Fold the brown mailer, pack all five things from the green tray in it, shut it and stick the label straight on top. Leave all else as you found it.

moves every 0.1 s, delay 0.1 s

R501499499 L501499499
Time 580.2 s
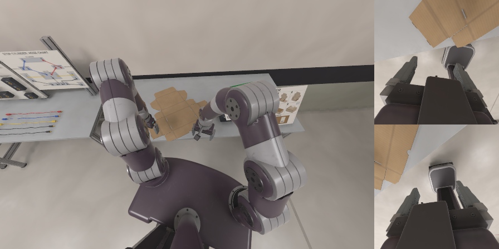C559 R523670330500600500595500467094e535554294 L439677345500600500595500468094e449555319

R501502499 L501502499
R500508499e500509500 L500507499e500509500
R500513499e500515499 L500513499e500514499
R501513498e500514498 L501512499e500514498
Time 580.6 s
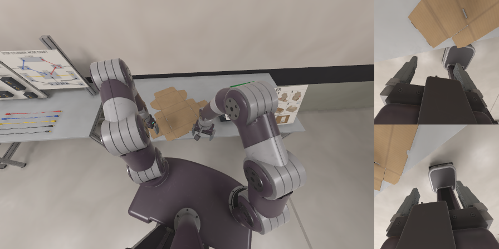C559 R523670330500600499595499467094e535553294 L439678345500600500595500468094e448555320

R501506498 L501506499
hold
hold
hold
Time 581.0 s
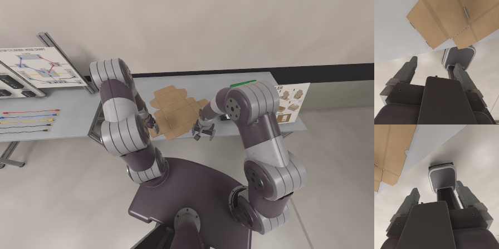C559 R523670330500600499595500467094e535554294 L439677345500600500595500468094e449556319

hold
B501499502
B503497508
B508494518
B513491529
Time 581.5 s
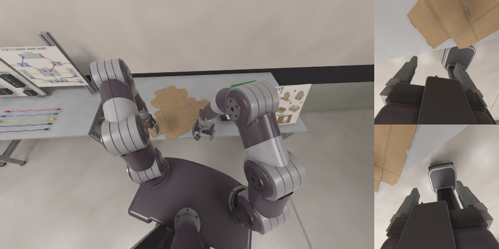C559 R523670330500600500595499467094e535554294 L439678346500600500595500468094e449556320

B518487540
B522484550
R501500500 B526482558
B529480565
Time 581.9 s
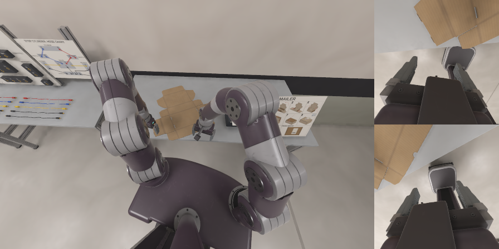C559 R523670330500600500595500467094e535554293 L439677345500600500595500468094e449556320

B532478572
B535477577
B537475581
B536475580
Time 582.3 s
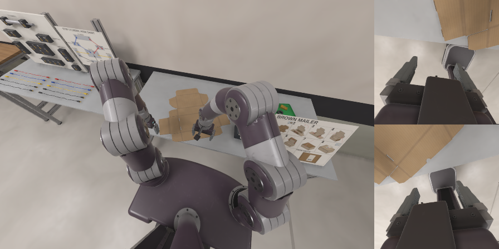C559 R523670330500600500595499467094e534554292 L439677346500600500595500468094e449556320

B536476580
B536476579
B534477575
B531479570
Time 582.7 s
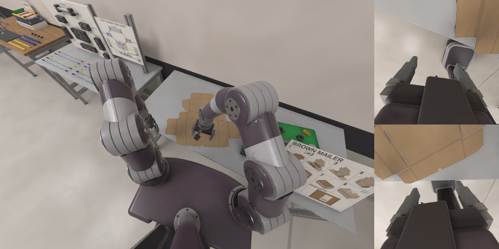C559 R522670330500600499595499467094e534554292 L439678345500600500595500468094e449556320

B528481564
B525482556
B522484548
B517488538
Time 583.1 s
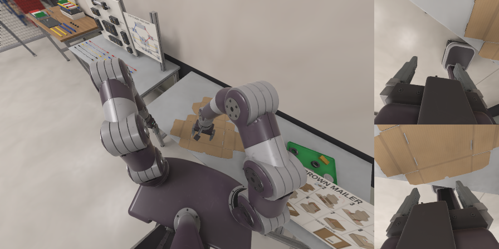C559 R522670330500600499595499467094e534554292 L439678345500600500595500468094e449556319

B512491528
B507495517
hold
hold
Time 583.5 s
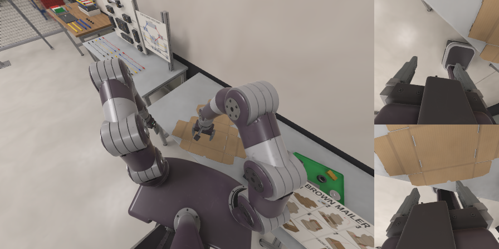C559 R522670330500600499595500467094e534554293 L439678345500600500595500468094e448556319

hold
hold
hold
R513506509500500500496 L509505512500500500496
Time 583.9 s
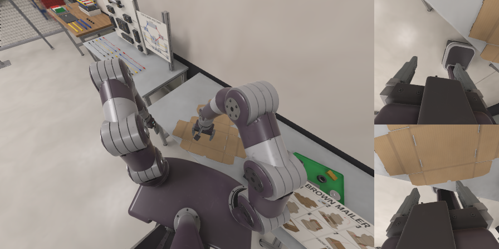C559 R523670330500600499595499467094e535554294 L439678345500600500595500468094e449556319

R526513518500500500471 L518511525500500500471
R538520526 L529516536
R547524529501501500474 L538519542500501500474
R553525528501501500500 L544520542
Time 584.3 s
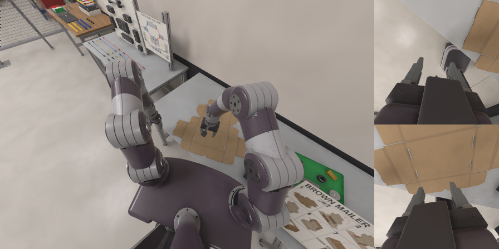C559 R534676338500600499594500467050e540559300 L448683357500600500595500468050e453561326

R556524525501500500475 L547519540501501500475
R558524521501500499500 L550519535
R559523517501500498486 L552518531502500501486
R560523513500500496500 L554518528503500503500
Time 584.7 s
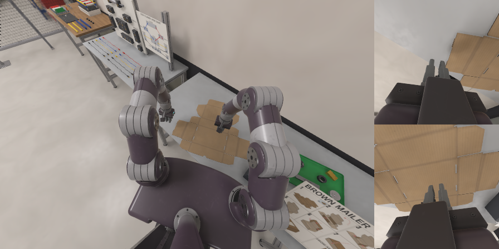C559 R558687348499600499594500467000e554570309 L468692373499600499594501467000e466573337

R562522510499501494500 L555517525503501504500
R558520506499501493500 L552516519503501504500
R551518503499500493500 L547513515503501504500
R540513501500500495500 L538510510502500503500
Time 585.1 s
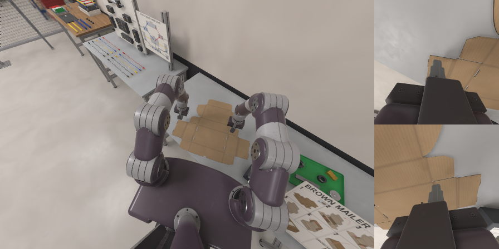C559 R582697351506600496594493466000e567581313 L490699383492600502594508466000e481584341

R530509499 L529508506
R517505499 L516504502
L505501500
hold
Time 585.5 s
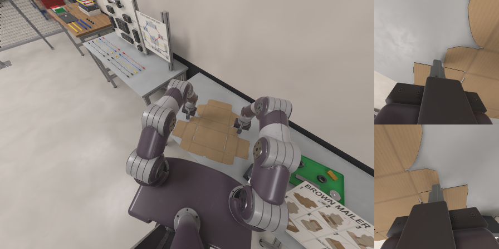C559 R592701352509600496594491466000e574587314 L500702386490599503593511466000e490591342

R499498499500500499500
R500499499
hold
hold
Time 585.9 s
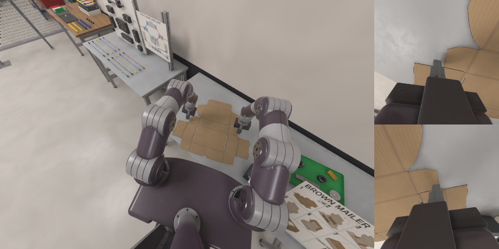C559 R593701352510599496593490466000e574587314 L500702386490599503594510466000e490591342

hold
R499498499 L500498499
L499498499
hold
hold
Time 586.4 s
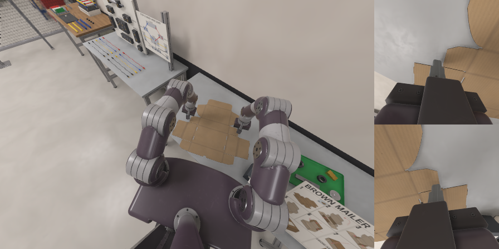C559 R592700352510599496593490466000e574587314 L500702386490599503594510466000e490591342

R500499499 L500499499
hold
R501503498 L500502499
R503510496 L499509501
R504514496 L500513501500501500500
R502515497 L502513499
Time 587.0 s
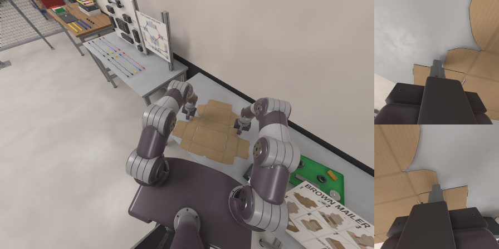C559 R593703351510599496593490466000e575588314 L500705386490599503593510466000e490593342

R500511499 L505509497
R499506499 L506505496
R500502499 L507502496
L508502496
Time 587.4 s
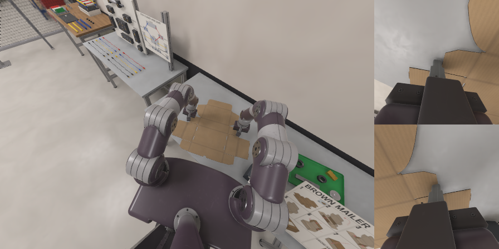C559 R594708351510599496593490466000e575592315 L502708386490599504593511466000e492596342

L507502496
L505502497
hold
L504502497
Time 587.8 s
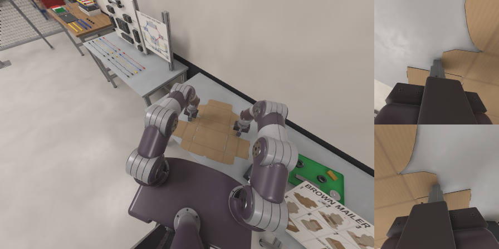C559 R594708351510599496593489466000e576593315 L503708386489599504593511466000e493596342

hold
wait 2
L504497497
R499501500 L505492497
R499502500 L505486498499500497500
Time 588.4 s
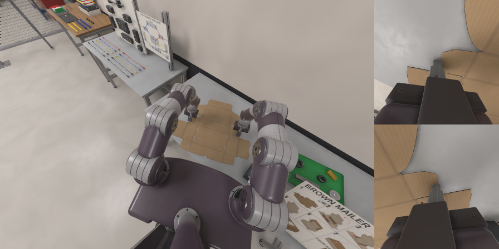C559 R594708351510599496593489466000e576593315 L504707385489599504593511466000e493596342

R498503499 L505483497498500494500
R498504499 L507481496497500492500
R498505499 L510479496497500493500
L515479494498500495500
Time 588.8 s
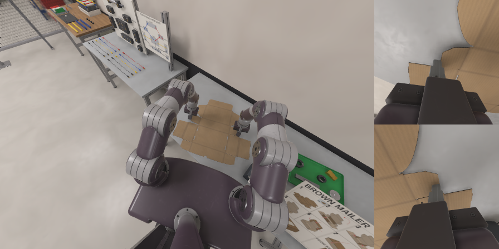C559 R594708351510599496593489466000e576593315 L506700385497600501594503466000e491591342

L519480492
L524486490
R498505499 L527492489
L530502488
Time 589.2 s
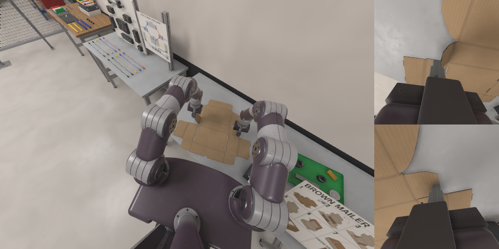C559 R594708352510599496593489466000e576593316 L514692382500600500594500466000e494584339

L529507489
L528512490
R499504499 L526515491
R502497497 L521521492
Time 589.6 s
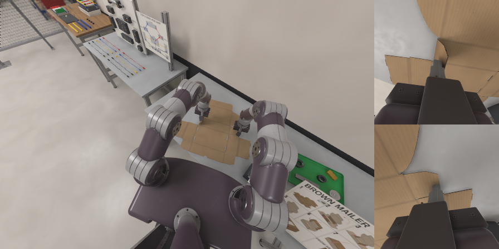C559 R594708351510599496593489466000e575593316 L526696378500600500594500466000e501587337

R508491495 L516525493
R517493493 L509523495
R522498491 L504517497
R515501492 L501510498
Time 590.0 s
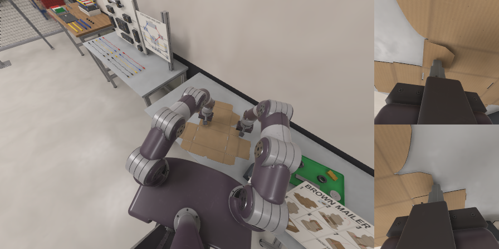C559 R599706349510599496593490466000e578591314 L532706375500600500594500466000e506596335

R506500497
hold
hold
hold
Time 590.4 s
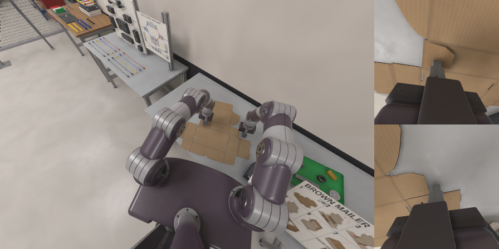C559 R602706348510599496593490466000e581591314 L532706376500600500594500466000e506597336

hold
R499503501
R499507501
R497507502
R494504502
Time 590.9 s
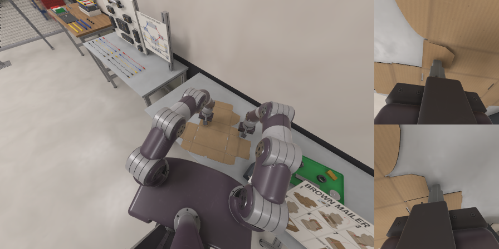C559 R602708348510599496593490466000e581593314 L532706376500600500594500466000e506597336

R492502502
R491502502
R494498501
R496493500
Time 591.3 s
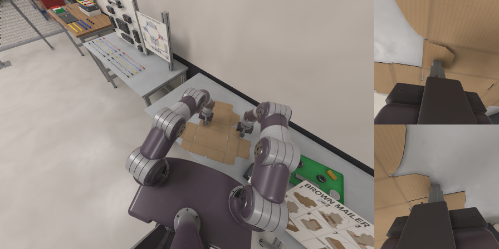C559 R599708350510599496593489466000e579594315 L532706376500600500594500466000e506597337

R497487500501500503500 L500507498
R495484501502500505500 L499508498
R493481502503500507500 L500509498
R490479503502500507500 L499510498
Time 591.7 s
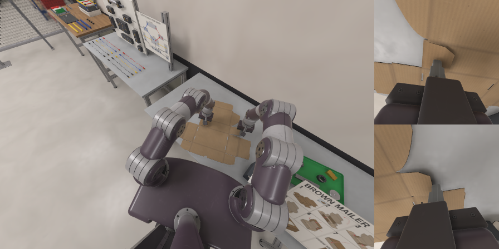C559 R598703350506600498594494466000e579589314 L532706376500600500594500466000e506597337

R485479505501500505500 L499511498
R481481506
R476486508
R472493509
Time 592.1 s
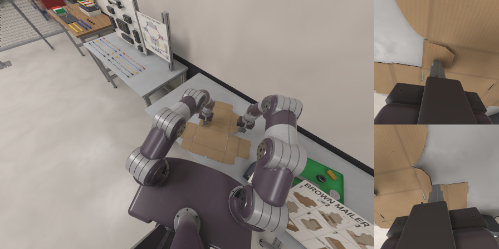C559 R592694353500600500594500466000e578582313 L532706376500600500594500466000e506598337

R471500510
R471506511
R472512511
R474516510
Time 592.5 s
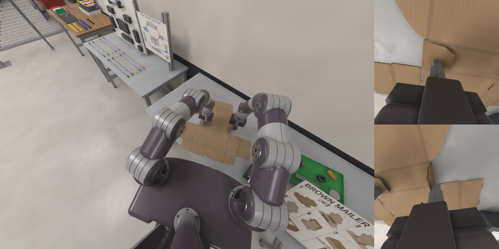C559 R580695357500600500594500466000e570582315 L533706376501600500594500466000e506598337

R478522508
R484526506
R491524504
R496519503 L498507498500500501500
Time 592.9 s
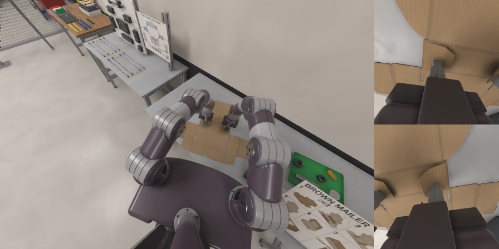C559 R572704360500600500594500466000e565590318 L533706376501600500594499466000e507598337

R499510501 L493491500
R499507501 L487473503
L481468507
R501504500 L476475508
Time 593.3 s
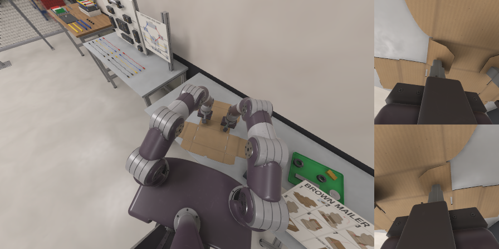C559 R571706360500600500594500466000e564593319 L529699377500600501594500466000e504592336

R506489498 L472474510
R513473495 L469471509
R519468492 L462479502500500502500
R523474489 L456493494501500503500
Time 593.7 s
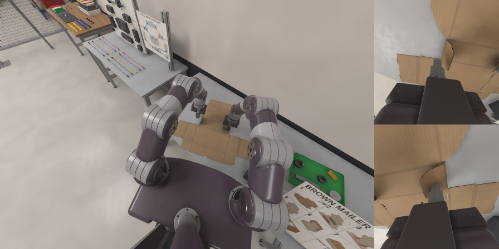C559 R573702358500600500594500466000e565588316 L519690379500600500594500466000e497582335

R527474487 L453505490501500503500
R531471484500500499500 L451511489501500504500
R530483474499500498500 L451512488501500504500
R529499464498500496500 L451512488501500504500
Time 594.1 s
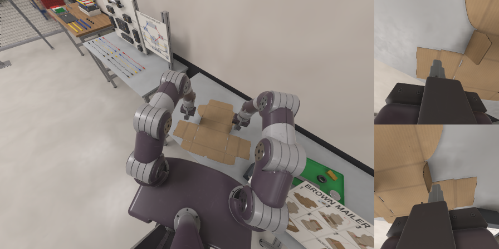C559 R586689352500600501594500466000e572577311 L497691376496600502594505466000e487577336

R528510458498500496500 L453512488501500504500
R529515455498500496500 L454515488501500504500
R529516454498500496500 L462524488
R527518454498500495500 L470530489501500502500
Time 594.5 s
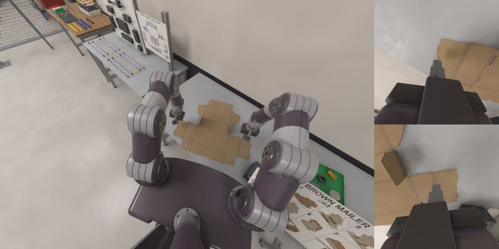C559 R598694335505600498594495466000e579574306 L478698372492600503594509466000e478578338

R522524460 L484521493
R516530467499500497500 L494508496
R509526480 L501505498
R503518492 L503507498
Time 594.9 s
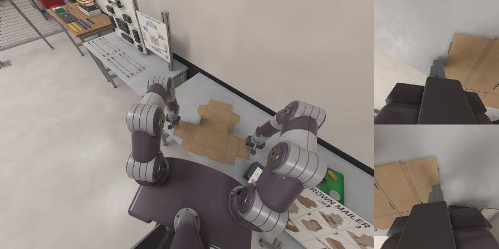C559 R606704319509600497594490466000e587579302 L472705369490599504593510466000e474584340

R501509498 L505507498
R500504500 L506504497
L507502497
L507502496
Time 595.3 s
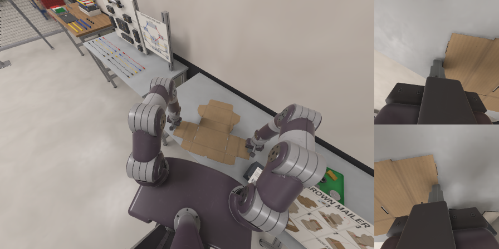C559 R607708319510599496594489466000e589584302 L474708369490599504593511466000e476586340

L506502497
hold
L503502498
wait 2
L503497498
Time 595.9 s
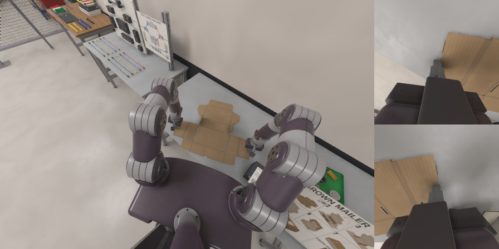C559 R607708319510599496593489466000e589584303 L476708369490599504593511466000e477586340

L504492497
L505486498499500497500
R499503499 L505484497498500495500
R499506498 L506484497498500494500
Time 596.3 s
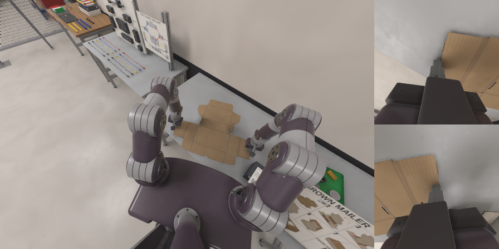C559 R607708319510599496593489466000e589584302 L477705368491600504594510466000e477583339

R499508498 L507485496498500494500
L509485496498500495500
L512484495
L516484493
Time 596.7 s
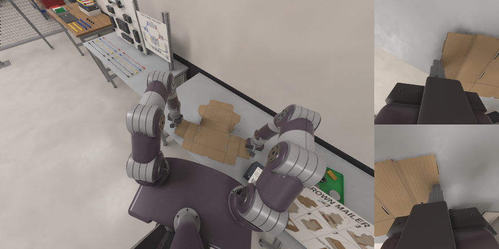C559 R607708319511599497593489466000e589584303 L479699367498600501594502466000e476577339

L519486492499500499500
L523490491
L526495489
L528502489
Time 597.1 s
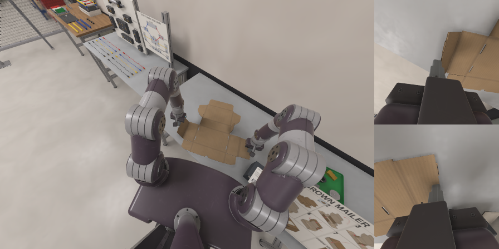C559 R607708320511599497593489466000e589585303 L486692365499600501594501466000e480572336

L529506490
L529511489
R500506498 L528517489
R503499496 L523523491
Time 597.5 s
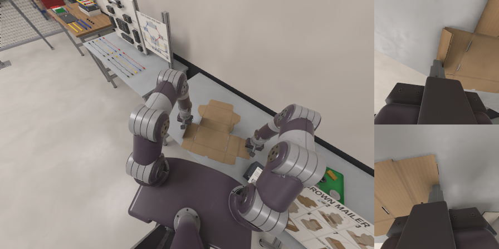C559 R607708320510599497593489466000e589584303 L497694361499600500594501466000e488574334

R508492493 L518526493
R517493491 L511523495
R522497491 L505517496
R515501493 L501508498
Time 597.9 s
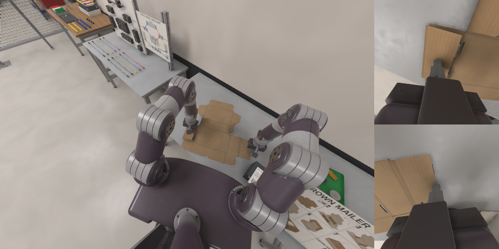C559 R610706317510599497594490466000e591582300 L505704357499600500594501466000e494582334

R506500497 L499503499
hold
hold
hold
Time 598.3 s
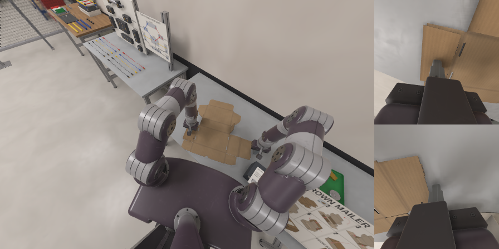C559 R614706315510599497594490466000e594583299 L505707357500600500594500466000e494584335

hold
R499503501
R498507501
R496507502
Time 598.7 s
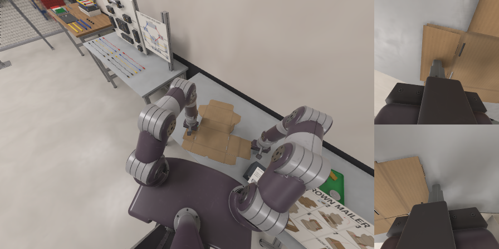C559 R614708316510599496593490466000e594583299 L505707357500600500594500466000e494584335

R494503502
R491503503
R490502503
R492498501
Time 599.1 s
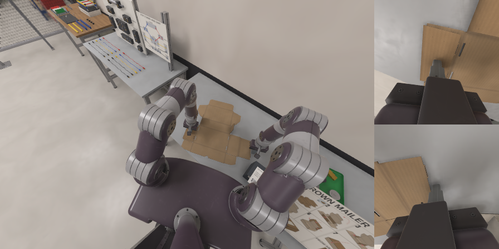C559 R612708317510599496594489466000e592585301 L505707358500600500594500466000e494584335

R494493500
R496487500501500503500
R495484500502500505500 L499503499
R494484501502500506500 L499505499
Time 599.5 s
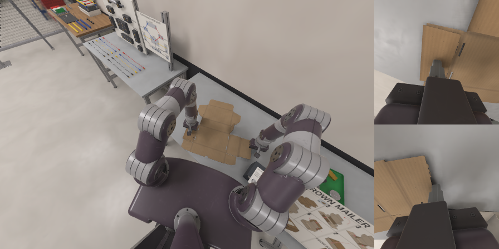C559 R611705317508600497594492466000e592582300 L505706358500600500594500466000e494584335

R493485501502500505500 L499507499
R491486502502500504500 L499508499
R488485503501500503500
R483485505
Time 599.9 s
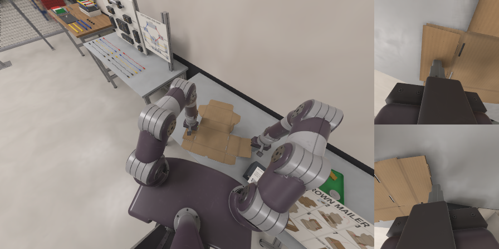C559 R608698319502600500594499466000e593576300 L505707358500600501594501466000e494584336

R480487506
R476491507
R472495508500500502500
R470503509
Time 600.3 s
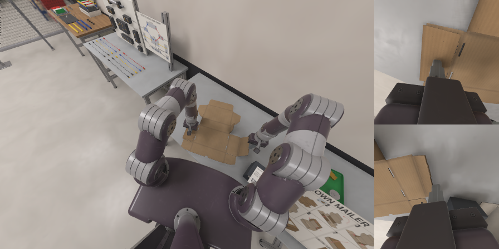C559 R601692322501600501594499466000e588570300 L505707359500600501594501466000e494584336

R469511509
R470516511
R471517511 L498504499
R476522509 L493487501
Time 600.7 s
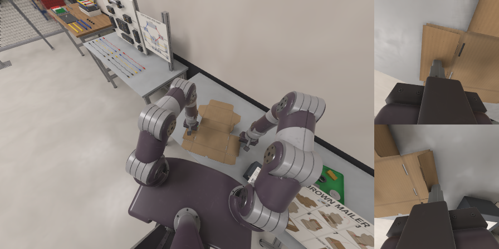C559 R589696325500600500594500466000e580571305 L505707358500600500594500466000e495584335

R482526506 L486469504
R488523503 L479465507
R495513500 L475473506
R504491497 L471474500
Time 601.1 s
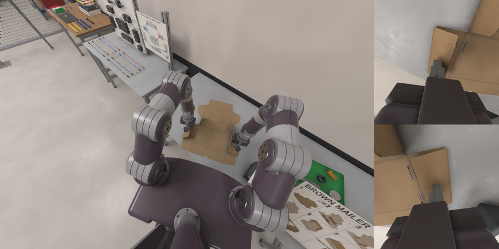C559 R583705327500600500594500466000e576580309 L500697359500600500594500466000e489576333

R512472494 L469472493
R519470492 L473479479
R523476489 L479489467
R523475483 L485499460500501501500
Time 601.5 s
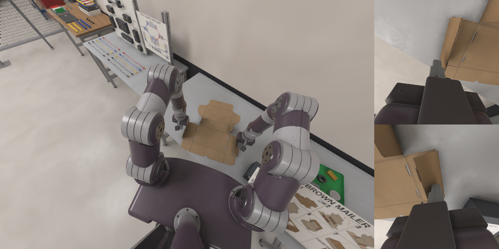C559 R588697325500600501594501466000e579573305 L488687354500600500594500466000e481566329

R518472476 L488506459
R505479468e505476483 L492517465500500503500
R491490463e502484491 L496527474501500505500
R481500461499500499500 L500537485502500506500
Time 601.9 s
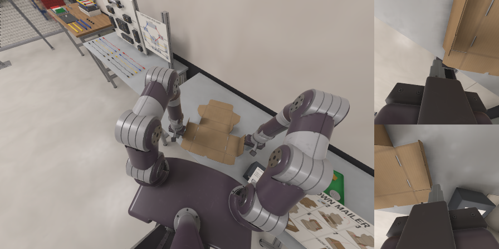C559 R593688314500600501594501466000e583564297 L483692339497600501594503465000e480565325

R476507462 L502540492503500506500
R476516471499500498500 L501525496502500504500
R479526481498500496500 L500509498
R482534491497500494500
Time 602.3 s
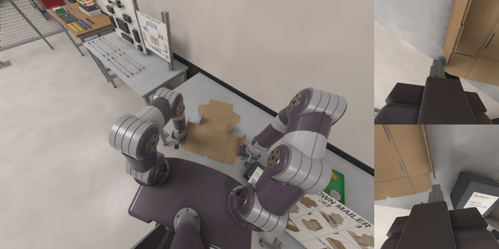C559 R583692301502600500594498466000e581563298 L484704336490599504593510466000e483580318

R484538498497500493500 L500501499
R490530501 L501505499
R496518500500500498500 L503508498
R500509499 L505507496
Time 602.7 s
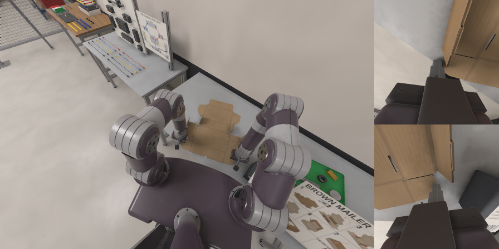C559 R578706300510599496593490466000e575578309 L485706336490599503593510466000e483581317

R500504499 L507504496
L508502496
L508502496
L507502497
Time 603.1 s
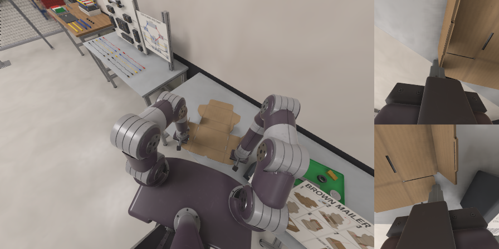C559 R578707300510599496593489466000e575581311 L487707335490599504593511466000e485583316

L506502497
hold
R500502500
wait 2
L505497497
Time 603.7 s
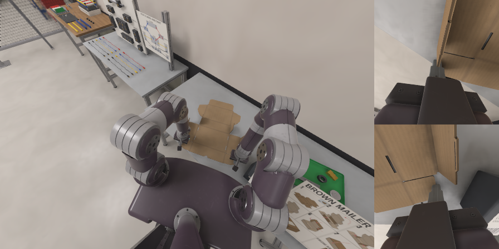C559 R579707300511599496593489466000e575581311 L488707335489599504593512466000e486583315

L504492497
L505487498499500497500
R499503500 L507484497498500494500
R499505500 L510482496497500492500
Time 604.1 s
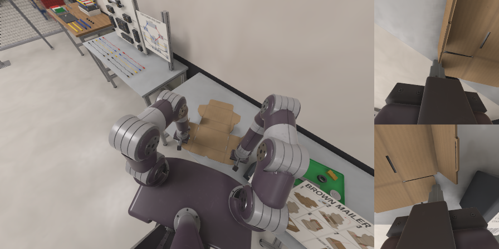C559 R579707300511599496593489466000e574580311 L488704335490599504593511466000e485580316

R499506500 L512481495497500492500
L515480494498500494500
L518482493
L523487491
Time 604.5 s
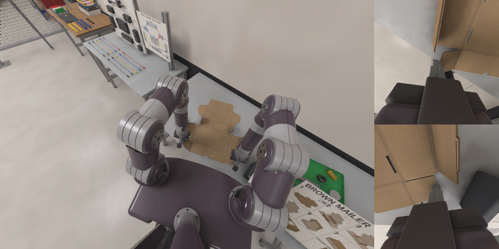C559 R579707301511599496593489466000e575581311 L492696334499600500594501466000e488569323

L526494490
L527504489
L526512489
L525516489
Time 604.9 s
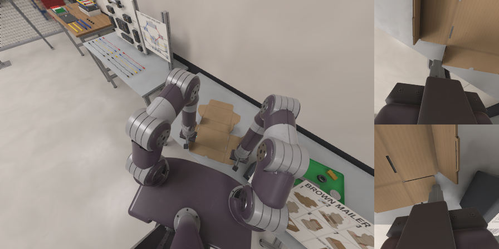C559 R578707301510599496593489466000e574581311 L502692330500600500594500466000e497566322

R499505500 L522517490
R502498498 L517520492
R507492497 L513523493
R516493494 L507521495
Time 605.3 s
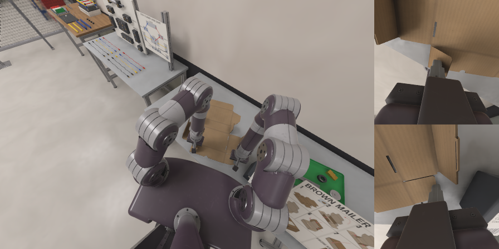C559 R578707300510599496593489466000e575580311 L512700326500600500594500466000e507573320

R522499491 L503516497
R516501493 L500509498
Le493508492
Le493507492
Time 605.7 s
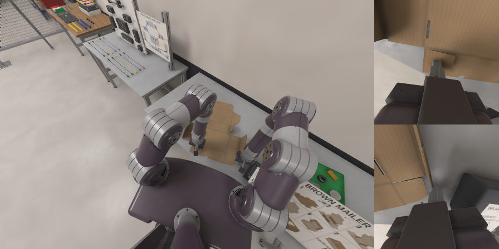C559 R586706298509600497594490466000e583579307 L515706325500600500594500466000e510579320

Le494507493
hold
hold
R496504501 L498506500
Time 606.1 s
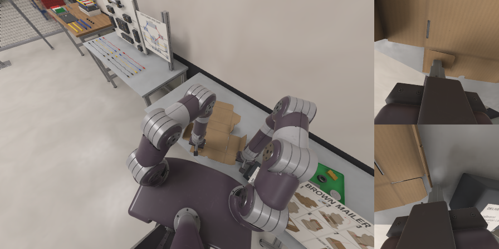C559 R586706298510599496593490466000e583579307 L515706325500600500594500466000e510579320

R492507502 L499506499498501499500
R491506503 Le478510483
R492504504 L499506499498500499500e474511476
R491503503 Le472512472
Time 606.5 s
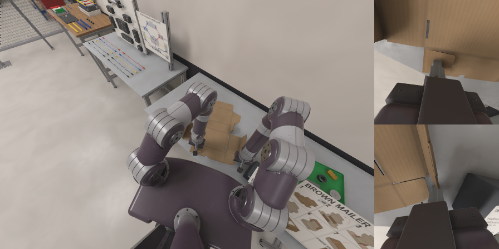C559 R583708298510599496593489466000e580581309 L515706325502600499594498465000e511579323

R491503503 Le472511472
R493499503 Le472511472
R495494503501501502500 Le472511473
R497488503503501506500 L499506499e471512472
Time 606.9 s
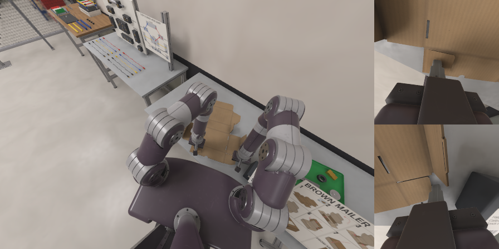C559 R581708299510599496594489466000e577581310 L515706326501600499594498465000e511579323

R496483502504500510500 L499507499e471513472
R492480503 L499509499e471515471
R489479503501500503500e493479492 L499510499e471516471
R500502500500500500500 L499500500500500500510
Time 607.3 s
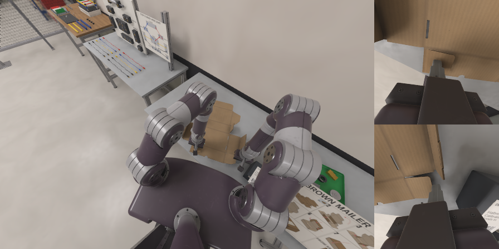C559 R579700300501600499594499466000e579573305 L514705326502600499594498466000e510578322

L499500501500500500505
hold
hold
hold
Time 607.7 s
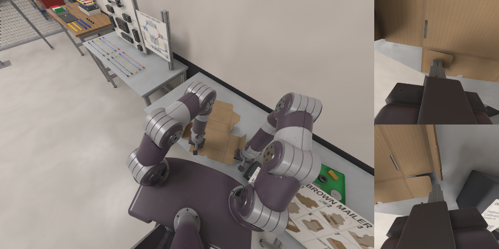C559 R580701300501600499594499466000e580573305 L514704325502600499594498466000e509577321

R495493501 L498507498501500502500
R491486503501500501500 L498512497502500503500
R486482504 L497513497
R482483506 L497513497500500501500
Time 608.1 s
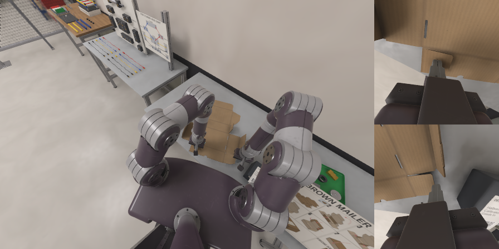C559 R578698301501600500594499466000e578571305 L515705326500600501594500466000e507579318

R478486509
R475491510
R473501509
R473510509
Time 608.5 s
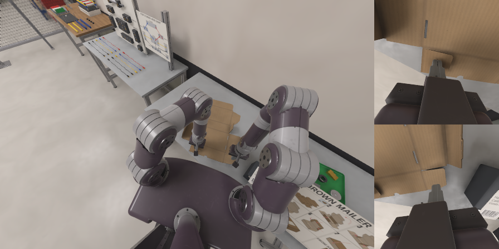C559 R569692304501600500594499466000e568565305 L515705326500600502594501466000e506579316

R475515509
R476517509
R480520507
R485522506
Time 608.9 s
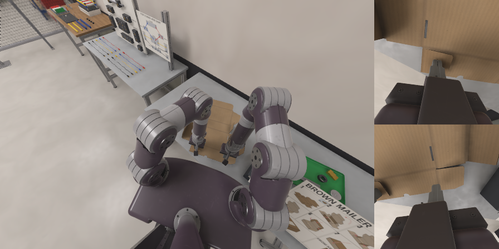C559 R558698308501600500594499466000e557570310 L515705326500600502594500466000e506579316

R491520504
R496516502 L496510497
R499509500 L492495498
L486479501
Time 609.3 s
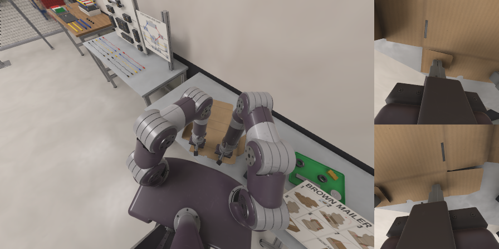C559 R554706310501600500594499466000e553579313 L515705326500600502594500466000e506578316

L482474505
R501500499 L478477508500501501517
R506487497 L471476514
R511473495 L465472520500500501529
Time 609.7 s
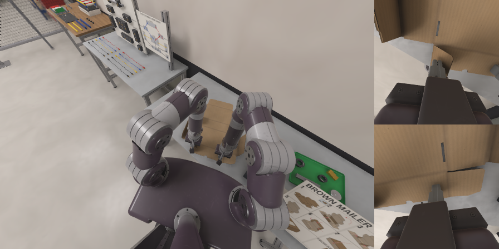C559 R554706309500600500594500466000e553579313 L508696327499600501594501466005e501570317

R516472493 L467474528
R520478491500500500519 L475480535499500501517
R529477491 L486488545
R537472494500501500533 L494495552500500501508
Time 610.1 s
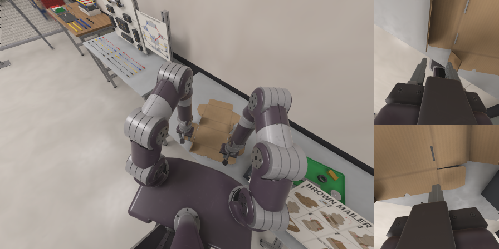C559 R561696307500600501594500466003e560568308 L495686339499600500594501465051e490561325

R540475504 L497504547
R538483516500500499516e515490489 L498513536501500500495e498519524
R537490528 L498527522500500498500
R535495535499500500507 L499536508499500496500
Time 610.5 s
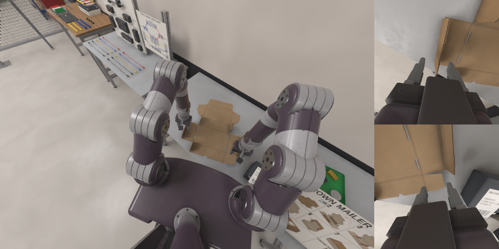C559 R576687308500600501594500465052e572560300 L493688358499600500594501465054e485566334

R531504533 L499526501
R524514525500500499495 L499509500
R513528513
R504536504501500499460 L499499499501500500460
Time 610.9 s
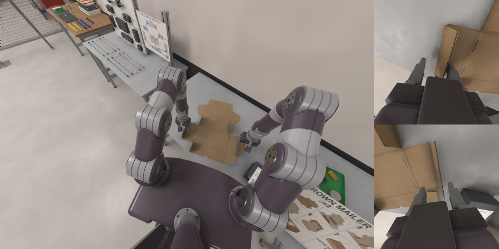C559 R589689321500600499594500465054e579565301 L493699359502600498594497465054e485575339

R500525500501500499460 L499499499501500500460
R499509499501500499476 L500499499500500500460
R499501499
hold
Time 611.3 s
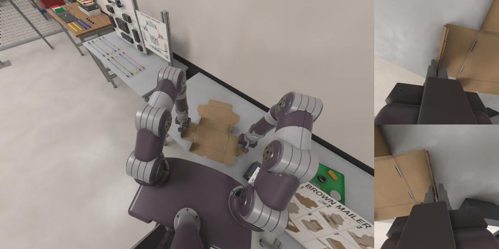C559 R590699322500600500594500466007e581574305 L493699359502600499594498465007e485575339

L499500499500500500500
R500499499 L499499499
R499493499 L500493499
R497488500500500499500 L502488498500500501500
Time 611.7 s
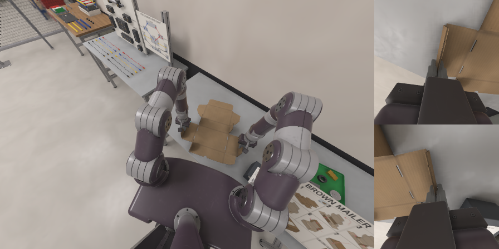C559 R590699323500600500594500466007e581574306 L493699359503600499594497466007e485575339

R493486500498500495500 L505486496501500505500
R491486501496500490500 L507486496503500510500
R490487502496500488500 L509486496504500512500
R487486503496500488500 L512486495505501513500
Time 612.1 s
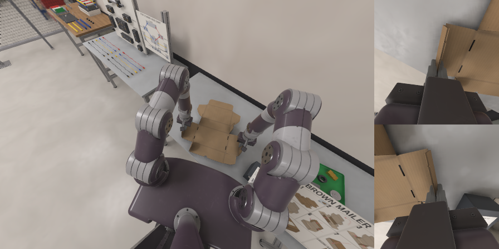C559 R588694323508600497593491466006e575569305 L495694359494600501594506466007e489570336

R482484505496500487500 L517484493506501515500
R478484507496500486500 L520484492506500517500
R477487507495500486500 L521486491506500516500
R481491505496499489540 L518491492504500511540
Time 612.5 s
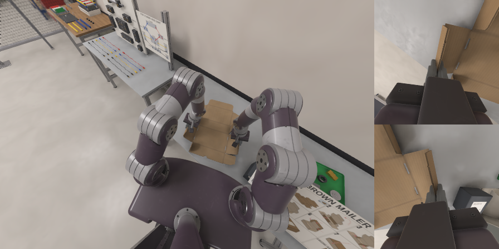C559 R583687325529595490589469467007e561568305 L501687357471595510590531468007e501569327

R488497503498500496540 L510497496501501504540
R496500500500500500531 L503500499500501500522
R499500499
R505498496501500504520 L494498500499500497520
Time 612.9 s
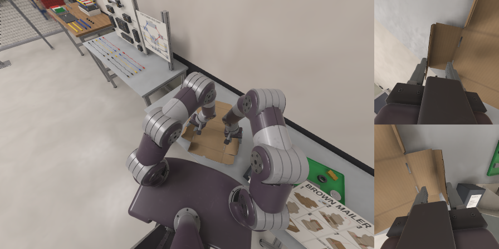C559 R578685327539591486585458468050e553569306 L505685355462591514586541468050e507570323

R515496493503500509500 L484496504497500492500
R517490493505500514500 L482490505495500487500
R512480494506500516500 L486480503493500484500
R499480487506500515471 L502481499493509485500
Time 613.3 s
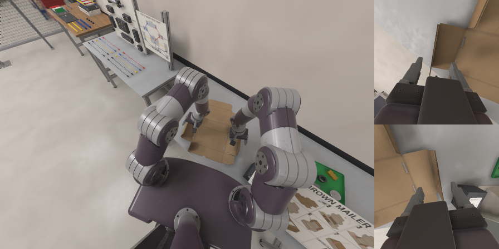C559 R583683325528595490590470467070e561564303 L500683356472595510589530467070e500566325

R483489472505500513500 L522491492493527489500
R473500460503500511460 L537500487493540493500
R470505456502500510470 L542504484494544494500
R472510457500500509490 L541506485494544495500
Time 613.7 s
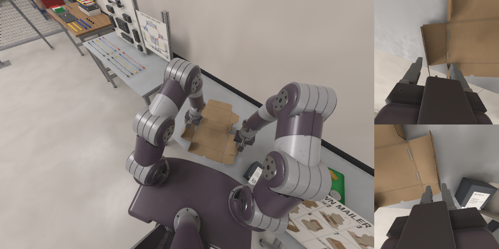C559 R577678315509600498593491466018e566555295 L508679354490599505576511436070e497560324

R474517455497500507500 L540508485494544495500
R479523457495500505495 L541511486495544496510
R483528461494500504500 L542516487497545497500
R489533469494500503500 L541522488498543498510
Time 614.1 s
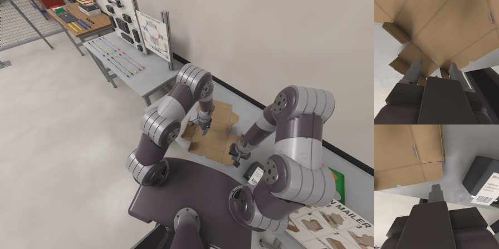C559 R567685298499600495594499466000e565558294 L525682349498600501522501403078e505563322

R497538480494500502500 L536527491499537499500
R501532489496500501500 L528535493500527499506
R500515496 L517542496500514499500
R499502499500500500500 L508539497500505499500
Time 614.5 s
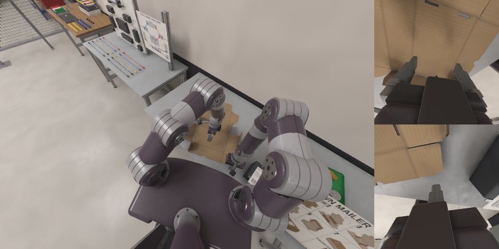C559 R564700289496599487594500466000e566573299 L540694345499600500470500405094e516575322

L502528498
L500516498
L499510499
L499507499
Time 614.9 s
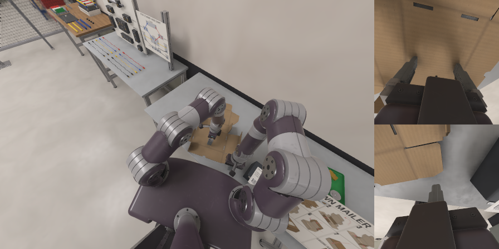C559 R564700289496599487594500466000e567573299 L542706345500600500465500406094e519586323

L499509499
L499510499
hold
L499511498
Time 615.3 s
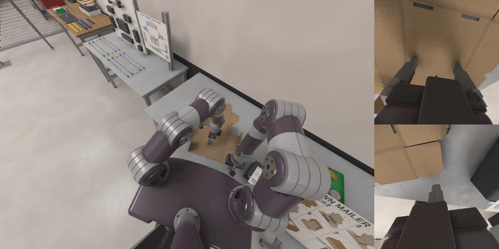C559 R565700290496599487594500466000e567574300 L543707345500600500466501406094e520587324

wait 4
R501499502
hold
R501500502
hold
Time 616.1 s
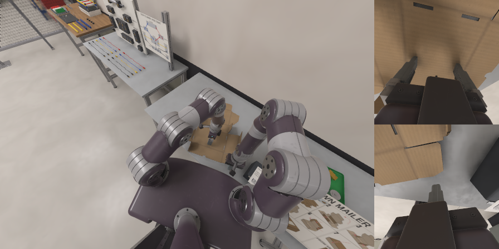C559 R565700290496599487594500466000e568573300 L543707345500600500466501406094e520587324

hold
R510500503502500498500
R521501506504500494500
R527502506504501492500
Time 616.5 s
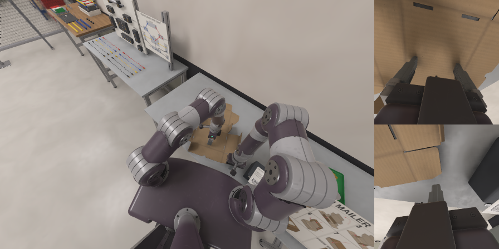C559 R568701291498599489594498466000e568574296 L543707345500600500466500406094e520587324

R530503508505501491500e526502547
R527505513505500492500
R519513522508500495500
R509519528510500498500
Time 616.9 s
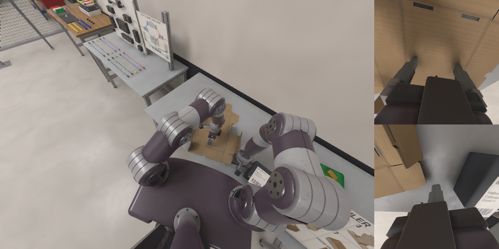C559 R579701292511599490593487465000e568575288 L543707345500600500466501406094e520587324

R498520526
R490516520
R488508510
R491500505
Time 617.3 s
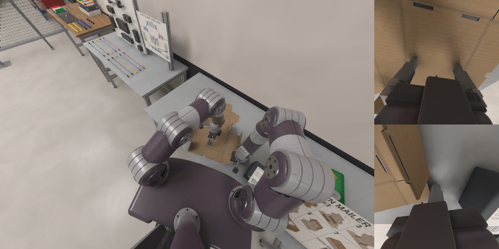C559 R578707299511599499593489464000e571580298 L543707345500600500466501406094e520587324

R492495503501499503500
R492491503502499506500
R500500501500500500500 L500500501500500500500
hold
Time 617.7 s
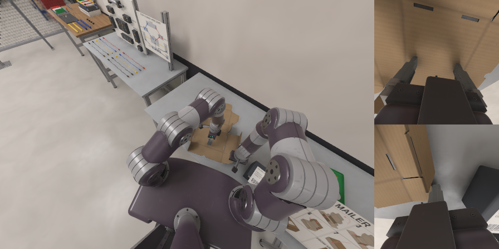C559 R576705300508600501593493464000e569578296 L542707346500600500465501406094e519587324

hold
hold
hold
hold
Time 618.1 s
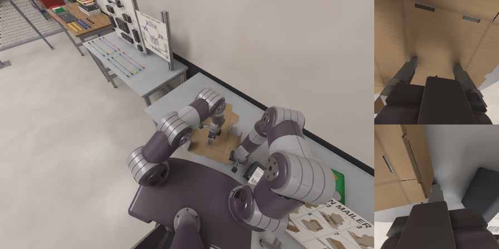C559 R576706299510599499593490465000e569579297 L543706345500600500465501406094e519586323

R499499499 L499501499
R496498499500500502500 L498505498
R493495498501500504500 L498508497
R491488499502500506500 L498505498
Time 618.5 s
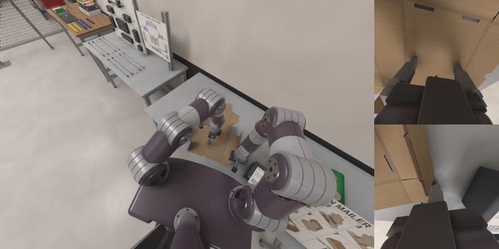C559 R576705299509600500593492464000e569578296 L543707345500600500465501406094e519587324

R488482501502499507500 L499501499
R484478504501499505500 L499500500
R479477506
R474480509
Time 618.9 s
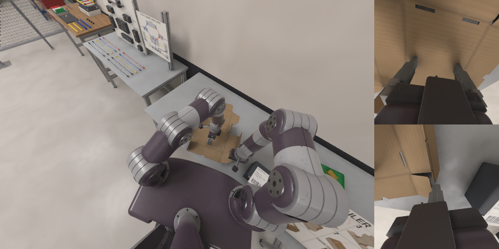C559 R571698301501600502594500465000e567572289 L542706345500600500465500406094e519586324

R471486510
R471498510
R471509510
R472514509
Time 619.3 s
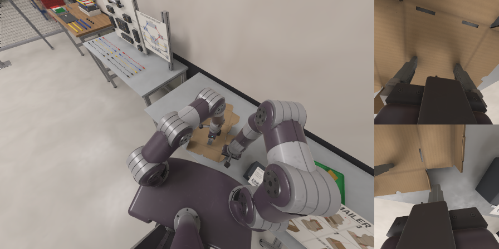C559 R559694305502600502594499465000e558567293 L542707345500600500465501406094e519587324

R475516508
R479519507
R484522506
R490520504
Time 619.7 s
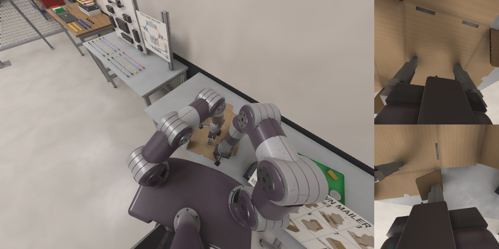C559 R550702308502600502594499465000e550574297 L542707345500600500465501406094e519586323

R495516501
R498509500
hold
hold
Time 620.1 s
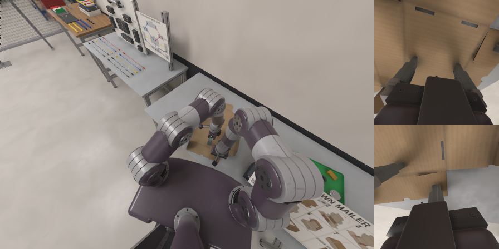C559 R548706310501600502594500465000e548579298 L542707345500600501465501406094e519587324

R500504499
R504491497
R510477495
R516473494
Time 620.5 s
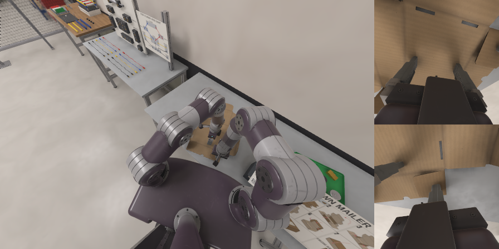C559 R550703308501600502594500465000e549578297 L543706345500600500465500406094e520586323

R520478491
R521474484499500500500
R520469475498500501500
R513484466493500502500
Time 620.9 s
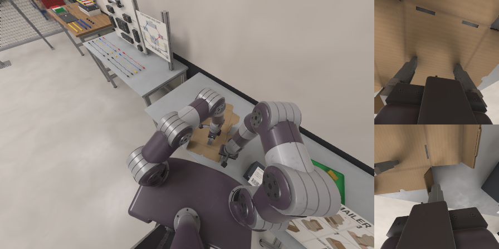C559 R558692303500600502594501465000e555567293 L542707345500600500465500406094e519586323

R506505461489500503500
R502525471489500503500
R501533484492500502500
R501523492
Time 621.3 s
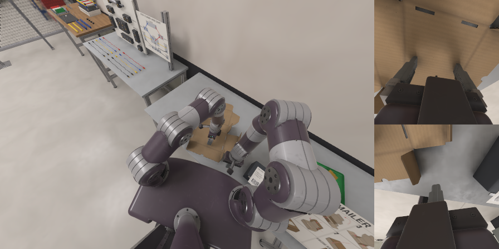C559 R560696291495599489594501465000e562567294 L542707345500600500465501406094e519587324

R500508496
hold
hold
hold
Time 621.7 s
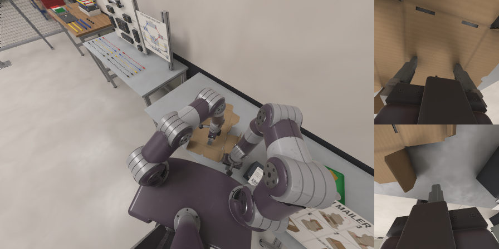C559 R561700290495599487594500465000e563574296 L542707345500600500465501406094e519586324

hold
R499499499
hold
hold
R499499499
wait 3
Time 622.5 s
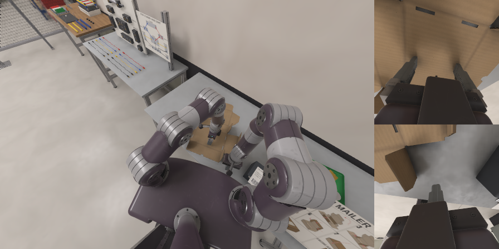C559 R560700289495599487594500465000e563573296 L542707345500600500465500406094e519586324

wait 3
Re501500506
Re501500506
Re500501502
Re500501503
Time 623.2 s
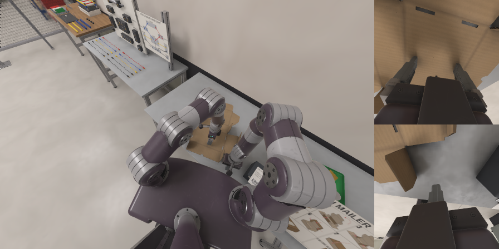C559 R560700289495599487594500465000e563573296 L542707345500600500465500406094e519586324

Re500501503
Re500501502
Re501501508
Re502500509
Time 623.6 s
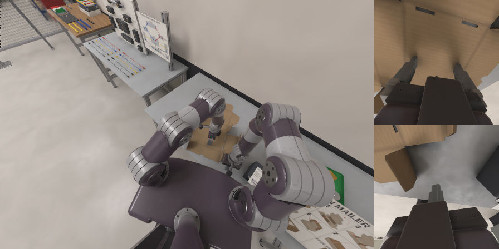C559 R560701289495599487594500465000e563574297 L542707345500600500465500406094e519587324

Re502500511
R498500500
R490501505500501497500e485502510 L499502499e499501500
R480502509500502494500e468503504 L499504498
R474503511501502494500e464504506 L498507499
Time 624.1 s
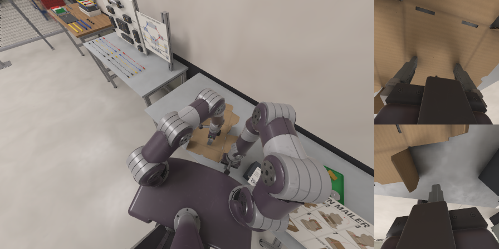C559 R558702291498599487593497464000e560574298 L542707345500600500465501406094e519587324

R475503511501503496500e471504507 L498509499
R485500510e485501497 Le503508502
R496498509e498498495
R501493507e504493496
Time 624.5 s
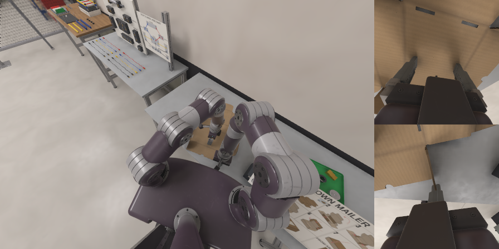C559 R551702295504599488592492461000e548575301 L543707346500600500465501406094e520587324

R500490506
R501491505
R502491505
R503491506
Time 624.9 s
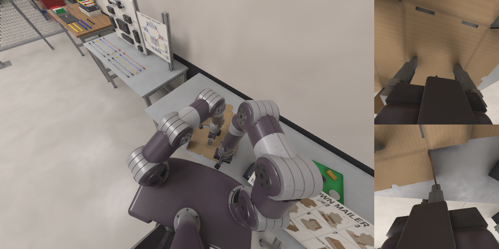C559 R551699298502599488592493461000e549573300 L543708346500600500465501406094e520588325

R503492507500500501500
R503492509
R503492511
R504490514e504492494
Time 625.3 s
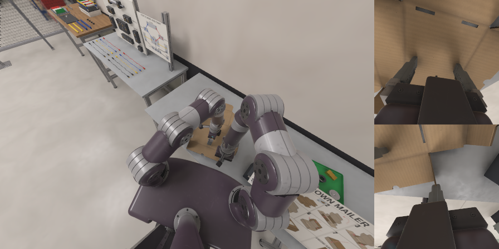C559 R552696300501599487592494461000e551570302 L543708346500600500465501406094e520588325

R505489517e505492493 L498510498
R507488521e506492496
R508489525501500500500
R509492528
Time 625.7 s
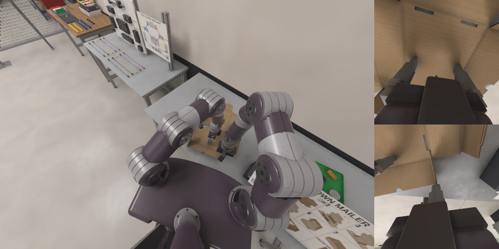C559 R555690306501599487592494461000e553565301 L543707346500600500466501406094e520588325

R511495530
R512499530500500500500
R511504529500500501500
R509507524501501503500
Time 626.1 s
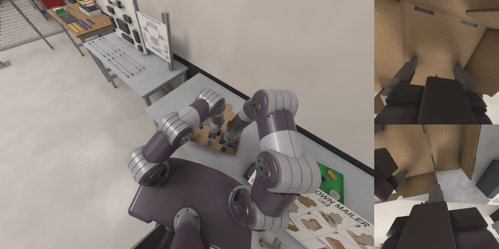C559 R559688317500599486592494461000e556565302 L543707346500600501466501406094e520588325

R508509519501501505500
R508508517501501505500
R507504515501500502500
R504489506507500498500
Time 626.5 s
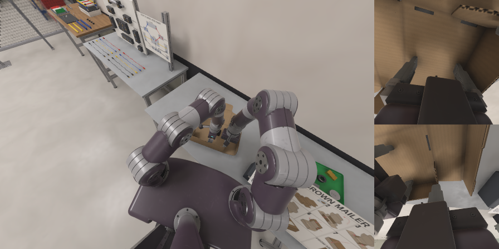C559 R562690324494599487592500460000e561569305 L543707346500600501466501406094e520587325

R501476496512500495500
R505475504511500495500
R512487523507500496500
R518496538505500498500
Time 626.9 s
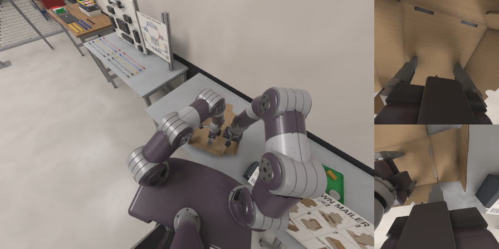C559 R564682327500600500592500460000e560561300 L543707346500600500466501406094e520588325

R520501545504500498500
R522502545503500498500
R522502545503500498500
R524503544503500499500
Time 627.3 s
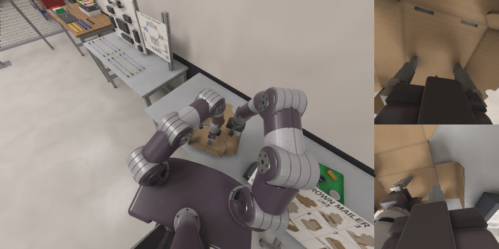C559 R573683345502600505592500460000e563566304 L543707345500600501466501406094e520587324

R524504543503500499500
R525504542503500499500
R525505541503500498500
R523513533
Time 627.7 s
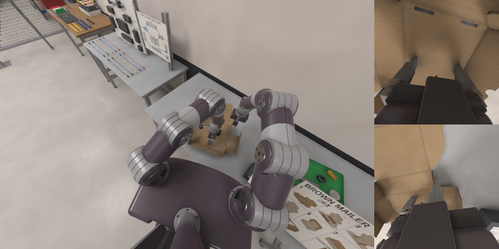C559 R583684363503600509592500460000e568575310 L543707345500600501466501406094e520587324

R519522524502500499500
R514534512
R511541502
R506530498
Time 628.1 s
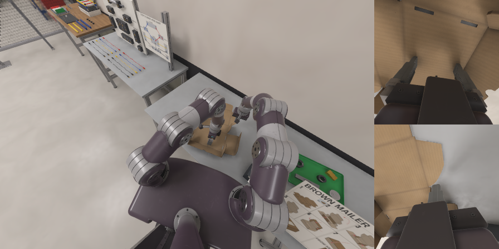C559 R591695371504599510592500460000e573589315 L543707345500600501466501406094e520587324

hold
R500501500
R500500500501500500500
hold
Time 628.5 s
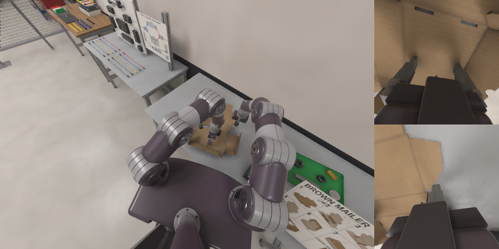C559 R592701371505599511592500460000e574595317 L543707345500600500466501406094e520587324

hold
R485504503
R472507505
R477504501
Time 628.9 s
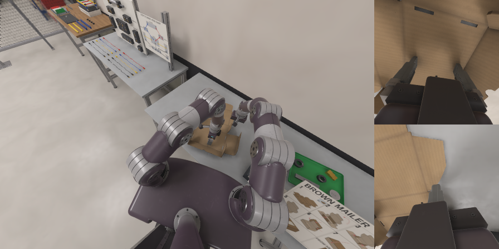C559 R588702372505599511592500460000e573596317 L542707345500600501466501406094e520587324

R489498496500499500500
R497494494
R498493493
R497492493
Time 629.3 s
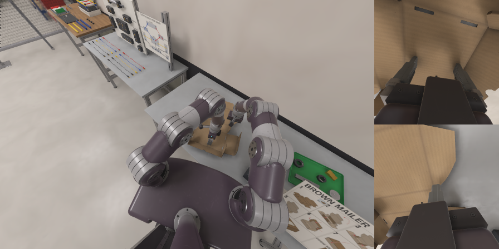C559 R584701371505599512592500461000e569594317 L543707345500600500466501406094e520587324

R496492491
R496493490
R496494488
R500500501500500500500 L500499500
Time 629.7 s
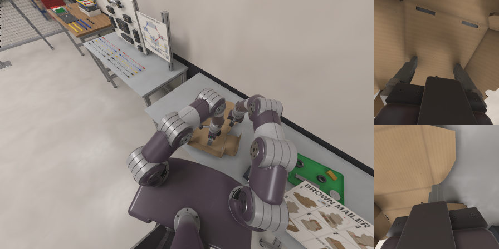C559 R583697369505599513592500461000e568589316 L542707345500600500466500406094e520587324

hold
R501501503 L501500501
hold
hold
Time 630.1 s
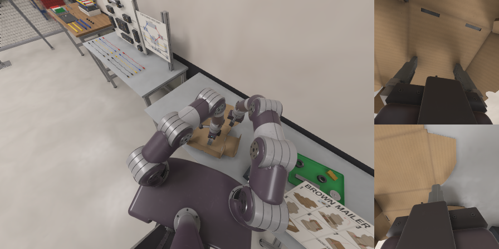C559 R583697369505599513592500461000e568589315 L542707345500600500466500406094e519587323

R498497494 L499504498
R497495489499500500500 L499508498
R496494488 L498509498
R495494488
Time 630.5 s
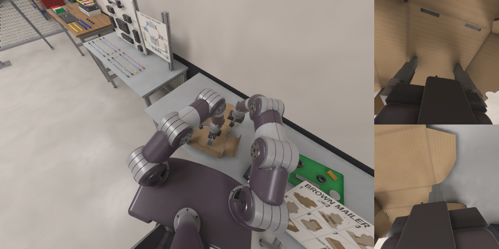C559 R582696368505599513592500461000e569587315 L543707345500600500465501406094e520587324

R494494486
R493493483
R491491480
R489492476
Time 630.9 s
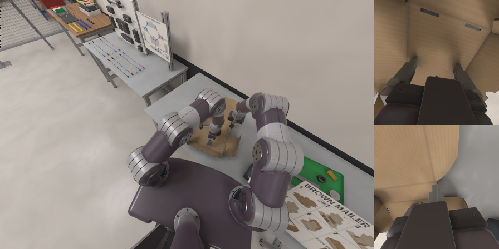C559 R580691364506599514592500461000e567581313 L543707345500600500465501406094e520587324

R487495473
R486498471499500500500
R486503469501500500500
R487507470502500499500
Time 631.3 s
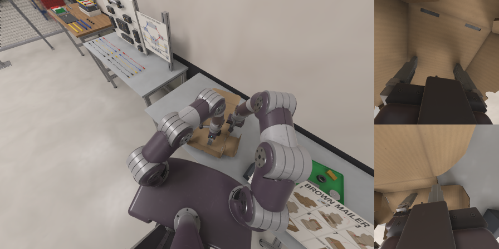C559 R576687354507599515592500461000e565573309 L543707345500600500465501406094e520587324

R489511475501500499500
R492513480500501500500
R494512484
R495510486500500500500 L497506499500500500490
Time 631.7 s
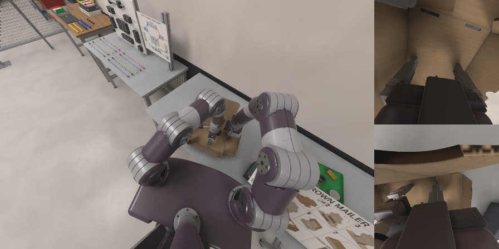C559 R572689345508598518592500461000e562570305 L543707346500600500465501406094e520588325

L491491500500501500500
R500503498 L484472502500502500489
R500502500 L483457505500502500500
L481454504500502500492
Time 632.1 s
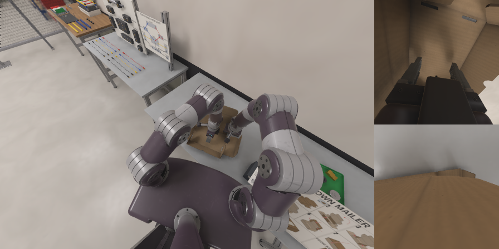C559 R570690342508598518592500461000e560570302 L538700346501600500464501407074e517582324

L478459502500502500500
L474465501500502501500
L467476498
L460485495499501501497
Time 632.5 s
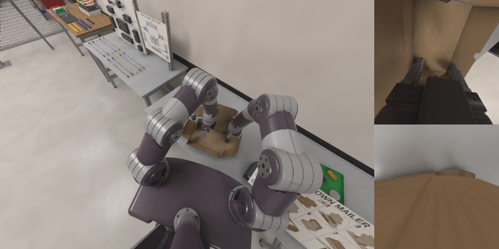C559 R570690342508598518592500461000e561571303 L529684347501600501461501408066e508566322

L454491493
L455495493
L463506495
L475515498
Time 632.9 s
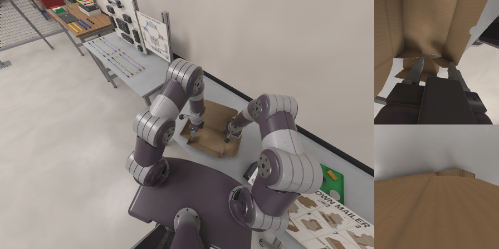C559 R570690342508598518592500461000e561571303 L511681345501600500461501408063e498559323

L488518501
L497514504
L504507510
L507503518
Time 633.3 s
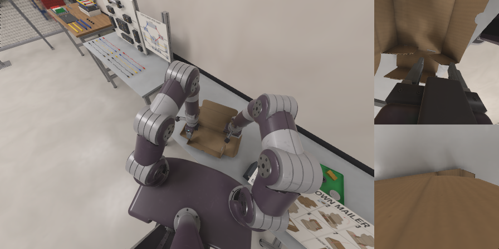C559 R570691342508598518592500461000e561571303 L506687346500600499461499408063e495563327

L508505522
L509507522
L508508519
L506509516
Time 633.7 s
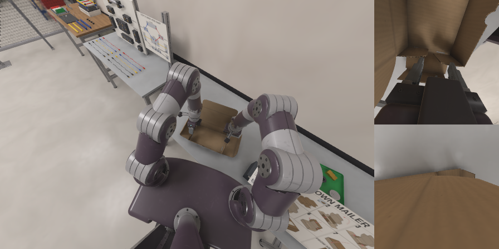C559 R570691342508598518592500461000e561571303 L510688354500600499460498408063e496566330

L504508511
L502507506
L501506503
R500501500 L501506502
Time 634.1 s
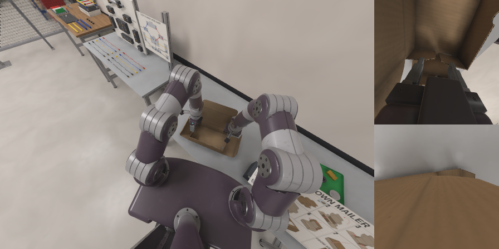C559 R570690342508598518592500461000e561571303 L512690359500600499461499408062e497569332

R500494499 L500506501501500499500
R501485498499500501514 L499506499501500499488
R504480491494500504500
R506480483489500509540
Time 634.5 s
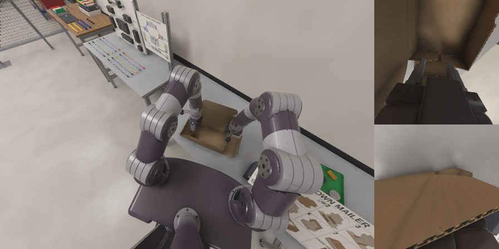C559 R571686342507598516592500461013e561568302 L512690360501600500461500408050e497570333

R512482477491499515533
R518486475496499519535
R522496476502499520500
R521509481506500518500
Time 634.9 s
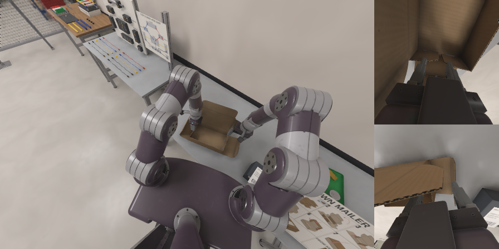C559 R577680332485599507591517462075e571561299 L512690360501600501461501408050e497570333

R514528490506500515500
R506542498505500511500
R500547503503500507500
R497543505502500504500
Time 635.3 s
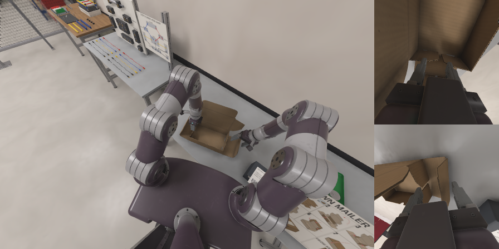C559 R581693328465592515585538464075e585573297 L512690360501600501461501408050e496570333

R497526504
hold
hold
hold
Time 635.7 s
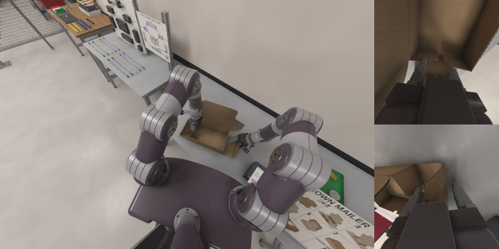C559 R581703330463591516584541464075e588585300 L512690360501600501461501408050e497570333

R495504496500502500500 L499505498501500500495
R491507492500503500500 L499506499504500499500
R490504495501502501500 L499506499506500497500
R489500499501501502500 L499506499507500497500
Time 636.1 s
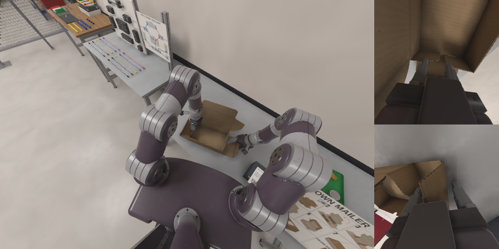C559 R579704329463592517584540463075e588585299 L512690360502600504461504408044e497570332

R490498500500501503500 L498506499505500498500
R493494501501500504506 L498506497
R494486502502500506500
R492478503503500508513
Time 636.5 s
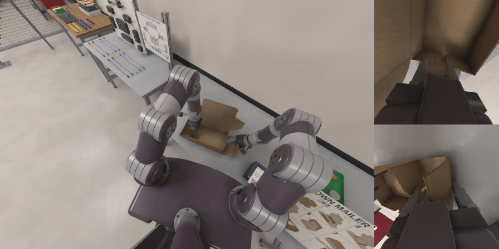C559 R576702329460590519582544463081e587585299 L513691361506599512461513409044e496569331

R488474505504500508500 L497506497
R484474506503500507504
R481476507503500506500
R480480508502500506500
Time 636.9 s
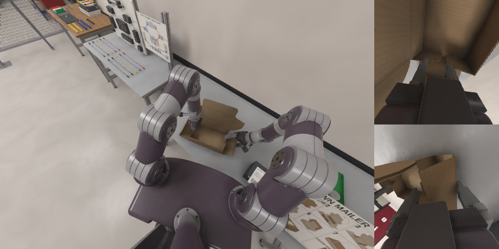C559 R571692331451584523577554465094e586579297 L513691361506599512461513409044e496569332

R480485508502500505500
R481489508502500505500
R481493508502500505500
R484497507502500505484
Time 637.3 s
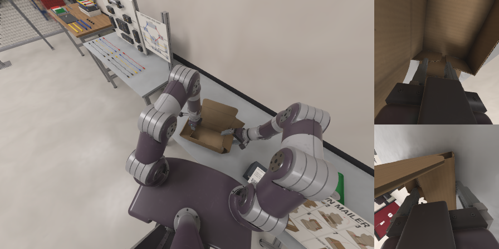C559 R564686335446580525573560466094e582575297 L513691361506599512461513409044e496569331

R492502503
R499507499500500499478
R502511498497500491500
R500513499493500485497
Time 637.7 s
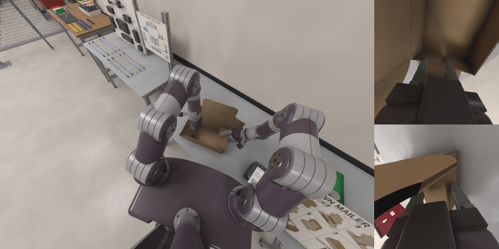C559 R562688335446580525573560467070e581577298 L513691361506599512461513409044e496569331

R498515500491500481500
R498516500491500479493
R499515500492500480500
R501515499493500483490
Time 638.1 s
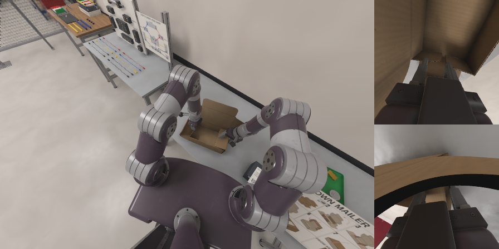C559 R562694335469594514585534461060e573575302 L513691361506599512461513409044e496569331

R503514499494500487500
R504513499496500490490
R505511498497500492487
R505509497498500494490
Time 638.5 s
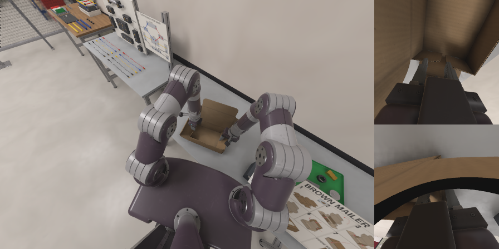C559 R563700335486599506590516459038e567576309 L513691361506599512461513409044e497569331

R506507497499500495489
R506506497499500496488
R506505496498501495500
R505504497497501494490
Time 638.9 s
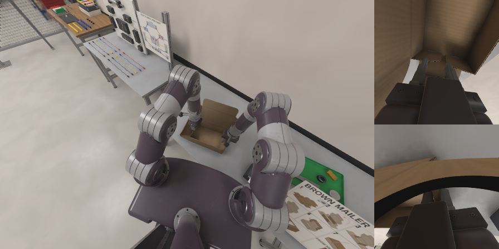C559 R566702334492600504591509459020e566578312 L513691361506599512461513409044e497569332

R504504497497500494493
R502503498498500495492
hold
hold
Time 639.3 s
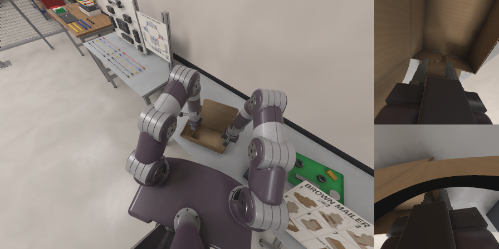C559 R567703334499600501591501459014e564577315 L513691361506599511461513409044e497569332

hold
L498504497
L498494497
L497483497498497501520
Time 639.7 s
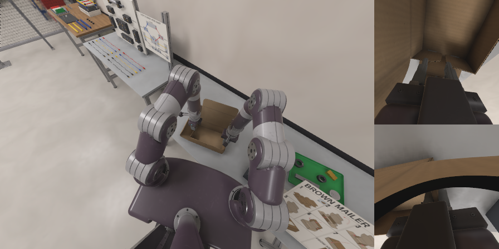C559 R567703333500600501591501459014e563577315 L513690361506599511461513409044e497569331

L490473498494481502500
L482471497489464503506
L481479499491456502500
L485489503495455501505
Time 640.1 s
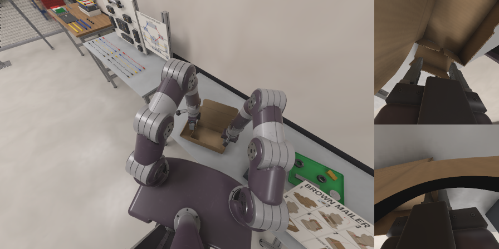C559 R567703333500600500591500459013e563577315 L507680360501600502495502400069e493562329

L487495504497456500500
L488496504497457498500
L486496505493454494500
R500502499500501500504 L486498505489454489500
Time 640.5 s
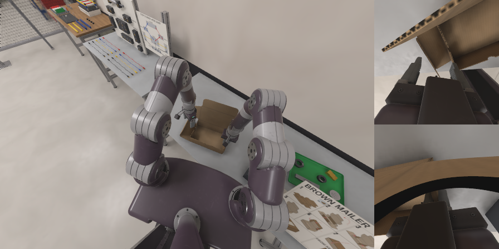C559 R567703333500600500591500459013e563577315 L502678362504600498557496418074e488560330

L488506506487461485500
L491517505488472484503
L496531503491485487500
L499543502495495490500
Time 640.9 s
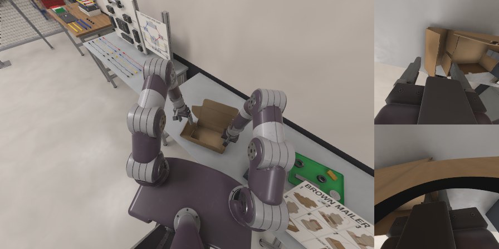C559 R567703333500600500591500458013e564577315 L497683364528595487586469459077e477565337

L503547501497500492500
L506542501499501495500
L505526500500501498500
L502509499501501499500
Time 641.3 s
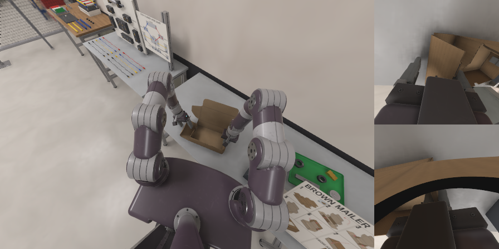C559 R567703333500600500591500458013e564577314 L498701365537591482583459463077e473584345

hold
hold
L500500499
hold
hold
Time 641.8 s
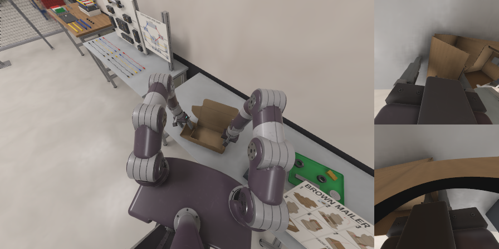C559 R567703333500600500591500458013e563577315 L499702365538591483583459462077e473586346

L501500499
hold
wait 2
L506499496499500499500
R500502499500500500500 L511496493498499497505
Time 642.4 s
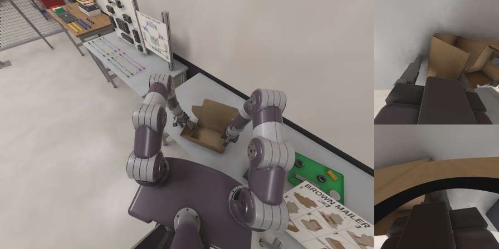C559 R567703333500600500591500458013e563577315 L499702365538591483583459462077e474586346

L512488493498499494500
L511479494497500492511
L512475494497500492500
L514474493497500493504
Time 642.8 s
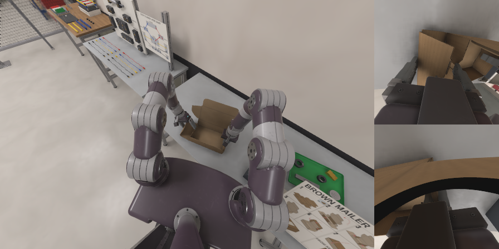C559 R567703333500600500591500458013e563577315 L504696362545587480579450464090e474584345

L517476492497500494500
L518479491497500495500
L519485491497500495500
L518490491498500495500
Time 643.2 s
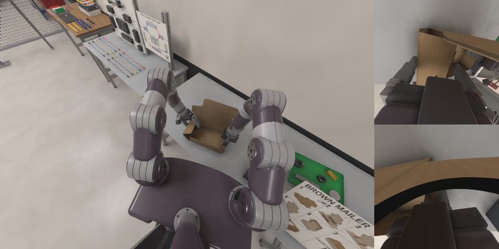C559 R567703333500600500591500458013e563577315 L511687359552582477575443467094e475578343

L518493492498500495500
L515497492498500495484
L508502496499500497500
L500507499501500501490
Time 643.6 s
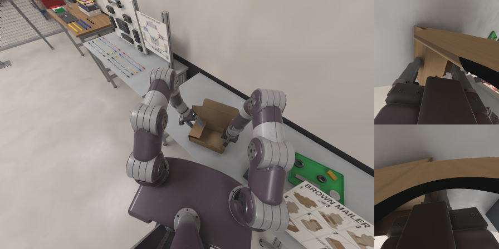C559 R567703333500600500591500458013e563577315 L517685356557578475571438468078e478577342

L497511500504500509500
L499514499507500515497
L501515499508500519500
L501516498509500521493
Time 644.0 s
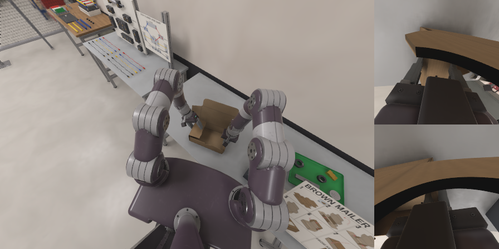C559 R567703333500600500591500458013e564577315 L517689357547586479578448465067e482577340

L500516499509500520500
L498515500508500517490
L496514501506500512500
L496513502504500509488
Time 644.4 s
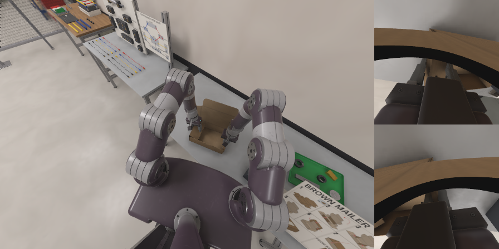C559 R567703333500600500591500458013e563577315 L516697357520598491589478460050e492576337

L494512502503500507500
L494510502503500506488
L494507503503500505500
L494506502502500504492
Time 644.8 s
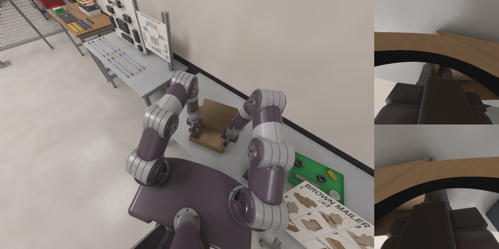C559 R567703333500600500591500458013e563577315 L514701358510599495591488459027e496579338

L493505502502500505500
L494503502503500506493
L495503501503500506500
L495503501503499505492
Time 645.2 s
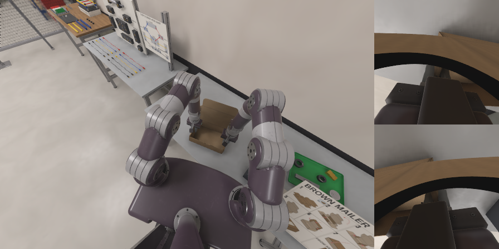C559 R566703334500600500591500458013e563578315 L512702359504600498591496459016e498579338

hold
hold
L497502500501500501500
hold
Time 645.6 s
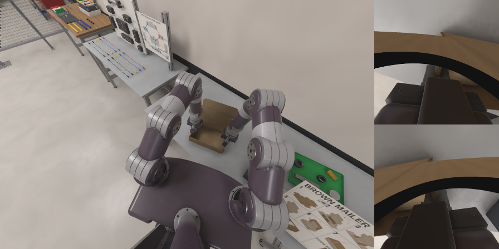C559 R566703334500600500591500458013e563578315 L512702359500600500591499459014e500579337

hold
hold
hold
hold
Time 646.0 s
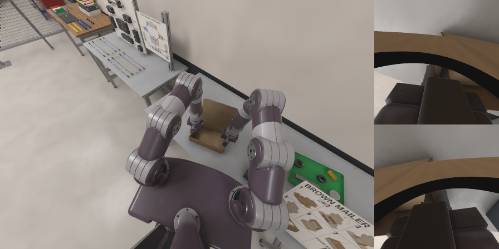C559 R566703334500600500591500458013e563578315 L512702359500600500591500459013e500579337

hold
L498502500500500500504
hold
hold
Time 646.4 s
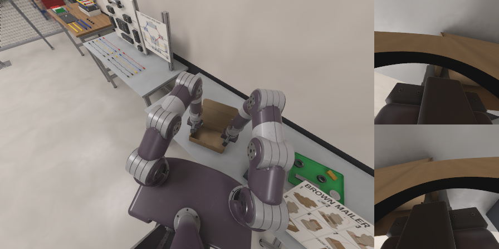C559 R566703334500600500591500458013e563578315 L512702359500600500591500459013e500579337

hold
hold
hold
hold
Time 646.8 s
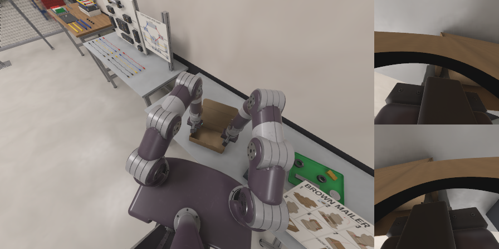C559 R566703334500600500591500458013e563578315 L512702359500600500591500459013e500579337

hold
hold
B505497495
B514490485
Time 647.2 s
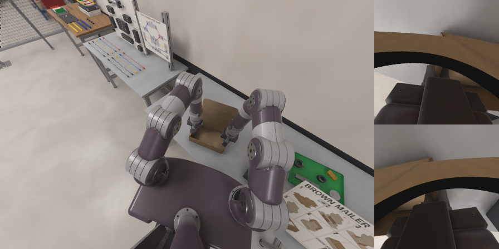C559 R567703334500600500591500458013e563578315 L512702359500600500591500459013e500579337

L500501501 B526482473
B536474462
B544468453
B548463447
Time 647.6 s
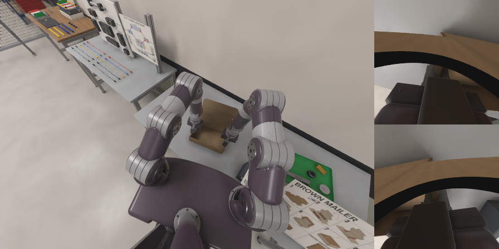C559 R567703334501600500591500458013e561578315 L513702359500600500591500459013e498580335

B549463446
B548464447
B543468452
B536473460
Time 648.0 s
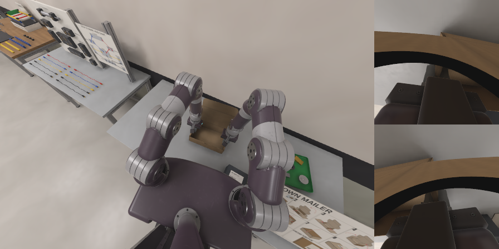C559 R566703333500600500591500458013e559577314 L512702359500600500591500459013e496579335

B527480471
B516488483
hold
hold
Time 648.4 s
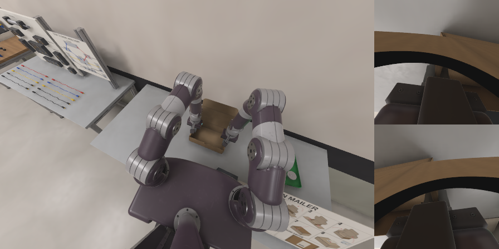C559 R565703333500600500591500458013e561577314 L511702358500600500591500459013e498579336

hold
hold
hold
R502501500504500499510 L499501501503500498510
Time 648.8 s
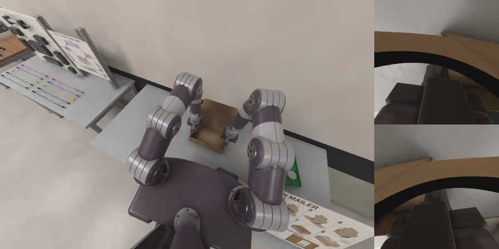C559 R566703333500600500591500458013e563578315 L512702359500600500591500459013e500579337

R504502500508499498500 L499502501506500495500
R503503500510499499500 L499502500508500494500
R501500500510500498500 L499499501508500495500
R501500499509500498500 L499499502509500495500
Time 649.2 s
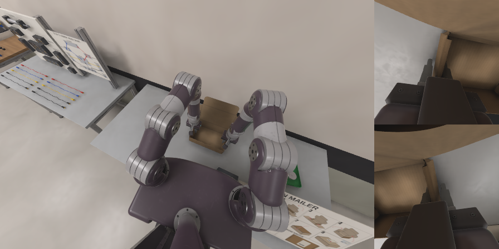C559 R567704333501599511591503459023e563577314 L512703359506599508591498459023e499579336

R501500499509499498492 L499499502509500495492
R501500499510499498500 L499499501509500494500
R502501498511499499500 L498500502509500494500
R502502497511499500500 L498500503509500494500
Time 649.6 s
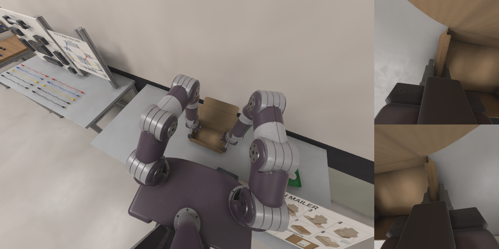C559 R567703335505597525592506460017e562578313 L512703360513597521591497458018e498579333

R502502497511499499500 L497500502510500495500
R502502497510500496500 L496500502510499497500
R504503496508501493500 L495500501510499498500
R504503495506502491500 L496500501510498499500
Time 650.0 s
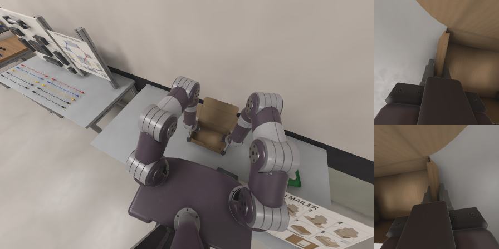C559 R567703336509592538592507461017e561579313 L513703360517593534591498458017e498580332

R504503494505503490500 L497500502510498499500
R504502495505503490500 L497500502510498500500
R504501496507504487500 L497499502513496502500
R504500496508506485500 L496499501515494504500
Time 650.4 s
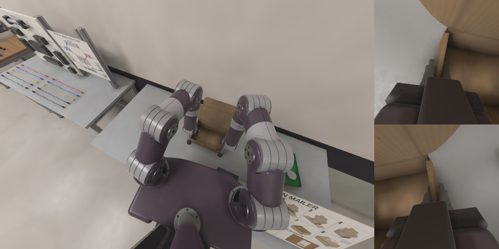C559 R568703335524587544590497457016e555583314 L512702361517586547592503461017e500583330

R503502496505504489500 L495502500511495503500
R502507497502502495504 L497506500506497502503
R502511498 L498510501
R502512498 L498512501
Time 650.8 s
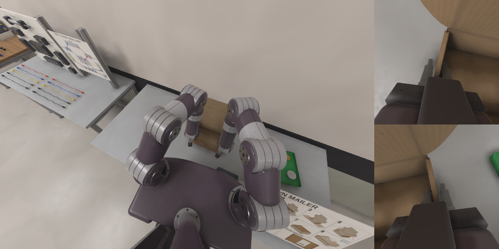C559 R569703336534581547588490453021e548587316 L512703362512581557593510465021e505586328

R501511498 L498511500
R502512499 L498512501
R502512499 L498512501
R502513500 L498512501
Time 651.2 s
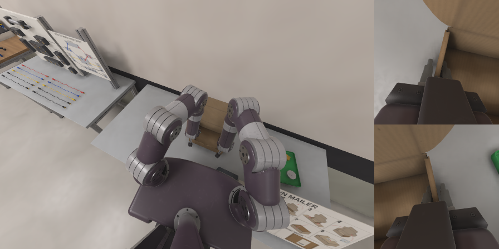C559 R569704336534583545588490453021e548587317 L512703363512582556593510465022e505587329

L499513502
R502513500
L499513502
hold
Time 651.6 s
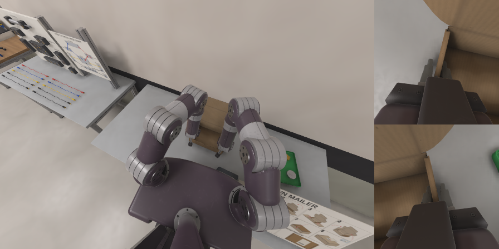C559 R569704336533583544588490453021e549587317 L512704363511582555593510465022e505587330

hold
L499512502
R502509500 L499509502
R502506499 L498505501
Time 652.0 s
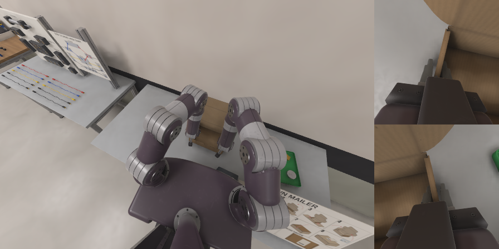C559 R569704336533583544588490453021e549587317 L512704363511583555593511465022e505587330

R502502499 L498502500
R501499498 L498499500
R501499498 L498498500
hold
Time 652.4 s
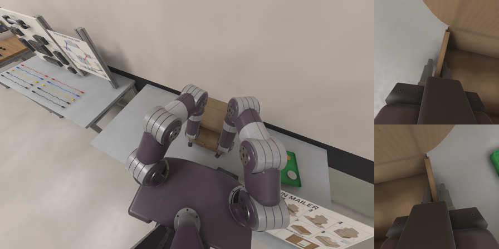C559 R569703335534582545587490452021e547586315 L512702361511582556593511466022e505585327

L498501500
hold
hold
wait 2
R501506499 L499504501
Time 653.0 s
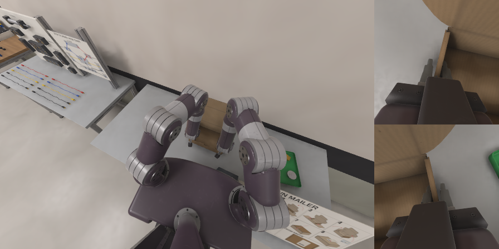C559 R569703335535581546587489452021e547586315 L511702361511581557593511466022e505586327

R501508499 L499507501
R501510499 L499509501
R501511499 L499510501
R501511499 L499511501
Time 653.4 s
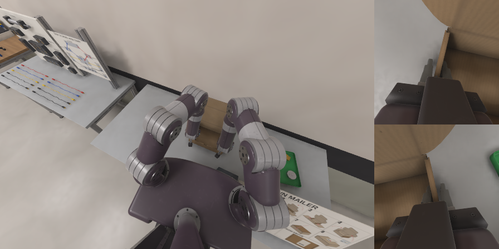C559 R569704336535582546587490452021e547587316 L512703362511582557593511466022e505587328

R502512500 L499512501
R502513500 L499513502
R502513500 L499513502
R502514500 L499513502
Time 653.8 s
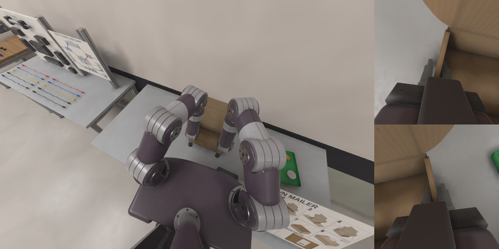C559 R569704336534583545587490452021e549587317 L512704363511582556593511466022e506587329

L499513503
L499513503
R503513501 L499513503
R501501502500500500500 L501501502500500500500
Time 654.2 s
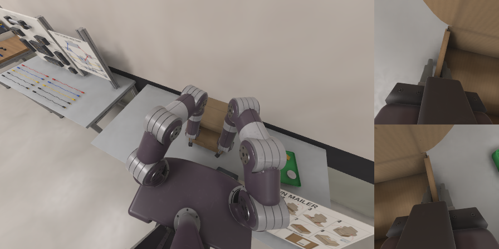C559 R569704336533583544588490453021e549587317 L512704363511583555593511466022e506587330

hold
hold
hold
hold
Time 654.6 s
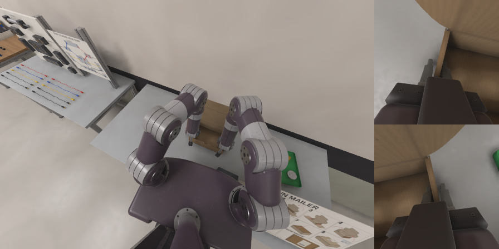C559 R569704335532585542588490453021e549585315 L512703362511584553593510465022e505585328

R500502499502500499504 L499502500502500499503
R500499498504500497500 L499499499504500499500
R500496496506499496500 L498495498506500498500
R499496496
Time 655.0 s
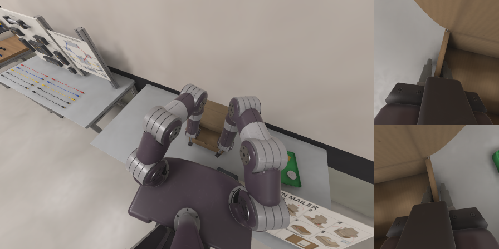C559 R569703336533583544587490452021e548586315 L512703362511583555593510465025e505586328

L499498499
hold
R500501499501500499500
hold
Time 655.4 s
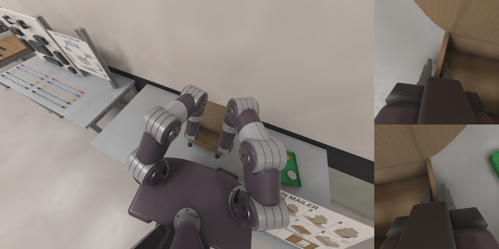C559 R569702335535581547588490453025e547586315 L512702361512581558593510466025e505586327

hold
hold
R500498497500499502513 L499497499498501499513
R499493495499498505521 L499493498496503497521
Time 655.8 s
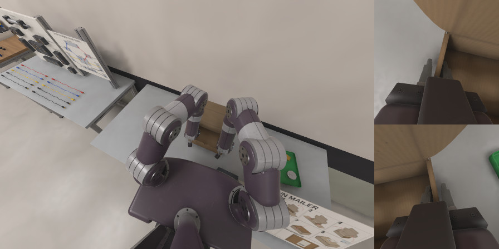C559 R568702334535581548588490453025e546587315 L512702361513581558593510466026e505586327

R498486495498496509500 L500486495492506495500
R496479495497494513500 L500479494489507494500
R495473493493494516500 L498473494491506493500
R495469491487495517500 L498469496495505493500
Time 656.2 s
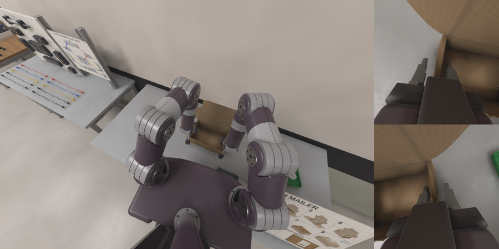C559 R567696332519587546591502459046e554578312 L511695359523586546591499458046e498578328

R497468490482498512500 L499467498497503496500
R500466491481500507500 L498468500499501499489
R507460495486499503500 L490468505500499503500
R520457496492498499515 L480470512500498506478
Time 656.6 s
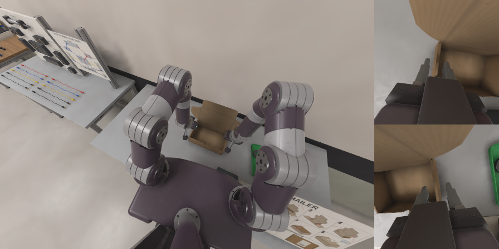C559 R566682329504597525591507460046e561559302 L510681359528586543589494455035e490565325

R541467494495495497500 L467479519498499504500
R559480491494493496528 L459488522496501500487
R563489488494493497500 L467493518494504493500
R559493484495493497500e520499491 L482494511494507486500e465498526
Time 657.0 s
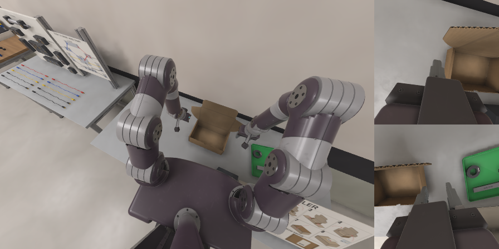C559 R585670327506598517594500467046e569549292 L496673368526588540589494455000e479556325

R557494479495493497532e529503483 L489494504494508484500
R561493471494493498500e531502482 L488494502495508486500
R561491465495492499507 L489495501497506490500
R560489461496491500500
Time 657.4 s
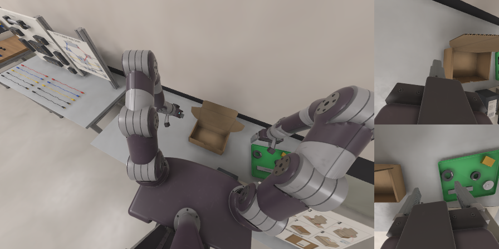C559 R609668316506599511597496478094e582550284 L490672370547583528580473447000e464557333

R555489459498492501500
R547489460498493501500 L501500499500500500500
R537489464498494501500
R525491472499496501500
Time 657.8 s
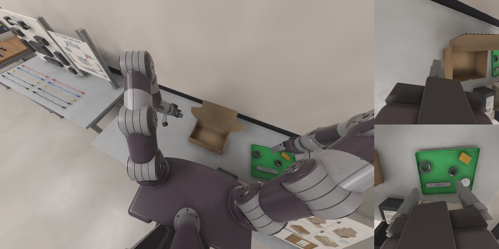C559 R630664300502600509599499489094e594550273 L489672370550582527579470446000e461558334

R516494481499497500500
R507497491
R502498497
hold
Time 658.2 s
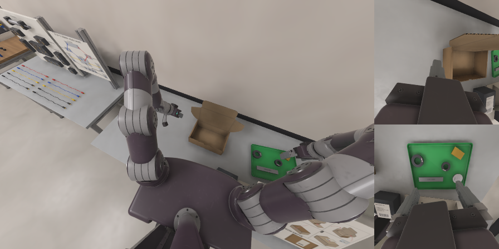C559 R636662294501600508600500493094e597550268 L489672370550582527579470446000e461558334

L499499499
hold
hold
L499498499
hold
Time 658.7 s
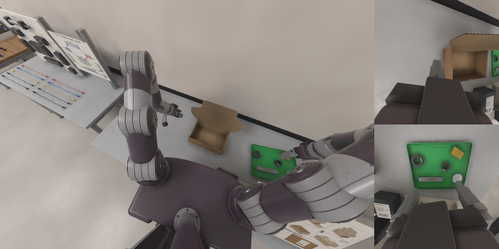C559 R636662293501600508600499493094e597549268 L489672370550582527579470446000e461558334

L499499499
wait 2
R506514501498504500484
R514530503496509500469
R520542506496512500500
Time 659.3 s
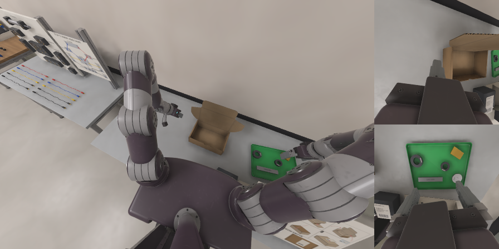C559 R638664294502600507600499491092e599551269 L489672370550582527579470446000e461558334

R523546507496514500500
R521545506498513501500
R517540504499511501500
R511533502500507500500
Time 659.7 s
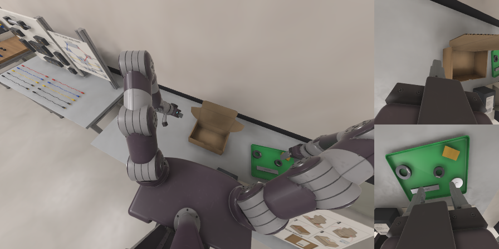C559 R646682296500600501596500473063e610568276 L489672370550582527579470446000e461558334

R504525500
R500515500
hold
hold
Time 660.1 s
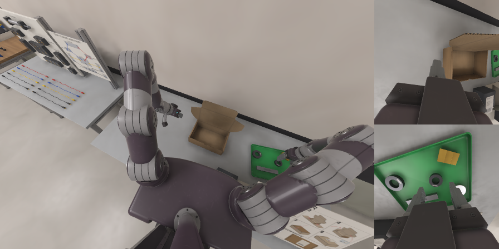C559 R649694297500600500594500467063e615578278 L489672370550582527579470446000e461558334

hold
R500499499
R500501499
R499513499
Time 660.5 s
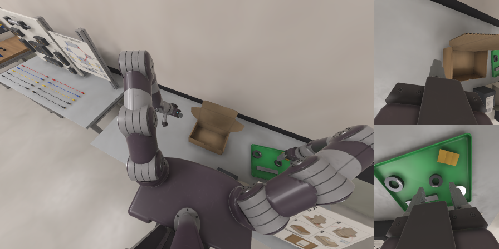C559 R649694297500600501594500467063e615578278 L489672370550582527579470446000e461558334

R498526499
R498530500
R499527500
R499517499
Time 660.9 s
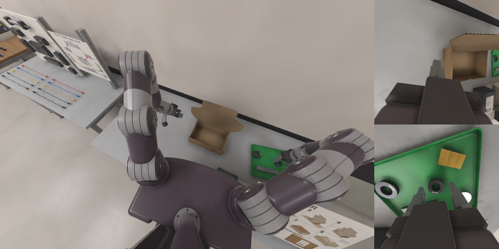C559 R649705297500600500594500467063e617585280 L489672370550582527579470446000e461558334

R499508499
hold
hold
R500499499500500500460
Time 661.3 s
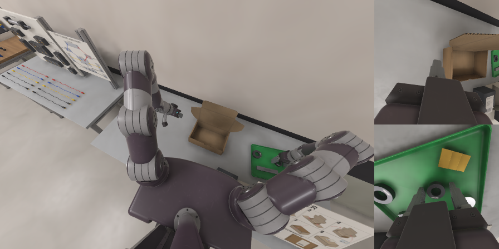C559 R649708297500600501594500467063e618590280 L489672370550582527579470446000e461558334

R500499499500500500460
R499499499500500500460
R499499500500500500490
R499499500500500500490
R499499499500500499490
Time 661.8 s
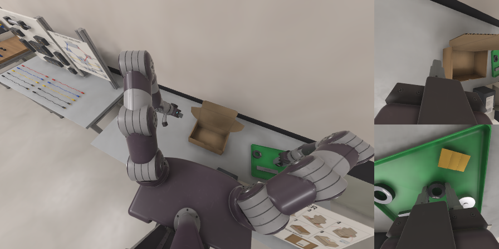C559 R649708297500600500594500467042e618590280 L489672370550582527579470446000e461558334

R499499499
R499499499500500500500
hold
hold
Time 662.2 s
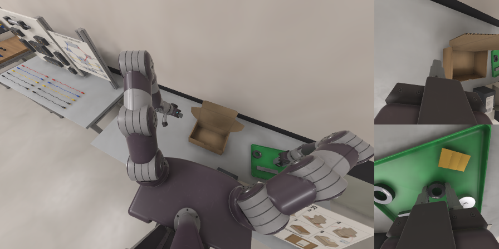C559 R649708297500600500594500467042e618590280 L489672370550582527579470446000e461558334

hold
R498479500
R493461503
R474459513501501499500
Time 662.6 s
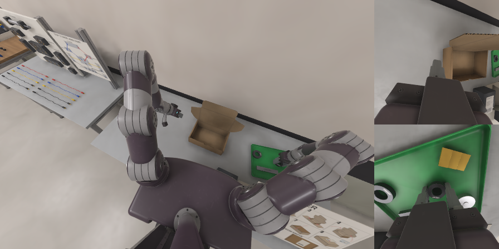C559 R648706297500600500594500467042e617587280 L489672370550582527579470446000e461558334

R453470524501502498500
R442479529502502498500
R438486530503501499500
R437490528503501500500
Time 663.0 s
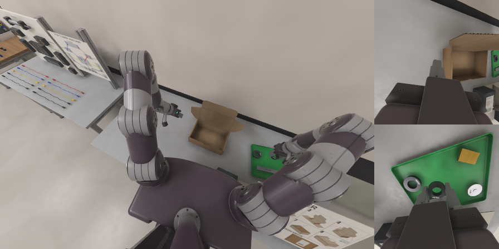C559 R633692306504600502594497465042e605572286 L489672370550582527579470446000e461558334

R436491526502502501500
R436491524502502501500
R435490523503501502500
R434489521502501502500
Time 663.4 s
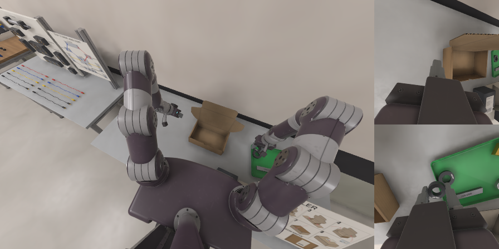C559 R607689318505600505593497463042e588566294 L489672370550582527579470446000e461558334

R433488520501501502500
R434488519501501503500
R434488518500501503500
R433488517499501503500
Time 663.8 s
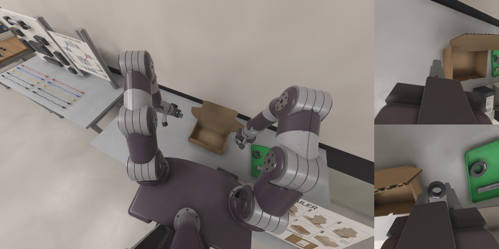C559 R580684327504600507592499461042e570561299 L489672370550582527579470446000e461558334

R433488516499501503500
R432490515499501503500
R432492513498501503500
R433496510497501502500
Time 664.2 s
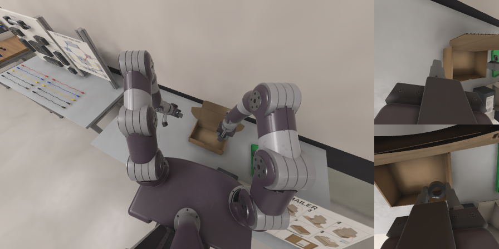C559 R552680335502600505591501459042e551559301 L489672370550582527579470446000e461558334

R435503508497501501500
R448522506498500501500
R464541503498500501500e474536521 Le500501499
R483550501
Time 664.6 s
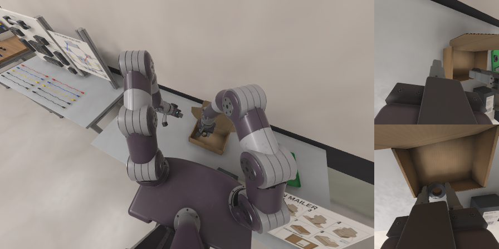C559 R526683339502600501591499458042e535565304 L490672370550582527579470446000e462558334

R495550500
R500541499
R500531498
R500518499
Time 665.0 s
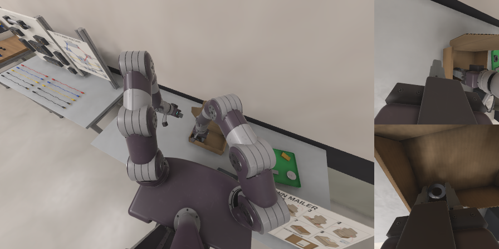C559 R522703340501600499591499458042e530582311 L490672370550582527579470446000e462558333

R500509499501500500511
hold
hold
hold
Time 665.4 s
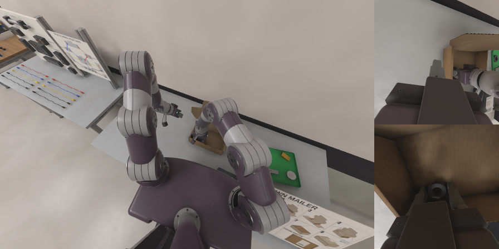C559 R522709340501600500591499458053e529587313 L490672370550582527579470446000e462558333

R501496499
R501478499
R501458499
R501442498
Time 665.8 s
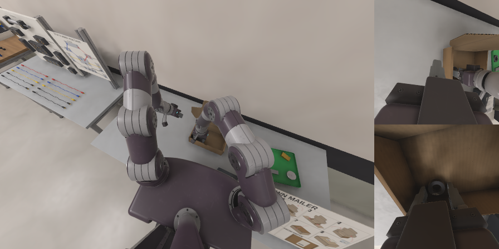C559 R522703340501600501591500458053e530583312 L490672370550582527579470446000e462558333

R507438497500502500500
R529456496499509500500
R553479494499515500500
R566496491499519500500
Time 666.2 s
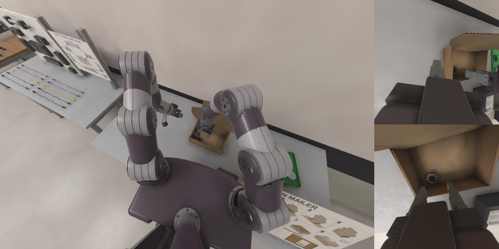C559 R530682339500600501587500451053e536565305 L490672370550582527579470446000e462558334

R568504488499521500503
R569506484500522500500
R567505481500522499506
R566503479500523499500
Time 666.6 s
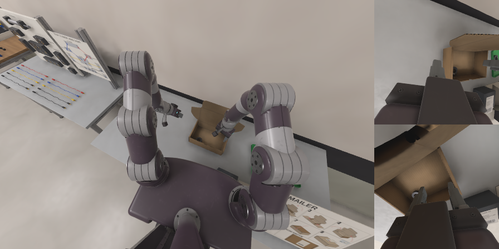C559 R558683333499600501568501427062e554562304 L489672370550582527579470446000e461558333

R566502477499523499506
R567500476499524499500
R567498475500524499505
R566497475500524498500
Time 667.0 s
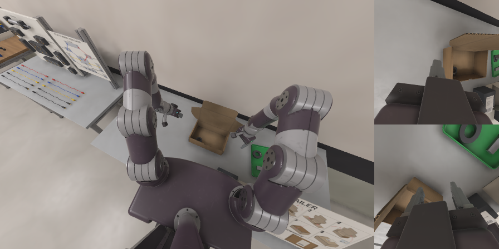C559 R585684324499600500540501408073e573562300 L489672370550582527579470446000e461558333

R564499475500523498503
R560506477499521499500
R552514480499518499500
R534522487500511499500
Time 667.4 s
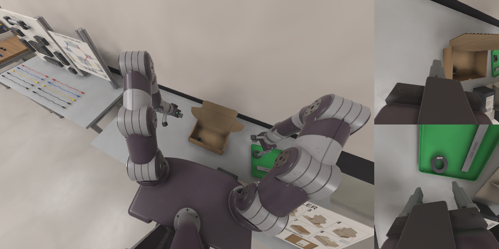C559 R611685315499600501509501400076e590563292 L489672370550582527579470446000e461558334

R515526494500505499500
R505517497
R501506499
hold
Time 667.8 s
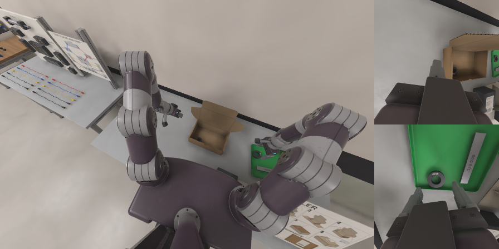C559 R617694312499600500502500400076e598572292 L489672370550582527579470446000e461558333

R499499499500500499500
R500499499
hold
R500502500
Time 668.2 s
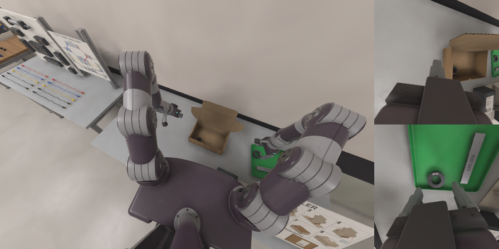C559 R617694312500600500502500400076e598572292 L489672370550582527579470446000e461558333

R501514500
R503526501
R503530501
R501527500
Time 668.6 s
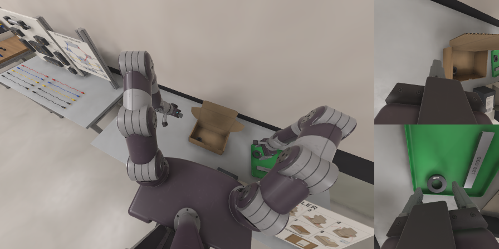C559 R618701313500600500501500400076e600577294 L489672370550582527579470446000e461558333

R499518499
R499508499
hold
hold
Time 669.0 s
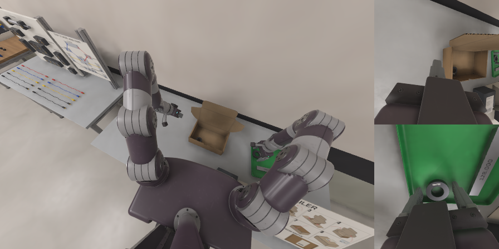C559 R618708312500600500501500400076e602584296 L489672370550582527579470446000e461558333

R500499499500500500460
R500499499500500500460
R500499499500500500460
R499499500500500500490
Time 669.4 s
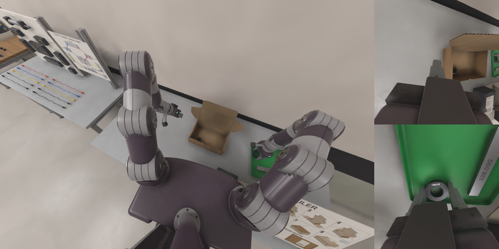C559 R618708312500600500501500400055e602584296 L489672370550582527579470446000e461558333

R499499499500500500490
R500499499500500500490
hold
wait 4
R498480500
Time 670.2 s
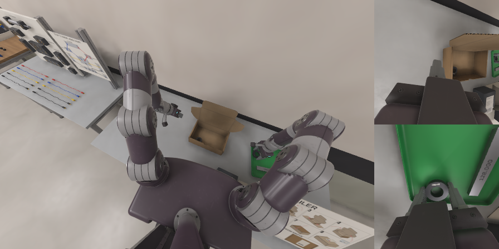C559 R618708312500600500501500400055e602584296 L489672370550582527579470446000e461558333

R494462501501498500500
R476457507501491499500
R456465512501483499500
R443473517501478499500
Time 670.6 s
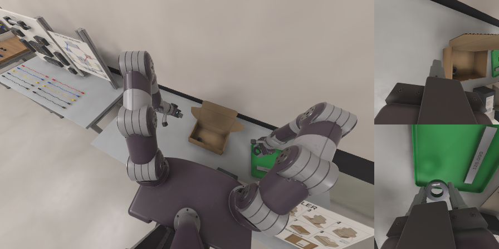C559 R614697314501600501507501400055e596574294 L489672370550582527579470446000e461558333

R439480518501475500500
R437483518501473500500
R438483518501473500500
R438482521500473501500
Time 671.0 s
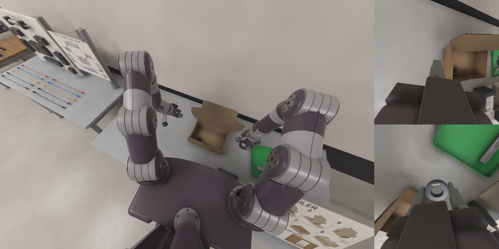C559 R587687323502600503545502411055e578564298 L489672370550582527579470446000e461558333

R439482523499474501500
R440483527499474501500
R441486529499475501500
R443492531499477501500
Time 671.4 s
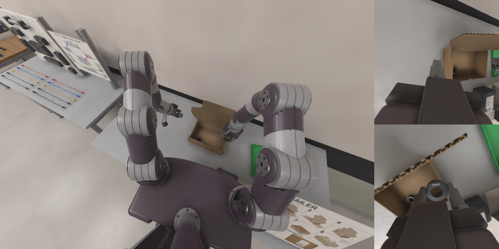C559 R562680334502600502575500434055e560560301 L489672370550582527579470446000e461558333

R445501531499479501500
R459522524499485501500
R475542516500491501500
R489551507
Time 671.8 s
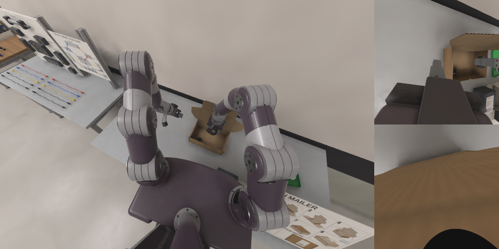C559 R543685345501600500589499455055e546566307 L490672370550582527579470446000e462558333

R497549502
R500540499
R501530499
R501517499
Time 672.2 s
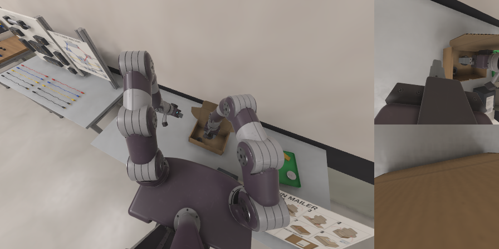C559 R541705346501600500590500457055e543583314 L489672370550582527579470446000e461558333

R501508499500500500511
R500502500
R500500499
hold
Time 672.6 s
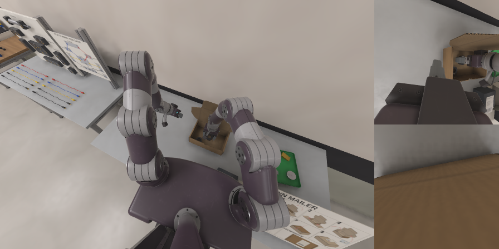C559 R541708347501600500590500457066e543588316 L489672370550582527579470446000e461558333

R501496498
R501477499
R501456499
R502441497
R508438492500502500500
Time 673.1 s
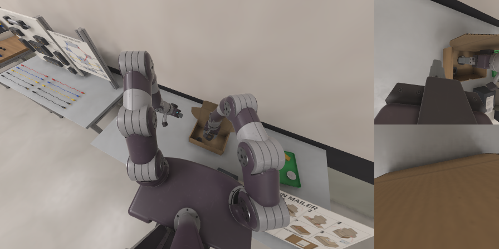C559 R541699347500600501590500457066e544580313 L489672370550582527579470446000e461558333

R527457481500509500500
R548481469500517500500
R559499463500521501500
R561507462500523500497
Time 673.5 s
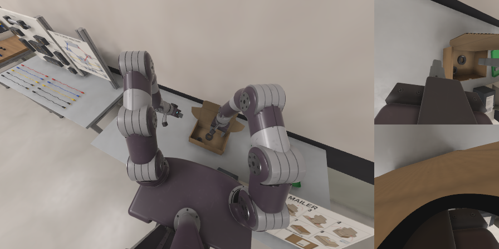C559 R552681340500600502584501446066e552563304 L490672370550582527579470446000e462558334

R562509462500525499500
R562508461500527499495
R561506461499528499500
R562504460499530499494
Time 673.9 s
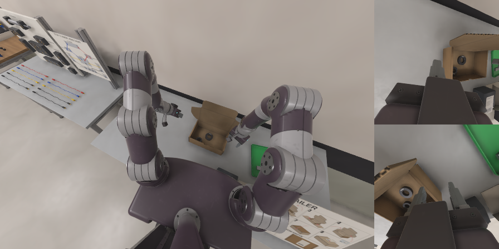C559 R576685324500600502560502420058e569561299 L489672370550582527579470446000e461558333

R562502459499530500500
R560499458499530500494
R559497456499530499500
R556497455499529499500
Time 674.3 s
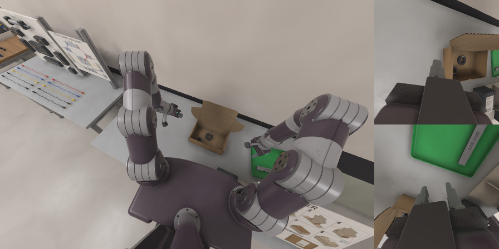C559 R602686307500600502521502402046e588562289 L489672370550582527579470446000e461558333

R550501456499527499500
R543508460499524500500
R530518472499516500500
R515525485499508499497
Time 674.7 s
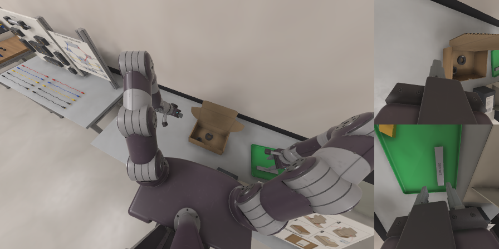C559 R623687290499600502482501402046e603563276 L489672370550582527579470446000e461558334

R504518494
R500506498
hold
hold
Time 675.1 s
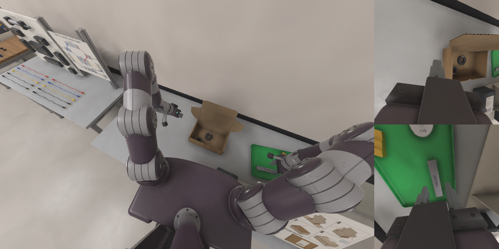C559 R626694286500600501475501403043e607569275 L489672370550582527579470446000e461558333

hold
R500500499
hold
hold
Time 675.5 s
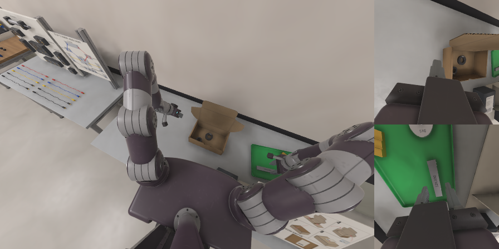C559 R626694286500600501475501403043e608569275 L489672370550582527579470446000e461558334

hold
R499513501
R500527503
R500531503
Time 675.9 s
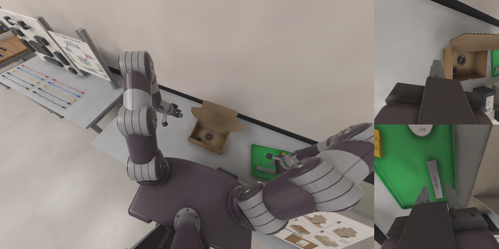C559 R626696286500600501475501403043e609571276 L489672370550582527579470446000e461558334

R500527501
R499517500
R499508499
R499502499500499500500
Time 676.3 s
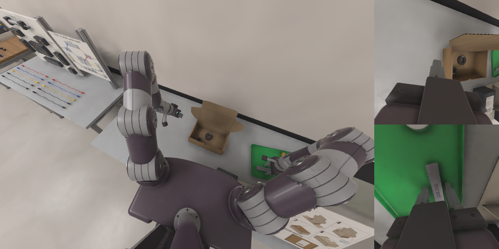C559 R626708287500600500475500403043e612582279 L489672370550582527579470446000e461558333

hold
hold
R500499500500500499460
R500499500500500499460
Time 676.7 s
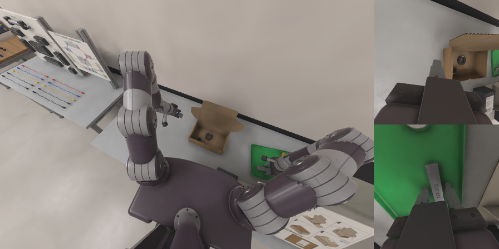C559 R626708287500600500476500403043e612583279 L489672370550582527579470446000e461558334

R499499499500500500462
R499499499
hold
hold
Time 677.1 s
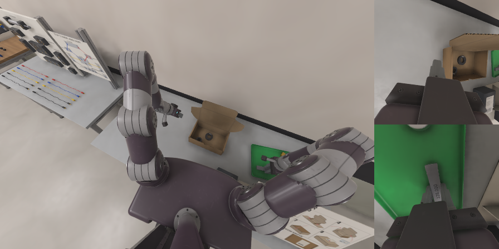C559 R626708287500600500476500403023e612583279 L489672370550582527579470446000e461558334

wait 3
R499498499
hold
hold
R499480500
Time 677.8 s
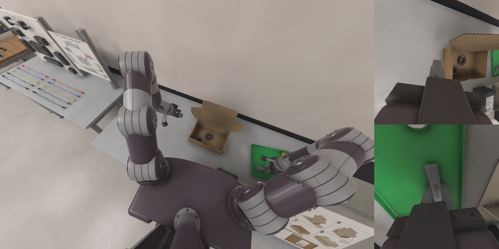C559 R626708287500600500476500403024e612582279 L489672370550582527579470446000e461558334

R495462503500498500500
R480461515500489500500
R464470529500479500500
R453482537500473500500
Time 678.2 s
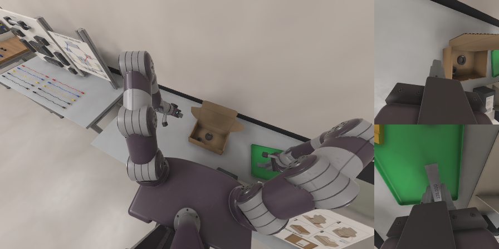C559 R621696292501600500486500401024e606572280 L489672370550582527579470446000e461558334

R447491537500470501500
R445494535500468501500
R443492533500468501500
R442488531500468501500
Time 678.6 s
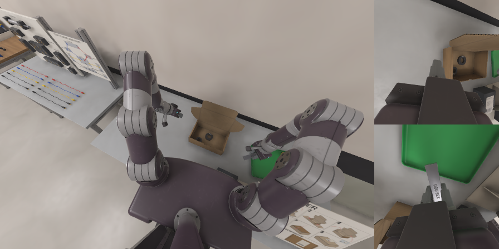C559 R599692307501600499530499405024e590567291 L489672370550582527579470446000e461558333

R443485530501468501500
R444482530501469501500
R445480531500470501500
R445480532500471501500
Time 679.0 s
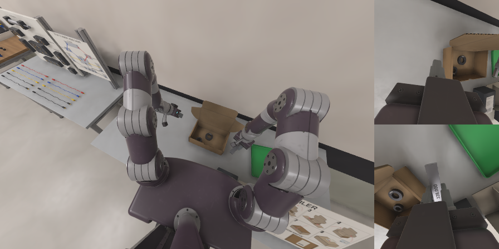C559 R576686321501600500569499428024e571562298 L489672370550582527579470446000e461558333

R448487531500473501500
R460510525501480501500
R476535516501488501500
R489547508
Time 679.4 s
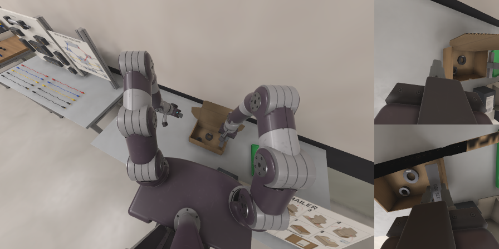C559 R558686333501600500589499454024e556563303 L490672370550582527579470446000e462558333

R497547503
R500539499
R500529498
R500516499
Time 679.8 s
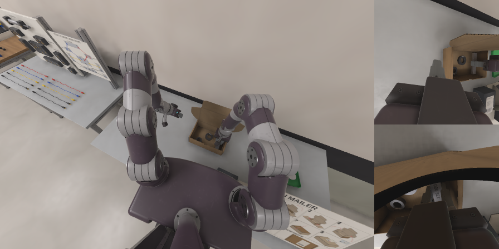C559 R556705334500600500590500457024e554579311 L489672370550582527579470446000e461558333

R500508499500499500511
hold
hold
hold
R501496499
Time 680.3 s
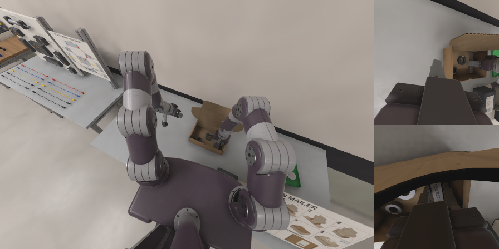C559 R556708334500600500591500458035e554584313 L489672370550582527579470446000e461558333

R501479499
R500459499
R500444498
R505438497500499500500
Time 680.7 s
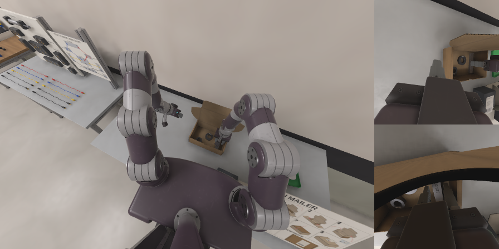C559 R556700334500600500591500458035e554576310 L489672370550582527579470446000e461558333

R525451492502491500500
R547469486503482499500
R562486483503476498500
R567496483502474496500
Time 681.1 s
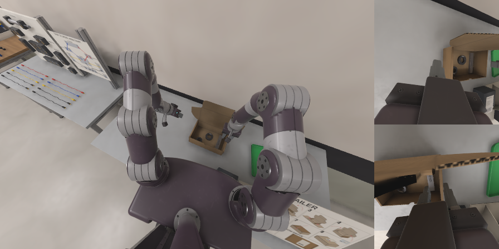C559 R566680331500600504595501470035e561559299 L490672370550582527579470446000e462558334

R568501483501473496500
R568501484500473496503
R567501485498475496500
R569501485497476496500
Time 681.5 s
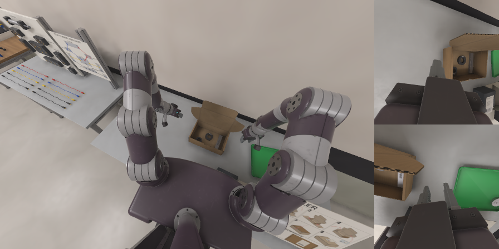C559 R593679325502600507600498508038e578559293 L489672370550582527579470446000e461558333

R569501486497477497500
R568501486497478498503
R568502485497479498500
R567503484498481499500
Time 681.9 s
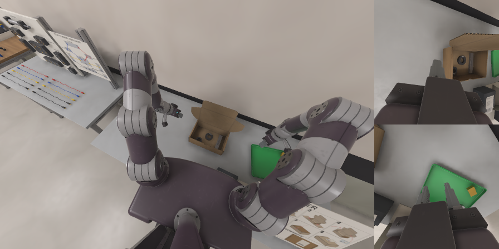C559 R622680319502600504591497541041e594564288 L489672370550582527579470446000e461558333

R566505484498482499500
R565508483498483500500
R560514483498485500500
R551519484499488500503
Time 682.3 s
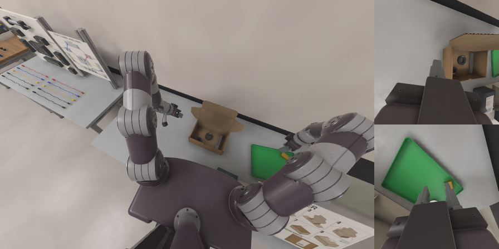C559 R649682312500600501577499564041e609574284 L489672370550582527579470446000e461558333

R533524489499493499500
R516525494500497498500
R505517498
hold
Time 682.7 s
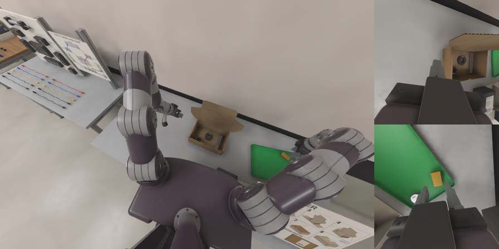C559 R664692308499600500568501573044e618589281 L489672370550582527579470446000e460558334

hold
R499499499500500500500
hold
hold
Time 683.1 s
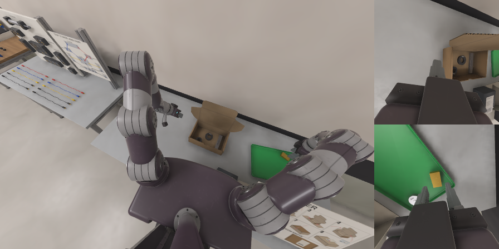C559 R664694307500600500568500573044e618590281 L489672370550582527579470446000e461558333

R503513496
R506527494
R506532495
R503527497
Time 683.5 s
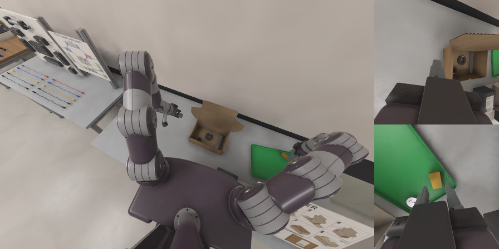C559 R666700306500600500568500573044e620596281 L489672370550582527579470446000e461558333

R500518499
R499508500
hold
hold
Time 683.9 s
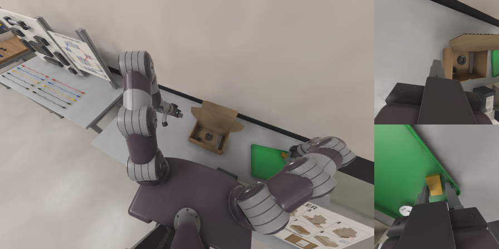C559 R666708306500600500568500573044e621604281 L489672370550582527579470446000e461558333

R499499499
R499499499500501500460
R499499499500501500460
R499499499500500500465
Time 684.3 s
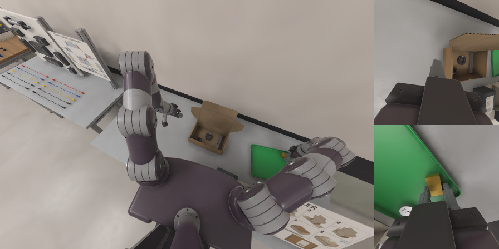C559 R666708306500600500569500573035e621604281 L489672370550582527579470446000e461558333

hold
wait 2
R497479500
R491461502500501499500
R472458510501505498500
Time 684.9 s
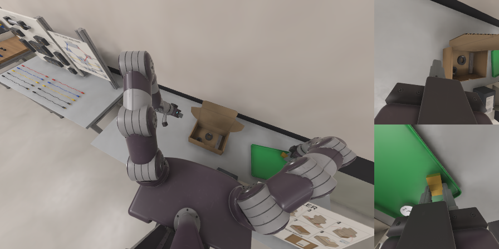C559 R666706305500600500569500573030e620601281 L489672370550582527579470446000e460558333

R450467516501509499500
R438476519502511499500
R435484519502511499500
R434489517502512500500
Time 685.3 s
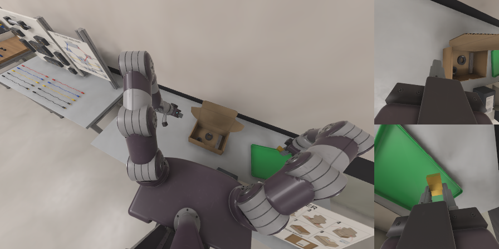C559 R649692312504600502576496564030e610581285 L489672370550582527579470446000e461558334

R433490514503513501500
R432491512503514501500
R432492511503514502500e465481516 Le500500499
R431492510503515502500
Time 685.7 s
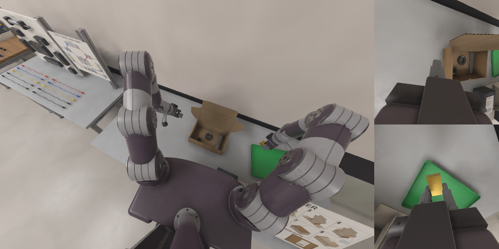C559 R621688319505600504587493549030e595570291 L489672370550582527579470446000e461558333

R432492509502516503500
R432492509502516504500
R431492510501518504500
R431491512501519504500
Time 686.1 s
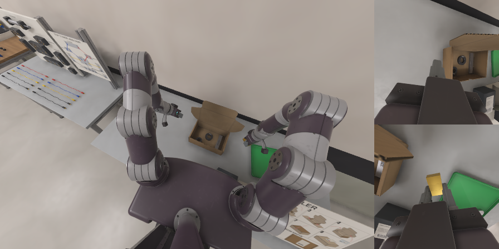C559 R597686323505600506595493530030e579563296 L489672370550582527579470446000e461558333

R432490514500519504500
R433489518499520504500
R434489522499521504500
R436491525499520504500
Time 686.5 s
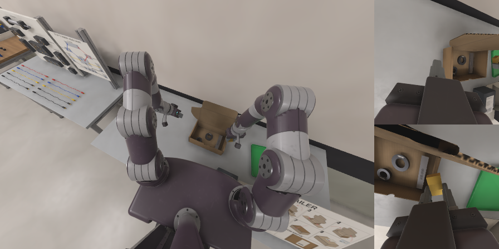C559 R565682330503600505600497499030e559560300 L489672370550582527579470446000e461558333

R437493527498519503500
R438495530498518503500
R442502531498517502500
R453520527499514501500
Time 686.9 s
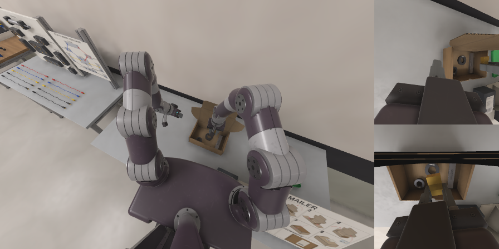C559 R539680342501600501596499471030e543563303 L489672370550582527579470446000e462558333

R468538519500509501500
R484548510
R495549503
R500541499
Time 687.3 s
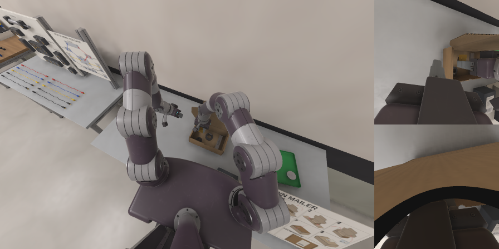C559 R525694351501600499591499458030e534580311 L490672370550582527579470446000e462558333

R500530499
R500517500501501500500
R500508500501501500511
R500502500
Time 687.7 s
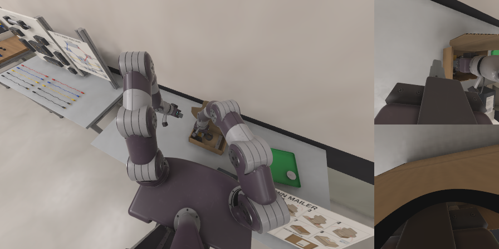C559 R524708351500600499590499457030e533591314 L489672370550582527579470446000e462558333

hold
hold
R501496498
R501479498
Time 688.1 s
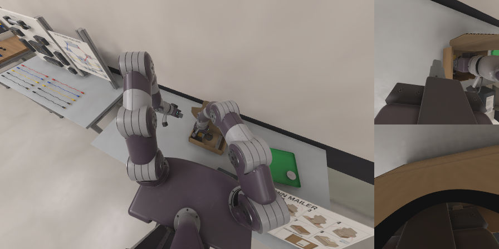C559 R524709351500600500590500457041e533592315 L490672370550582527579470446000e462558333

R501459499
R501442499
R505438495
R523450486500503500500
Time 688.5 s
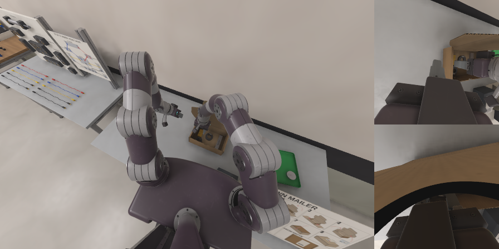C559 R524690351500600501590500457041e534579311 L490672370550582527579470446000e462558333

R544468475500506500500
R557484471501509500500
R563494471501510500500
R564500472500512500500
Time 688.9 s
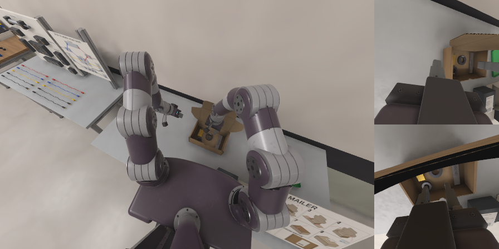C559 R543679342500600503586502449041e544563303 L490672370550582527579470446000e462558333

R564502474500514499500
R565503475500515499500
R566503475500516499504 L500499499
R565503475499516499500
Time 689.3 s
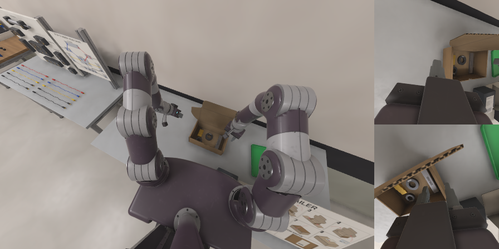C559 R566680332500600503576503435041e561559299 L489672370550582527579470446000e461558333

R566503475499517498508
R565503474499517498500
R564503473499517499505
R563502471499517499500
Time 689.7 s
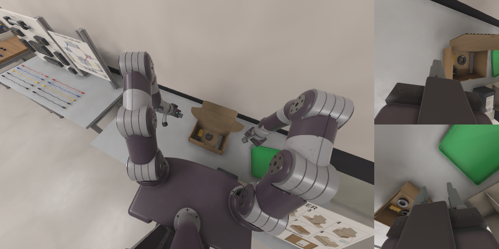C559 R596681320500600503555502417056e579560293 L489672370550582527579470446000e461558333

R563501470499516499506
R562501467499516499500
R561501466499516499505
R560502463499515499500
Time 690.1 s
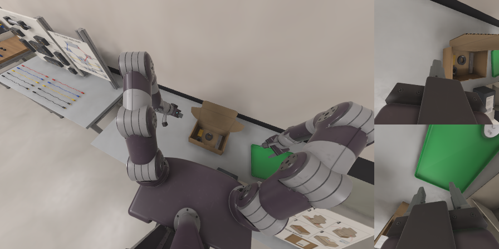C559 R622682307500600502534502406067e595563285 L489672370550582527579470446000e461558333

R558502462499514499506
R556503460499514499500
R553505459499514499500
R549509459499512499500
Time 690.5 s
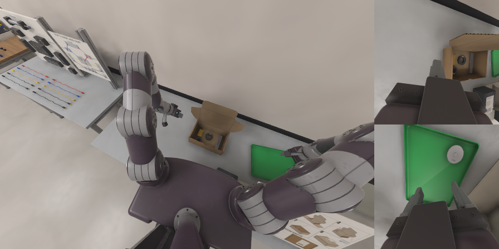C559 R646684291500600501514501401072e609568274 L489672370550582527579470446000e461558333

R542514463499510499500
R527520475499507499500
R514523487
R505516495
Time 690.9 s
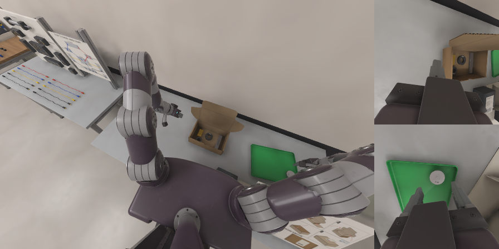C559 R660691279499600500502500400072e618577266 L489672370550582527579470446000e461558334

hold
R498500499
hold
R499502499
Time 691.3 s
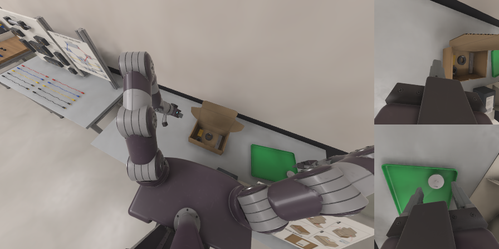C559 R661694278500600500502500400072e620580265 L489672370550582527579470446000e461558333

R498513501
R497526502
R497530501
R498527500
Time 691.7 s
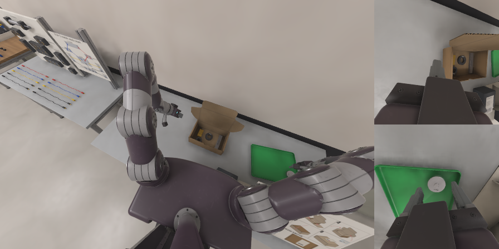C559 R660702278500600500502500400072e622585266 L489672370550582527579470446000e461558333

R500517499
R500508499
hold
hold
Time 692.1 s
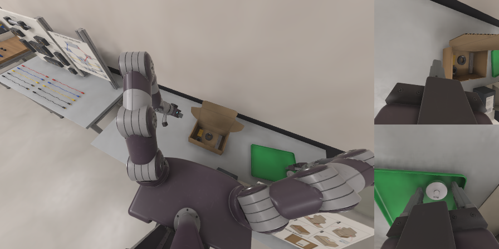C559 R660709278500600500502500400072e623592267 L489672370550582527579470446000e461558333

hold
R499499500500500500460
R499499500500500500460
R499499499500500500460
R499499499500500500460
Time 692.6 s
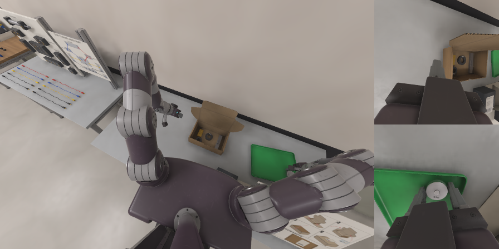C559 R660709278500600500502500400051e623592267 L489672370550582527579470446000e461558333

R499499499500500500490
R499499500501500500490
R499499500501500500490
hold
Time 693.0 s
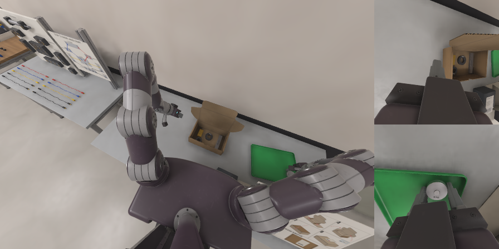C559 R660709278500600500502500400050e623592267 L489672370550582527579470446000e461558333

hold
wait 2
R497479501500500500500
R493461505500499500500
R478460519500495500500
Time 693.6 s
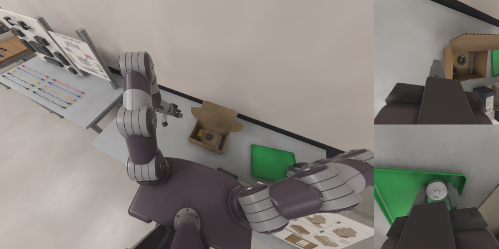C559 R660708278500600500502500400050e623590267 L489672370550582527579470446000e461558333

R459471533500490501500
R449482540500488501500
R445489542500487501500
R443493539500486501500
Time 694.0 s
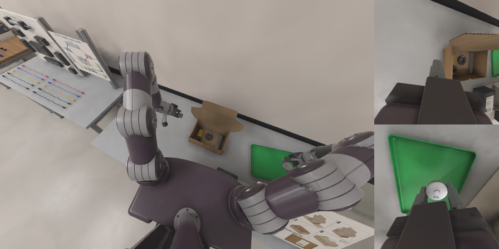C559 R646693291501600500513500401050e613576275 L489672370550582527579470446000e461558333

R441493536500485501500
R440493533501485501500
R438492531501484501500
R437492528501484501500
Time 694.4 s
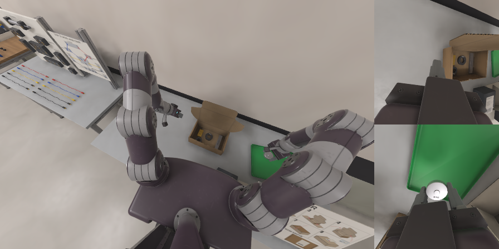C559 R622691307501600500534499406050e599570287 L489672370550582527579470446000e461558333

R436491526500483501500e461488523 Le500501500
R435489523500483501500
R434488521500483501500
R435488518500482501500
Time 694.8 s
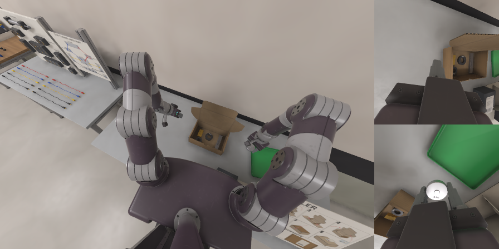C559 R596688319501600500555499417050e582565296 L489672370550582527579470446000e461558333

R433487517501482501500
R434487514501482502500
R433487512500482502500
R433490510500482501500
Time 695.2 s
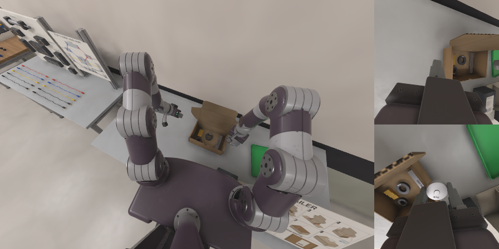C559 R569683327501600500575499434050e563561299 L489672370550582527579470446000e461558333

R434497509500482501500
R447517506500486502500
R464537503500491502500
R481549501500495501500
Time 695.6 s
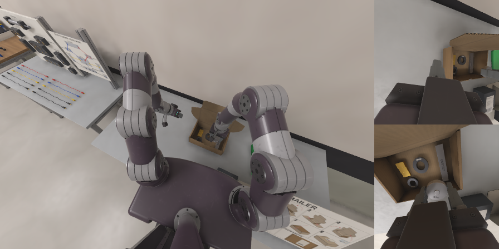C559 R543683331501600500588499453050e546562302 L490672370550582527579470446000e462558333

R494548500501498501500
R500542499
R501531499
R500518499
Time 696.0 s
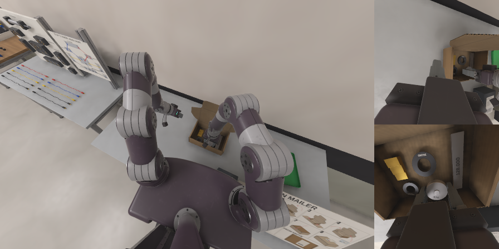C559 R538702331500600499590499457050e541579310 L489672370550582527579470446000e462558333

R500508499501500500511
R500502499
R501497499
R501478499
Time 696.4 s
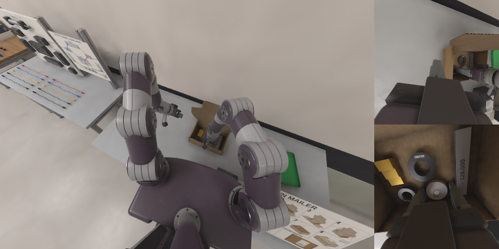C559 R538709331500600500590500457061e541584311 L489672370550582527579470446000e462558333

R501456499
R501440499
R502432501500500500500
R509430509503500500500
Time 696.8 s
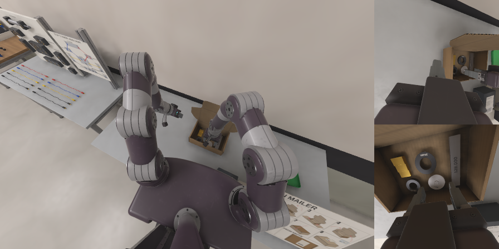C559 R538693331500600501590500457061e542570305 L489672370550582527579470446000e461558333

R517434517506500501479
R523436523508500501500
R526437524509500500471
R527435522509499499500
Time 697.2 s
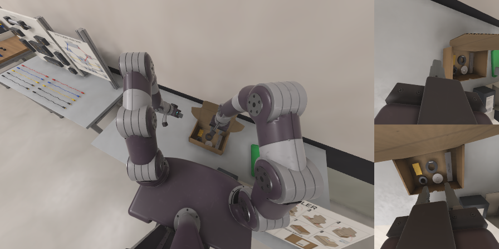C559 R544665338499600509590505457040e548551292 L489672370550582527579470446000e461558333

R526436519508499498485
R526439519508500498500
R525448519508500498500
R521474519505500498500
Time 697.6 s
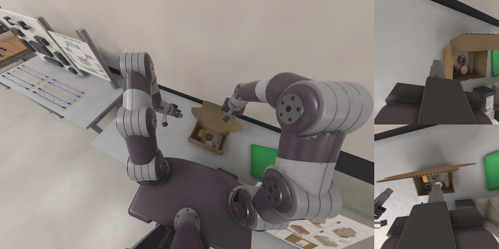C559 R555638348500597522591509459000e554540279 L489672370550582527579470446000e461558333

R516499518503500498500
R509507512
R504503504
hold
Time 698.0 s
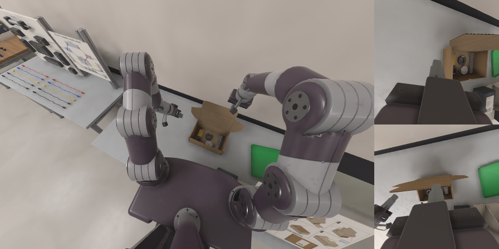C559 R562633354502596527591510460000e556540280 L489672370550582527579470446000e461558333

hold
hold
hold
R501500500
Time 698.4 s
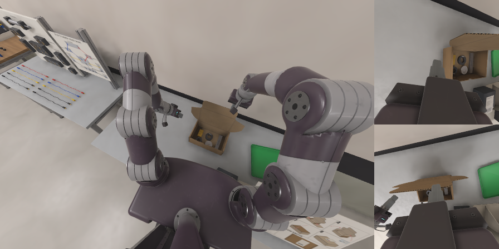C559 R562633355502596528591509460000e556540280 L489672370550582527579470446000e461558333

hold
hold
R501499498
hold
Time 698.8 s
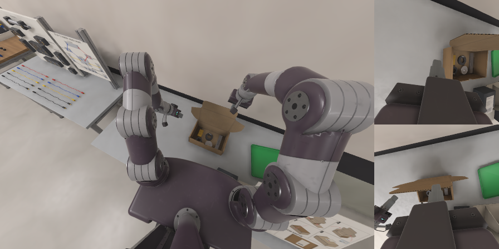C559 R562633355502596527591509460000e556540280 L489672370550582527579470446000e461558333

hold
R499505498
R498509496
R497509494
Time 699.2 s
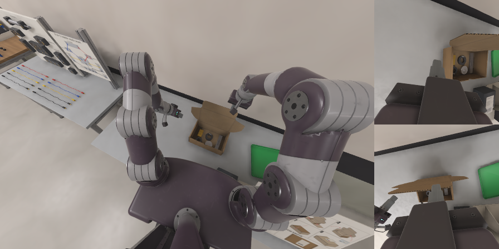C559 R562635354502596527591509460000e556540280 L489672370550582527579470446000e461558333

R497506492
R496506489
R495507486
R493509481499500501500
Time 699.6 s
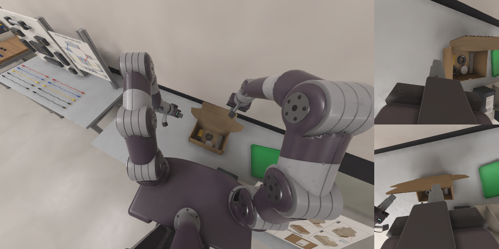C559 R561636352503596529591510460000e556540280 L489672370550582527579470446000e462559334

R491512477500499501500
R490520475501499501500
R490528476503499501500
R492537480506499501500
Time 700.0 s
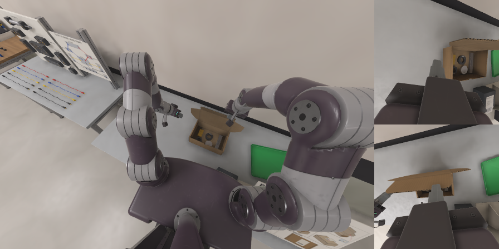C559 R557640343501595532591512461000e554538275 L490672370550582527579470446000e462559334

R496537487510499500500
R499537493512498499500
R501536498514498498500
R504531503515498498500
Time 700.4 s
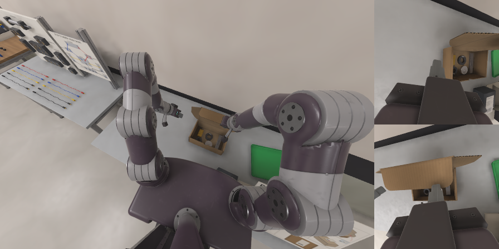C559 R554655339500589546592517466000e553542276 L489672370550582527579470446000e461558333

R507526507514498498500
R507521510512498498500
R506516507510499497500
R501506488504501497500
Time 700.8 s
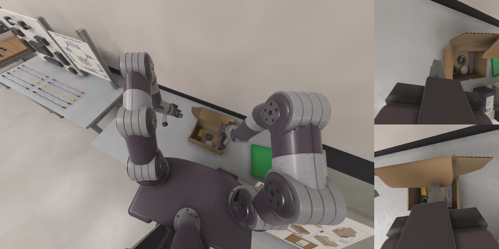C559 R556665342501580561594520472000e554552286 L489672370550582527579470446000e462558333

R499498469498503498500
R510496467496502502500
R525499473497500507500 L502498500499500500500
R537501480498498510500 L513495511495498498500
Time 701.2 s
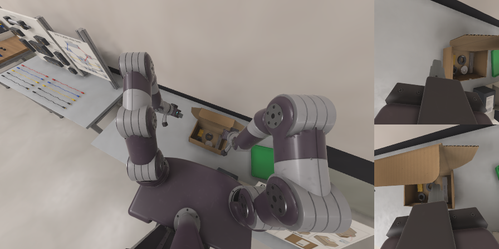C559 R559665332502579561593521470000e555552284 L490672370550582527579470446000e462558333

R543501485499497512500 L523491523490497495500
R543502489499498512500 L527489529487496493500
R541502493498498511500 L525489527488496493500
R536502504496499510500 L515492515493498496500
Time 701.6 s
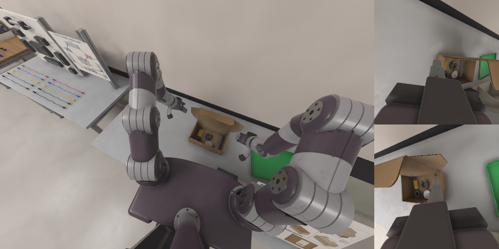C559 R576666326486579560589536473000e574552281 L498669380555582517578457455000e465560336

R532503516495500510500 L504496504
R528504529494502508500
R524504534493503506500
R514502524495502504500
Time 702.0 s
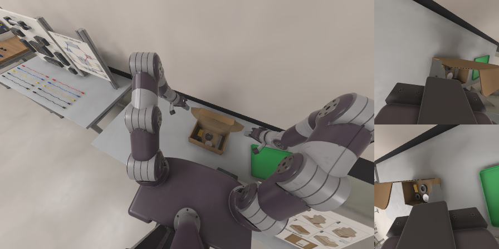C559 R589668335476581554583546469000e588555285 L501668382556581514578453457000e466561338

hold
R499498500 L500499498
hold
hold
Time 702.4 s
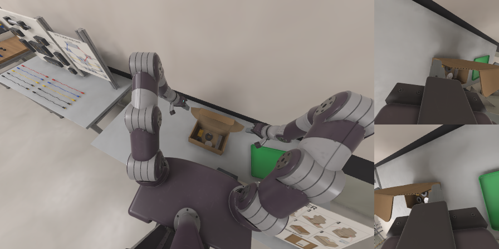C559 R592669338474582552582547466000e590557287 L501668382557581514578453457000e466561338

hold
R499499500 L500500500
R498499500 L500500500
hold
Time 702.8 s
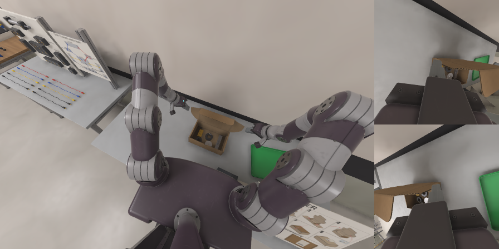C559 R592668339474582552582547467000e589557288 L501668382557581514578453457000e466561338

hold
L500499499
hold
R497499500 L502499498
R492499501 L506499495499499500500
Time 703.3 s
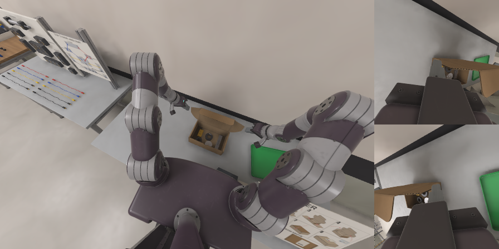C559 R592668339474582552582547467000e589557288 L501668382557581514578453457000e466561338

R490499501501500500500 L508499493
R492499500 L506499494
R494499498 L503499494
R494499496 L501499493
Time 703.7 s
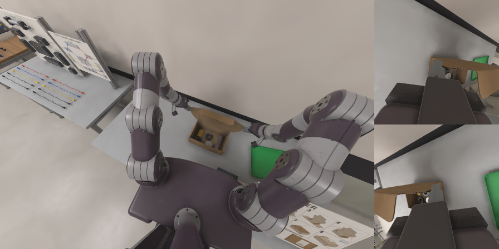C559 R588668340475581552582547467000e587556289 L504668380556581514578453459000e468561337

R493499494501500499500 L501499490501501499500
R491499491 L500499487
R487499489502499500500 L500499482501500499500
R484499488502499500500 L502498479502500499500
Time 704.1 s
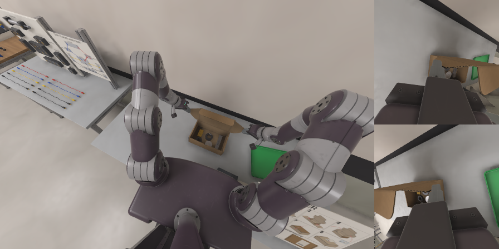C559 R586668336476581553582546467000e586555287 L503668376556581515578454458000e468559336

R480499487502499500500 L505498476502501498500
R476500489503499499500 L508499474502501498500
R473500492503499499500 L512500475502501499500
R471501497502500499500 L517500476503501499500
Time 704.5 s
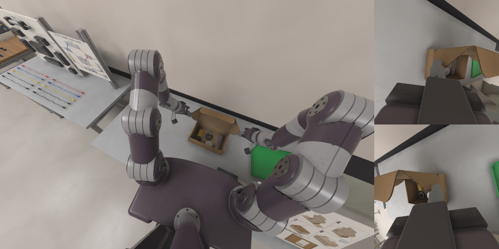C559 R577668332477580556583546469000e583554286 L505667367558580518577454456000e469557333

R471501502502500499500 L521501480
R472500507 L524501484502500499500
R485499505 L513500491
R507499496 L492499501499500500500
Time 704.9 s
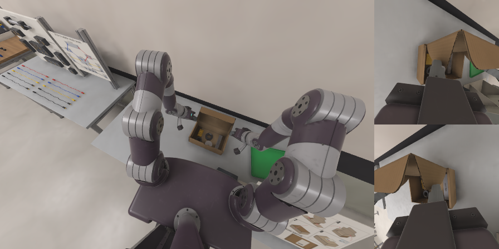C559 R567668334478579558584545470000e574554288 L513668360558579520577455455000e475556330

R524499489499500501500 L476499510
R532499487498500501500 L470499516497500500500
R533498490499499501500 L472498519499501500500
R531496497502497499500 L479495521502503500500
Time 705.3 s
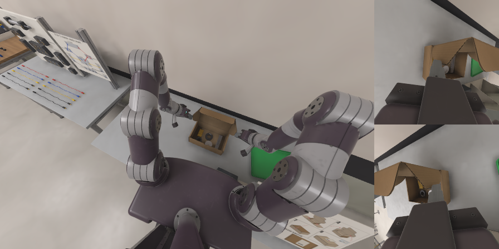C559 R576668330477579556583546469000e580554286 L504668365558579518577454456000e470556332

R525493506502497498500 L489492523503503500500
R519490516501498499500 L501489524
R511488521 L509489522
R505489521 L513489518
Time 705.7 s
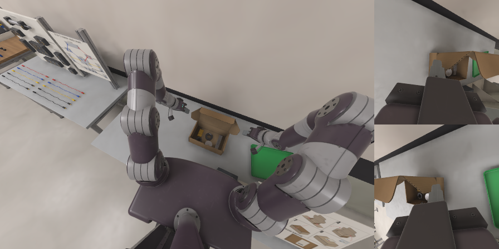C559 R586665334476578557585546474000e586554284 L501664375559579518575455452000e466556333

R497491516 L514491509
R489494511 L515494499
R488497506 L513497494
R493499501
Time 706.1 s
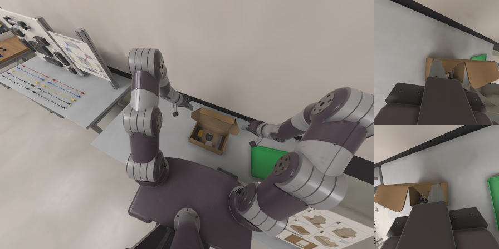C559 R583662341476579557585545473000e583552286 L507662377559579518575455452000e469555333

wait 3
L500499499
hold
R500499498
hold
hold
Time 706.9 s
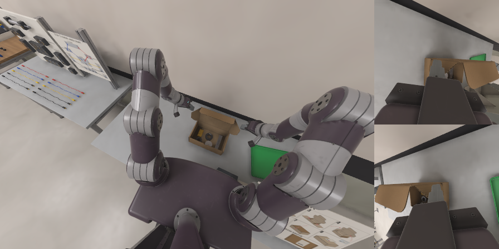C559 R583662341476578557585546473000e582552286 L508661377559579519575455452000e470555332

hold
R500499501 L500499500 B499500500
R501499503 L501499503 B497500500
R502499506 L502499506 B493500500
R503499508 L503499508 B490500500
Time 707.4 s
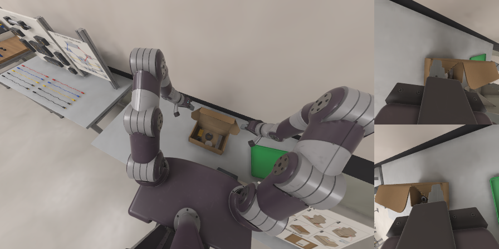C559 R583662341476578557585546473000e582552286 L509662377559579518575455452000e470555332

R503498509 L503498509 B487500500
R503498510 L503498510 B487500500
R503499510 L504499510 B487500500
R503500509 L504500510 B489500500
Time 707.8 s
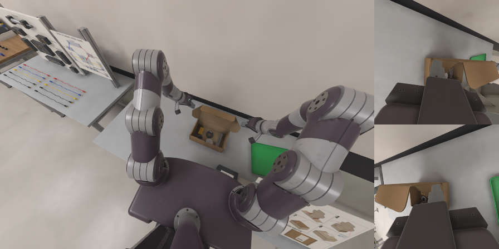C559 R584662346476578557585545474000e582553288 L510661382559579518575455452000e471557334

R503500507 L502500507 B492500500
L501499504
R500499501 L500499501
hold
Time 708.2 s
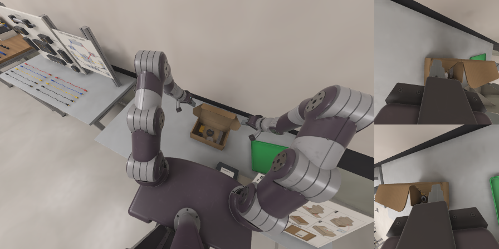C559 R586662349476578557585545474000e583554290 L511661386559579519575455452000e472559336

hold
hold
R498499499 L501499497
R491499502 L509498494
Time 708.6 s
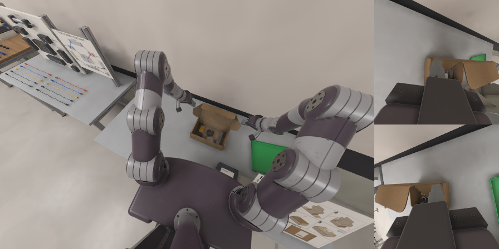C559 R585662349476578557585545473000e582554289 L511662385559579519575455452000e472558335

R484499506 L517498490
R481498506 L518498489
R482498504 L515499489
R485499503 L512499490
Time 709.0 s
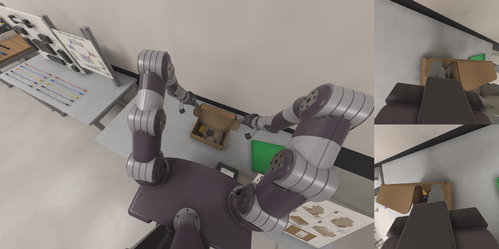C559 R580662351476579557585545473000e579554291 L517661382559579519575455452000e475557334

R487499502 L510499491
R491499502 L507499495
R494500500 L504500495
R494501491 L498501488
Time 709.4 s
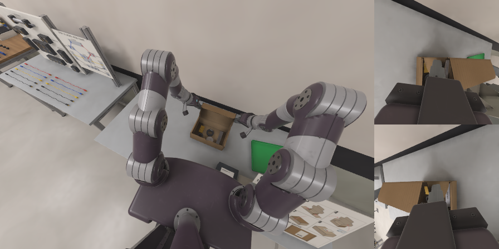C559 R575662353476579557585545473000e576553292 L521661379559579519576455452000e478557332

R491503481 L493503479
R488507475 L491507473
R487510474 L490511472
R487515473 L490516472
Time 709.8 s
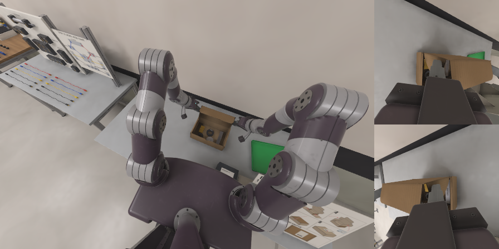C559 R572663347477578558585545473000e575553290 L518662373559578520576455452000e477555330

R487519474 L490521472
R488524475 L491525473
R489526478 L492527476
R491526482 L494528480
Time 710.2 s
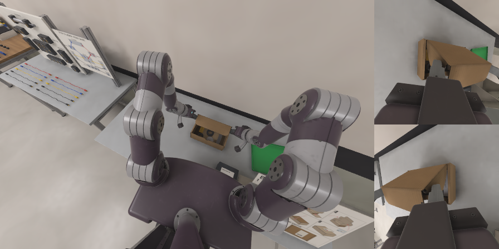C559 R567670336476578558585545473000e575557291 L513669363559578520575455452000e476558332

R493524486 L496526485
R495521490 L498522489499501500500
R497517493500500500500 L499518492
R498509496
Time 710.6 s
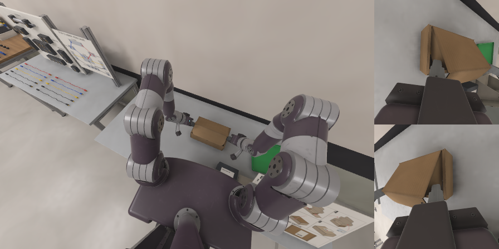C559 R564681330476578557585545473000e577566295 L511680356559578519575455452000e475566336

R499501498 L500502499
R501494500 L494495505
R501492501 L488490510500501500500
R501494500 L496478517500503500500
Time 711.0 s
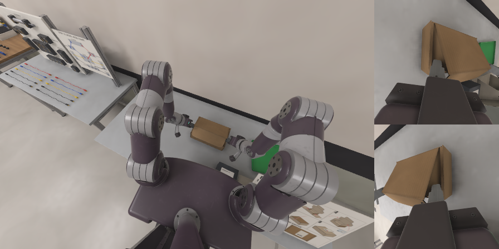C559 R564682329476578557585545473000e577567295 L509681356559578518575455452000e473567337

L509466524500505500500
L517459526500505500500
L520461524500505500500
L525469514500505500500
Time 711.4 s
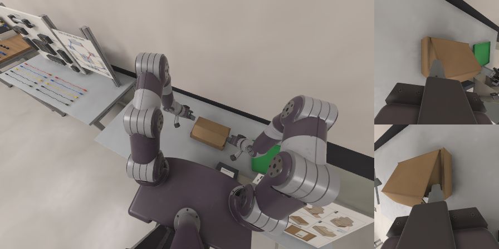C559 R564681329476578557585545473000e577566294 L511669365560579515572455448000e473558333

L531479503
L538489490
L540497481501501499500
L522505476
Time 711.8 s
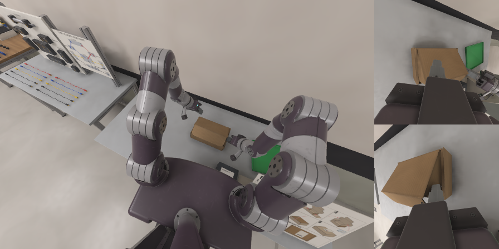C559 R564681329476578557585545473000e577566294 L524660367560579512570455445000e480553328

R500500499 L500512475
R507500496 L489516477
R512498490499499500500 L488519480
R505489474495497502500 L491518483
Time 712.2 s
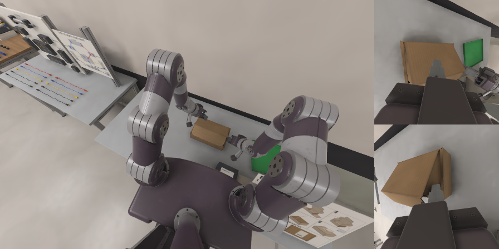C559 R565681329476578557585545473000e578566294 L529664358561578512569455444000e484554327

R491481459492494504500 L494516485
R479481459491493505500 L496509490
R472484470492494505500 L498503495
R463492494495496503500
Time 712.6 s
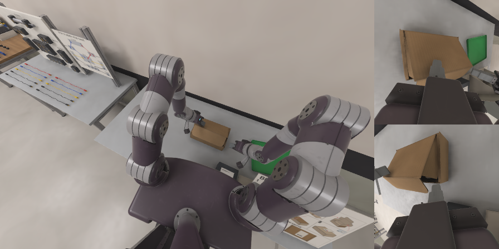C559 R563675315469582548585547475000e580558287 L526670353561578512569455444000e484558329

R454500514
R449503524
R452502523
R469501513
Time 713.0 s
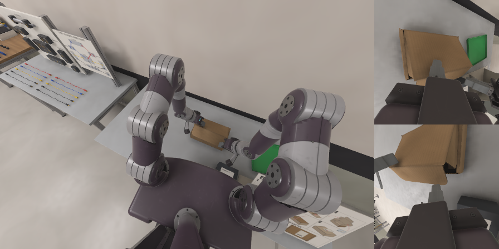C559 R546674319466583543585548476000e565556292 L526671352561578512569455444000e484558329

R488500504
hold
hold
hold
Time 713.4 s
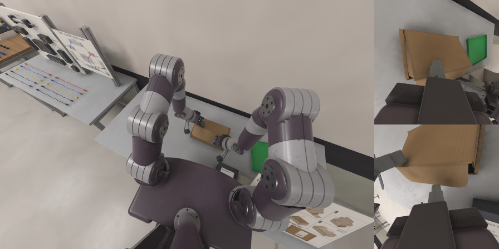C559 R538674322465583543584548476000e558557294 L526671352561578512569455444000e484558329

R501507506 L500500498
R502515512 L500500496
R504515513
R505510511
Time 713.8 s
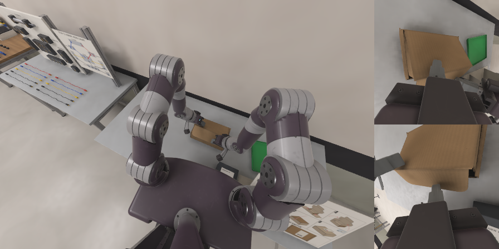C559 R539678325465583543584548476000e558560297 L526671352561578512569455444000e485558329

R505507511500501500500 L500500498
R505506510 L499501497
R504506508 L499503497
R503506505 L498506496
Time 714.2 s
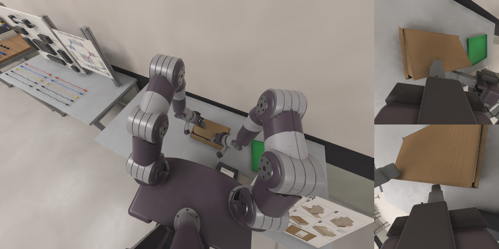C559 R541682330465583543584548475000e560564300 L526671352561578512569455444000e485558329

R501505502 L498509495
R500505499 L497511494
R499504497 L497511494
R499502495 L498509495
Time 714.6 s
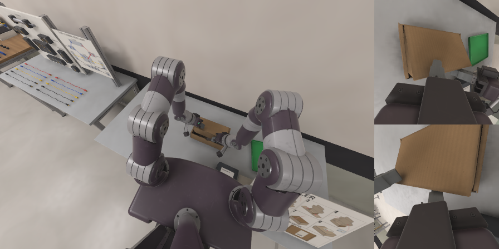C559 R541685331465583543584548475000e561567302 L525675350561578512569455444000e485561331

R502495485500500498500 L498507496
R507488474500501497500 L498507496
R509484468500501496500 L498510495
R508485470501500496500 L498514495
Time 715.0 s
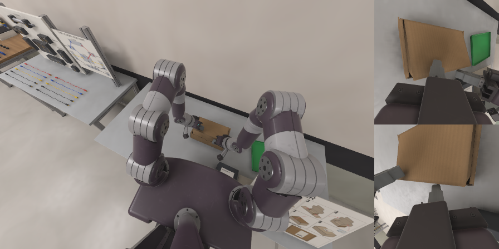C559 R542683325467584543585546474000e561565299 L524678348561578512569455444000e485564332

R504490485506493492500 L498517495
R499495504512485487510 L498517496
R497497513515482481508 L499516497
R497497515516482477500 L499514498
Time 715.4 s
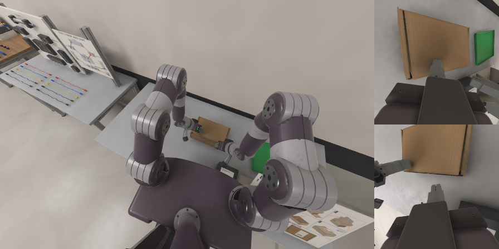C559 R544679319472583548592538487010e560561294 L524685347561578512569455444000e486571335

R497496515516482474506 L499509499
R497496515515482473512 L499506499
R496496515514480474500 L500504499
R495496515513478476507
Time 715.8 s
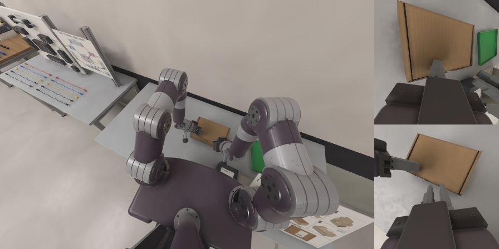C559 R543678327487579561598502518018e550563292 L524689347561578512569455444000e487575337

R494496516513477477500 L500496499
R494496516514478476505 L499489499500500502500
R494495516513483473500 L492483499502498504500
R496495515512490470500 L485480497503496507500
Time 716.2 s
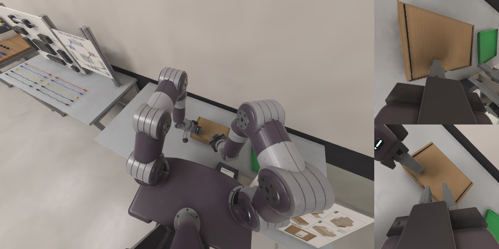C559 R541676333492569571581463546030e545567293 L524687347560579512569455444000e487573335

R497494514511496467500 L482479496504495510500
R498495513509499466500 L483480499505495511500
R498495512506499468500 L487486511508491513500
R498496510504499471500 L492491525510488514500
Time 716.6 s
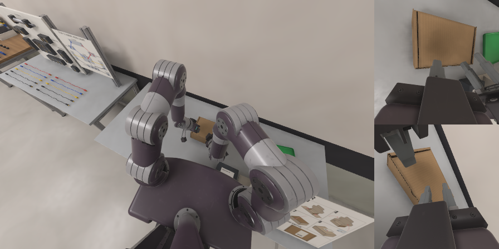C559 R540675341514557581549425545030e531572294 L517679347549585521578468446000e486561328

R498497508503497477500 L495490537509488512500
R497497506501496483500 L496488541506490506500
R498498504501497491500 L499489534501497495500
R499499501501499497500 L501492523496505486500
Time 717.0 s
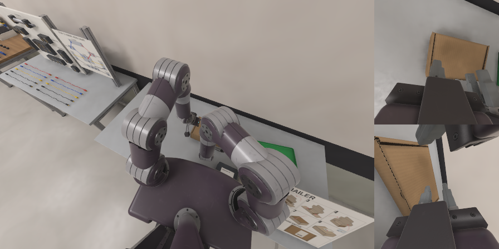C559 R538673345528547584517412543030e522577294 L514675360532587537589486457000e488557323

L501493515493507484500
L500494513493506487500
L499495509496504492500
hold
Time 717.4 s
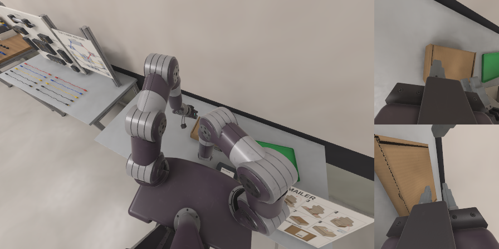C559 R538673345529545584514411543030e522578294 L514672368550582527581466453000e480559331

L501499499500500499500
hold
L501499499
hold
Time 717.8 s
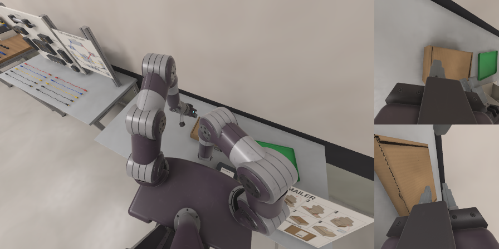C559 R538673345529545584515411543030e521578294 L514672370553581525580462452000e478560333

B499500500
B493498499
B484495497
B474492494
B465489492
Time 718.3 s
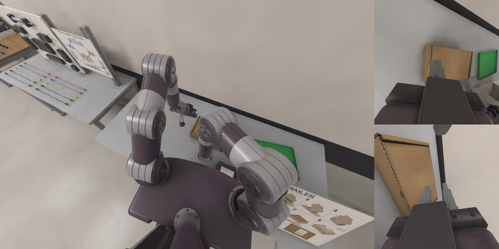C559 R538674344529546584515411543030e521578292 L514672368553581525579462452000e478559330

B455487491
B448485490
B443483489
B438481488
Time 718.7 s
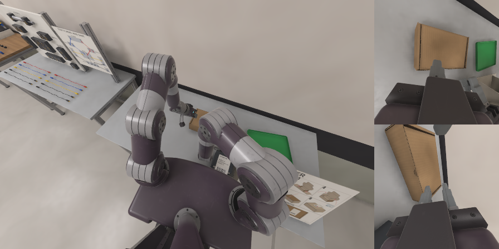C559 R538673344529545584515411543030e521578290 L514672369553581525580463452000e478559329

B436481487
B433481486
B433481487
B437481488
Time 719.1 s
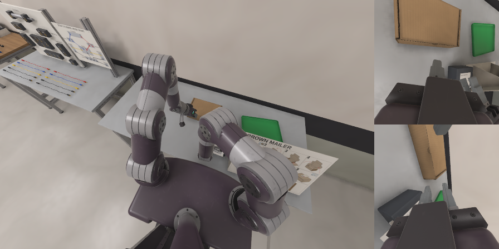C559 R538673345529545584515411543030e521578293 L514672369553581525580463452000e478559332

B441482488
B446484489
B453486490
B461488492
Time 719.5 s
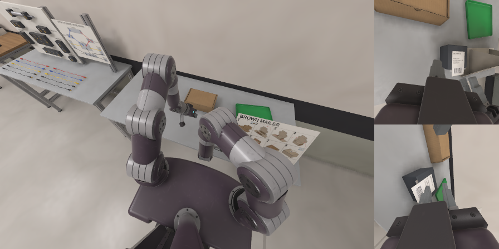C559 R538673345529545584515411543030e521578295 L514672370553581525580463452000e478560333

B469491494
B478494496
B489497498
hold
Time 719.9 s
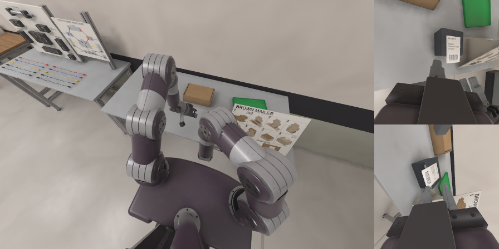C559 R538673346529545585515411543030e521578296 L514672370553581525580463452000e478560334

hold
hold
hold
L500498497
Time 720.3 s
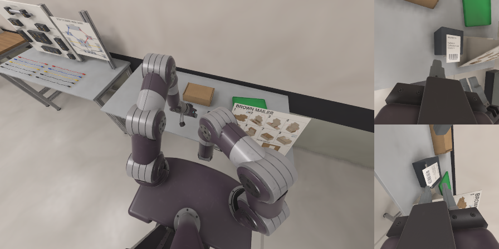C559 R538673345529545584515411543030e521578294 L514672369553581525580462452000e478560332

hold
hold
hold
R503509502507500498497
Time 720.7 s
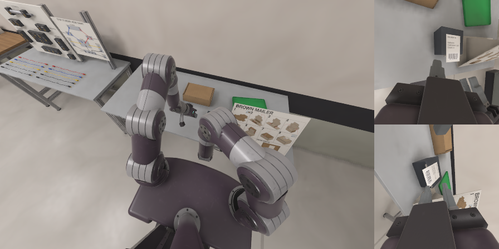C559 R538673345529545584515411543030e521578294 L514672370553581525580463452000e478560333

R504519504514500495496
R505525505517501494500
R505524505517501494500
R505523504517500495500
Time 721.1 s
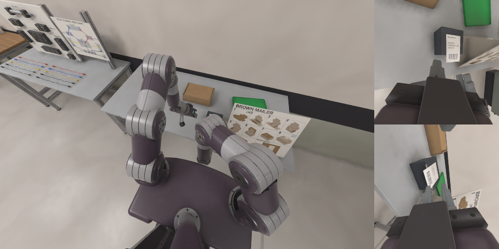C559 R540680347532530590510405528026e518594297 L514672370553581525580463452000e478559333

R505521505516500495494
R507518510514500496500
R508515515512499496500
R508508516507499497500
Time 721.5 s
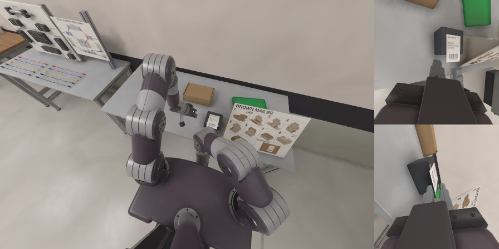C559 R542689351534506594503400506020e519617299 L514672370553581525580463452000e478559333

R507502515
R505499513
R504499510500500500497
R503500506500500500497
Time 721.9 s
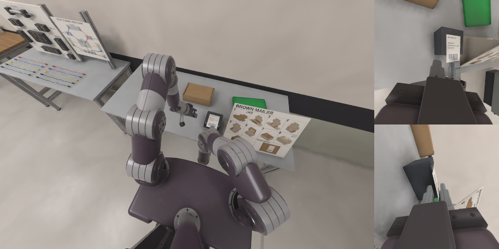C559 R545691357533500594500400500020e524623302 L514672369553581525580463452000e478559332

R502500503500500501483
hold
hold
R500497500
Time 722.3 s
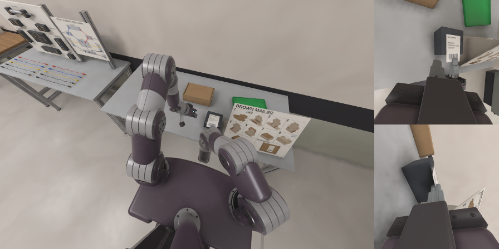C559 R546691359533500594500400500000e526623303 L514672370553581525580462452000e478559333

R500494500
R500489498
R499484496
R498479492498500501500
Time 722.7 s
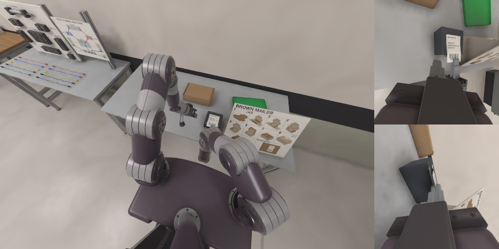C559 R545689359533500594500400500000e525620303 L514672369553581525580462452000e478560332

R498475490497499501500
R497472492497494501500
R498472497498488501500
R501479507498480502500
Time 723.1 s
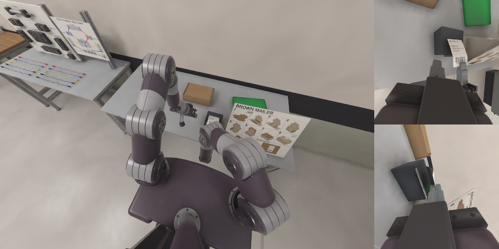C559 R544679356530504595501400504000e525608303 L514672370553581525579462452000e478560333

R505485515497476503500
R513487517494486503500
R519486516492499502500
R517488511494511500500
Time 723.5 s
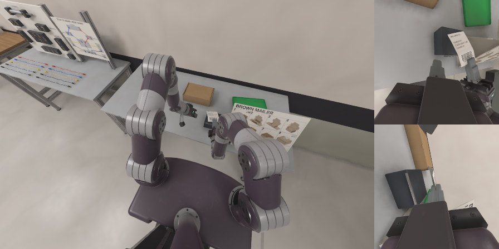C559 R546672361505511599503401511000e542597306 L514672369553581525580463452000e478560332

R512493505496519498500
R508495503497520498500
R507496503498515499500
R506497502499509500500
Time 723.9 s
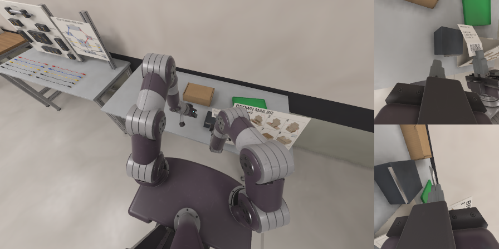C559 R552669365525518595505402517000e538590306 L514672369553581525580463452000e478559333

hold
hold
hold
hold
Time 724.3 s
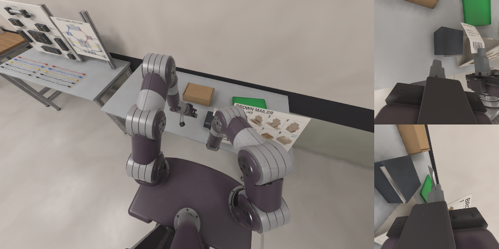C559 R554668366533519593507402518000e535589305 L514672369553581525580463452000e478559333

R500499499 B505504500
B514512501
B523520501
B532527502
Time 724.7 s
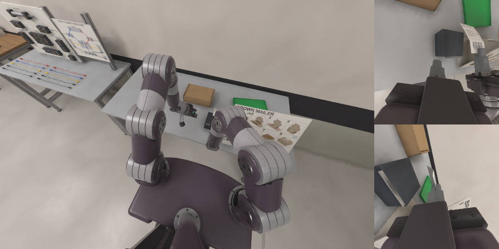C559 R553668367532518593507402517000e535589306 L514671371553581526580463452000e478560333

B539533502
B545538502
B548541503
B549542503
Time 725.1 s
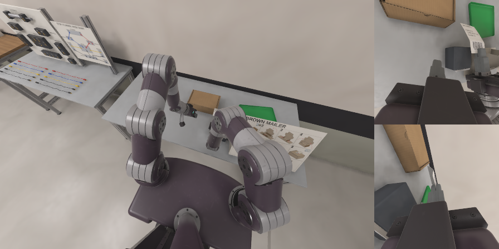C559 R554668366533519593507402518000e537589303 L514672370553581525580463452000e479560330

B549542503
B546540502
B541535502
R501498497500500500500 B535529502
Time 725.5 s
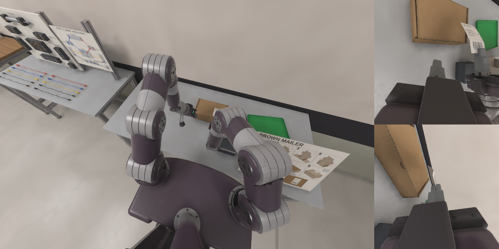C559 R554669366533519593507402518000e537589302 L514672369553581525579462452000e479559329

B526522502
B516514501
B507506500
hold
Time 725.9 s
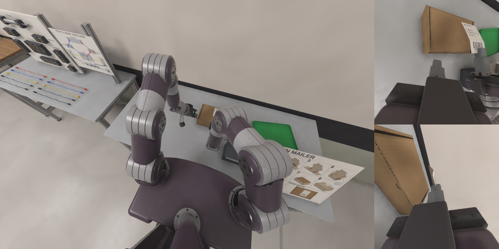C559 R554668365533519593507402518000e536588303 L514672368553581525579462452000e479559330

hold
hold
hold
R501508509
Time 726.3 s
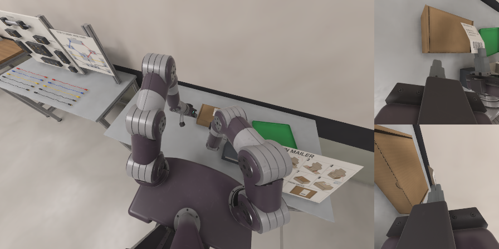C559 R554668366533519593507402518000e535588306 L514672370553581525580463452000e478559333

R503515516499500500500
R503518517
R502518514499500500500 L501499498
R502516510
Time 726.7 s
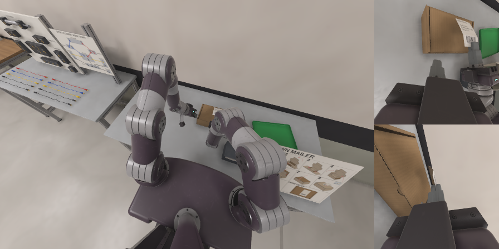C559 R555675372533520592507402519000e537594308 L514672369553581525580463452000e478559332

R501514505
R500513500
R499512496
R499511495
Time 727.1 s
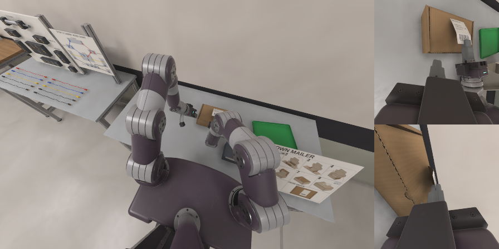C559 R555681374533520592506402519000e537600310 L514672369553581525580463452000e478559332

R499511495
R499511495
R499508495
R500505496
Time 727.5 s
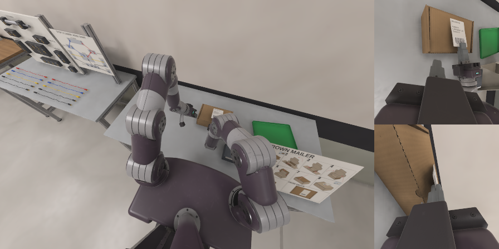C559 R554686372533520592506402519000e536605310 L514672369553581525580463452000e478559332

R500502498500500501511
R500500499
hold
hold
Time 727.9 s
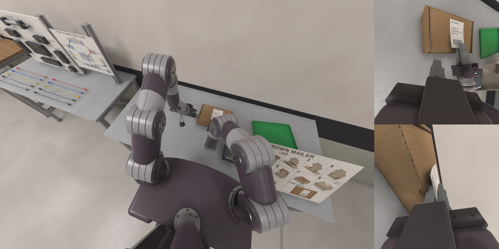C559 R554687372533521592507402519011e536607310 L514672369553581525580463452000e478559332

R500499498
R498497493
R496496487499500500500
R494493481498500500500
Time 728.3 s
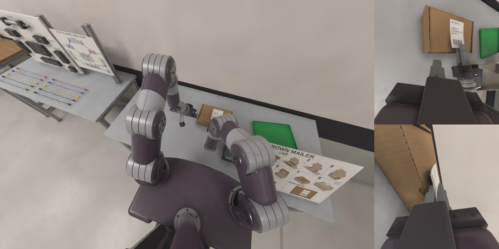C559 R554687370533521592507402520011e536606309 L514672369553581525580462452000e478559332

R494492479496500501496 L502500501
R498488492491500503500 L512506510500501499500
R503486507486500505494 L522513521
R507487516484500506500 L527516526499501498500
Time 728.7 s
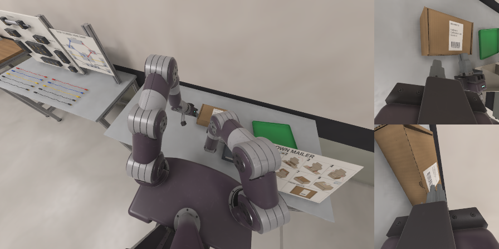C559 R552683366532531590510405529000e534598308 L518674373554580524579462452000e480561334

R508489520485500505500 L528516527499501498500
R510495528486500504500 L527515526500501498500
R513500538487500505500 L525516524500501498500
R515505543488500505500 L516517516
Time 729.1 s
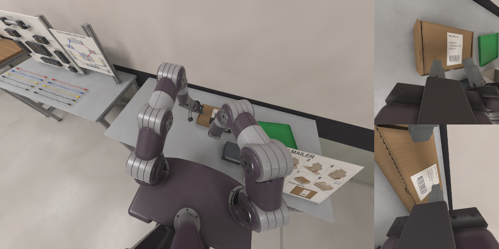C559 R556680377529552581517414549000e540584308 L529681384557579522577459451000e486572340

R515507543489500504500 L508517508501500499500
R512512535492500503500 L503511502
R508515524495500502500
R505510511
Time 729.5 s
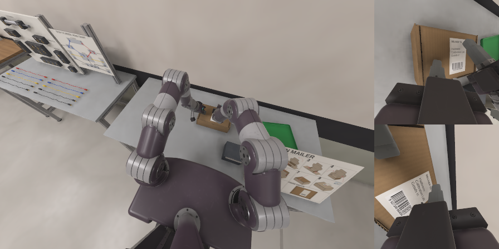C559 R562685393526564572521423560000e547587314 L532688387558579522576458451000e488580343

R502503503
hold
hold
R500504501 L500502499
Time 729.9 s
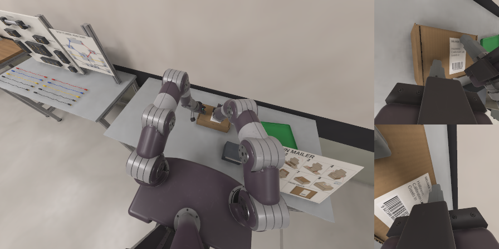C559 R562687395526565572522424561000e548590316 L532687387558579522576458451000e488580343

R501508502 L500506499
R501508501 L500506499
R500504500 L500505499
R500504498 L500506499
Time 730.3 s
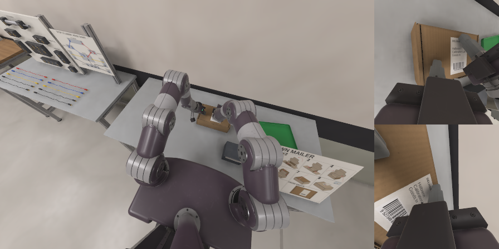C559 R563689396526564572522423560000e549593317 L532689388558578523576458450000e488582344

R499505495
R496505488
R494505479
R491506472
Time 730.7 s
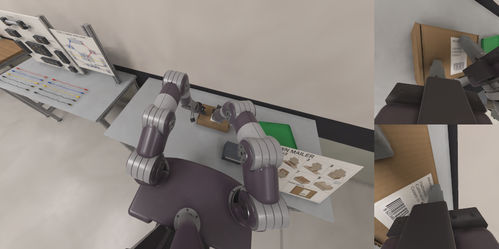C559 R562689395526563573521422559000e548593317 L532689388558578522576458450000e488582344

R490506468
R490506467
R490506467
R490506467497500501500
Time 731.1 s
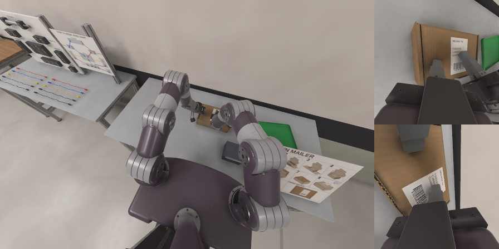C559 R558689384526562574521422559000e545590314 L532689388558578522576458450000e488582345

R491506468
R492506473
R494505477
R495501481
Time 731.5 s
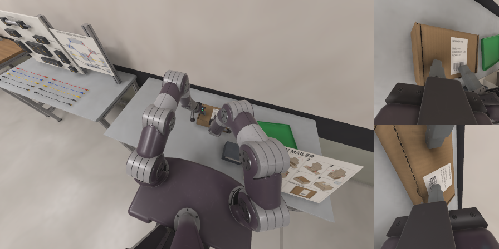C559 R554690374526563574521422559000e542587311 L532689388558578522576458450000e488582345

R496495483 L500504499
R495479481 L500498499
R493464477499500500530 L498491497500500501520
R490460470 L489483489500500501500
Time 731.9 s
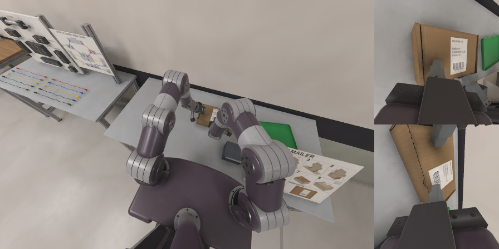C559 R552684366525564572521423561000e540582307 L532688387558579522576458451000e488582344

R489463467500501500540 L480477479501499502540
R489464466500501500530 L475475473501499502500
R490467468 L474477473500499502520
R494479479500500500500 L474477474500499502500
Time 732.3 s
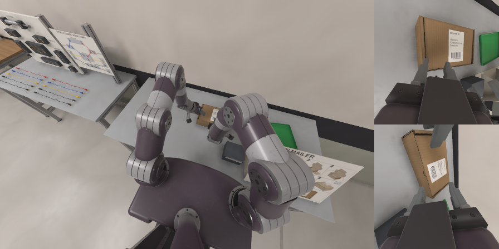C559 R547668353526564572521423561060e537565297 L523679379556580524578460451055e484571340

L477479475500500502500
R501499499 L486486484500500502500
hold
hold
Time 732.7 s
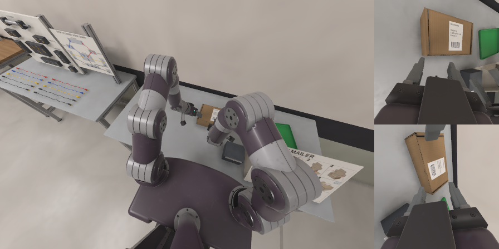C559 R546665350526564572521423561060e536560292 L516672372553581525579462452060e479561334

hold
hold
hold
L499499498
L500498498
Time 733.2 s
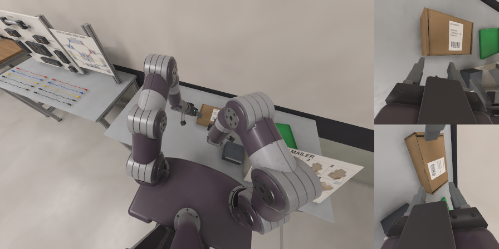C559 R546665349526564572521423561060e536560292 L516672371553581524579462452060e479560333

hold
hold
hold
hold
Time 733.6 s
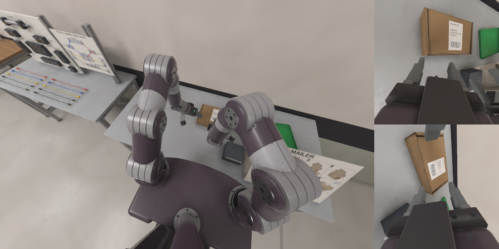C559 R546665349526564572521423561060e536560292 L516672371553581524579462452060e479560333

hold
hold
hold
hold
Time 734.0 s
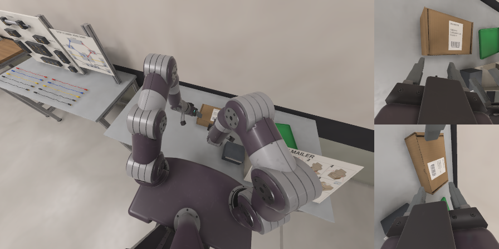C559 R546665349526564572521423561060e536560292 L516672371553581524579462452060e479560333

hold
hold
hold
hold
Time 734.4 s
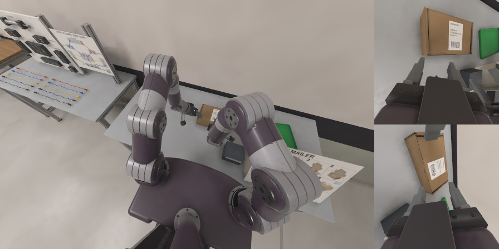C559 R546665349526564572521423561060e536560292 L516672371553581524579462452060e479560333

done
